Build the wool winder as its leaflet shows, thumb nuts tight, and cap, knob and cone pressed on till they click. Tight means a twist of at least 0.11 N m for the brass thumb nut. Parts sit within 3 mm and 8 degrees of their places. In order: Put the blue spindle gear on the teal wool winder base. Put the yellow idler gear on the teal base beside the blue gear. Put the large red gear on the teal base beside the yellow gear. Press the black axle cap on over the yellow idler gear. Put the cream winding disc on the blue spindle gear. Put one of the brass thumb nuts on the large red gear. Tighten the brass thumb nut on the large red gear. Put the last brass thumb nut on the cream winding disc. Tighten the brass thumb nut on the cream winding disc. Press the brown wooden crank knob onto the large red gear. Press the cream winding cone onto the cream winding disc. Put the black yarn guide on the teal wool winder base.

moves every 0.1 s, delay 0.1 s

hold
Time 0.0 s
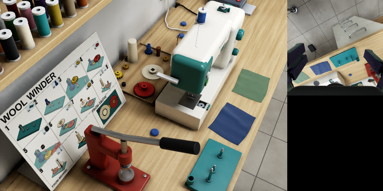C548 R610659337485599503417489445120e684629280

R500498500
R500495500e500495500
R500494500e500493500
hold
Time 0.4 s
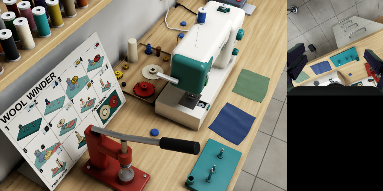C548 R610658337485599503417489445120e684628280

hold
R500500500
hold
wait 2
B502498501
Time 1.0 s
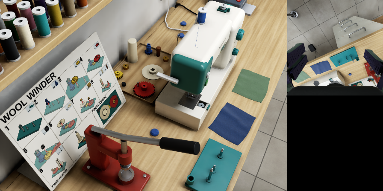C548 R610657337485599503417489445120e684627279

B506493504
B511487507
B516483509
B520478511
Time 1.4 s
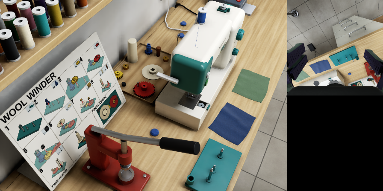C548 R608657340485599503418489443120e683627284

B523474514
B526470516
B530467518
B533464520
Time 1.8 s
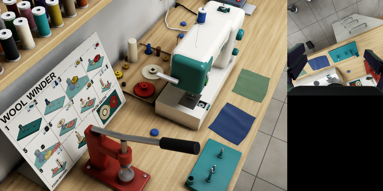C548 R602657350485599502421489440120e680627297

B536462521
B537459522
B538458522
B539457523
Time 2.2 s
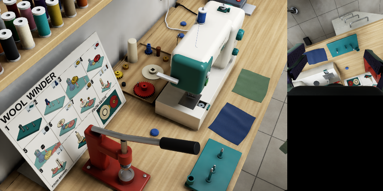C548 R593657363485599501425489435120e674627315

B540457524
B539458523
B538458522
B536460521
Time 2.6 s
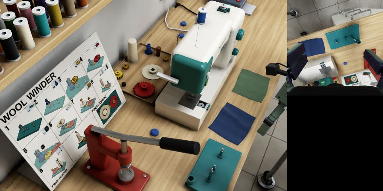C548 R582658376485599500430489430120e666627334

B535461521
B532465519
B529468517
B527471516
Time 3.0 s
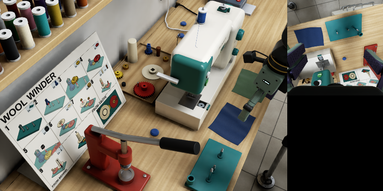C548 R572657386485599499434489426120e658627349

B523475514
B519479511
B514484509
B510489506
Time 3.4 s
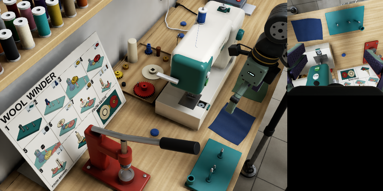C548 R567658391485599499436489424120e654627357

B505494503
hold
hold
hold
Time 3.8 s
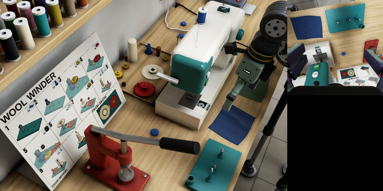C548 R565657393485599499437489423120e652627360

hold
hold
R486499502503500504460e501492503
R471498504507501508460e496494500
R457497505509503511460e484503493
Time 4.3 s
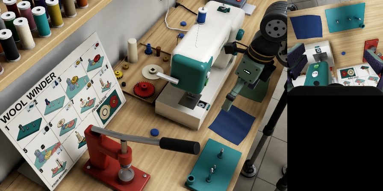C548 R561657393481598502437489423118e652625360

R449497507509506513460e473513487
R446496508507509513460
R446495509504512513460
R448494511501514512460
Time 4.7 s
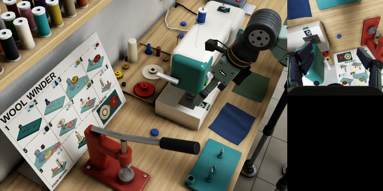C548 R540656397466593516431487428086e638631355

R449495513499515511460e459507493
R452495515497516510464e460503496
R456495517495516509500
R457495521494517508500
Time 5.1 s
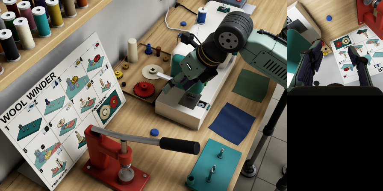C548 R520653402458588523420475446050e620632353

R460497525494517507500
R462499531494517506500
R467501535494517505500
R472504542495517504500
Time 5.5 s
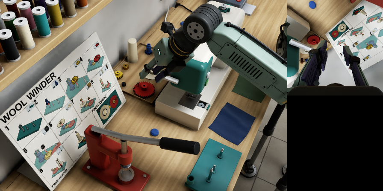C548 R503652414456586526412465470037e600632356

R477507547496516503500
R483510550498515501500
R490513551499514500500
R496516551499513499500
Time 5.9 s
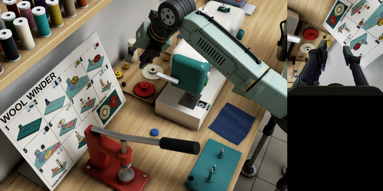C548 R495656434461587532408462493037e583633362

R501518551500512498500e471503515
R505521551501511497500e474502515
R508522548501510497500
R510523547500510497500
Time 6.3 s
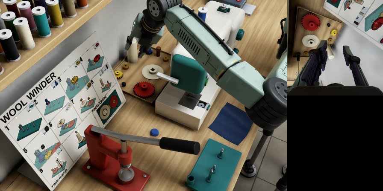C548 R496664456470588537407465509037e571635369

R511525547500509497500
R512525546500509496500e474507520
R513525544499509496500e474504523
R511521536498507497500e478502521
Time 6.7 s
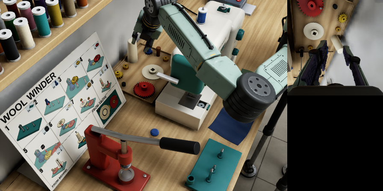C548 R501675476481589540407470522037e559638378

R508516526498505498500e484503516
R504509515e491502509
hold
hold
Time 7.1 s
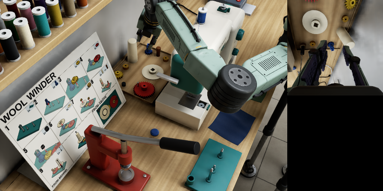C548 R504681485485591539408473528037e555638383

hold
hold
Re504485500
Re508469501
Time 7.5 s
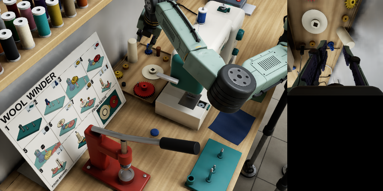C548 R504681485485591539408473528037e555638382

Re509465503
Re510465504
Re510466506
Re510467508
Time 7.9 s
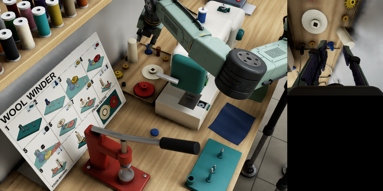C548 R504681485485591539408473528037e560621384

Re508474507
hold
hold
hold
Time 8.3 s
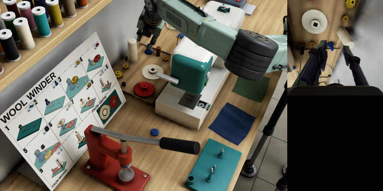C548 R504681485485591539408473528037e562615386

hold
R503507508497503498500e489507508
R505515518494505497500e477516517
R505522527491507496500e467524526
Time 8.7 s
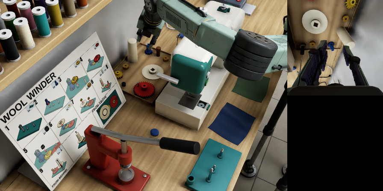C548 R505682487488592537408475532037e557618389

R505525531490508495500e466518536
R506526534488508495500e468509547
R504525535487508496500e471504554
R502520534486507497500
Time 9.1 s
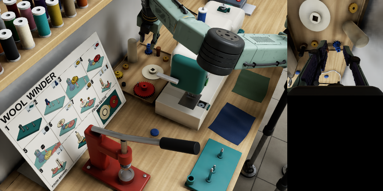C548 R507693501498597523411488545037e544624408

R500516531486506499500
R500511526487505500500e485506548
R500507519489503501500e489511536
R500504510e494508520
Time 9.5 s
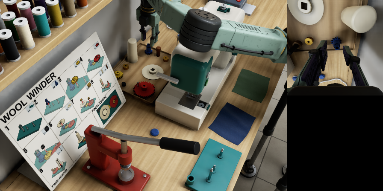C548 R507699513501600504415499553037e537626428

R500501504498500501500e498503506
hold
hold
hold
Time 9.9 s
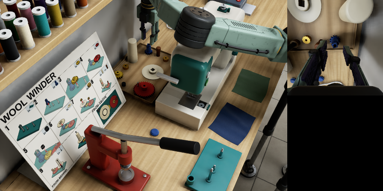C548 R507700515500600500416500554037e536627430

Re504487503
R500500500e508475507
Re510471510
R500500500e510473510
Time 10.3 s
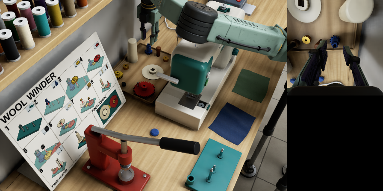C548 R507700515500600500416500554037e539619433

Re511474511
Re508482508
hold
hold
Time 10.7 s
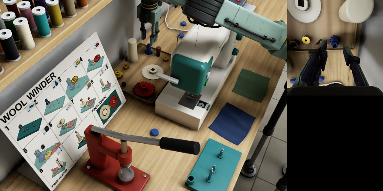C548 R507700515500600500416500554037e542612436

hold
R500512499e493514496
R500524499e487529493
R500527500e487532492
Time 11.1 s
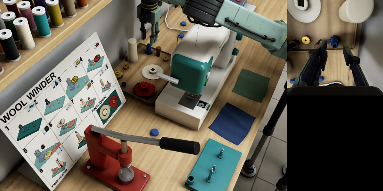C548 R507703514500600500416500554037e539618434

R500522500e490528494
R500518500e492525495
R500516500
R500510500
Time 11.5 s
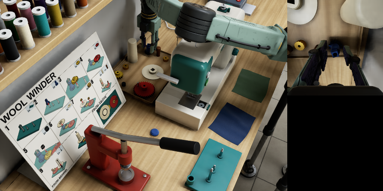C548 R507712514500600500416500554037e536628432

R500503500
hold
R500500500500500500474
R500500500
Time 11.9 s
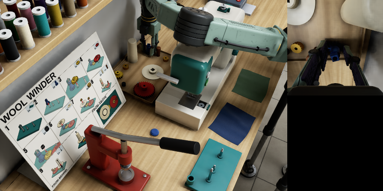C548 R507714514500600500416500554037e536628432

hold
hold
hold
hold
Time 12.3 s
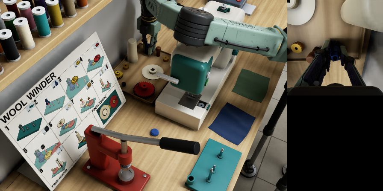C548 R507714514500600500416500554018e536628432

hold
hold
R500499500
R500492500
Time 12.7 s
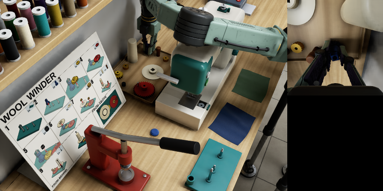C548 R507714514500600500416500554018e536628432

R500485500
R500482500
R500484500
R500491500
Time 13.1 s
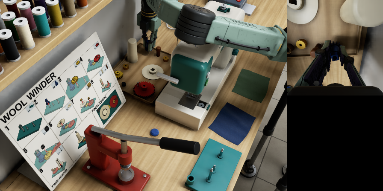C548 R507707514500600500416500554018e537625432

hold
hold
R499490489501500504500e503498483
R498479476502499509500e507499463
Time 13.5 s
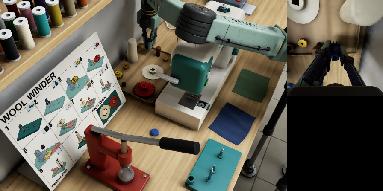C548 R507705513498600500416498554018e537625429

R496472463502499511500e512499451
R495472456501499511500e515502448
R492474452501500510500e520497449
R491477449500500509500e521502451
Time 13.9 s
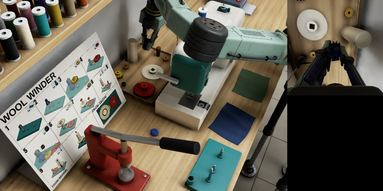C548 R504693495481598504417482552018e544624407

R490480447500500507500e522509453
R489483447500500505500
R488484446499500504500
R488484447499499503500e528498466
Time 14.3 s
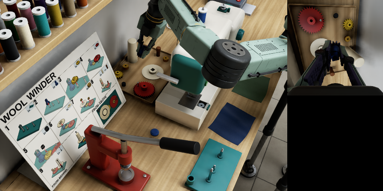C548 R500685473473596504419475553018e554627388

R487485447499500503500e529497469
R487485447499500502500e529498472
R487484447e527500476
R488483447e526500478
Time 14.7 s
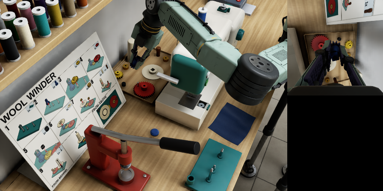C548 R494678450470595503419473553018e566626376

R490483448499499501500e524501481
R492482447e524500483
R496483447498500500500e524499485
R500483447498500499500e524497487
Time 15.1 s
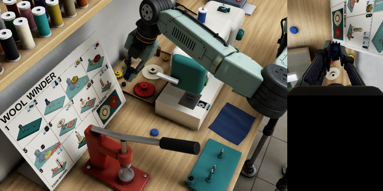C548 R490671428469595502419473553018e577626368

R508485446497500498500e527498486
R517489448497500498500e531499485
R526496451496501498500e537501483
R533503457496502497500e539503484
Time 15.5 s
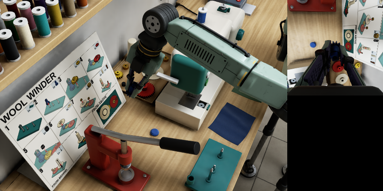C548 R497666405471596498419477554018e590626361

R538509461496503496500e541506485
R541514463496503496500e543508487
R542517466496504495500e542510489
R543519467497504494500e542511491
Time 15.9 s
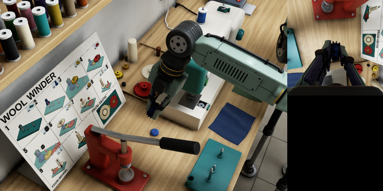C548 R514672389476597494421484559018e608630355

R543520468498505494500e543505495
R543520469499506493500e542503498
R544520470500506492500e539508499
R544521470501506491500e535512500
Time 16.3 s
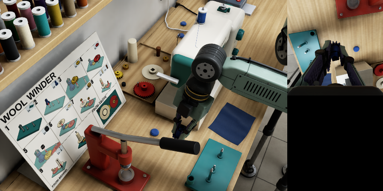C548 R532680376485599494425492566018e627633353

R543520470503507489500e531511501
R542519472504507489500
R531519479504506491500
R519520487503504494500
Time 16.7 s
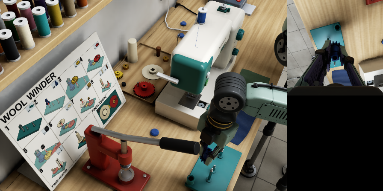C548 R549689364498600500432499573018e639639353

R509513494
R503505498
hold
hold
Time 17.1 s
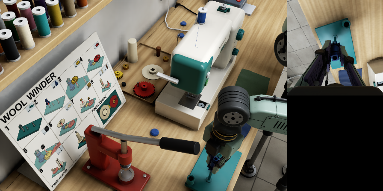C548 R551692362501600501433500574018e640641353

R499502500
R499505500
R500507500
R500509500
R500514500
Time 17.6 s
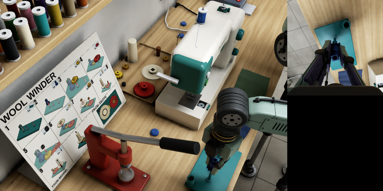C548 R551694362500600501433500574018e640642353

R500518500e500506499
R500521500e500507499
R500522500e501509499
R500522500
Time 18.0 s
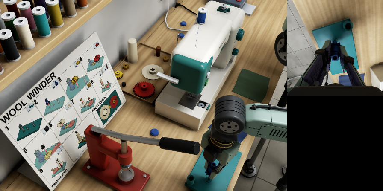C548 R551702362501600501433500574018e640646353

R500520500
R500516500
R500510500
R500505500
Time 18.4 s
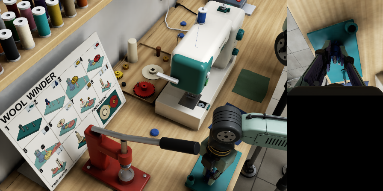C548 R551710362501600501433500574018e640649352

hold
hold
R500501500
R500500500500500500515
R500500500500500500511
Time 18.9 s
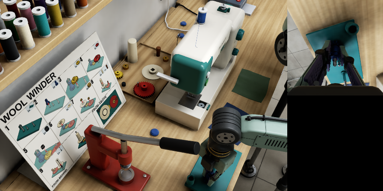C548 R551710362501600501433500574018e640650352

hold
hold
R500498500
R500484500
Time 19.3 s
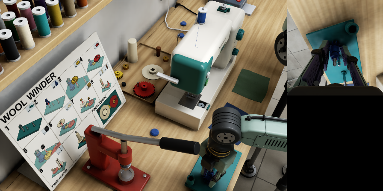C548 R551710362501600501433500574029e640650352

R500469500e499483501
R499459502e499476502
R496455505499501502500e499478502
R488455515498502506500e496481502
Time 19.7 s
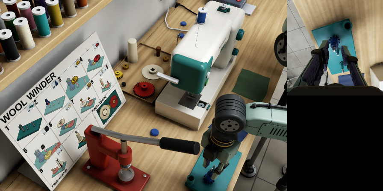C548 R550694363499600500433499574029e640642353

R480458526498504510505e493484501
R475461533498504511500e488486500
R472462535499504510500e482486499
R472467535501504509500e476487500
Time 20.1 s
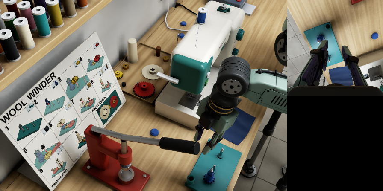C548 R541677376485599497438492578034e635635353

R470469537502503508500e473487500
R468470539503502507500e468486501
R467472539504502506500e463485503
R466476540505502505500e462487504
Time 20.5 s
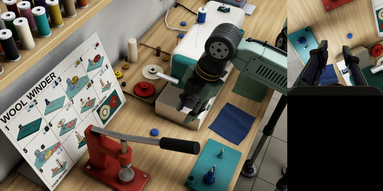C548 R528664392475597502442484580034e622628354

R465479541505501504500e459487506
R465484542506500504500e460490507
R464487543507499504500e460492509
R465493543507498504500e461495510
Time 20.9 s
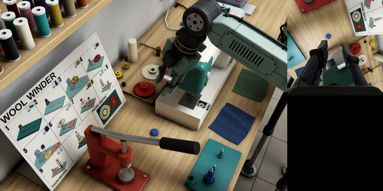C548 R513656410470595510443474578034e604623358

R465498545507498504500e462497511
R466504547507498505500e463499512
R468511546506498505500e466502512
R472517545505498506500e469504512
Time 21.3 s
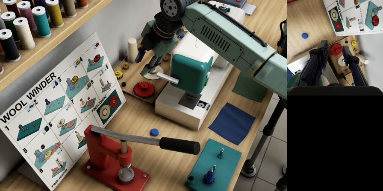C548 R500657428465592517442465574034e592622362

R474522545503498508500e471506512
R478528544501500509500e473506512
R481532544499502509500e472506514
R484536542497504509500e472505516
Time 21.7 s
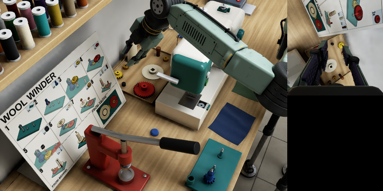C548 R489669450455587519447456572034e575624370

R487538539494507508500e472505518
R490538535491511507500e471505521
R492536530488513505500e472505522
R493533525487515502500e474505522
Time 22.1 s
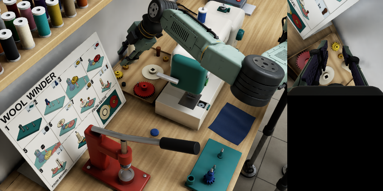C548 R484684465449585515462462584034e563626379

R493528520487515500500e477504522
R494522515488516498500e481503520
R495518511489516496500e484503518
R496516509490516495500e485503518
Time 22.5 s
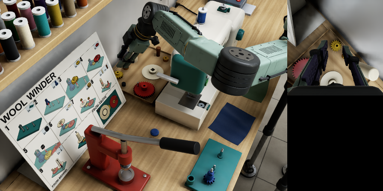C548 R481694472455588511482479596034e554627388

R495514508490516494500
R495511507491516493500
R495509506492516493500
R495509505493516493500
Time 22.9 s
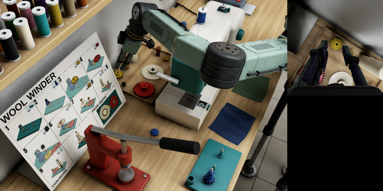C548 R479699475466594508504493600034e548629395

R495508504493516492500
R495506503494517491500
R495506503495517491500e490506515
R496506503496516492500
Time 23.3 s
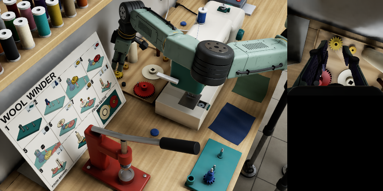C548 R477702477480598507528499596034e544633401

R496505503496514493500
R497503502498509495500
hold
hold
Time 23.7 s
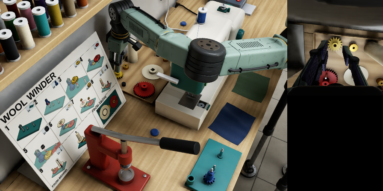C548 R476704478488599506541500591034e541635405

hold
hold
Re502484504
Re504470509
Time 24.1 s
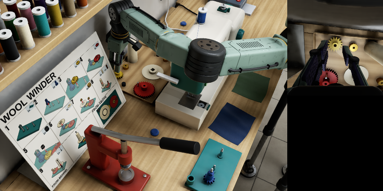C548 R476704478488599506541500591034e542633406

Re506465512
Re506467514
Re506470515
Re506472517
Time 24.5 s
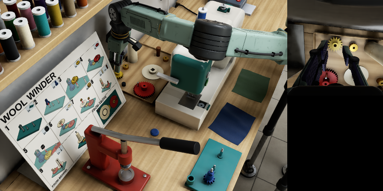C548 R476704478488599506541500591034e544619412

Re506475517
hold
hold
hold
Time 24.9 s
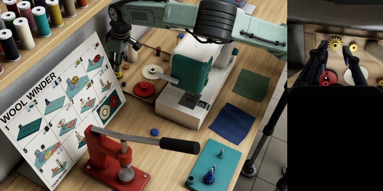C548 R476704478488599506541500591034e546612416

R500508500
R500515501e495514495
R500517501e494517493
R500514500e495515494
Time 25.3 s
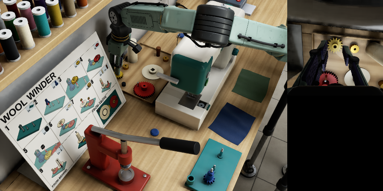C548 R476708478488599506541500591034e544617414

R501512500e496513495
R501512500500500501500e496512496
R500508500e498507497
hold
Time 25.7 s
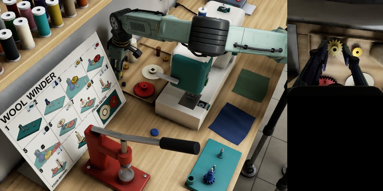C548 R476713478487599506541500591034e542622413

hold
R500500499500500500475
hold
R500500500
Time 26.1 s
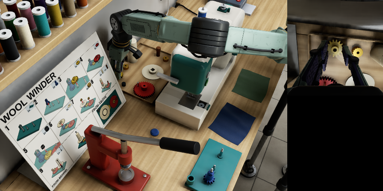C548 R476713478487599506541500591027e543622412

hold
hold
hold
hold
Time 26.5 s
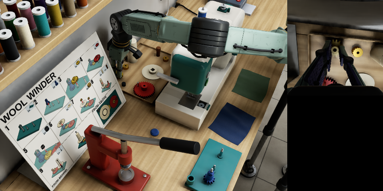C548 R476713478487599506541500591016e542622413

hold
R500498500
R500492500e501502496
R500485500e501505493
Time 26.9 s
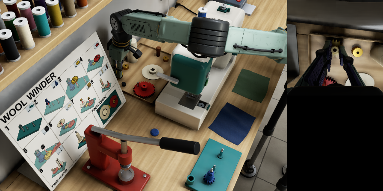C548 R476712478487599506541500591016e543622412

R500483500e501506492
R499484500e500507493
R499491500e499505496
R500497500e499502499
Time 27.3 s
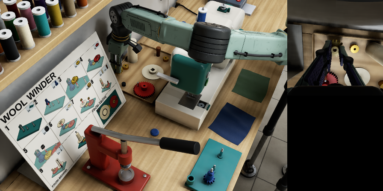C548 R476706478487599506541500591016e543624409

Re500500500
hold
R501499499500499500500
R504495496501493501500e503502491
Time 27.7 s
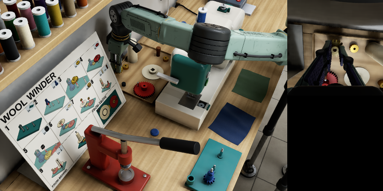C548 R476705478487599506541500591016e543624409

R507491493502486502500e507503483
R509489490504483503500e509505478
R509488489504482503500e511501478
R509487489504482503500e511499480
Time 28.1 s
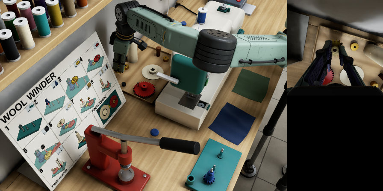C548 R480701474481598507518497598016e547625400

R509487489504482503500e511503480
R509487487505482502500e512502480
R509486486505482502500e513502480
R509483486505483503500e513503480
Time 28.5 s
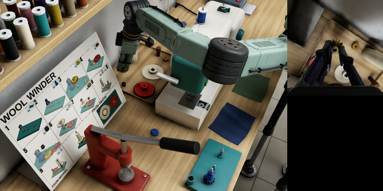C548 R483695468475597508492490599016e552625391

R509483485505483503500
R508482483505482502500
R509480482506482502500e517497483
R509478480506482502500e517505480
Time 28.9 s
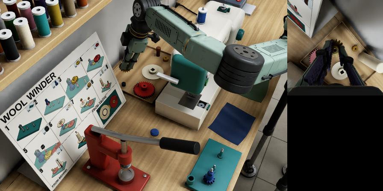C548 R487687461469595508467481592016e559624383

R509476476506482502500
R509473471505482501500
R510470467504482501500
R510469463504484500500e524501481
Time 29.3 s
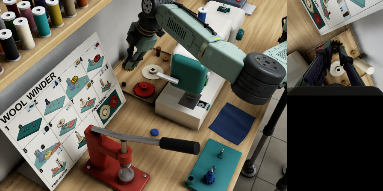C548 R491675449465593507444473578016e569623375

R510469458503485500500e525504481
R511472454501488498500e527498483
R513475453499490497500e528492486
R514481452498493497500e529493487
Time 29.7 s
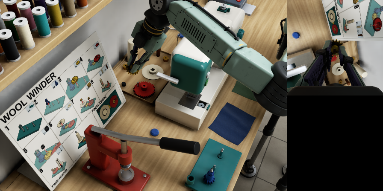C548 R496663430465594503430472566016e581622367

R517486449497495496500e530496487
R521493450497496495500e531500487
R525500452497498495500e533502487
R529507454497499496500
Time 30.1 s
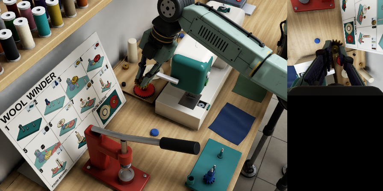C548 R505659409471596497425479562016e595622361

R532511457497499496500
R534517461497499496500
R536521464498499496500e541512490
R538524467498498496500e545510492
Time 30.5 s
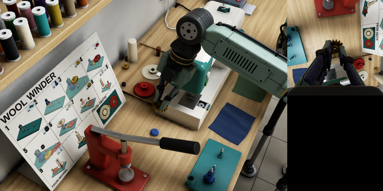C548 R519666392475597493423485562016e612628355

R540526470499498496500e546507496
R539528474499498496500e543509498
R540530476500497496500e543515499
R539531479500496496500e538516501
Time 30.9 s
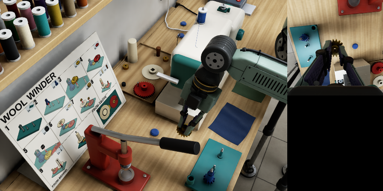C548 R536678380480598491420489560016e631633353

R539533480499496495500e536515503
R538534483499495494500e531514504
R536535486499495493500e527513504
R526533490499496494500e517510503
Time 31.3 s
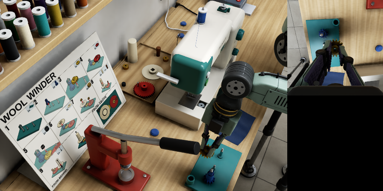C548 R552692372489599489416496554016e645639355

R515528494499497496500e509509501
R506516497e503505500
R502504500500500499500
hold
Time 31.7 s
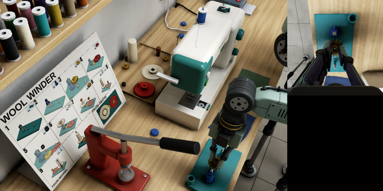C548 R556700371493599488415500552016e648642355

hold
R500502500500498500500
R500505500500497500500
R500507500
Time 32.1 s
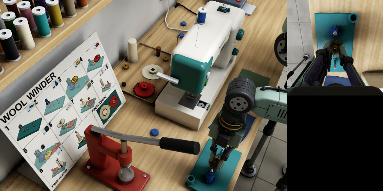C548 R556701371493599488413500550016e647642355

R500508500
R500511500
R500513500
R499512501
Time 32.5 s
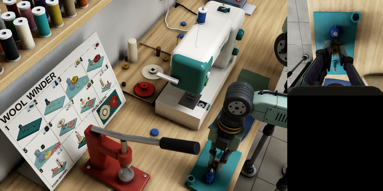C548 R556705371493599488413500550016e647645354

R500511500
R500509500
R500508500
R500505501
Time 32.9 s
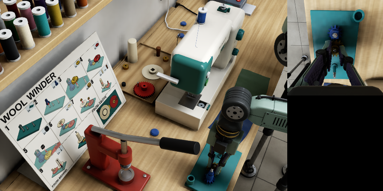C548 R556709370493599488413500550016e647647354

hold
hold
R501501501500500500514
R501501501500500500511
hold
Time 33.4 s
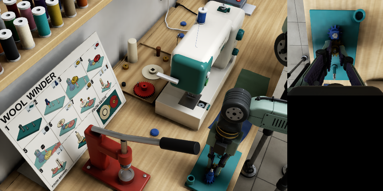C548 R556710371493599488413500550019e647647354

R500500500
hold
hold
R499492500
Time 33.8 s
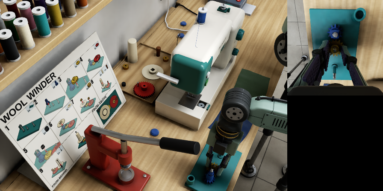C548 R556710371493599488413500550027e647647354

R499478500e500487501
R494465505502503501500e498482501
R486459512504508504500e494487500
R478460518505511505500e488492497
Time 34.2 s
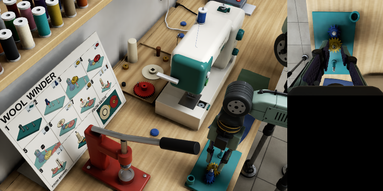C548 R554699372491599490415498552027e646642354

R472460521505511506500e480491496
R468461523504509506513e473491495
R467464524504506505500e469488496
R465467525504504505500e465488497
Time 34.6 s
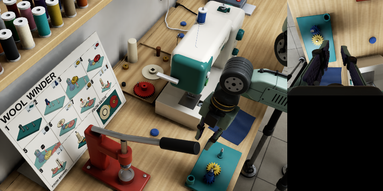C548 R542683381482598498424488564029e635637353

R463470525503503505500e463486499
R461472526503502504500e460485501
R461475527503501504500e459486503
R460479530503500504500e458487505
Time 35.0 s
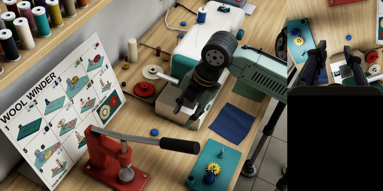C548 R527670393477597503427480566040e618631353

R460483531502500504500e458486508
R461487533502500503500e458488510
R461490536502501503500e456489513
R463496537501502503500
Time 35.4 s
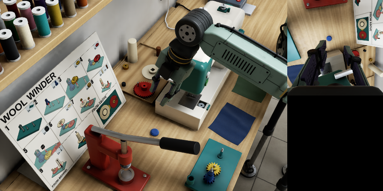C548 R510663407473596507428475565040e599625358

R465502540500503502500
R468508542499504502500
R472514543499507501500e461499519
R478521543498509500500e464501519
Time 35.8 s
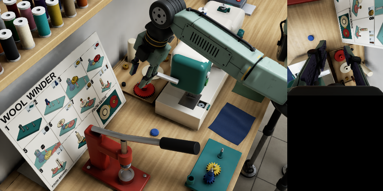C548 R496664424471596508432474569040e581624366

R485527542496512499500e465505519
R492532540495514497500e467508519
R499534535494515495500
R504534530494516493500
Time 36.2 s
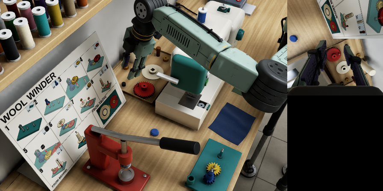C548 R490676442477597507445481581040e567626375

R508533525495516491500
R511531521496514490500
R512528517497513488500e481510516
R513526514499512486500
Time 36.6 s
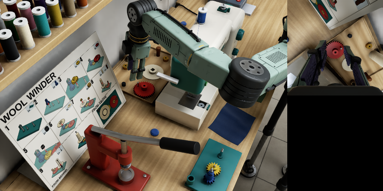C548 R494690452491600503463494593040e557632382

R514524512501510485500
R514522509502508485500
R512519507502507486500
R509514505501505490500
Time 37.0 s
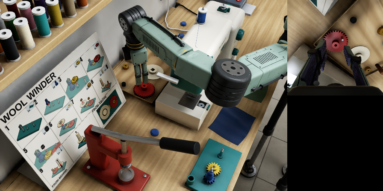C548 R500700456513599504476499597040e551639387

R505507503501503495500
hold
hold
hold
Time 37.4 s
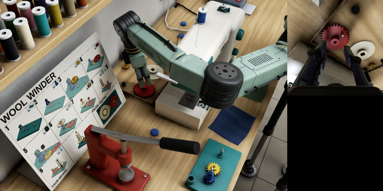C548 R502702457520598504479500598040e550641388

Re501487502
Re502473505
Re503465508
Re503465510
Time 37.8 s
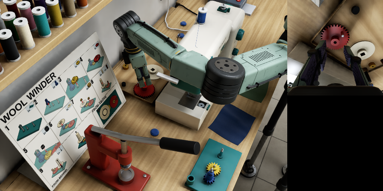C548 R502702457520598504479500598040e551632390

Re503467512
Re504466515
Re504467517
Re504470517
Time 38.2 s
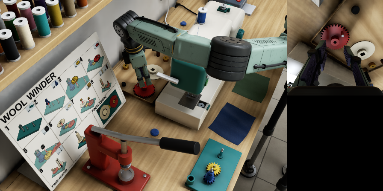C548 R502702457520598504479500598040e553617396

hold
hold
hold
R500509500
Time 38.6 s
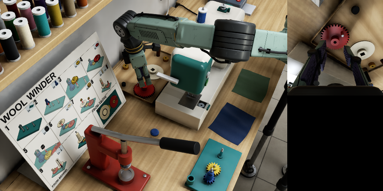C548 R501702457520598504479500598040e553613398

R500516500e494518494
R500518500e494522492
R500516500e495518494
R500514500e496514496
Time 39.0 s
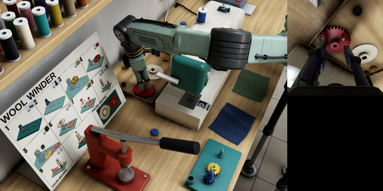C548 R501708457521598505479500598040e551621396

R500512500e496514496
R500507500e498510497
hold
R500500500
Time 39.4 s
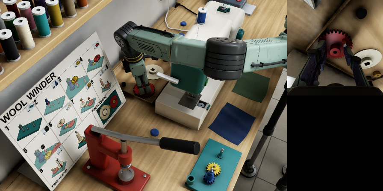C548 R501712457521598505479500598040e550625394

R500500500499500500474
hold
hold
hold
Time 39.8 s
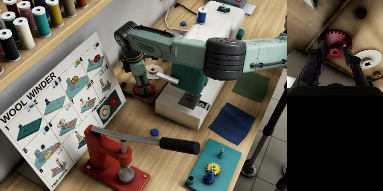C548 R501712457521598504479501598032e550625395

hold
hold
hold
hold
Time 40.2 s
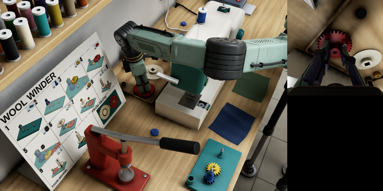C548 R501712457520598504479500598022e550624395

R500499499
R500492500e501503496
R500485500e502506493
R500483500
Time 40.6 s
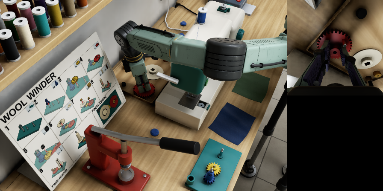C548 R501710457520598504479501598022e551626393

R500484499
R500489500
hold
hold
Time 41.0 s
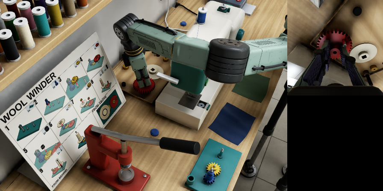C548 R501705457520598504479501598022e551624393

hold
R499487492499504500500e502504495
R498473482497508499500e505500493
R495463471495512499500
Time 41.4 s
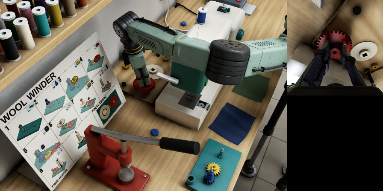C548 R501699454521598501485502599022e552625391

R490461466495514500500
R484467463496516502500
R479474459496518504500e509489496
R478482458497519506500e511491493
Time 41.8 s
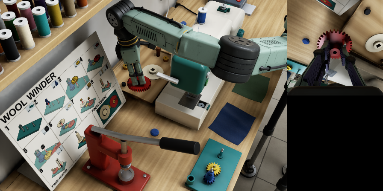C548 R495685438517598491508508599022e556620389

R481488460498518508500e513501484
R487494462499517509500e517511475
R493497461500517510500e523509471
R503500463500516510500e532504469
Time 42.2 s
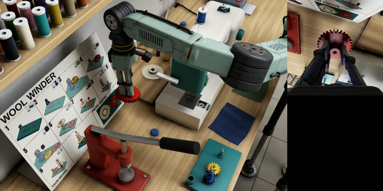C548 R488682421502599487532512594022e563622380

R511501464500516510500e540501467
R522503465499516510500
R530504466498517508500
R539505468498517506500
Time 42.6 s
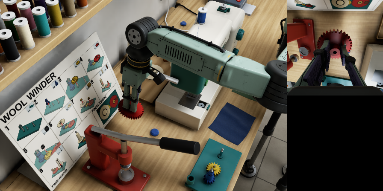C548 R497683406484598487552520583022e583623365

R545506471498516504500e560505475
R549506474497515501500e559503481
R550507477495515498500e555505486
R551508480495516495500e549504492
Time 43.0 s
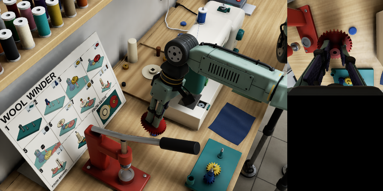C548 R517686394477596487569526567022e609626356

R552508483495516493500e547502496
R552508485495516491500e543500499
R549508488495515489500e535500501
R547509490495515487500e531498502
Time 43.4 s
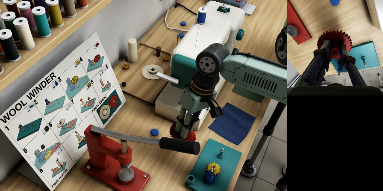C548 R538689388484597484586521547022e628626355

R546508492496514486500e526498503
R543507494497513486500e522497504
R540508495498513486500e518497504
R532512497499511488500e514499502
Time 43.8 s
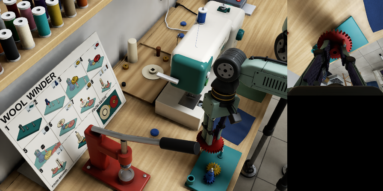C548 R557693384499598481596506527022e639626356

R522514498499507492500e508501501
R512510499499504495500
R504503500500501498500
R500500500
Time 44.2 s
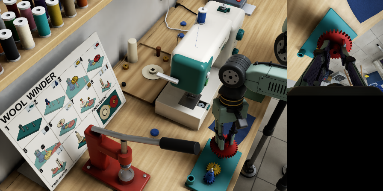C548 R563697384505598480598499520022e641626357

hold
hold
R499502500500501500500
R499505500
R500508500
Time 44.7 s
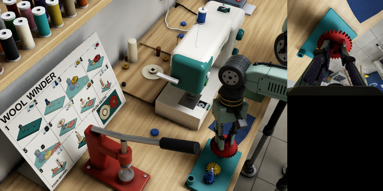C548 R563697384505598480598499519022e640627356

R500510500
R500514500
R500518500
R500517500
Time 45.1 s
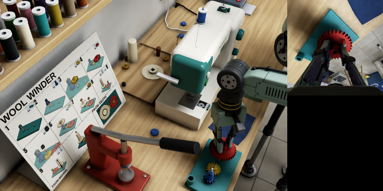C548 R563703384505598480598498519022e639630355

R500514500
R500511500
R500509500
R500505500e498499500
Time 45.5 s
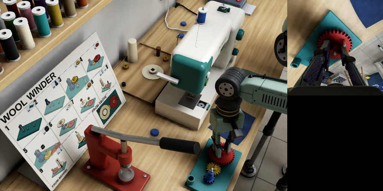C548 R563708384505598480598499519022e638633354

hold
hold
hold
R500501500501500500514
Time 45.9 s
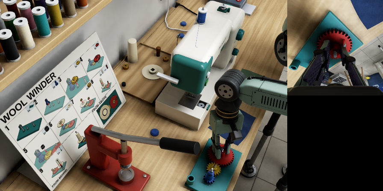C548 R563709384505598480598499519022e638632354

R500501500501500500511
hold
hold
hold
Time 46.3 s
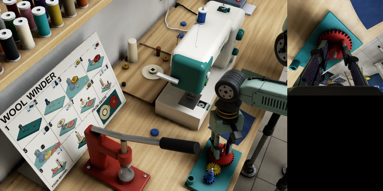C548 R563709384505598481598498519033e639633354

hold
R500492500
R500477500
R497466500499497502500
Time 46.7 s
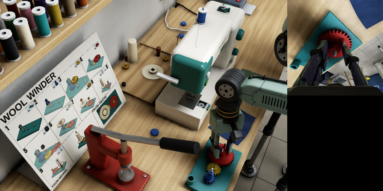C548 R563705384505598481598498519033e639631355

R490467501499492506500
R485471502500488509500e502488504
R482475503501485511500e500490504
R481477504502484511503e500493502
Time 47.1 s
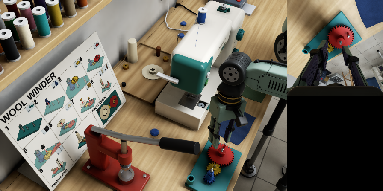C548 R558692385497598481593510535033e641626357

R480478505503485511500
R479476505503484511500
R479476506504484511496
R477476508505484510500
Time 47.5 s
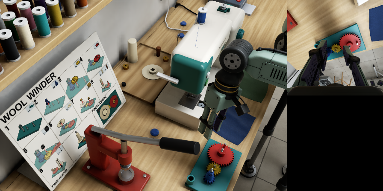C548 R549682387485597483580522556036e639624357

R476476509506484509500e489489502
R475476511506485509500e485496499
R474475512507484509500e478507495
R473476514508484507500e476504495
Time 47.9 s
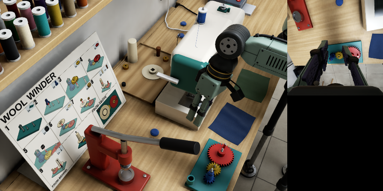C548 R538671392476596488561525575032e632622356

R472477514509485506500
R472478516510485506500
R471479518510484505500e471500499
R471481519510484504500e467504499
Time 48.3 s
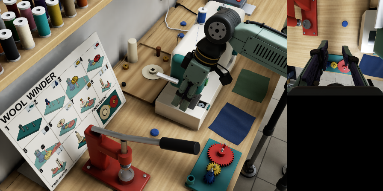C548 R527662399471595495540517590032e621621356

R471484520511484503500
R472486521511484502500
R474488522511484502500e468502504
R475491523511485501500e468509502
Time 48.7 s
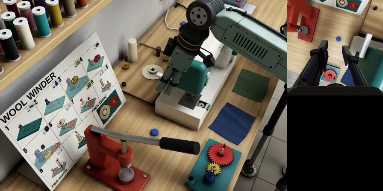C548 R515655408468595503517503598032e607621358

R475495524511485501500
R477498525511484500500
R479500525511484499500
R480503526511484498500
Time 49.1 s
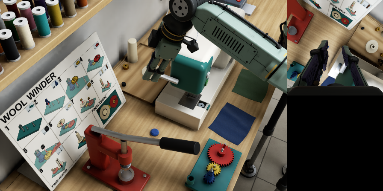C548 R505654418468594511494487599032e595621361

R482507527510484497500
R484511528510484497500e480496510
R485514529510484496500e479500509
R487517529509484496500e474513507
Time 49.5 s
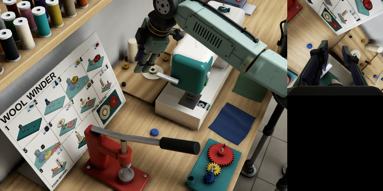C548 R498658430470594517470474592032e586620365

R488522530508483495500e472517508
R490527530507483494500
R491530530506483493500
R492534531505483492500
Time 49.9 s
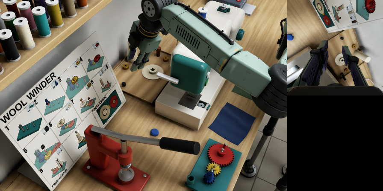C548 R494669443474595519445469578032e574626370

R492539531503483492500e472506518
R491543530501484491500e469504523
R490545529498485490500
R487546526495486489500
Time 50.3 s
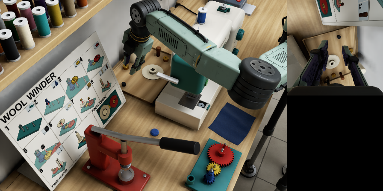C548 R490687456483597515425477562032e561628380

R484545522493487488500
R483539517492490489500e465511542
R484531512492493491500
R489519507494496495500
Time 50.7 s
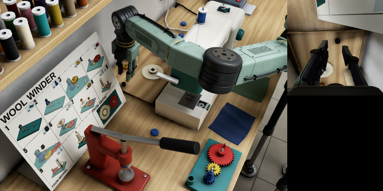C548 R483704464498600503414497551032e546634397

R496508503497498498500
hold
R500499500
hold
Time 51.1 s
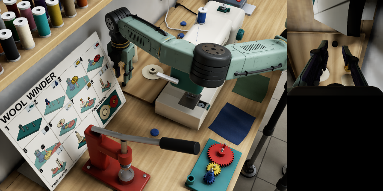C548 R482706465500600500413500549032e544635400

Re501491502
Re502479506
Re503470511
Re504469513
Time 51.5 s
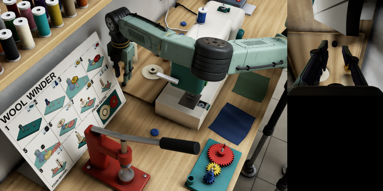C548 R482706465500600500413500549032e545627402

Re504470515
Re505471516
Re504476516
hold
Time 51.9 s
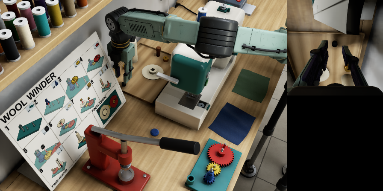C548 R482706465500600500413500549032e547615409

hold
hold
R501508499
R501515499e496515493
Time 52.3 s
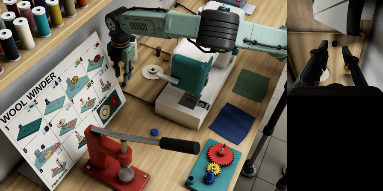C548 R482707465500600500413500549032e547615409

R501517499e495519491
R500514500e496516493
R501513501e497513495
R500512501e497513496
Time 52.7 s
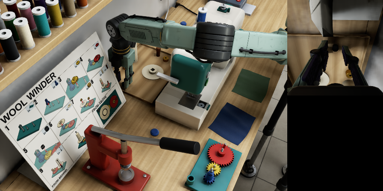C548 R482714465500600500413500549032e545622407

R500507500
hold
hold
R499500500500500500476
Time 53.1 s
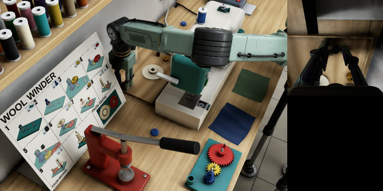C548 R482715465500600500413500549032e544624406

hold
R500500500
hold
hold
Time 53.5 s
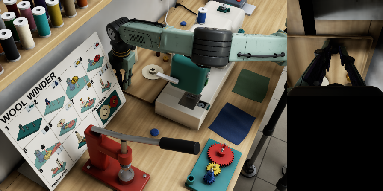C548 R482715465500600500413500549015e544624406

hold
hold
hold
R500499500
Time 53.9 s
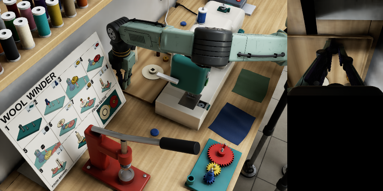C548 R482715465500600500413500549014e544624406

R500492500e501502496
R500485500e502503493
R500483499e502501495
R500485500e502502495
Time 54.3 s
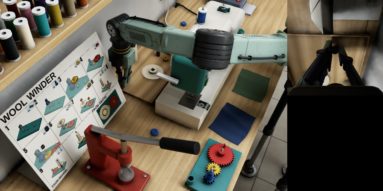C548 R482710464500600500413500549014e545625404

R500491500
R500497500
hold
hold
R507488494501498505500e511497482
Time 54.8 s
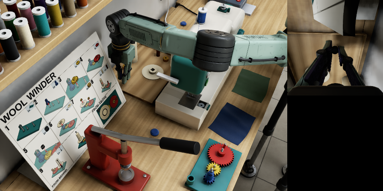C548 R482708465500600500413500549014e545625403

R514474487502497510500e522499463
R517463480503497513500e531501453
R517457475503496514500e536500453
R514455470502497512500e536502458
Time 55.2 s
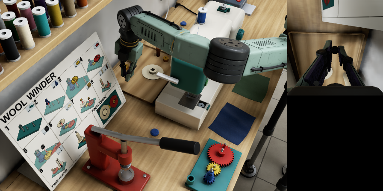C548 R488696458485599503412485546014e557625385

R511455466501497510500e535498466
R508458462500498507500e535492473
R506461460499499505500e531496477
R506465455498499503500e527506478
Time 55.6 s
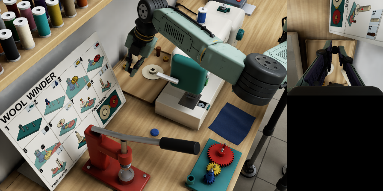C548 R492678443471596504414472542014e571623373

R507470451498498501500e527505480
R510477449498498500500e530499483
R513482449497499499500e531496485
R518489448497499498500e533499485
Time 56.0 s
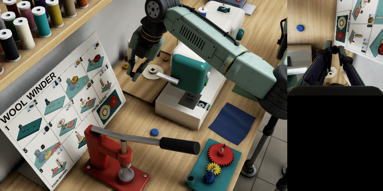C548 R495666423468595501414471541014e585624364

R522495449497499497500e535502485
R527502451497500497500e538505485
R532508454497501496500e539508486
R536513459498501496500e541511487
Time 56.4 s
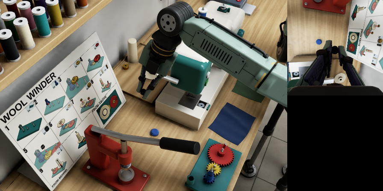C548 R505664401471596497413475542014e601626357

R539517462498501496500e543514488
R542521466498502496500e545512491
R543524470499503495500e546508495
R544527475500503494500e544509498
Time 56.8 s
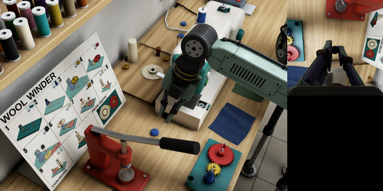C548 R522672385476597495413481545014e620632353

R544529478500503493500e541514499
R544532481500503492500e537517500
R543534483501503491500e534518501
R542537484503502490500e529515503
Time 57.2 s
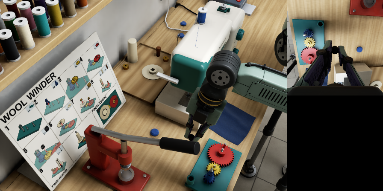C548 R541685376486599496413490549014e637639353

R537537485504500489500
R526533489503499491500
R516528493501499494500
R507516497
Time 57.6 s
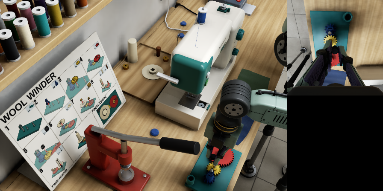C548 R554698371498600500413498549014e644643354

R502505500500500499500
R500500500
hold
hold
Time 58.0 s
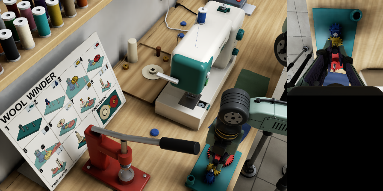C548 R556702370500600500413500549014e644645354

R499500500
R499501500
R500504499499500501500
R500506499
R500508500
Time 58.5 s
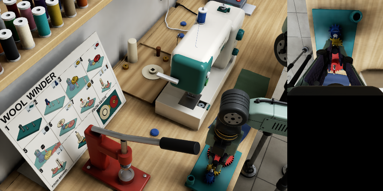C548 R555704370499600500413500549014e645646354

R500509500
R500509500
R500509500
R500509500
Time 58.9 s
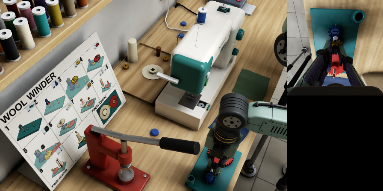C548 R555707370499600500413500549014e644648353

R500510500
hold
hold
hold
R500503499
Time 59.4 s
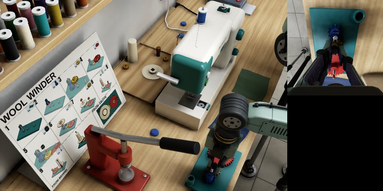C548 R555707370499600499413500549014e644648353

R500498499e500495500
R500497500
hold
hold
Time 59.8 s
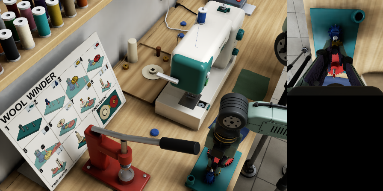C548 R555707370500600500413500549014e644647353

hold
R500496500
R500492499
R500491499
R500492500
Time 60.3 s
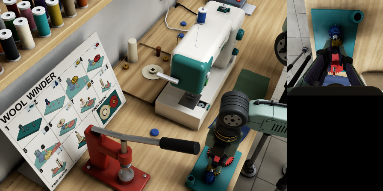C548 R555704370499600500413500549014e645646353

R500495500
R500498500
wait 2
R500502501
R500505501500501500500
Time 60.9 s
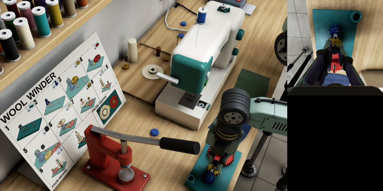C548 R555703370500600500413500549014e644646353

R500507501
R500507500
R500507500
R500507500500500500514
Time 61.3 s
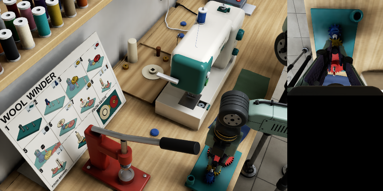C548 R555706370500600500413500549014e644647353

R500504500500500500509
hold
hold
hold
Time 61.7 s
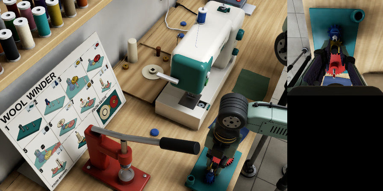C548 R555707370500600500413500550023e644648353

R501495500
R501490500500500500484
R500492499
R500497500
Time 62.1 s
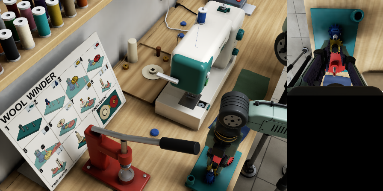C548 R556704370499600500413500549016e645647353

R500500500
hold
R500503500
R500507500e502501500
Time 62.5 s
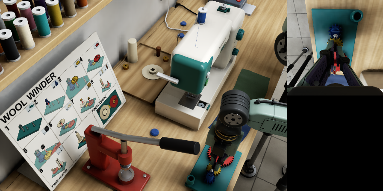C548 R556704370500600500413500549004e645647353

R500509500e502502500
R499510500e499502500
R499511500
hold
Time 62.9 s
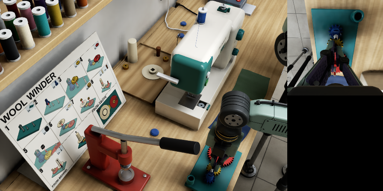C548 R556705370499600499413500549001e645646354

hold
R500503500
R500498500501500500518
R500496500
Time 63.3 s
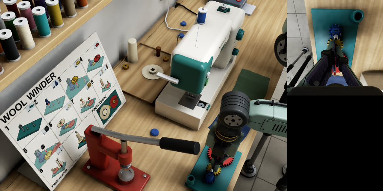C548 R556705370500600500413500549000e645646354

hold
R500499500
hold
hold
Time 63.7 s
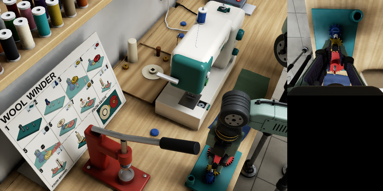C548 R556704370499600500413499549024e645646354

R500501500
R499506501
R499510501
R500508501
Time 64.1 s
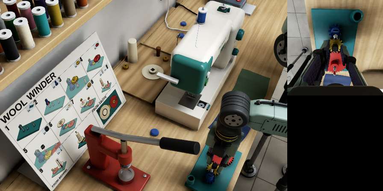C548 R555706370499600500413499549024e645647353

hold
R500500500
R500500500500500500484
hold
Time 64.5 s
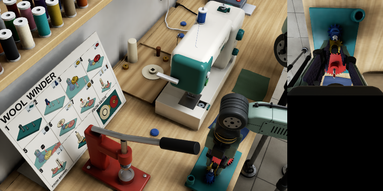C548 R555707370499600500413499549024e645648353

R500500500
hold
hold
hold
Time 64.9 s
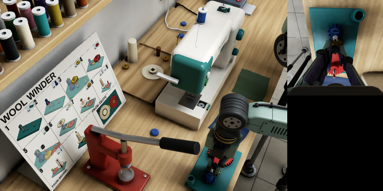C548 R555707370499600500413499549014e645648353

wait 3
R500498500
hold
R500497500
hold
hold
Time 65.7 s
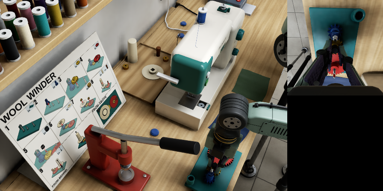C548 R555706370499600500413499549014e645647354

hold
R500494500
R500487500
R500489500
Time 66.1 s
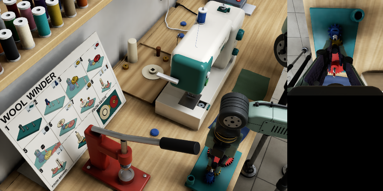C548 R555704370499600500413499549014e645646354

hold
hold
hold
R500503499
R500505499
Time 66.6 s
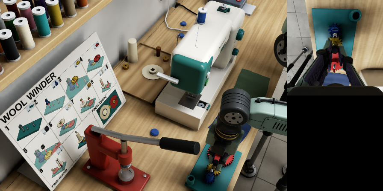C548 R555703370499600500413499549014e645646354

R500507500
R500507500
R500507500
R500507500499500500514
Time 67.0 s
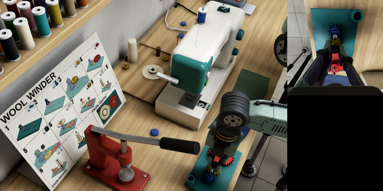C548 R555706370500600500413499549014e645648353

R499505500499500500509
hold
hold
R501499500
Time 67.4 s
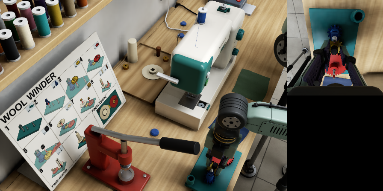C548 R555707370500600500413500550023e644648353

R501494500e502494500
R501490500e501491501
R500492500
hold
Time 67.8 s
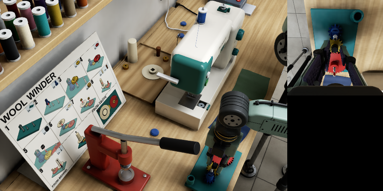C548 R556705370499600500413500549023e645646354

hold
R501501500500500500484
hold
R500500500
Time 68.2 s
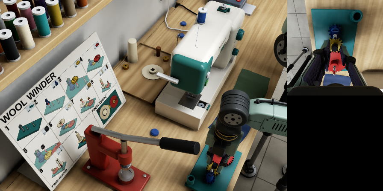C548 R556704370499600499413500549019e645646354

hold
hold
hold
R500501500
R500504500
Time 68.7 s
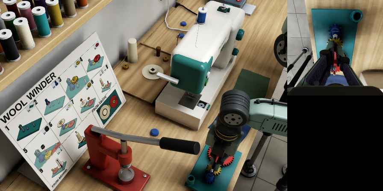C548 R555704370499600499413500549004e645646354

R500507500
R500509500
R500512500
R499512500
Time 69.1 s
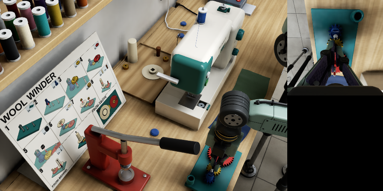C548 R556705370499600499413500549001e645647354

hold
hold
R499504500
R499498500501500500518
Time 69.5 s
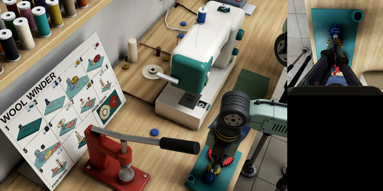C548 R556705370499600499413500549000e645647354

R500497500
R501497500
hold
hold
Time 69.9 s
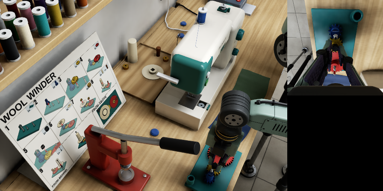C548 R556704370499600500413499549023e645647354

hold
R500501500
R499506500
R499511500
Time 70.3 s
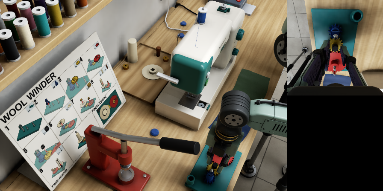C548 R555705370499600500413499549024e645647354

R499509500
hold
hold
R500500500500500500484
hold
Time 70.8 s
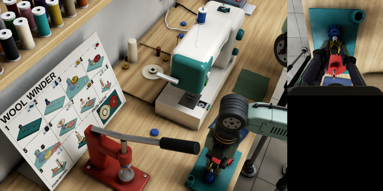C548 R555707370499600500413499549024e645648353

hold
hold
hold
hold
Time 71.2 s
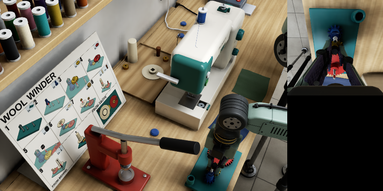C548 R555707370499600500413499549014e645648353

hold
R500498501
hold
R500497501
hold
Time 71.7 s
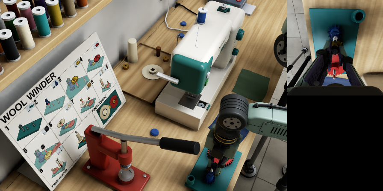C548 R555707370499600500413499549014e645648353

hold
hold
R500497500
R500493500
R500490500e500491500
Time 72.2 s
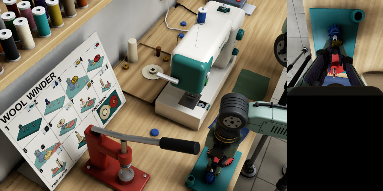C548 R555706370499600500413499549014e645648353

R500491500
R500495500
hold
hold
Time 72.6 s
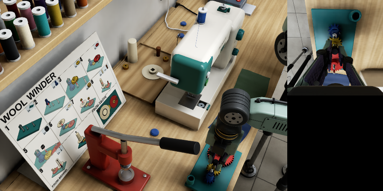C548 R555703370499600500413499549014e645645354

hold
R500502499
R500505499
R501507499
R500507500499500500500
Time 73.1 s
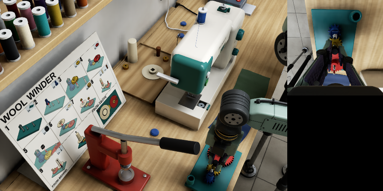C548 R555704370499600500413499549014e645646354

R500507500
R500507501500500500514
R500504500500500500509
hold
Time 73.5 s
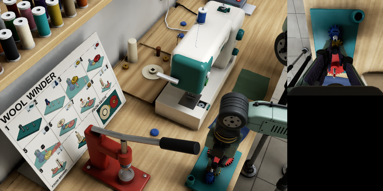C548 R555707370499600500413500549019e645647353

R500500500
R500499500
R500494500
R501490500500500500484
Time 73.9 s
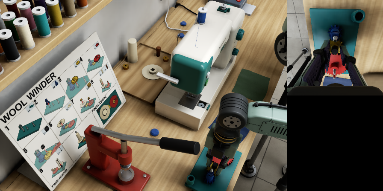C548 R555707370499600499413500549023e645647353

R501492500
hold
hold
R500501500
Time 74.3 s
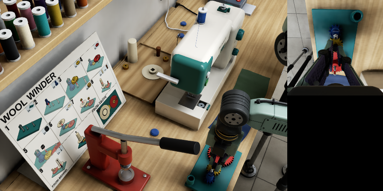C548 R556704370499600499413500549004e645646354

R500504500
R500508500
R500510500
R500513500
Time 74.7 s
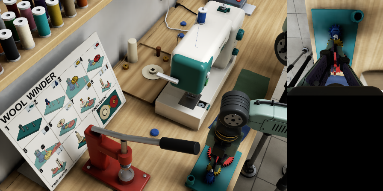C548 R556705370499600499413500549003e645647353

hold
R500513500
hold
hold
R499505500
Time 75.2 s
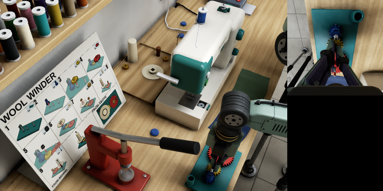C548 R556705370499600499413500549002e645647353

R499498500501500499518
R500497500e499494501
R500497500e501495500
hold
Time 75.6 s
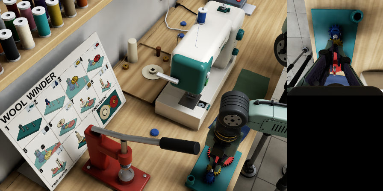C548 R556704370500600500413500549015e645646354

hold
hold
R500501500
R500506500
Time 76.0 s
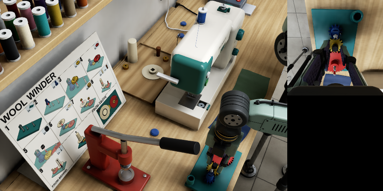C548 R555704370500600500413500549024e645646354

R500511500500500500484
R499508501
hold
R500500500
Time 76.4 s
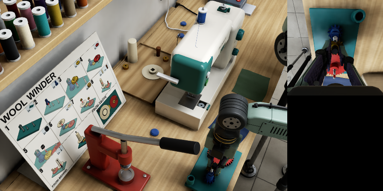C548 R555707370500600500413500549015e644648353

hold
hold
hold
R500499500
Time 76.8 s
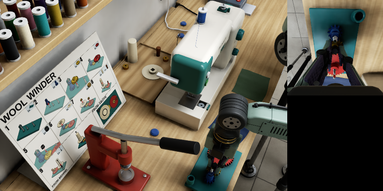C548 R555707370500600500413500550014e644648353

R500498500
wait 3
R500499500
R500500500500500500515
R500501500500500500511
hold
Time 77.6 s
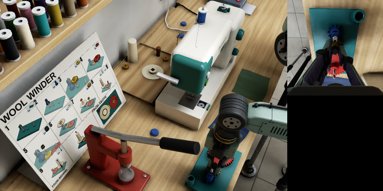C548 R555707370500600500413500550021e644648353

hold
R500498500
R498485503499502502500
R494473507498504504500
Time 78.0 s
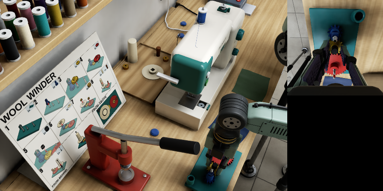C548 R555705370499600499414499550025e645647353

R487470514496508508500e499488501
R479474519494512510523e494491499
R471477519494515510500e485493497
R465480516494516509500e477492496
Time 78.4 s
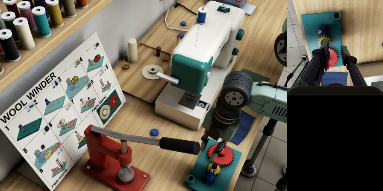C548 R547693377485599493423493564032e641643353

R460483514493516508500
R455485514493517507500
R451487515494518504500
R449490515494518502500e450489500
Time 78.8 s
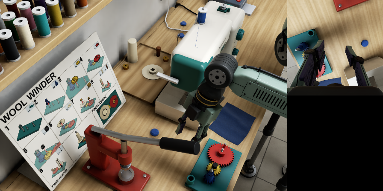C548 R528687383474596489442494582048e625640352

R447492517494519500500
R449493519494519499500
R450495522495518497500
R453496524496518496500e446491515
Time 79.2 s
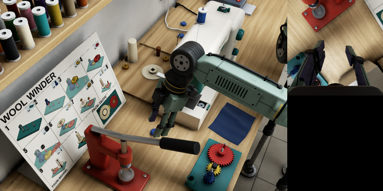C548 R509684391473596489464501593048e607636353

R456496527497518494500
R459496532498518493500
R465498538499517492500
R471498543500516491500e451496530
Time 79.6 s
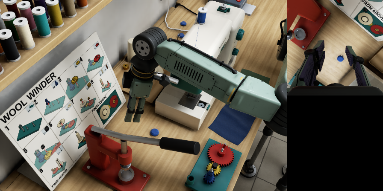C548 R489682406481598492493507600048e578634365

R480498550501515490500e455495532
R489498554501514490500e460497532
R499499556502511491500e467499529
R507501556502508492500e473501526
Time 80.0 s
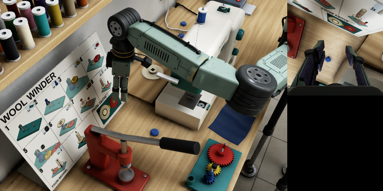C548 R484681428495600496514504599048e560632379

R515503554502505493500e479501522
R520504554502503493500e482502520
R524506551502501494500e485501518
R526509550501500495500
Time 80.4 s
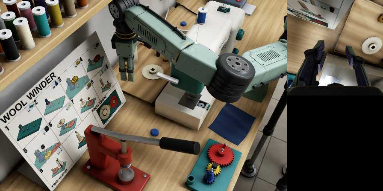C548 R492683451505600499519500598048e552633388

R527512548500500496500
R528515548500500496500
R525519545500499496500e485506521
R524522544500499496500e485505523
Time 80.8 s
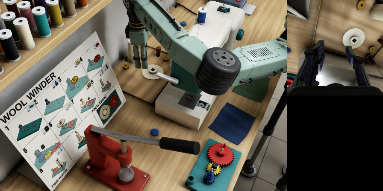C548 R504689471511599498519500598048e546635396

R520522537
R515518528500500498500
R508510515
R502503505
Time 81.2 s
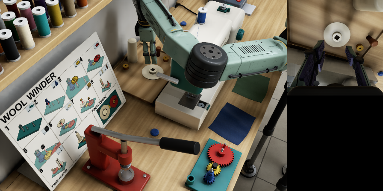C548 R511697483514599497519500598048e541638403

hold
hold
Re502491500
Re504477502
Re506467505
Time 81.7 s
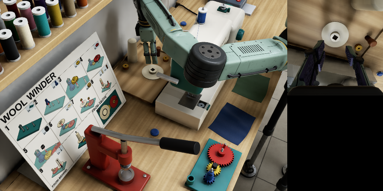C548 R511697483514599498519500598048e542634404

Re507465507
Re508466509
Re509466511
Re509468512
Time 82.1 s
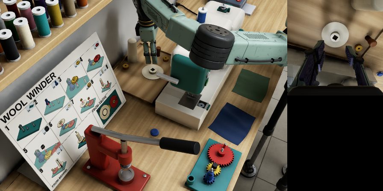C548 R511697483514599497519500598048e546619408

Re508474511
hold
hold
hold
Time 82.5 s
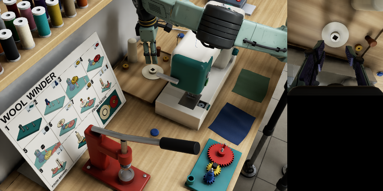C548 R511697483514599498519500598048e548612410

R500511500e495511497
R500521500e490523496
R500527500e490528493
R500526501e490530494
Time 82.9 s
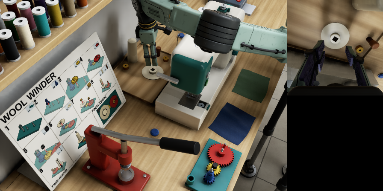C548 R511701483514599497518500598048e546617409

R500521501e493522497
R500517501
R500515500
R500513500
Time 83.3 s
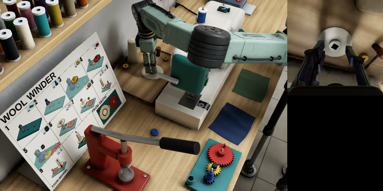C548 R511711484514599497519500598048e542627408

R500509500
hold
hold
R500500499500500500474
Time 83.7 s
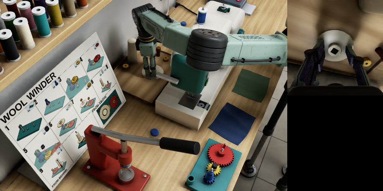C548 R510714484514599498519500598048e542629408

hold
R500500500
hold
hold
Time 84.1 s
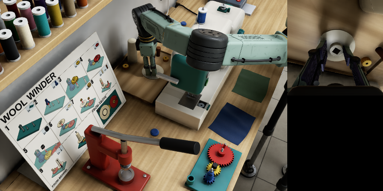C548 R510714484514599497519500598031e542628408

hold
hold
hold
R500499500
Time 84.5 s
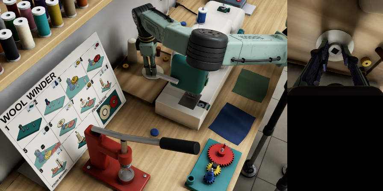C548 R510714484514599498519500598030e542629408

R500492500
R500485500
R500482500
R500484500
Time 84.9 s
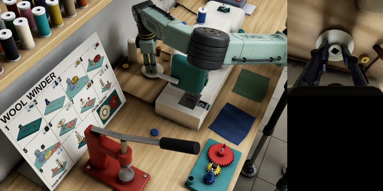C548 R511709484514599498518500598030e543626407

R500491500e501500498
hold
hold
hold
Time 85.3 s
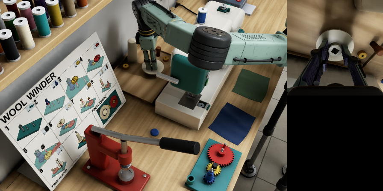C548 R510707483514599498518500598030e543626407

R497487492499500501500e503497495
R494475483498499502500e506498488
R494467473497498501500e511495481
R494466465497498498500e512498479
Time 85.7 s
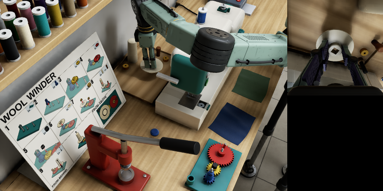C548 R509698477512599495517502598030e546625402

R491467459497498497500e512502478
R487473457498499496500e511501482
R483479454497499496500e511495486
R480482452497499497500e510495488
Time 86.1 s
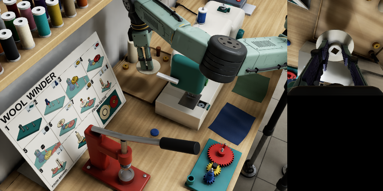C548 R503686459517598493515505599030e551625394

R480486451497499499500e510496488
R481489452497499500500e510496489
R482493450497499502500e512496487
R484496448497499503500e514498484
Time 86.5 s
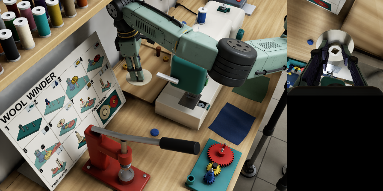C548 R495681438517598489513508599030e555623388

R490499448498499505500e519499479
R496501448498499507500e525499474
R504504447498499509500e535498468
R512505450499499510500e541499466
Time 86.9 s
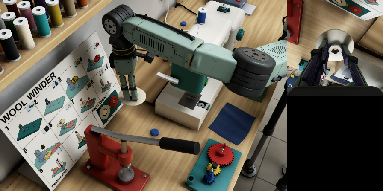C548 R492682415508599487511512599030e566623377

R521506453500498510500e548501465
R528507457501498509500e553503466
R534507460501498508500e557503469
R538506464502498506500e557504475
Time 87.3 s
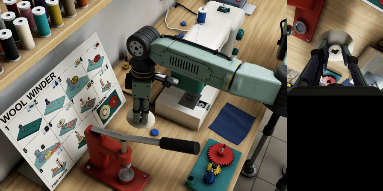C548 R503684396494599488507513599030e588624363

R541506467502498504500e556506480
R542506469503498501500e554508484
R544505469503498499500e551506489
R544504470503498497500e547506493
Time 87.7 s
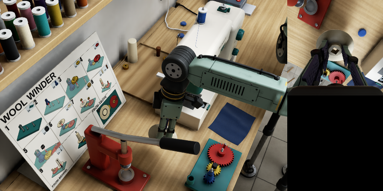C548 R521687382490599492503509600030e611626355

R546504470503497494500e543505496
R546504470504497491500e537504499
R544504471504498488500e528501501
R542504472504498487500e520499502
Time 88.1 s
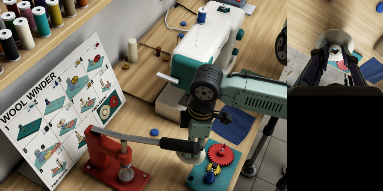C548 R540688369501600497501503600030e628628354

R532509478503498488500
R521513485502498492500
R510510493
R503502497500500498500
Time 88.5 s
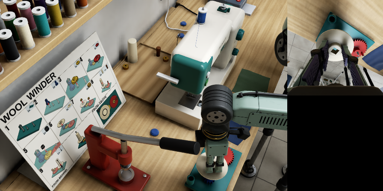C548 R550693362513599500498500600030e633630354

hold
R499500500
hold
hold
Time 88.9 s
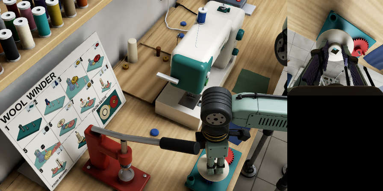C548 R550692362514599500499500600030e632629354

R500500500500496500500
R500500500500492500500
R500502500500493500500
R500506500
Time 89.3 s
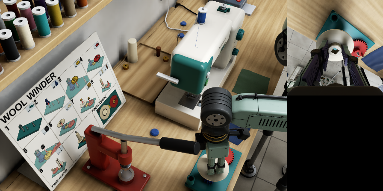C548 R550693362514599501491500600030e632630354

R500510500
R500512500
R500514500e500504499
R499515501e500504499
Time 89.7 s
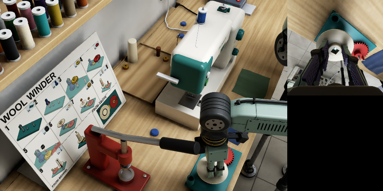C548 R550698362514599501491500600030e632632354

R499513500e500504499
R500511500
R500507500
hold
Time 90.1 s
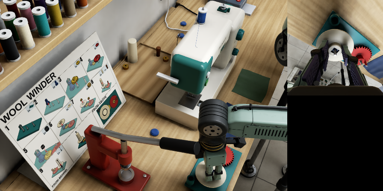C548 R550702362514599501491500600030e631633353

hold
R500501500
R500500500500500501514
R500500500500500501511
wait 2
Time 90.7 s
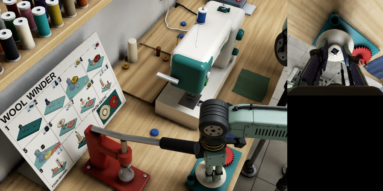C548 R550702362513599501491500600036e632634353

R500497500
R500484501
R499472501500501501500
R495475503499506506500
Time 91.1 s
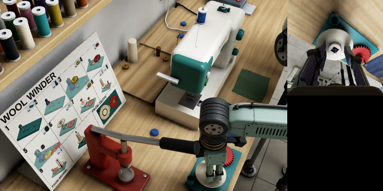C548 R550698362513599501491500600042e632631354

R491484506499511510500
R486489510498513512500e512502501
R482489512497513513494e508501501
R477485515496514513500e503500500
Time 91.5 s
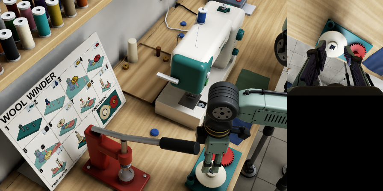C548 R546690365498600498506502600042e636631354

R472480519495514513500
R468476522495514512500
R464473525495514511500
R462472528496513510500e475491500
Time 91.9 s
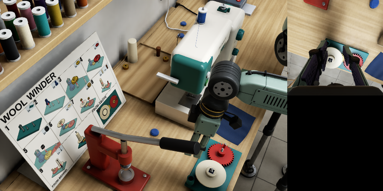C548 R533681374479598493525512596036e631630354

R462471531496513509500e471488501
R463472532496514508500e468490502
R464475533497515506500e466490503
R464478536498516505500e464491505
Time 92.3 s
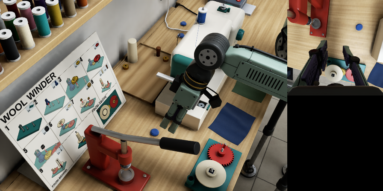C548 R518669387466594493542522588036e618625355

R465479539498517504500
R469484540498518503500
R473489541499519502500
R477494542500519501500e467500508
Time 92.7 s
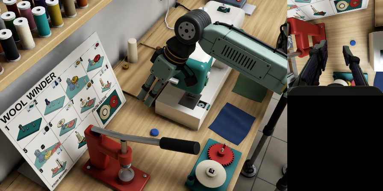C548 R504661404461592500562526574036e601624358

R481499542501519501500e469502509
R485504542501519500500e470506508
R488509543501519499500e469509509
R490514547501518498500e467510511
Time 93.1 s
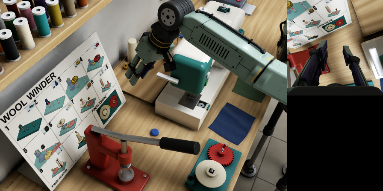C548 R496662422463592511580526554036e587625362

R492519551502517497500e465513513
R494523550502514496500e465511516
R494526549502511495500e465509519
R495527547501506493500
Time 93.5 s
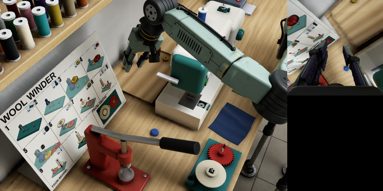C548 R493670444472594521592520534036e572630370

R495528547501501492500
R494529546500496492500e464504531
R493530546498493492500e464502536
R492529544497489492500e464501541
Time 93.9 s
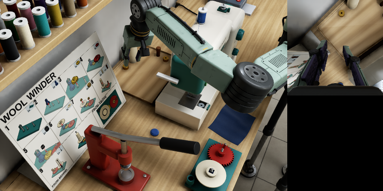C548 R491683464484596521594509534036e556632383

R490528541496485492500e467503542
R490525537495483493500e470502544
R490522533494484494500e475502543
R491518527495485495500e480502539
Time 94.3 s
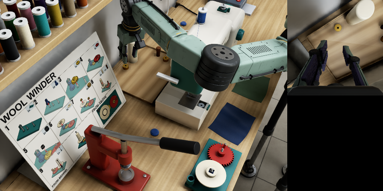C548 R487694481492599511585501553036e543633403

R493514521496488496500
R496508512498493499500
hold
hold
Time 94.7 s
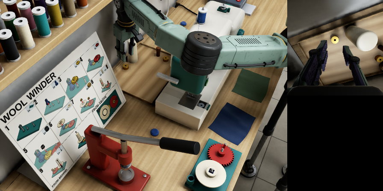C548 R484700488495600505576500565036e539634411

R500499500500500500500
R500500500
hold
Re503485502
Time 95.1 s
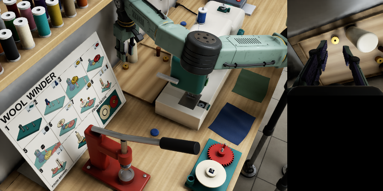C548 R484699488495600505576500565036e539634411

Re505472507
Re507466510
Re507468512
Re508470513
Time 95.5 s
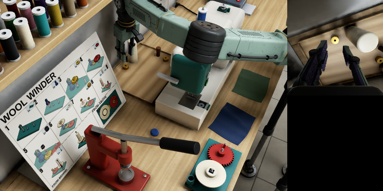C548 R485699488495600505576500565036e542621415

Re508472514
Re506479512
hold
hold
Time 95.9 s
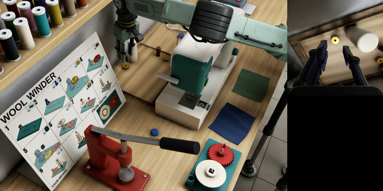C548 R485699488495600505576500565036e544613419

hold
R500513500e495514495
R500526500e490528491
R500530500e489533490
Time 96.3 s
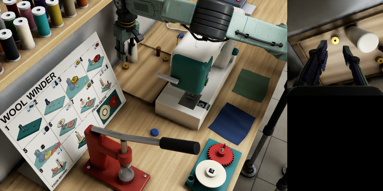C548 R485703488495600505576500565036e542619418

R500524500e492527492
R500520500e494524493
R500517500
R500510500
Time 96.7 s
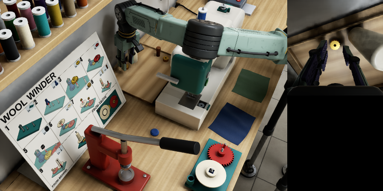C548 R484713488495600505576500565036e539629415

R500504500
hold
R500500500500500500479
hold
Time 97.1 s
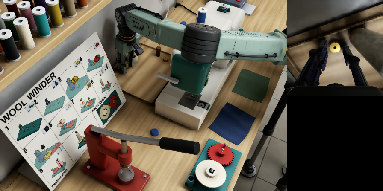C548 R484715488495600505576500565035e539629415

hold
hold
hold
hold
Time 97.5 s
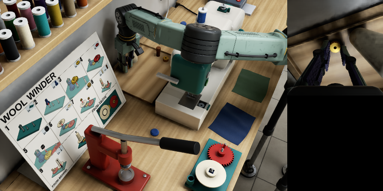C548 R485715488495600505576500565024e539629415

hold
hold
R500498500
R500492500
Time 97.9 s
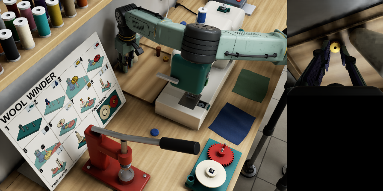C548 R485715488495600505576500565023e539629415

R500485500
R500482500
R500484500
R500491500
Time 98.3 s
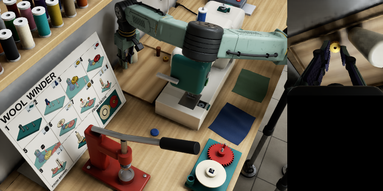C548 R485708488495600505576500565023e540626414

R500497500
hold
hold
R503492489500505502500
R506483477500510504500e513497470
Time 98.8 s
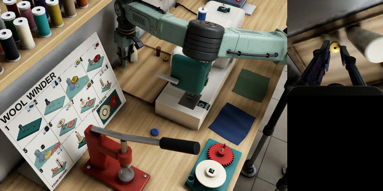C548 R485706487494600505578501563023e541625413

R509476468501513506500e518502457
R510473463501515507500e523502454
R509471460500515507500e528495457
R508471458498514507500e528499460
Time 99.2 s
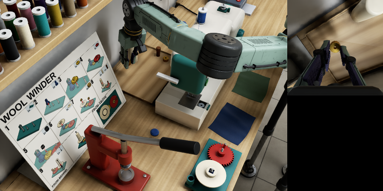C548 R489695471485598509589509546023e551625394

R507470457498512506500e528504462
R506471456498510505500
R505472454497508505500
R505473454497506504500e531491476
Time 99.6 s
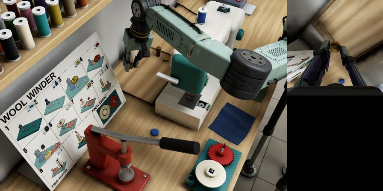C548 R491682452477597508593519531023e564625378

R504474453497504503500e532491478
R504474452497502503500e529501478
R506477452496500503500e525509479
R508479450496498502500e527505481
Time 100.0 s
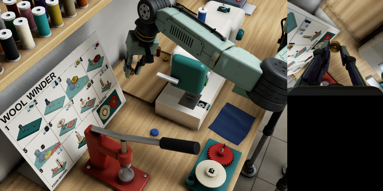C548 R493671432472596505593525526023e576624369

R511482450496496501500e530497485
R514486452496494501500e532494487
R520492453495492501500e536495486
R527498454496490501500e539497486
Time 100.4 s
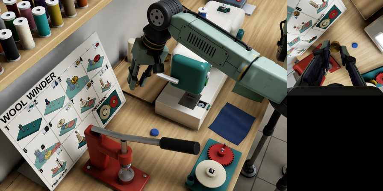C548 R499665411470595497590529532023e590623362

R534506461497490500500e542501486
R540512466497491500500e545504487
R542517474498492499500e544507489
R544521479500493498500e544510491
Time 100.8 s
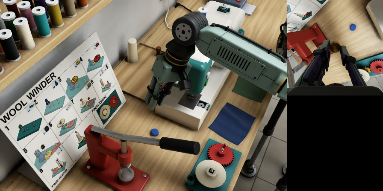C548 R515669396470595489585531543023e609625356

R546523484502494497500e544514493
R546524487503495496500e544516495
R547525488505495495500e545518497
R547526488506495494500e545518500
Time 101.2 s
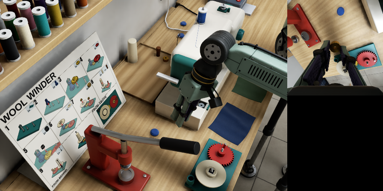C548 R534680390475596491582526551023e629632353

R548526488507494492500e543520502
R546525488508494491500e540518505
R546524488508493490500e538515507
R543523489508493489500e532511508
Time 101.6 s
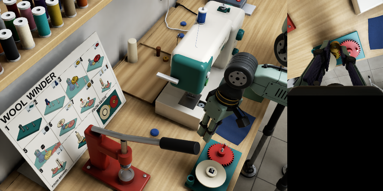C548 R555691384487599500579510560023e648640355

R532523492506494491500
R519522495503496494500
R509513497
R503505499
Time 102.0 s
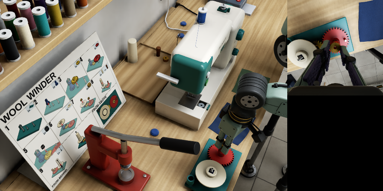C548 R564699382496600505576499565023e654644357

hold
hold
R500502500
R500504500
R500507500
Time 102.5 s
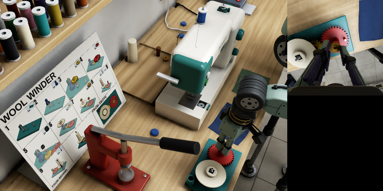C548 R565700381496600505576499565023e654644357

R500509501
R500509501
R500508500500504500500
R499505499500522500500e498506498
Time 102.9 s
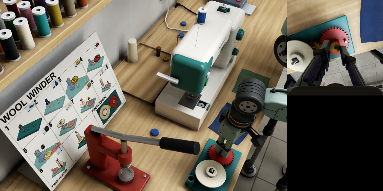C548 R564703382496600505576500565023e654646357

R498502499500542500500e493505497
R497503499500553500500
R496503500500555500500e488509495
R496503500500556500500e488508495
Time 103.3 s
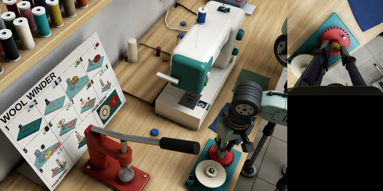C548 R563704381500600506600500510023e650649355

R497503501500554500500e488506496
R497503502500554500500
R497503502500556500500e489507496
R498503503500555500500
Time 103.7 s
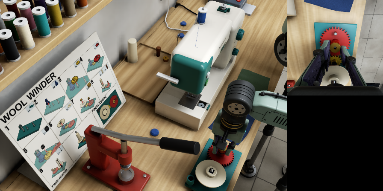C548 R562704382505600505577499436023e645651353

R498503503500556500500e492506497
R499503504501556500500
R499502504501551500500e496503498
R500502503501534500500
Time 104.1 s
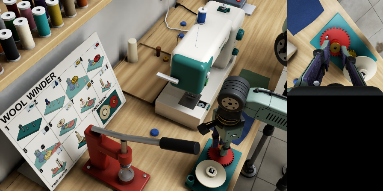C548 R561704383507600500507500400023e642653353

hold
hold
hold
R500503500500500500515
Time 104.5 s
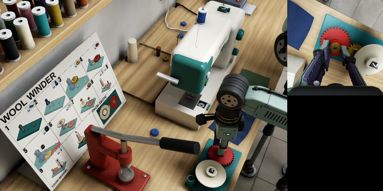C548 R561704383507600499488500401023e642653353

R500503500500500500507
hold
hold
R500499500500488501500
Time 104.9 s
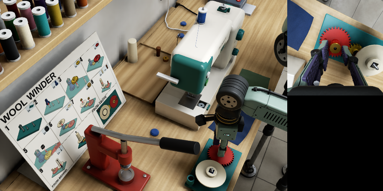C548 R561705383507600499488500401030e642653353

R501499500499466502500
R502499500498450502500e508496502
R502499500498446502500
R503500500498445502500e509493502
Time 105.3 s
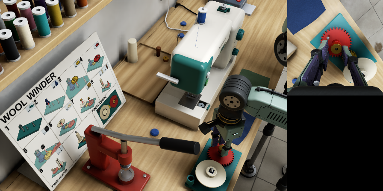C548 R562704383504600500549498413030e644652353

R502500500499445502500
R502499499499444502500e509494503
R503500500500445502500
R502499500500444501500e508493502
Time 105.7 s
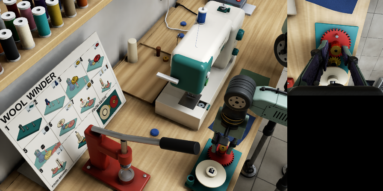C548 R563704383501600500594499466030e647651354

R501499500500444500500
R500501500500444500500e501490501
R500501500500445500500
R500499500500444500500
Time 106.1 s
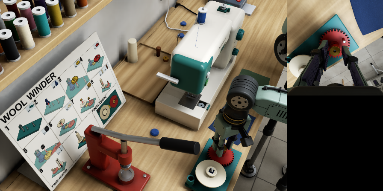C548 R563704383500600500584500554030e649647355

R500500500500443500500e501491501
R500500500500444500500
R500500500500445500500e500487502
R499500500500445500500
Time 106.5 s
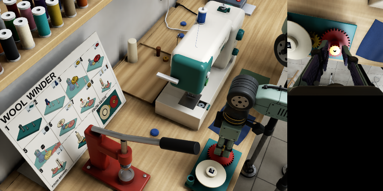C548 R563704383500600500517500598030e650643355

R500500500500444499500
R500500500501445500500e499490502
R500500500500444500500
R500500500500444500500e501488502
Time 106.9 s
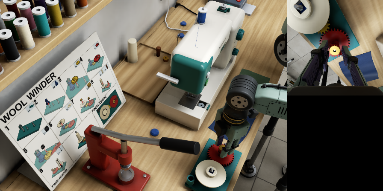C548 R563704383500600500439500579030e649638356

R499500500500445500500
R500500500500444500500e500486503
R500500500500444500500
R500500500500443500500e499484504
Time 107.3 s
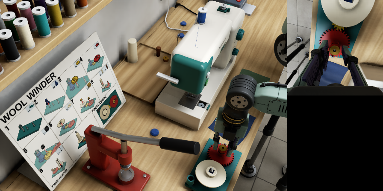C548 R563704383500600500400500509030e649632357

R500500499500444500500
R500499499500444500500
R500500500500444500500e499485504
R500500500500457500487
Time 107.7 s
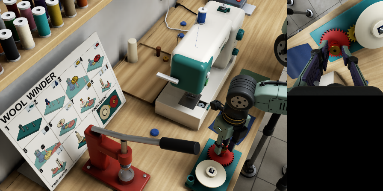C548 R563704383500600500426500433030e648626359

R500500500500478500500
hold
hold
hold
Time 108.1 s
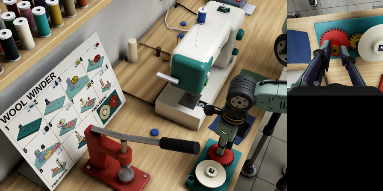C548 R563704383500600500440500420023e648625359

hold
R500500500500513500493
R500500500500535500504
R500500500500550500500e502514496
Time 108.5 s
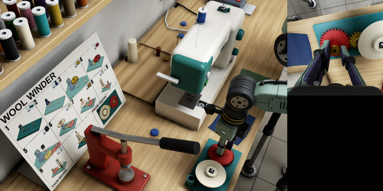C548 R563704383500600500423500436022e649627358

R500500500500555500500
R500500500500556500500e502512497
R500500500500556500500
R500500500500556500500e501512497
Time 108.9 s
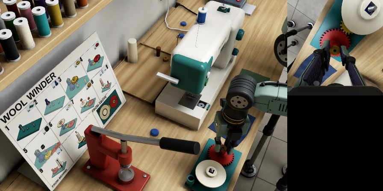C548 R563704383500600500401500512022e649633357

R500500500500556500500
R500500500500555500500e501513497
R500500500501556500500e501512498
R500500500501556500500
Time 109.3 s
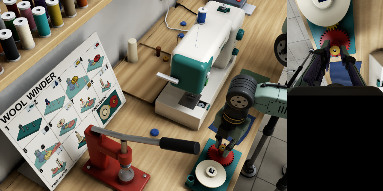C548 R563704383500600500441500581022e649638356

R500500500500557501500e501511499
R500500500500556501500
R500500500500556501500
R500500500500555500500e500509499
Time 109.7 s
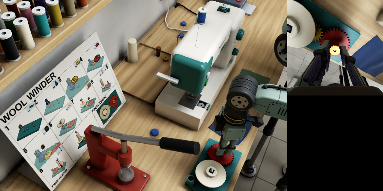C548 R563704383500600500520500598022e649643355

R500500500500555500500
R500500500500556500500e500508499
R500500501500555500500
R500500501500557500500e499508499
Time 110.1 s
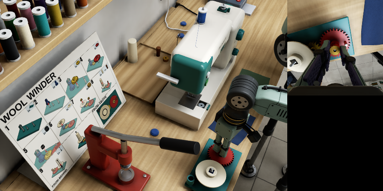C548 R563704383500600500585500552022e649647355

R500500501501555500500
R500500501501556500500e500508499
R500500501501555500500
R500500501500556500500
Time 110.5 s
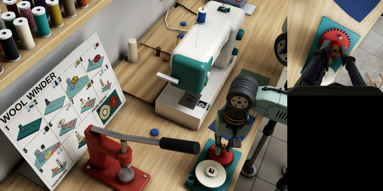C548 R563704383500600500596500473022e649650354

R500500501500556500500e499507500
R500500501501556500500
R500500501501555500500e498505500
R500500501500556500500
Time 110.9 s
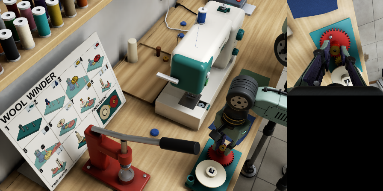C548 R563704383500600500546500411022e648654354

R500500501500556500500e499506500
R500500501501544500500
R500500501501522500500
hold
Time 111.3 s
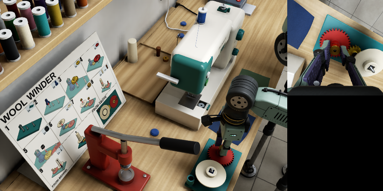C548 R563704383500600500488500401022e648656354

hold
R500500500500500500514
R500500500500500500508
hold
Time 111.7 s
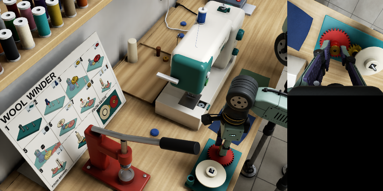C548 R563704383500600500487500401026e648656354

hold
R500500500500496500500
R501500500500477500500e502495500
R501500500500456500500
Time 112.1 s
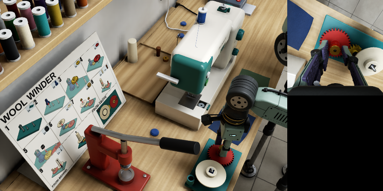C548 R563704383500600500501500400030e648655354

R500499500501447500500
R500499500500443500500e501493500
R500500500500444499500
R500500500500445500500e501491500
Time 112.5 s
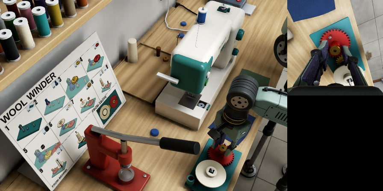C548 R563704383500600500573500431030e648652354

R500501500500444500500
R501500500500444500500e503491501
R500500501500444500500
R500500501500445500500e501490501
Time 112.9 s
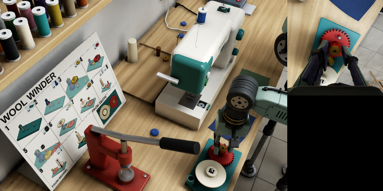C548 R563704383500600500600500506030e649649355

R500500501500444500500
R500500500500445500500
R499500500500444500500e502491500
R500500500501444500500
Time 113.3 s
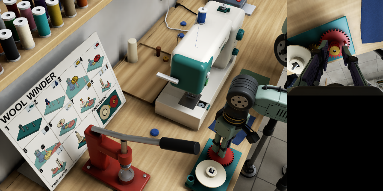C548 R563704383500600500563500578030e649646355

R500500500500444500500e501491501
R500500500500444500500e500489502
R500500500500444500500
R500499500500445500500e499488502
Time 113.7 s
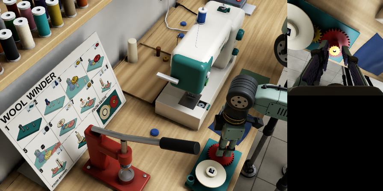C548 R563704383500600500485500599030e649641355

R499500500500445500500
R500500500500445500500e499488502
R500500500501445500500
R500500499500445500500e500488502
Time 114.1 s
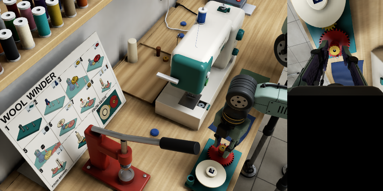C548 R563704383500600500418500557030e649636356

R500500499500445500500
R500500500500444500500e500486503
R500500500500444500500
R500500500500444500500e499485504
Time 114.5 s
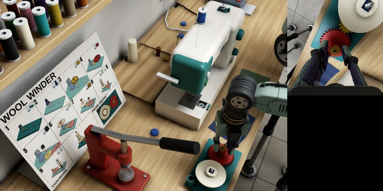C548 R563704383500600500402500478030e649631357

R500500500500445500500
R500499500500449500487
R500499500500466500500
R500500499500488500500
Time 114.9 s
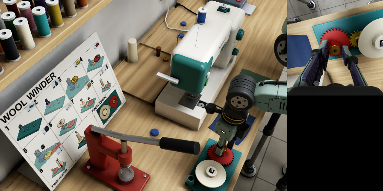C548 R563704383500600500438500422027e648626359

hold
R500500500500500500500
hold
R500500500500504500493e499497501
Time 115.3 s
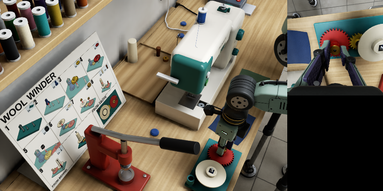C548 R563704383500600500440500420022e648626359

R500500500500523500504e501503499
R500500500500544500500
R500500500500553500500e502515496
R500500500500556500500
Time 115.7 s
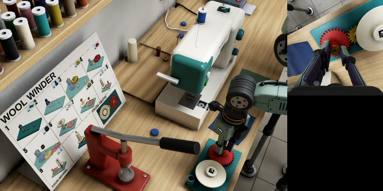C548 R563704383500600500408500462022e649630358

R500500500500556500500e500512497
R500500500500556500500
R500500500500555500500
R500500500500555500500e500511498
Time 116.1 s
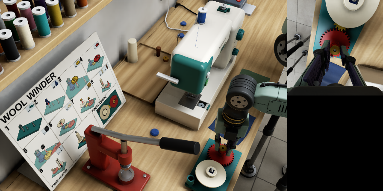C548 R563704383500600500409500542022e649636356

R500500500501555500500
R500500500500555500500e501511498
R500500500500556501500
R500500500500556501500e502511499
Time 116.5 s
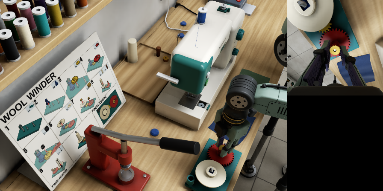C548 R563704383500600500468500595022e649641355

R500500500500556500500
R500501500500557500500e499509499
R500500500501557500500
R500500500501557500500e500509499
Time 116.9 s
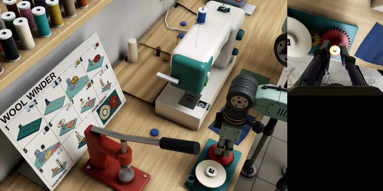C548 R563704383500600500539500592022e649644355

R500500501500555500500
R500501501500555500500e498508499
R500501501501556500500
R500501501501557500500e502508499
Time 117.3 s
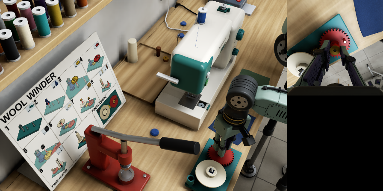C548 R563704383500600500597500524022e649649355

R500500501501555500500
R500500501500555500500
R500500501500556501500e500507500
R500501501501557500500
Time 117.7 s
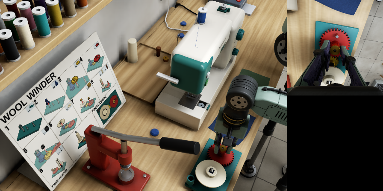C548 R563704383500600500584500445022e649652354

R500501501501556500500
R500501501501556500500e499506500
R500500501501556500500
R500500501500552500500
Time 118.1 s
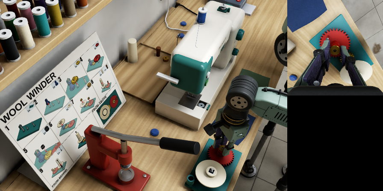C548 R563704383500600500517500401022e648655354

R500500501500533500500
hold
hold
hold
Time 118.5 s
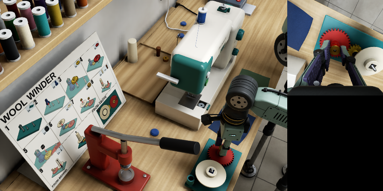C548 R563704383500600500487500401022e648656354

R501500500501500500514
R501500500501500500508
R500500500
hold
R500500500500488500500e501495500
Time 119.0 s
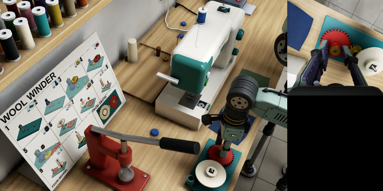C548 R563704383500600501487501401031e648656354

R500500500500466500500
R500500500500450500500e502492500
R500500500500444500500
R501500500500444499500
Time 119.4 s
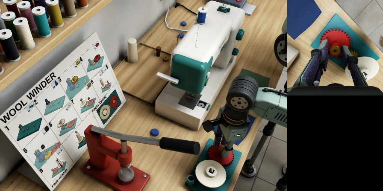C548 R563704383500600500539500408030e649654354

R500500500500444500500e501493500
R500500500500445500500
R500500500500445500500e500491501
R500501501500445500500
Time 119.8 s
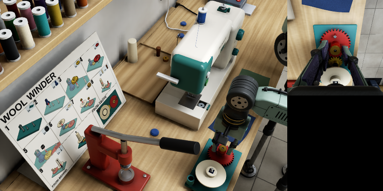C548 R563704383500600500594500465030e649651354

R500500500500443500500
R500499500500443500500e501491500
R500500500500444500500
R500500501500444500500e499490501
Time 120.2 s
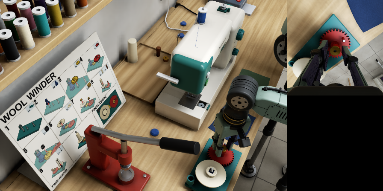C548 R563704383500600500593500536030e649649355

R500501501501444500500
R500499500501444500500e501488502
R500499499500445500500
R500500500500445500500
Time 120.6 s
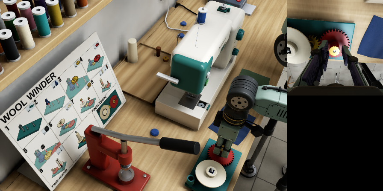C548 R563704383500600500526500596030e649643355

R500501500500444500500e500492501
R500500500500444499500
R500500500500445500500e499487502
R499500500500443500500
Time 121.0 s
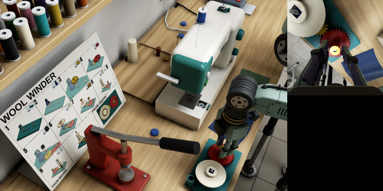C548 R563704383500600500448500585030e649639356

R500499500500444500500e501489502
R500500500500445500500e500489502
R500500500500445500500
R500500500500445500500e500486503
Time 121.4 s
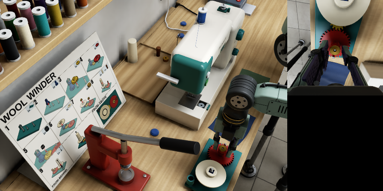C548 R563704383500600500402500520030e649634356

R500500499500444500500
R500500499500445500500e499485504
R500500500500445500500
R500500500500457500483
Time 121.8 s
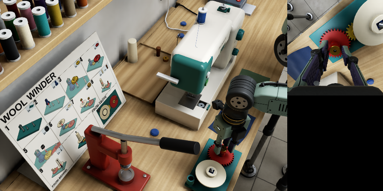C548 R563704383501600500419501442030e648628358

R500500500500478501500
hold
hold
hold
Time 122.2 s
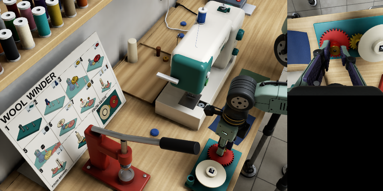C548 R563704383500600500440500420023e649627358

hold
hold
hold
R500500500500512500500
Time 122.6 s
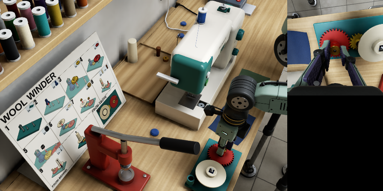C548 R563704383500600500439500420022e649627358

R500500500500533500500e501507498
R500500501500548500500
R500500501500553500500
R500500501500555500500e500512497
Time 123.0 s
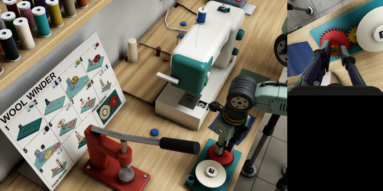C548 R563704383500600500408500460022e649632357

R500500501500554500500
R500500500500555500500
R500500500500555500500e500511498
R500500500500555500500
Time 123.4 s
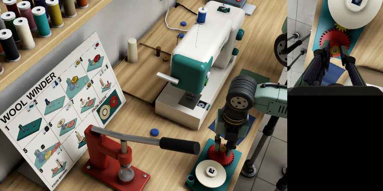C548 R563704383500600500407500538022e649637356

R500500501500555500500
R500500500500553500500e500510498
R500500500500554500500
R500500500500554500500e500507499
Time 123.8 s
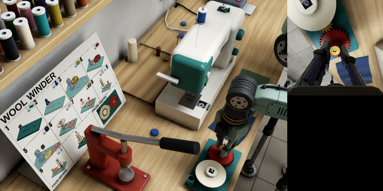C548 R563705383500600500463500593022e649641355

R500500500500555500500
R500500500500555500500
R500500500500555500500e500508499
R500500500501554500500
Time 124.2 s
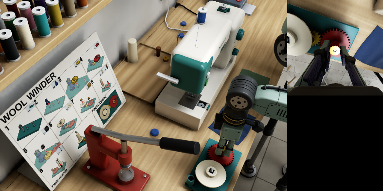C548 R563705383500600500541500591022e649645355

R500500500501554500500
R500500500500553500500e500508499
R500500500500554501500
R500500500501555500500e500506499
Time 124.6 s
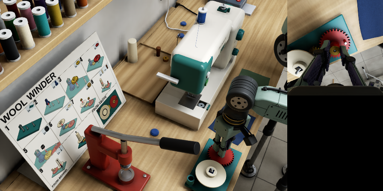C548 R563705383500600500594500534022e649649355

R500500500500554500500
R500500501500555500500
R500500500500554500500e498506500
R500500500501555500500
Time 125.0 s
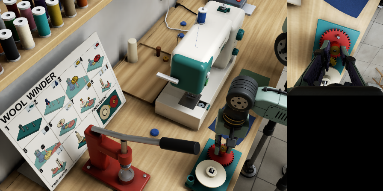C548 R563705383500600500590500456022e649652354

R500500500501554500500e500505499
R500500501500554500500
R500500500500554501500
R500500500500544500500e500505500
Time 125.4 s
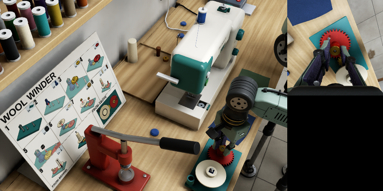C548 R563705383500600500532500405023e648655354

R500500501500522500500
hold
R500500500
hold
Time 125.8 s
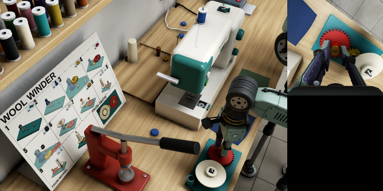C548 R563705383500600500503500400022e648655354

R500500500500500500515
R500500500500500500511
hold
hold
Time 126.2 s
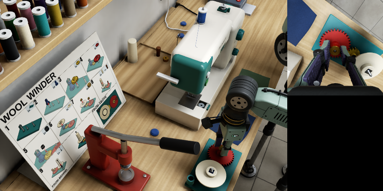C548 R563705383500600500503500400029e648655354

hold
hold
R499491501
R498477501499501499500
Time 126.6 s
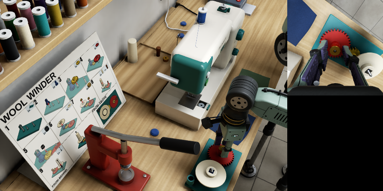C548 R563704383500600500503500400033e648655354

R495463503498502497500e484470496
R490455506497504496500e476446499
R482452509496505496505e468444500
R474453509e462458501
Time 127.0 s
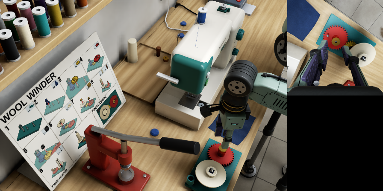C548 R560688385504600496499496400033e639636354

R467458510e460471501
R464462511501499501497e463477502
R462465513502499504500e464481504
R459467515502498506500e466484505
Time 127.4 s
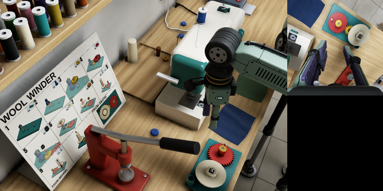C548 R546670389504600495498495400035e622625355

R457471518503498508500e467487506
R456475522503498509500e468490506
R456480525504499511500e470493506
R457485529504499512500e472496506
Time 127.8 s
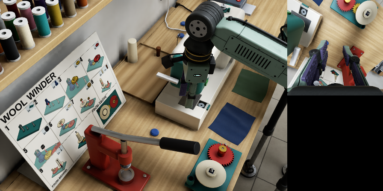C548 R528658398493600500501500400035e608620358

R459489534504500513500e473499506
R461494538503502513500e474500506
R466500541503503512500e475502506
R470505545503504512500e474504507
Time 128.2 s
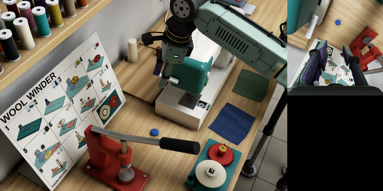C548 R511654413476597505499505400035e596619361

R474510548502506511500e474505508
R480514549501507509500e474504509
R486518551501508506500e472504511
R491520550500509504500e472503512
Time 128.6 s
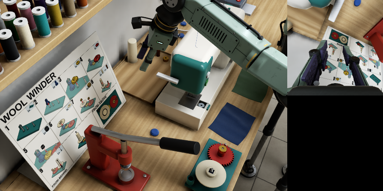C548 R502657431465593509491507401035e587620365

R495522550499510502500e471502515
R499524550499510500500e470503517
R504526548498510498500e469503520
R507526547498510496500e468503523
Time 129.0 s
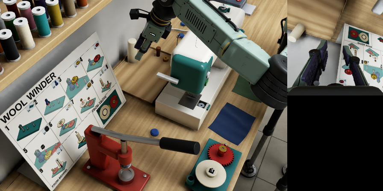C548 R500667455464592514476505403035e570621374

R511526547497510494500e467503527
R514526546496510492500e466504531
R517526545495510490500e466504535
R520527544494510488500e466506539
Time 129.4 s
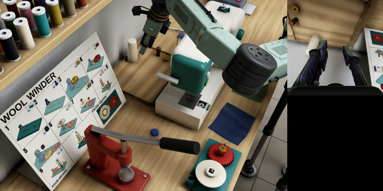C548 R505678475476596513462503407035e556622388

R521526540493509487500e468507542
R523525537493507485500e471507543
R524523533492506485500
R525521528491505485500
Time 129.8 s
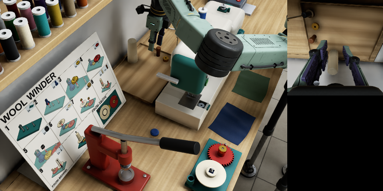C548 R514690492497600504452502412035e543626406

R523518524491504486500
R519514519492503488500
R514510513494502492500
R506505506
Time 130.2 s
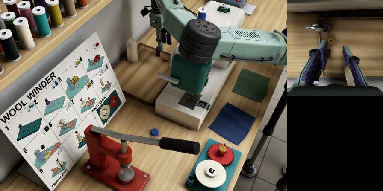C548 R524697502516598490447500415035e537630421

hold
R500499500500500500500
hold
hold
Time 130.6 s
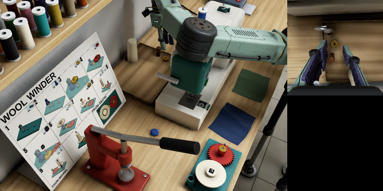C548 R524697502517598489447500415035e537631422

R500500500e502491502
Re506477504
Re509468507
R500500500e510469508
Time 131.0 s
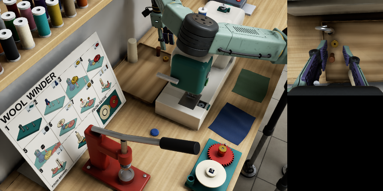C548 R524697502517598489447500415035e539623424

Re510471509
Re510474509
hold
hold
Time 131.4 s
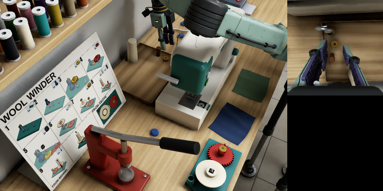C548 R524697502517598489447500415035e543613427

hold
R500510500
R500521500e491521496
R500527500e488531494
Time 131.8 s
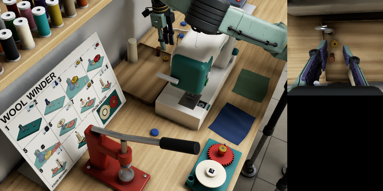C548 R525700502517598489447500415035e541617427

R500526500e489531494
R501522500
R501517500
R501515500
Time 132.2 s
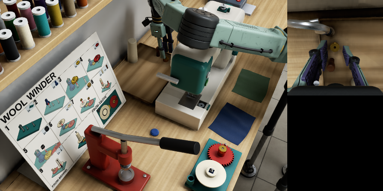C548 R525710502517598489447500415035e537626426

R500513500
R500508500
hold
hold
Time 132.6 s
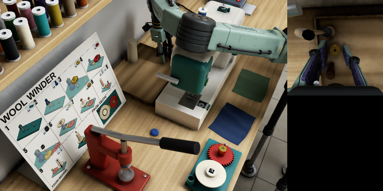C548 R525715502517598489447500415035e537629426

R500499500500499500479
hold
hold
hold
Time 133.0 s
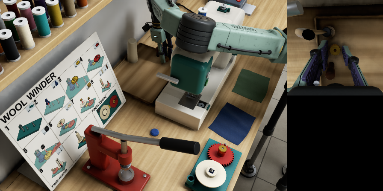C548 R525715502518598489447500415026e537629426

hold
hold
hold
hold
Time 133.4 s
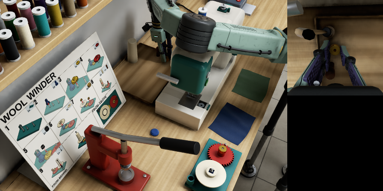C548 R525715502518598489447500415022e537629426

R500499500
R500492500
R500485500
R500482500
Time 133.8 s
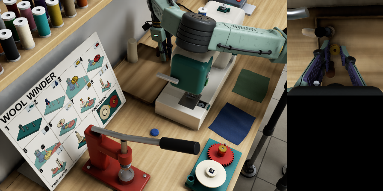C548 R525711502517598489447500415022e537627425

R500485500e500504495
R500491500
hold
hold
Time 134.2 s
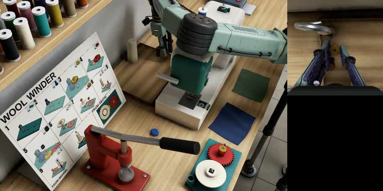C548 R525707502517598489447500415022e537628424

hold
R496496493501495504500
R492492487502489508500e507495478
R489489483503486511500e508499471
R489489483502486511500e509497473
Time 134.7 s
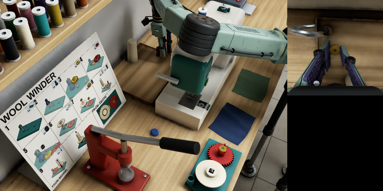C548 R523705499511599492456498410022e539627416

R489489481502485510500e510500472
R489488480503485510500e511502472
R487488478504484510500e514497471
R486488478504484509500e516490474
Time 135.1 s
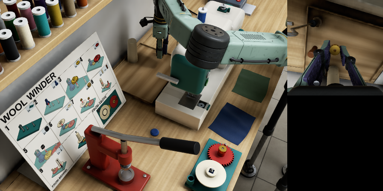C548 R517700490496600498478497402022e544626404

R485487476504484508500e516495474
R485487474504484507500e514507472
R483486472505483507500e516508471
R483486471504483507500
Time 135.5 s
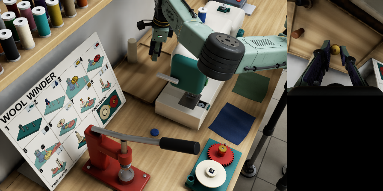C548 R511695480485599502502502400022e551627392

R481485468504483506500
R480484466505483505500
R479484464505482504500e521495479
R478483462504481503500e520493482
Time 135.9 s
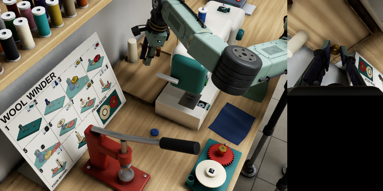C548 R503688466476597504527511404022e559626382

R479483460503481502500e519494484
R479484458503482502500e518496485
R481484456503482502500e518496486
R484485456502481501500e517495488
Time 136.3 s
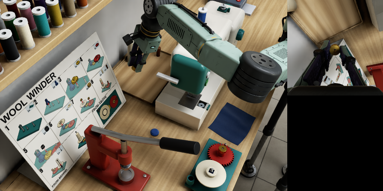C548 R495682451472596502548516414022e565624377

R488487456502481501500e517495489
R493489456502481501500e516504487
R499491456501481501500e516512484
R505494458501481500500e518508485
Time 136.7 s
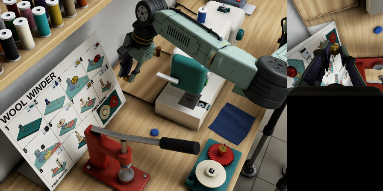C548 R489676430471596498572521434022e574625370

R511498460502481501500e524501485
R517500461502482501500e529500484
R521502462503482501500e532501484
R525504464504482500500e534502484
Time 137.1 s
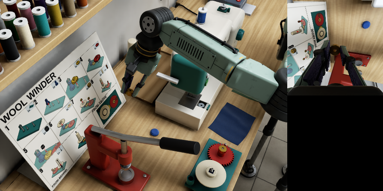C548 R494675413471595492587523457022e586626363

R527505467504482500500e535504485
R529506468505482500500e537506486
R531508469505482500500e540506487
R532508470506482500500e541507489
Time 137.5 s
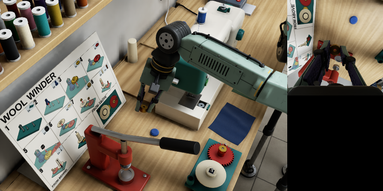C548 R506677398472596492595526483022e602628356

R532508472506482500500e540508491
R532509473507482499500e540509493
R531508475507483499500e538510495
R531509476508483499500e538511497
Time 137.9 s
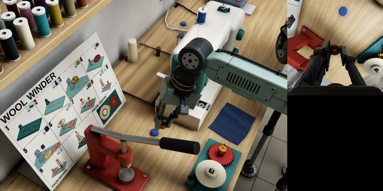C548 R520681386474596494596527512022e619632353

R530508476508483498500e535509499
R530508477508483497500e534510500
R529508479508483497500e532511501
R528508480508484497500e530508503
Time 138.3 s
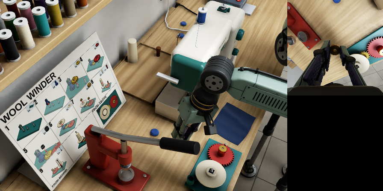C548 R532685376477597499590521538022e634637353

R527507481509484497500e528507504
R526507480509484497500e526506505
R524507482509484496500
R524508483509484495500
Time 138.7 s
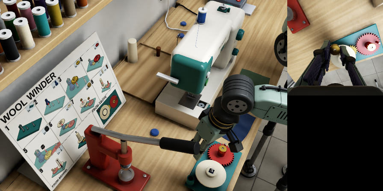C548 R544688368481598507579511560022e646640355

R520512485507487496500
R515515489505491497500
R508511494503495498500
hold
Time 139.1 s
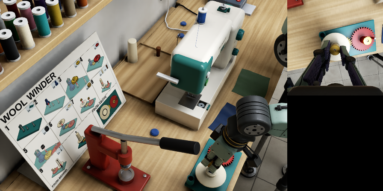C548 R551693362484598514567501574022e651644356

hold
hold
R500500500499481500500e507492503
R500500500499461500500
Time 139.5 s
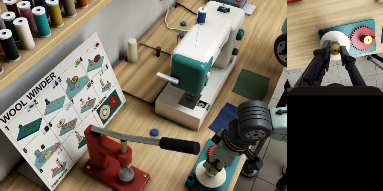C548 R551693362484598513565500576022e652643356

R501499501500453500500e512481507
R500500501500453501500
R500500501500453500500e502478505
R500499501500452500500
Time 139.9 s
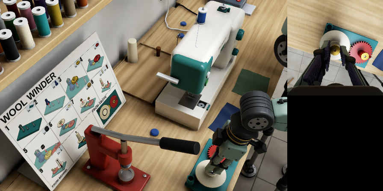C548 R552693362480598501512501599022e654637358

R499499501500454500500e492476503
R499500501500457501500
R500500501500472500500
R500500500500489500500
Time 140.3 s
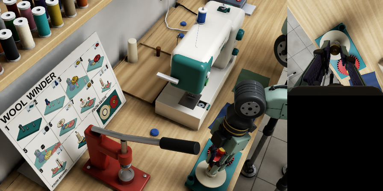C548 R551693363484598487442501581022e651626359

hold
hold
R500501500501500500500
R500503499
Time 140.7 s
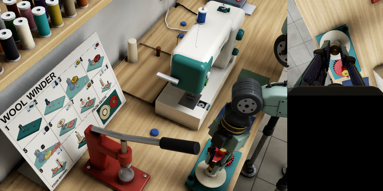C548 R551693363484598486439501579022e650626359

R500506499
R500508500
R500509500e500501499
R500509500500503500500e501502499
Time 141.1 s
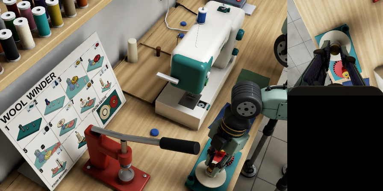C548 R551696363484598487439501579022e650628359

R500506499500522500500e508511499
R500502499500542501500e513519500
R500502498500553501500
R500502498500554500500
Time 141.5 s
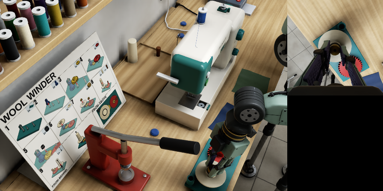C548 R552698362480598495475500597022e654634358

R500502498500554500500e499523495
R500502498500554501500
R499502498500554501500e491517494
R499502498499555501500
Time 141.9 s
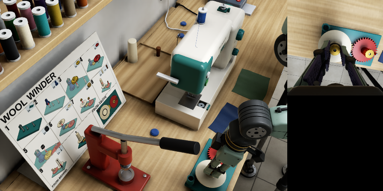C548 R552698362482598511551500586022e652643356

R499502498499556501500e480512492
R499502499499556501500
R499502499499555501500e475508493
R499502499500551500500
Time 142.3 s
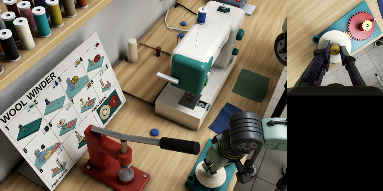C548 R551698362495598521597500522022e643648353

R499502499500533500500
R500502499500513501500
Re500498500
hold
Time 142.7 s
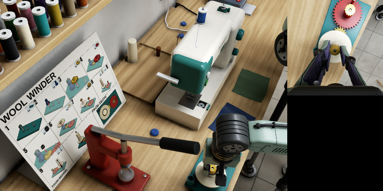C548 R551698361503598521599501483022e639649352

hold
R500502499500500500515
R500502499500500500508
hold
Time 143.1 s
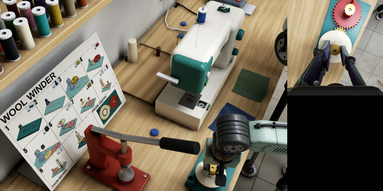C548 R551698361503598521599501483026e639648352

hold
R500500501499496499500
R500500501496478496500
R500499501493458493500e502484502
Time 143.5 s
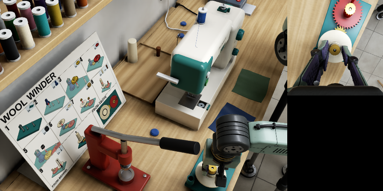C548 R551698361503598520599499489030e639647352

R500499501492448492500e504478503
R500499501493446493500e504475504
R500499501493445495500
R500499500493446496500e502479504
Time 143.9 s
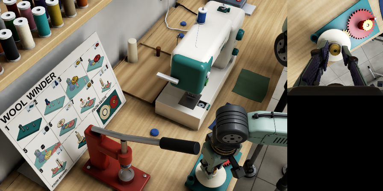C548 R551698362502599511580492560030e641638354

R500499501493445498500
R500500501493444499500e501479505
R500500500496445499500
R499499500499445499500e498481505
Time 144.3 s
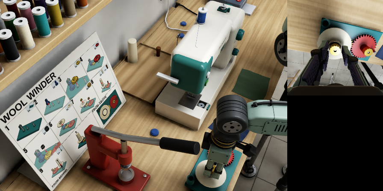C548 R551698362500600501511499599030e641629356

R499500500500445500500
R500500500500446500500e500494502
R500500500500445500500e501503499
R500500500500445500500
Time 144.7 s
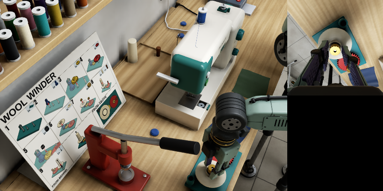C548 R551698362500600500435500576030e640626357

R500500500500446500500e500501500
R500500500500446500500e500503499
R500500499500445500500
R500500499500446500500
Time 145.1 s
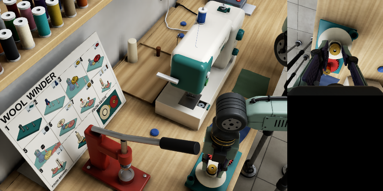C548 R551698362500600500400500506030e640626357

R500500500500445500500e500502500
R500500500500446500500
R500500500500445500500
R500500500500449500487e498486504
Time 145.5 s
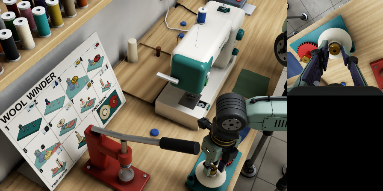C548 R551698362500600500427500432030e640625357

R500500500500468500500
R500500500500488500500
hold
hold
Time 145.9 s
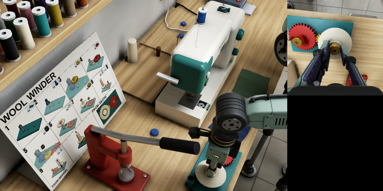C548 R551698362500600500458500409023e640622358

hold
R500500499500504500494
R500500499500523500500
R500500499500544500500e501513496
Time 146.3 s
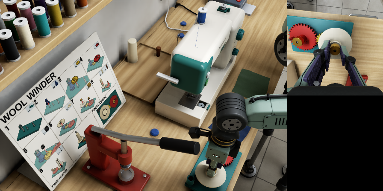C548 R551698362500600500453500412022e640623357

R499500499500555500500
R500500499500556500500e501514496
R500500499500555500500
R500500499500557500500e501514496
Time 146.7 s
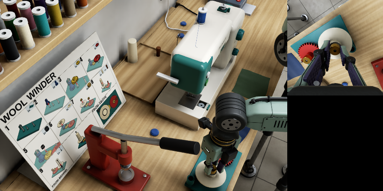C548 R551698362500600500405500470022e641630356

R500500499500556500500
R500500500500555500500e501512497
R500500499500556500500
R500500499500556500500e500511498
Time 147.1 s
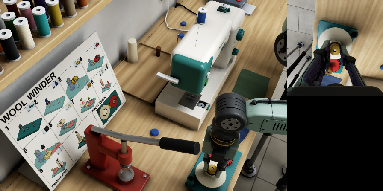C548 R551698362500600500413500550022e641635354

R500500499500556501500
R500500499500556501500e501512498
R500500499500556500500
R500500499500556500500e500507499
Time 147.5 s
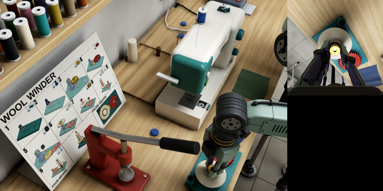C548 R551698362500600500478500598022e641640353

R500500499500555500500
R500500499500556501500e500510499
R500500499500555501500
R500500499500555500500e500508499
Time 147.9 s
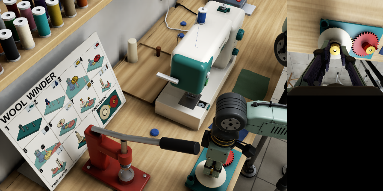C548 R551698362500600500557500582022e641644353

R500500499500555500500
R500500499500556500500e500508499
R500500499500556501500e501505500
R500500499500556501500
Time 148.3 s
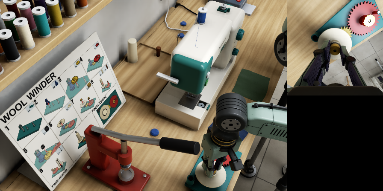C548 R551698362500600500599500515022e640647352

R500500499500556500500e499507499
R500500499500557500500
R500500499500557501500e499504500
R500500499500556501500
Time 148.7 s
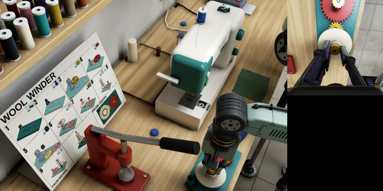C548 R551698362500600501584500446022e640650352

R500500499500555501500
R500500499500551500500e499504499
R500500499500534500500
hold
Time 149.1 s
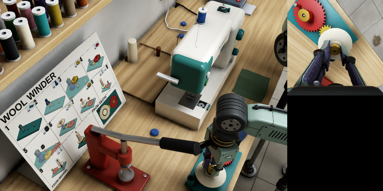C548 R551698362500600501513501401022e639652352

hold
hold
R500500499500500500514
R500500499500500500508
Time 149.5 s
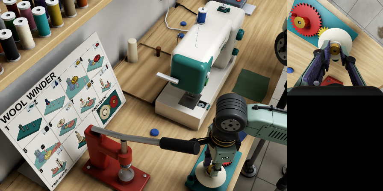C548 R551698362500600501508501400022e639652352

hold
hold
R500500501500487500500
R500500501500465500500e501496500
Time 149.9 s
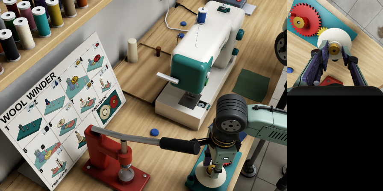C548 R551698362500600501515501401030e639652352

R500500500500450500500
R500500500500446500500e501494500
R500500500500445500500
R500500501500444500500e502492501
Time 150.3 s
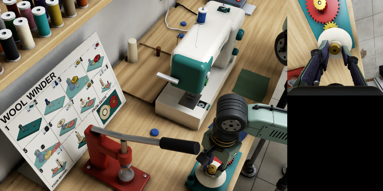C548 R551698362500600501573500432030e640651352

R500500500500444500500
R500500500500443499500
R500499500500444499500e501493500
R500500500500445500500e502489501
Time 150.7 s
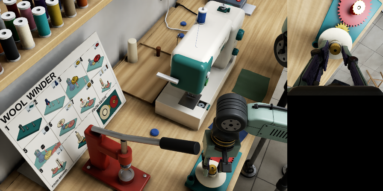C548 R551698362500600500598500518030e640647352

R500500500500445500500
R500500500500445500500e501492501
R500500500500443500500
R500500500500444500500e501492501
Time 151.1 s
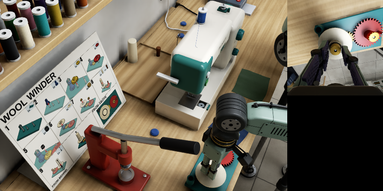C548 R551698362500600500553500584030e641644353

R500500501500445500500
R500500500500444500500e500488502
R500500500500445500500
R500500500500444500500e500488502
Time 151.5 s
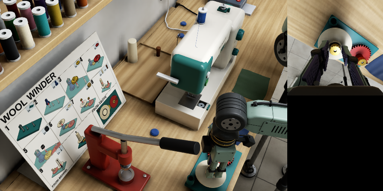C548 R551698362500600500474500597030e641639354

R500500500501445500500
R500500500501445500500e500489502
R500500499500445500500
R499499500500443500500
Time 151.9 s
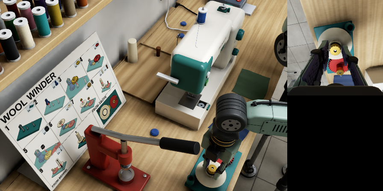C548 R551698362500600500412500547030e641635354

R500500500500444500500e499487503
R500500500500445500500
R500500500500444500500e499485504
R500500500500444500500
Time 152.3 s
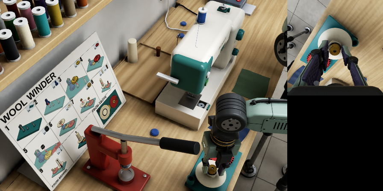C548 R551698362500600500405500467030e641629356

R500500499500445500500e498485504
R500500500500445500500
R500499500500457500487
R500500500500479500500
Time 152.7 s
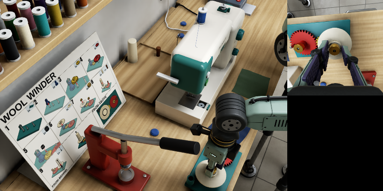C548 R551698362500600500453500412030e640624357

hold
hold
hold
hold
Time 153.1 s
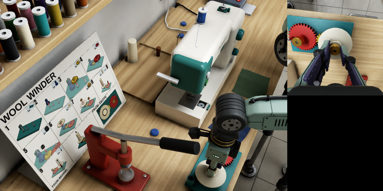C548 R551698362500600500458501409022e640624357

R500500499500513500494e500501500
R500500499500534500500
R500500499500550500500e501513496
R500500499500556500500
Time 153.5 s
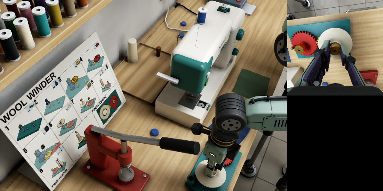C548 R551698362501600500425501434022e640627356

R500500500500557500500e501514496
R500500500500556501500
R500500499500556500500e501513497
R500500499500557500500
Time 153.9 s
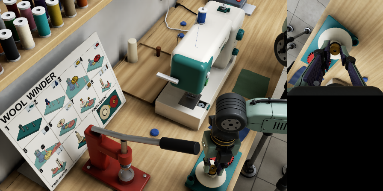C548 R551698362500600500401500511022e641633355

R500500499500556500500e500510498
R500500500500556500500
R500500500500556501500e500511498
R500500500500557501500
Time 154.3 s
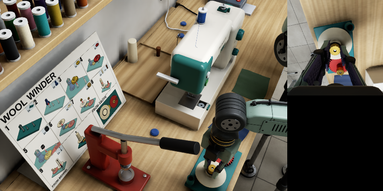C548 R551698362500600500441500581022e641638354

R500500499500556500500e500511498
R500500499500556500500
R500500499500555500500e500507499
R500500499500555501500
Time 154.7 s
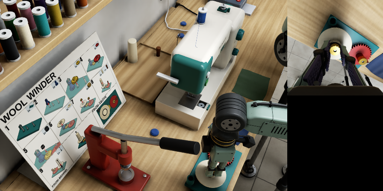C548 R551698362500600500518500598022e641642353

R500500499500556501500e500509499
R500500499500557500500
R500500499500556500500e499508499
R500500499500556500500
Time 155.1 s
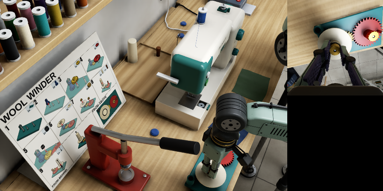C548 R551698362500600500585500553022e640646353

R500500499500556501500e500506500
R500500499500556501500
R500500499500555500500e499505499
R500500499500555500500
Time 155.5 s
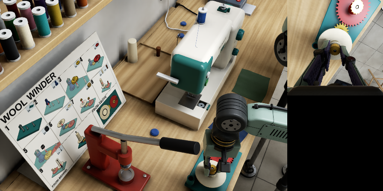C548 R551698362500600501597500475022e640649352

R500500499500556501500e500505500
R500500499500556501500
R500500499500556501500e499506500
R500500499500557500500
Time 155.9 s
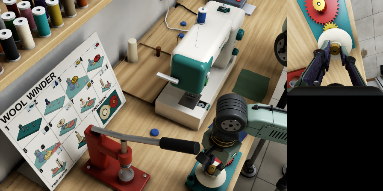C548 R551698362500600501547500412022e640652352

R500500499500543500500e499501500
R500500499500522500500
hold
hold
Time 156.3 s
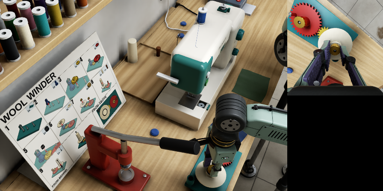C548 R551698362501600501509500400022e639652352

R500500499500500500515
R500500499500500500508
hold
hold
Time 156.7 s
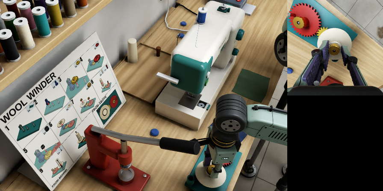C548 R551698362500600500509500400030e639652352

R500500501500496500500
R500500501500477500500
R500500500500456500500e501496500
R500500500500446500500
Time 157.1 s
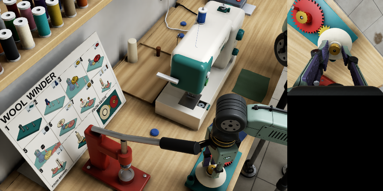C548 R551698362500600501540500408030e640652352

R500500500500444500500e502494501
R500500501500444500500
R500499500500445500500e501493500
R500499500500444500500
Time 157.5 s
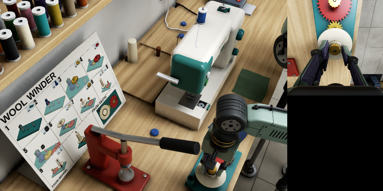C548 R551698362500600500594500467030e640649352

R501501500500444500500e501491501
R500502500500445499500
R500499500500445500500
R500499500500444500500e501491501
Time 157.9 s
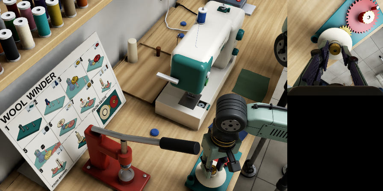C548 R551698362500600500588500547030e640647353

R500500500500445500500
R500500500500444500500e500491501
R500500501500444500500
R500500500500445500500e500491501
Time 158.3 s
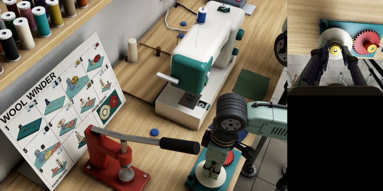C548 R551698362500600500526500597030e641643353

R500500500501444500500
R500500500500445500500e500488502
R499500500500444500500
R499499500500444500500e499488502
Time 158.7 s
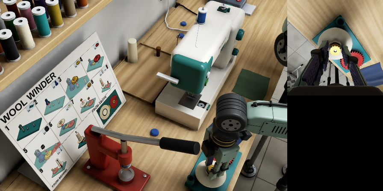C548 R551698362500600500447500585030e641639354

R500500500500445500500
R501500499500445500500e500487503
R500500499500445500500
R500500500500443500500
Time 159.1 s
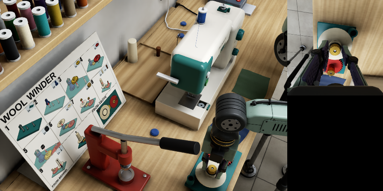C548 R551698362500600500402500518030e641633355

R500500500500445500500e500487503
R500500500500444500500
R500499500500444500500e499485504
R500500500500445500500
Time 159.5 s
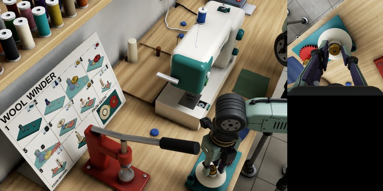C548 R551698362501600500419501441030e640628356

R500500499500448500483e499486504
R500500500500467500500
R500500500500488500500
hold
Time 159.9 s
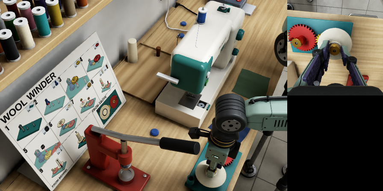C548 R551698362501600500457501410024e640624357

hold
hold
hold
hold
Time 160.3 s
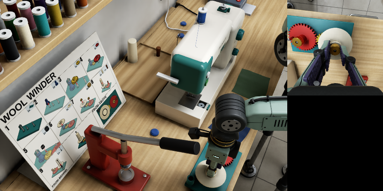C548 R551698362501600501458501409022e640624357

R500500499500504500500
R500500499500523501500
R500500499500543501500e502511497
R500500499500553500500
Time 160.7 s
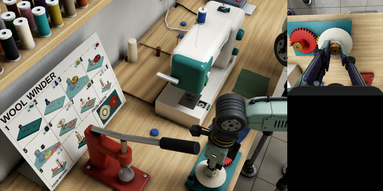C548 R551698362500600501432501426022e641627356

R499500499500555500500
R500500499500554500500e501512497
R500500500500555501500
R500500500500555501500
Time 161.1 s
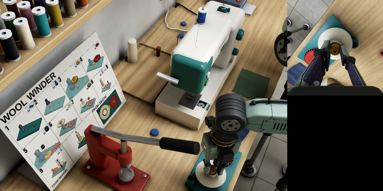C548 R551698362500600501400500498022e641633355

R500500499500554500500e500512497
R500500499500555500500
R500500499500554501500e501508499
R500500500500554501500
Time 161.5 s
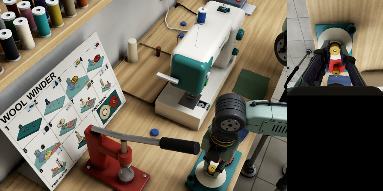C548 R551698362501600500429500570022e641637354

R500500500500554501500
R500500499500553501500e500509499
R500500499500555500500
R500500499500555500500
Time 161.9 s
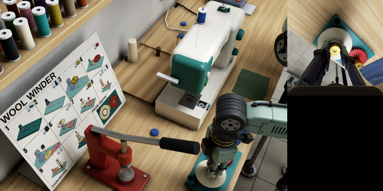C548 R551699362500600500501500600022e641642353

R500500499500553501500e501509499
R500500499500553501500
R500500499500555500500e500507499
R500500499500554500500
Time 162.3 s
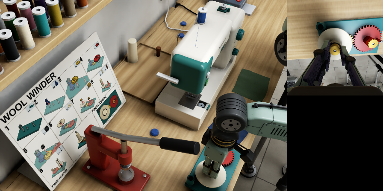C548 R551699362500600500572500570022e640646353

R500500499500555500500e500506499
R500500499500554500500
R500500499500555501500e500506500
R500500499500554501500
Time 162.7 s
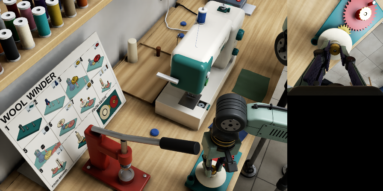C548 R551699362500600500600500497022e640649352

R500500499500555500500e499505499
R500500499500554500500
R500500499500554501500e500504500
R500500499500554501500
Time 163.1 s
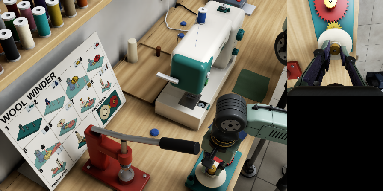C548 R551699362500600500568500427023e640651352

R500500500500552500500
R500500499500533500500
R500500499500513500500
hold
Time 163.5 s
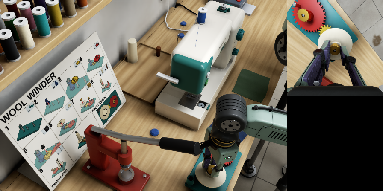C548 R551699362500600501526501403022e639653352

hold
R500500499500500500515
R500500499500500500511
hold
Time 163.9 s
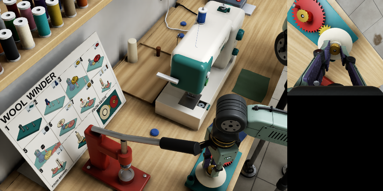C548 R551699362500600501526501403027e639653352

hold
R500498502e500495500
R497486505499499501500e498488500
R491474510498497503500
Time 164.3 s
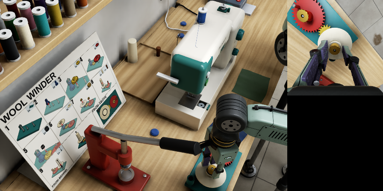C548 R551696362499600500526500403033e639651352

R481471521497494507500
R472473531496490509503
R467476537496489510500e473482498
R466476537497489509500
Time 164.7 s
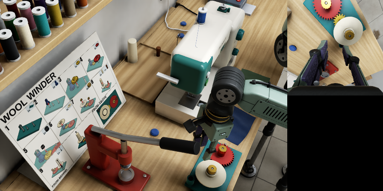C548 R540684375488599494538499407036e631644351

R467476535499490508500
R466476536500490507500
R466475536501490506500e460477505
R466474538502491506500
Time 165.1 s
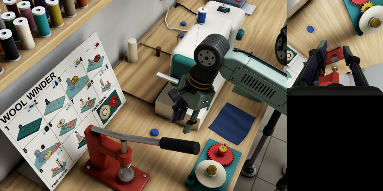C548 R526674390479597490552502414036e615636353

R468475537502492505500
R468476539503491505500
R469477539504491505500e462480515
R471478540505492505500e465482516
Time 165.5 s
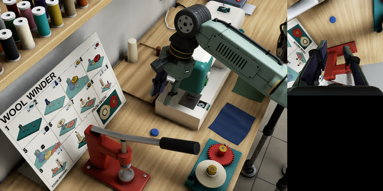C548 R512663407474596491562510422036e597627358

R473480543507491505500e467484517
R475483546508491505500e468487518
R480488550509490505500e471491517
R486494553511489505500e474496515
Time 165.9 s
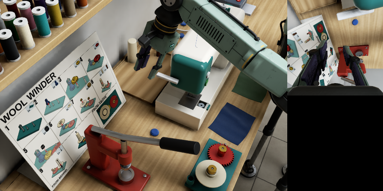C548 R502656427469595498571522433036e583621366

R493503553512489505500e479499512
R499511553512489504500e481502510
R505518551511488502500e482503510
R508524550511488500500e481503512
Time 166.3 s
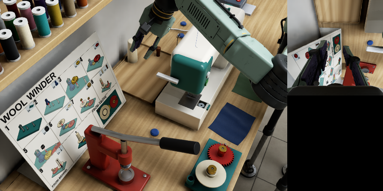C548 R501660449464593507580535452036e574621372

R511527548509488498500
R512529545508488497500
R513530546507487495500
R513530544505487493500e465516526
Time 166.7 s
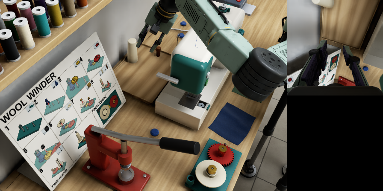C548 R506672469466593511589536472036e564622380

R513529544503487491500e462518532
R512530544502487489500e465512537
R512528544501487488500e468506542
R512527546500487488500e470505546
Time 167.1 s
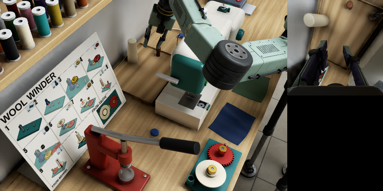C548 R512685488479597508597522491036e548627396

R511525544498487488500
R511523542497488487500
R509519535497490489500
R506514526497492492500
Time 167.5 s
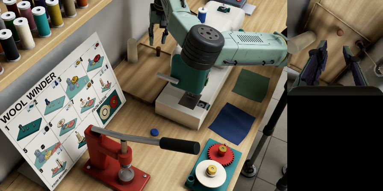C548 R516695506496600502600504508036e538632416

R504507514498495496500
hold
hold
hold
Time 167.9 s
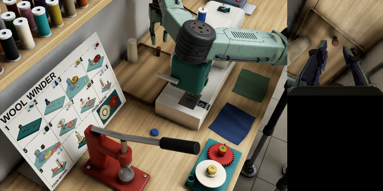C548 R518696509500600500599501512036e537633421

Re501495500
R500500501e504483502
Re507472504
R500500500e510466506
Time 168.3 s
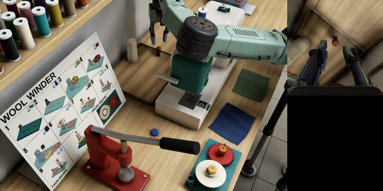C548 R518696510499600500599501512036e538626422

Re511466507
Re511469508
Re512471510
Re509479508
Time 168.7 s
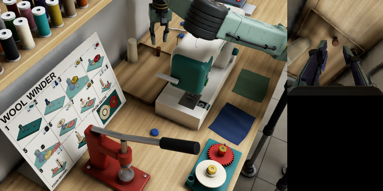C548 R518697510499600500599501512036e543613426

hold
hold
hold
hold
R500512500500500499500e493515496
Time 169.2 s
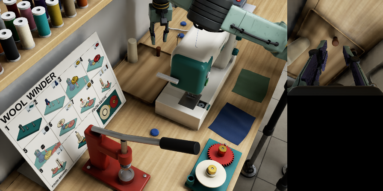C548 R517696509499600500599501512036e544611427

R500523500e487531493
R500526500e486535493
R500521500e489530494
R500518500e491528495
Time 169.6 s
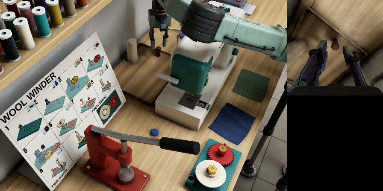C548 R517705509500600500599500512036e539624424

R500516500
R500510500
hold
hold
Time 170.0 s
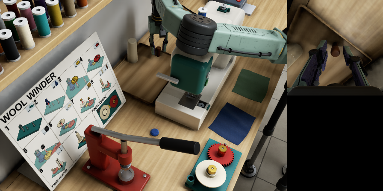C548 R517710510500600500599500512036e537629424

R500500500500500500474
hold
hold
hold
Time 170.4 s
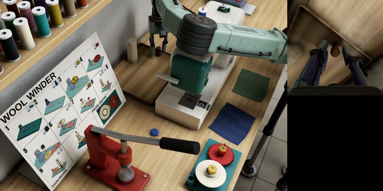C548 R518710510500600500599500512027e537628424

hold
hold
hold
hold
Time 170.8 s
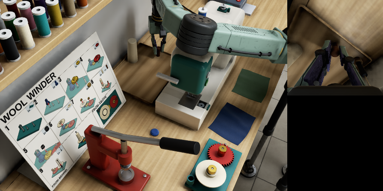C548 R518710510500600500599500512018e537628424

R500499500
R500492500
R500484500
R500482500
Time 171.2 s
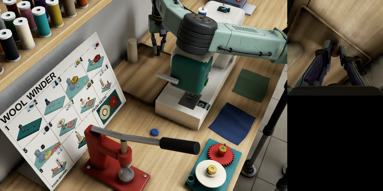C548 R518707510500600500599500512018e538627423

R500485500
R500491500
hold
R500500500
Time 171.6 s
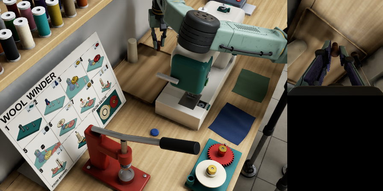C548 R518702510500600500599500512018e538626423

hold
R499500498500501501500
R494496487501503504500e503504484
R488490474502505507500e507505469
R483486462502506510500e514497459
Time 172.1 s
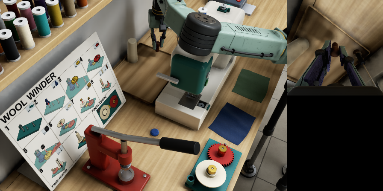C548 R515701504495600501600505508018e540627416

R480484455501507511500
R480483453500508510500e520503455
R480482453499508509500e521507457
R480482452498507507500e523501462
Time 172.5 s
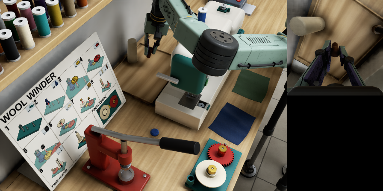C548 R506693485480598504598520497018e548627397

R481480452498506506500e526496464
R483481453498506505500e526495469
R482481452497507505500e526496472
R483481452497507504500e525497475
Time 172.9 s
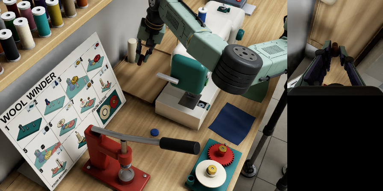C548 R499686467473596504596527488018e556625386

R485481451496506502500e524497478
R487482451496506501500e523497481
R488482449495507501500e523498482
R491483448495507501500e524499482
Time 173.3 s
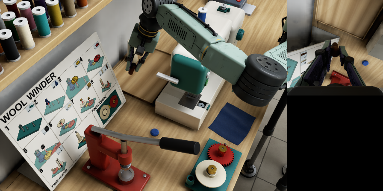C548 R492677443470595501593529476018e569624374

R496485447495507500500e524500483
R503489448494507500500e526500483
R511493448494507499500e531500482
R520498452495506499500e535502481
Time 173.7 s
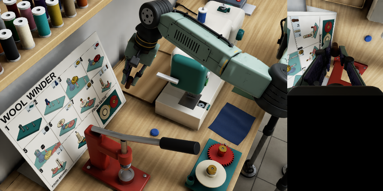C548 R493672421470595497589527464018e581625366

R529502454495506498500e540504480
R537507461496505498500e543506481
R542510467498504497500e545509483
R545513472499504496500e545510486
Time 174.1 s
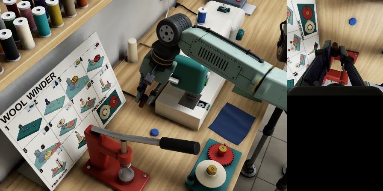C548 R507674403472596494587523456018e599627357

R546514476499504495500e546511488
R548515480500504495500e546511491
R550516482500504494500e547513493
R551516485500505493500e546512496
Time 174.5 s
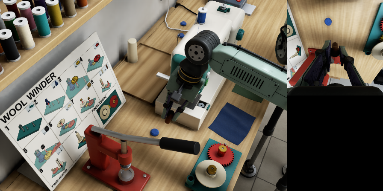C548 R528680394478597495585517450018e620633353

R551517488501506493500e544512500
R553517491501508491500e544503504
R553517493501509490500e543501506
R552517497501509490500e538505507
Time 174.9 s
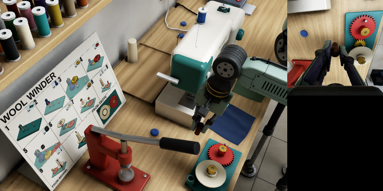C548 R550687389488599498580508441018e639635354

R549517499502510490500e534510507
R538519500502508491500e523508506
R524519500501505494500
R511513500500503497500
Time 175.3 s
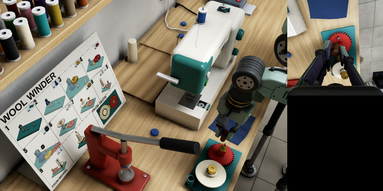C548 R566695389499600500574501432018e651639356

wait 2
R500500500
hold
R500502501
R500505501500500499500
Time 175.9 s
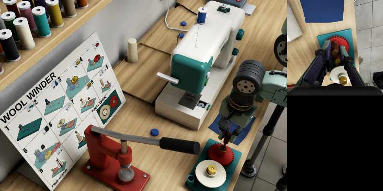C548 R567696389500600500573500431018e651640356

R500507501
R500509500
R500511500
R500512500
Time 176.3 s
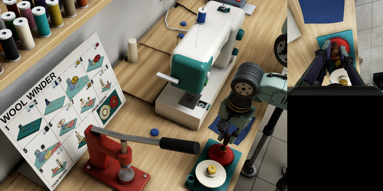C548 R567700389501600500573500431018e651642356

R500512500
R500510500
R500508500
R500508500
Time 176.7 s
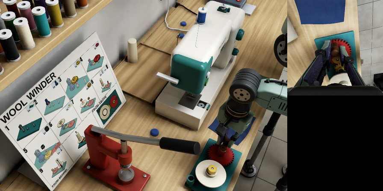C548 R567704389501600500573500431018e650644355

hold
R500507500500500500500
hold
hold
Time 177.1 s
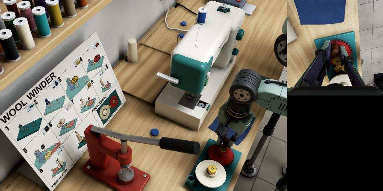C548 R567705389500600500573500431018e651645355

R500502499
R500498499e500495501
R500497500
R500497500
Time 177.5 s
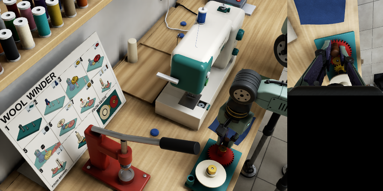C548 R567704389500600500573500431018e651644356

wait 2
R500499500
R500500500500500500514
R500501500500500500511
hold
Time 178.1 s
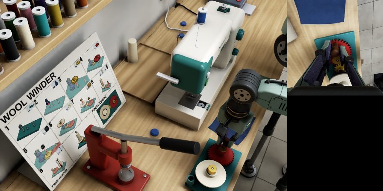C548 R567704389500600500573500431022e651644356

hold
R500497500
R500484500
R497471500499499501500
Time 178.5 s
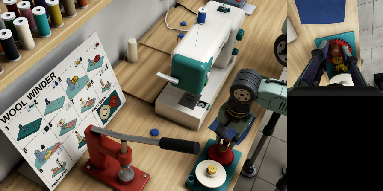C548 R567702389500600500573500431029e651643356

R484465500498497505500e491482500
R470468501498494509500e484483498
R459469502498492511500e476484496
R454471504498492512527e471487495
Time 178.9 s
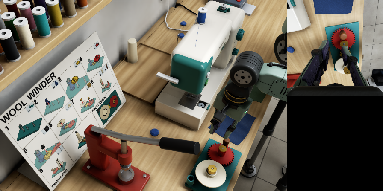C548 R556688389490599497578506437029e645636355

R451471506499491511500e466486495
R451473508500491510500e463485497
R452475509501492509500e461485500
R451475512502493508500e461485501
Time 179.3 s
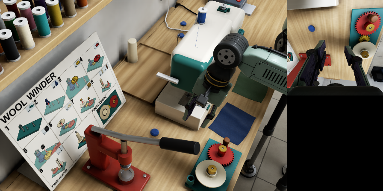C548 R535676393476597494583517447052e629629354

R452476515503493507500e460486503
R453478518503494507500e460487505
R452480522504494507500e458489507
R454483525505495506500e458491509
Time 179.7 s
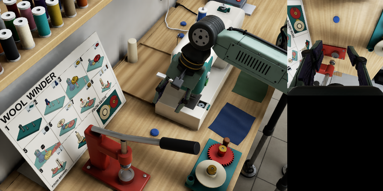C548 R515666401468595497586528457056e611623356

R456487531506495505500e458492511
R460491536506495504500e458496512
R466496541506494504500e456510510
R472501546507493503500e458514510
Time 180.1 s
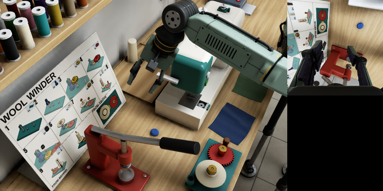C548 R498662416463593502587536466056e592622362

R480508550509492502500e464507513
R487512552509491501500e469502515
R493515554510489499500e471502515
R498516552510488498500e473501516
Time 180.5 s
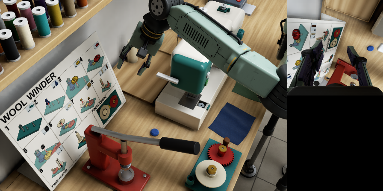C548 R492666438462592509591539484056e577624368

R502518550510487497500e475501516
R504518549510486497500e475503517
R504517546510484496500e476502518
R504515542509484495500e478501518
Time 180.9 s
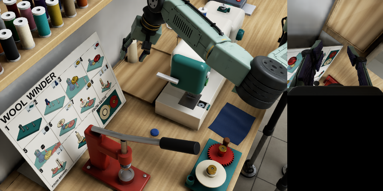C548 R493674459464592514593535509056e566625376

R503513539509484495500e479501519
R502512537508484495500e480501519
R501511534508484495500e481501520
R500510533508483495500
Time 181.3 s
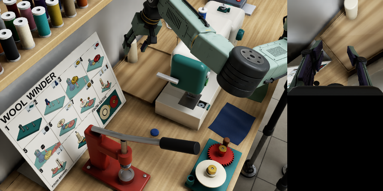C548 R494679475468593517590525535056e557625385

R499509532507483495500
R498508530507483495500
R497506529507483495500e485499522
R495505528506483495500
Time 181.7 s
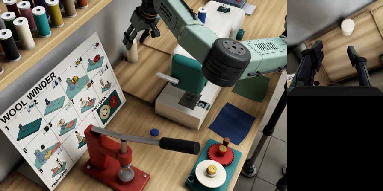C548 R493683488470594518580514559056e550626395

R494504527506483495500
R494504526506483495500
R493504523505484496500
R494503520504487497500
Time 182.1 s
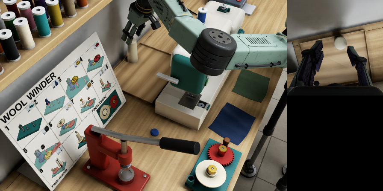C548 R491685499473594519563503578056e544627405

R497501512503492498500
hold
hold
hold
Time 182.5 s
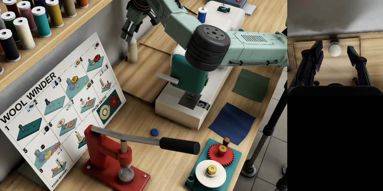C548 R490685502473594519557500582056e542627408

R500514500e499502501
R500526500
R500529500
R500525499
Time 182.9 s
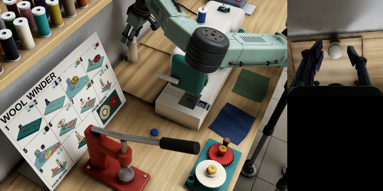C548 R490693502473595519557500582056e541630408

R500520500
R500517500
R500510500
hold
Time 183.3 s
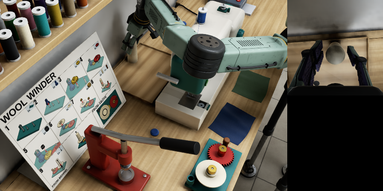C548 R490700502473594519557500582056e541634407

hold
R500500500500500500472
R500500500
hold
hold
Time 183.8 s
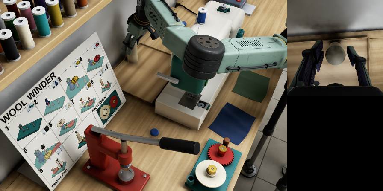C548 R490700502473594519557500582049e541634407

hold
hold
hold
hold
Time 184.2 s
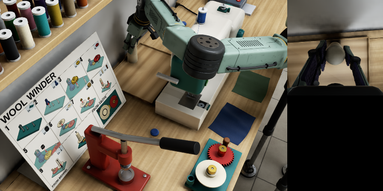C548 R490700502473594519557500582038e541634407

R500499500
R500492500e501492502
R500484500
R500481500
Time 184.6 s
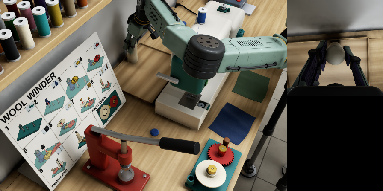C548 R490698502473594519557500582037e541632407

R500484500
R500491500
hold
hold
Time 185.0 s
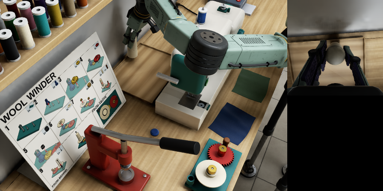C548 R490693502473594519557500582037e542630407

hold
R501498493502493500500
R502496485504486499500
R503495481505482499500e510494483
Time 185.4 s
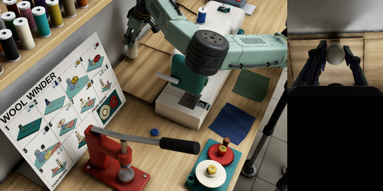C548 R490692499472594519549497587037e543630405

R503495481506482499500e511493483
R503495481506481499500e512493482
R503494481506482499500e511495484
R503493480506482499500e512495484
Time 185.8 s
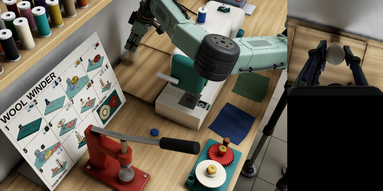C548 R492690491468593519523488597037e548627397

R503492480506482498500e512495484
R502491478506481498500e513494484
R501490477505482499500
R501489476505482499500
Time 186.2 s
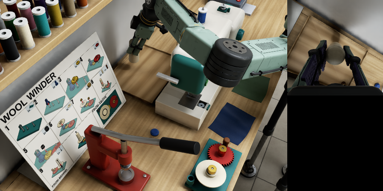C548 R492686482464592518497480598037e553625390

R501487475506481499500
R501485473506482499500e515505481
R501483470505482499500e515509480
R500480465504481499500e518502480
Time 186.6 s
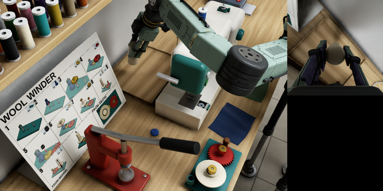C548 R493681472462591516473472592037e558625384

R500477462504481500500e523492482
R500475456503483500500e527489481
R501474452502485499500e529489482
R502474449500488498500e528493482
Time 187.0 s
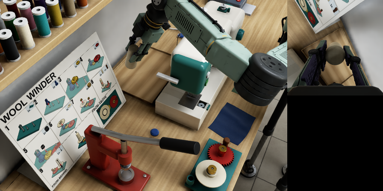C548 R493669452458590510448468579037e571622373

R504477450498492498500e522507482
R507480447496494498500e522510482
R510484446495497498500e526504484
R515488446494499497500e531500484
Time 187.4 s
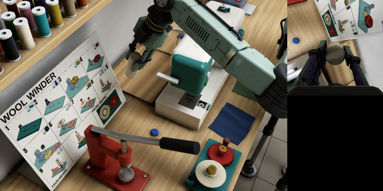C548 R495661433460592503441471575037e578624367

R519493447494501496500e532500485
R523498448494502496500e535502485
R526502451494503496500e536505486
R530504454494502496500e538507487
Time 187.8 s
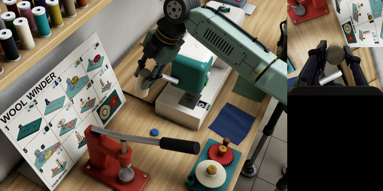C548 R505659408464593496441481579037e597626359

R534507455494502497500e542508488
R537509458495501497500e545509489
R539511460495500497500e549504493
R540512463496500497500e549503497
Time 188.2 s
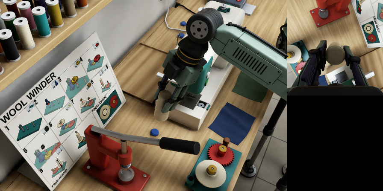C548 R520662389468594489442489581037e616629354

R541514464496500497500e549509498
R541515465496500497500e548515499
R542516465496500497500e548517502
R541516465497500497500e547518505
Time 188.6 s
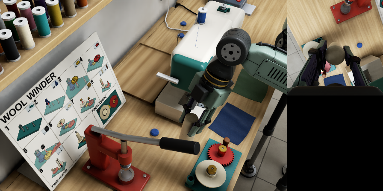C548 R537669374471594484442496581037e637635354

R539518467497501497500e544516508
R530520475
R519520485499500498500
R509513493
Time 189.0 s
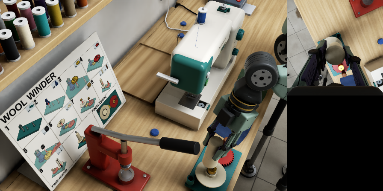C548 R550677363473595482443500582037e652642356

R503505497499500499500
hold
hold
R500502500501500501500
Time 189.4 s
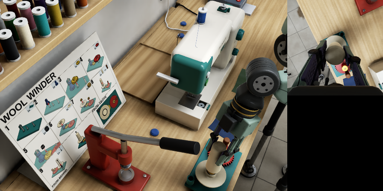C548 R551678362474595481443501582037e653642356

R500505499
R500509499
R500511500
R500512500
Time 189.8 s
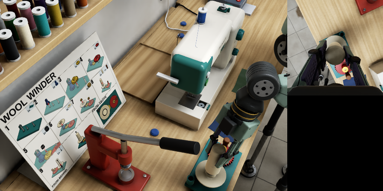C548 R551681362473595482443500582037e654645356

R500512500
R500512500
R500511500e503503500
R500511500
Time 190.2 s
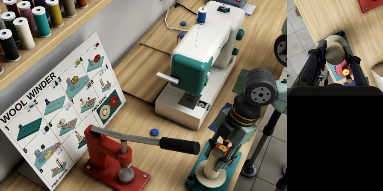C548 R551687362473595482443500582037e654648356

R500509500
R500508500
hold
hold
R500503500
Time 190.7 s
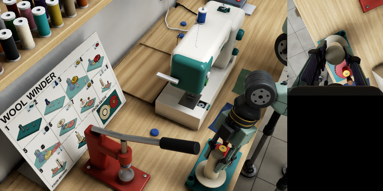C548 R551687362473594481443500582037e654648356

R500498500
R500497500
hold
hold
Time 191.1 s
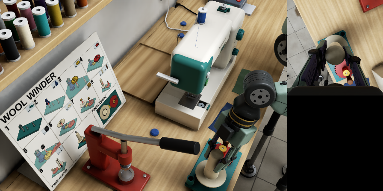C548 R551687362473595482443500582037e654648356

R500499500
R500500500500500500514
R500501500500500500510
hold
hold
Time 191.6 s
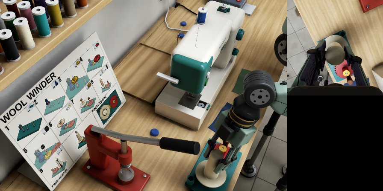C548 R551687362473595482443500582048e654648356

R500497500
R500484500
R500471500e498482501
R499468502499501500500
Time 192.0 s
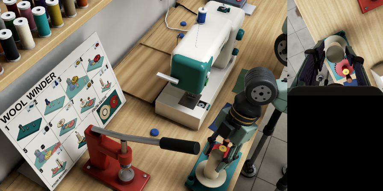C548 R551681362473595482443500582048e654644356

R496472504499502501500
R492482506498504501500
R489490509497506501479
R486494513496507500500
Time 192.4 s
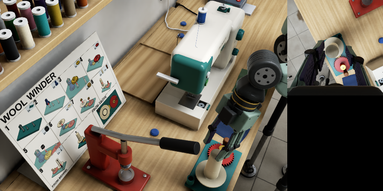C548 R548672365471594480447502585048e650640356

R483494514496508501500
R481493515495509501500
R478493517495511501500e479487497
R475493520494513500500e474488496
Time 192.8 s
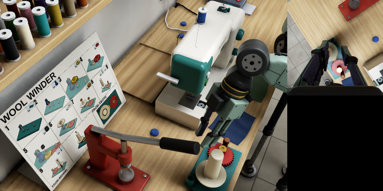C548 R540669371467592478459507591027e642636354

R472493522494514500500e469490496
R469493524494515499500e465489497
R466493526493517499500e462487499
R467494526493518499500e463490500
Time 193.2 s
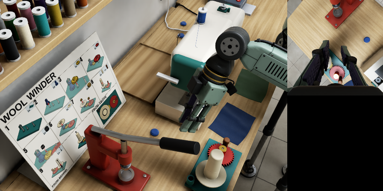C548 R527666382463590477481517597027e627631353

R468495526494518499500e464491502
R469496525494518499500e465493503
R469497524494519499500e466494505
R472498523494518499500
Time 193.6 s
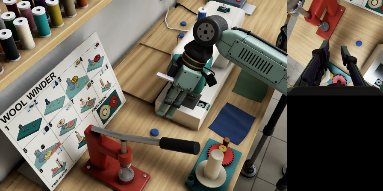C548 R513664393459589479508526596027e611627355

R474499523493518498500
R475499523493518498500
R477499522494518499500
R479500521494518499500
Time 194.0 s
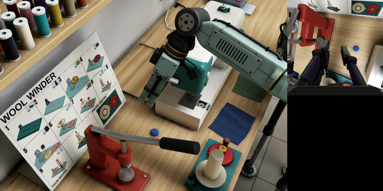C548 R503664402457588482534535588027e599626358

R480501520493518498500e478496508
R481502521493518498500e479495509
R483502521493518498500e481497508
R485502521494518499500e483499507
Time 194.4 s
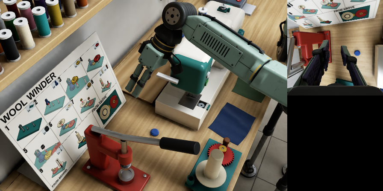C548 R496665410455588484554541574027e592625361

R487502521494518499500
R489503521493518498500
R490504520493517498500
R492503520494517498500
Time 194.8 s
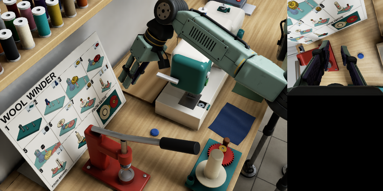C548 R490666420454588488574546550027e582624365

R494503521494518498500
R496504522494518498500e488499507
R497505522494518498500e489498507
R499505522494518498500
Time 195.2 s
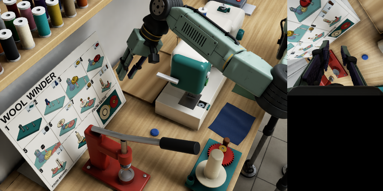C548 R488668430454588492585546524027e577624368

R501506523494518497500
R503506524495518497500
R504506524496518497500
R507506525496519496500e490501507
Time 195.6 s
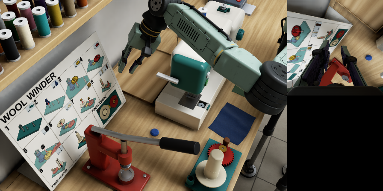C548 R489670440456590497590544497027e572626371

R509506526497518495500e490501507
R511506528498518495500e489503507
R514507529499518495500e490504506
R517507531500519495500
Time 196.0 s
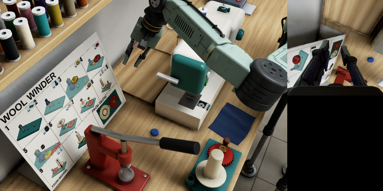C548 R494673451463593504588537471027e567626374

R519507532501518494500
R523507534502518492500
R526506536503517491500
R529505537505516490500e486509510
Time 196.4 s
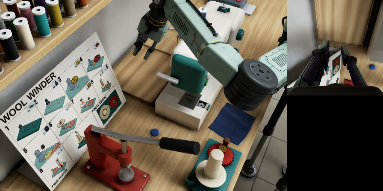C548 R504676465475596515581529449027e562631378

R531504538507514489500
R531503536508512489500
R529501533508509489500
R526500529507507489500e487511512
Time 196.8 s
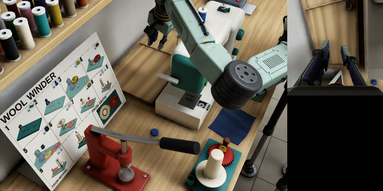C548 R517677480494596527575522438027e556636382

R524498526506505489500e489509510
R521497522505504490500e490508510
R519496520505503491500e491508509
R517496517504502492500e493506507
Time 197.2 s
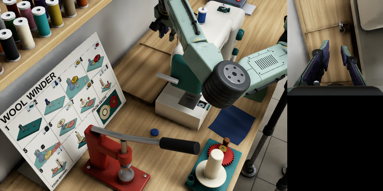C548 R526676490510593534574516434027e551639387

R515496514503501492500e494505506
R513497513503500493500e495503506
R511497511502500494500e495504506
R510496509502500495500e495504507
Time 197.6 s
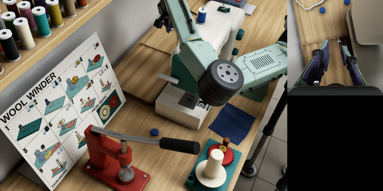C548 R532674496519591538574511434027e549641390

R509496508502500495500e496502506
R506498505
R502499502
hold
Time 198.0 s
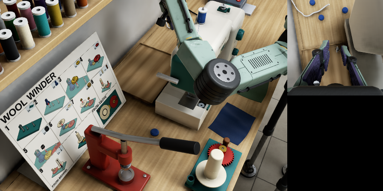C548 R535673498523589539575509434027e548641391

hold
hold
Re504486498
Re509469497
Re512461497
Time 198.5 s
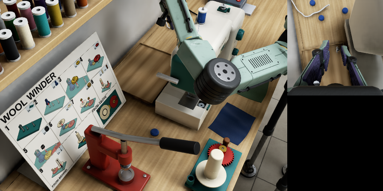C548 R535673498523589539575509434027e550635390

Re513461499
Re514462501
Re514464504
Re514465506
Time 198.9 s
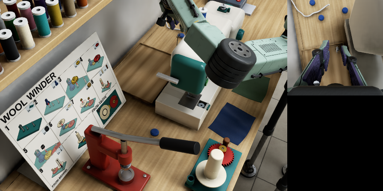C548 R535673498523589539575509434027e555619391

Re514466508
Re509478506
hold
hold
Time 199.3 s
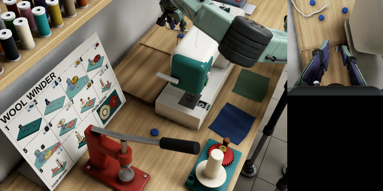C548 R535673498523589539575509434027e559609393

hold
R501508501e496509498
R503516501500499500500e492519495
R503517501e492520495
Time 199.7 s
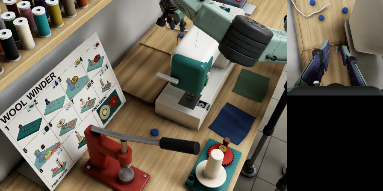C548 R535675498523589539575509434027e558613392

R501514501e493516497
R500513500e494515497
R500512500e494515498
R500508500
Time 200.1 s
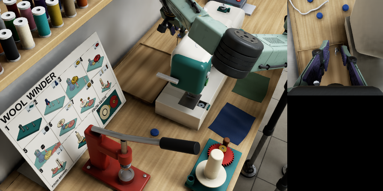C548 R535682498523589539575509435027e555620391

hold
hold
R500500499500500500474
hold
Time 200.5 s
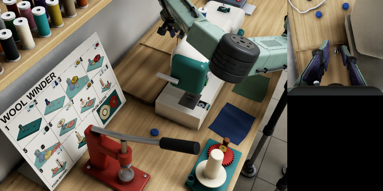C548 R536683499523589539576509435026e555621391

R500500500
hold
hold
hold
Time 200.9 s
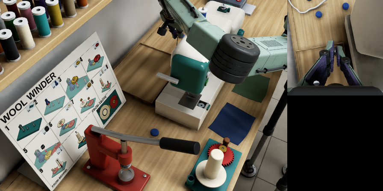C548 R536683499523589539576509435004e555621391

hold
hold
R500498500
R500490500e499504499
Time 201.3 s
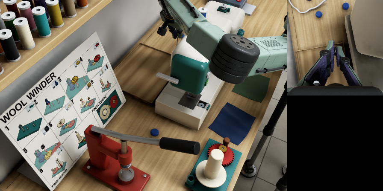C548 R536683499523589540576509435004e555621391

R500482500e497509498
R500479500e496511499
R500481500e495512500
R500489500e497508500
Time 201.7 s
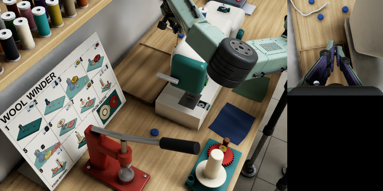C548 R536675498523589539576509435004e553625390

Re498504501
R500500500
hold
R498500499499499501500
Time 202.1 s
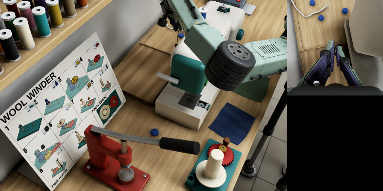C548 R535674498523589539576509435004e553626390

R488503493498496503500
R477506485496492506500
R468508475495487507500
R464508469494484507500e511501486
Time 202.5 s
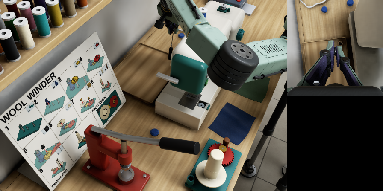C548 R527676493513592537582511444004e556624387

R464506466495483506500
R465504464496482505500
R470502463496482503500
R473500463497481501500
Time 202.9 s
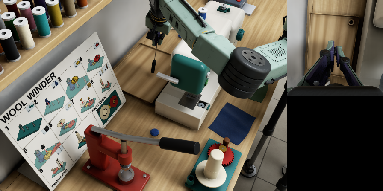C548 R512678478497595532593514466004e561624381

R475499464498481501500e513502487
R478498465498481500500e511505488
R480497466498481500500e511501490
R482495467498481500500e513494492
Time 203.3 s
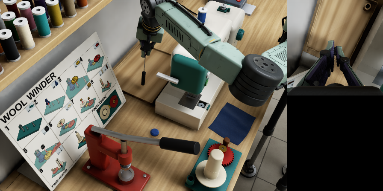C548 R502677462489595528599514493004e566625376

R484495468499482500500e514491493
R486495469499481500500e513492493
R488494470499481500500e509503492
R490493471499481500500e508506492
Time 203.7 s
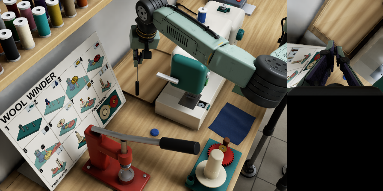C548 R496675449482596522597514520004e571624372

R491494472500481500500e510500493
R492494472500481500500e512492495
R494494473500482500500e511495495
R495493473500481500500e508505493
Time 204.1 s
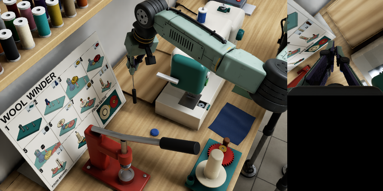C548 R492672437476596517588514546004e576623370

R497493474500481500500e508504493
R499494475500481500500
R501494475500482501500
R502495475500482501500e512499494
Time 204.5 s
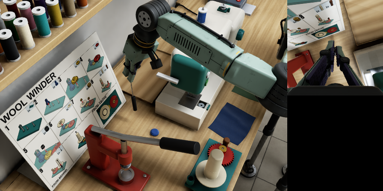C548 R492669426472596510571514569004e581623367

R503495475500481501500e510505493
R504495475500481500500e510503494
R506495475500481501500e514496495
R508495476500481501500e516491496
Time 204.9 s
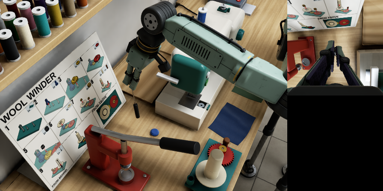C548 R493667415469595502549514586004e586623364

R509496476500481501500e515496495
R510496475500481501500e512506493
R512497475500482501500e513506493
R514497475500482501500
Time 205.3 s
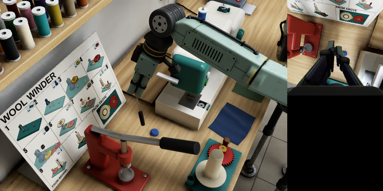C548 R497666405468595494523514596004e592624361

R516497474499481501500
R517498474499481501500
R518499475500481501500
R519499474500481501500
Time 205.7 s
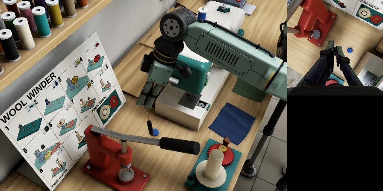C548 R504665394469594484495515599004e601622359

R521499474499481501500e519505494
R523499474499481501500e519509493
R524500473499481502500
R525500473499481502500
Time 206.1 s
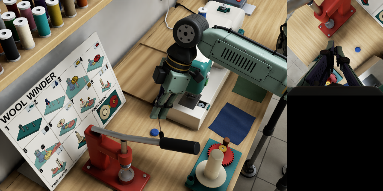C548 R514664382473593475467515593004e610624356

R527500474499482502500
R528500474499482503500
R529500473499481504500e532497500
R529500474499482504500e532497501
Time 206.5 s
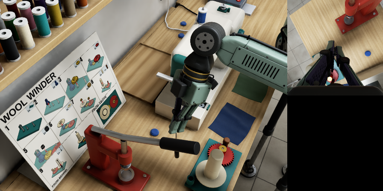C548 R526664370476591467442514581004e622624355

R529504476499483504500e532502501
R526509479500485505500e530507501
R517517487500490504500
R508522494
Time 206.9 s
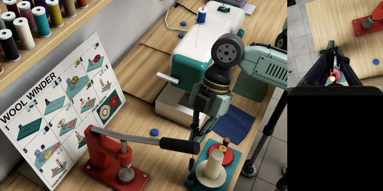C548 R536668362477589462426510567004e634626355

R502516499500499500500
hold
R500500500
hold
hold
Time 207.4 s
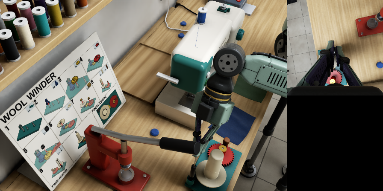C548 R536672361477589461426510566004e635628355

hold
R500503500499500500500
R501505500499500501500
R500508501
R500509500
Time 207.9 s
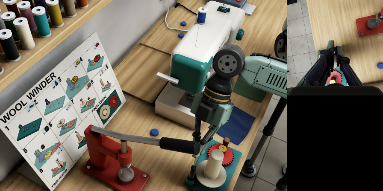C548 R537674361477589461425510566004e635630355

R500512500
R500514500e501503499
R500513500
R500509500
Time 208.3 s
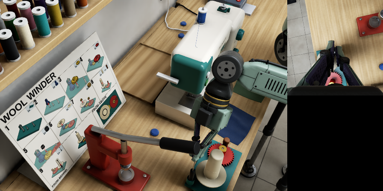C548 R536679361477589460425510566004e635631354

hold
hold
hold
R500501500500500500514
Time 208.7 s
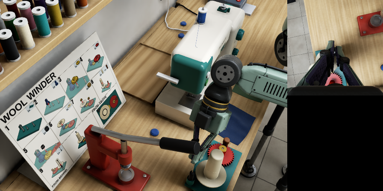C548 R536681361476589461425510566004e635632354

R500501500500500500507
hold
hold
R500493500
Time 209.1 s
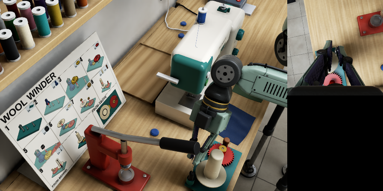C548 R536681361476589461425510566013e635632354

R501480500
R505469503501500500532
R511464507503500500500e510485506
R517461509505501500500e514485508
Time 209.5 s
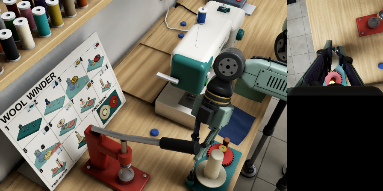C548 R538672363476589462425509566016e637628355

R522461511506501500500
R524461513506501500500
R523462513506501499500
R521466512506500499500e512490507
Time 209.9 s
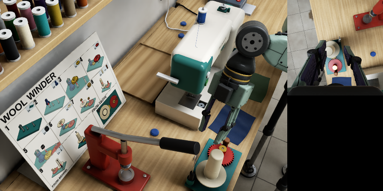C548 R547655367475592469427503568045e645624358

R517473509505500500500e510492506
R511482506504500500500e507495504
R505492503
hold
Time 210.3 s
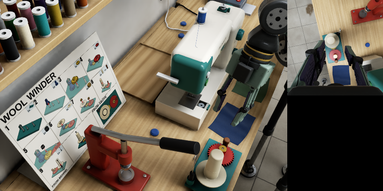C548 R554644371476594476427499568045e648622360

hold
hold
hold
hold
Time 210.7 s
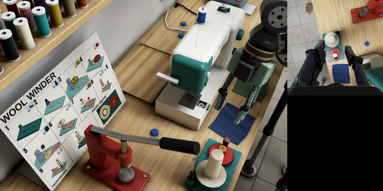C548 R554644371476594476427499568045e648622360

hold
hold
hold
hold
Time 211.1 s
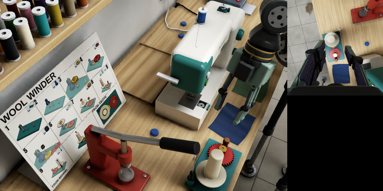C548 R554644371476594476427499568045e648622360

done
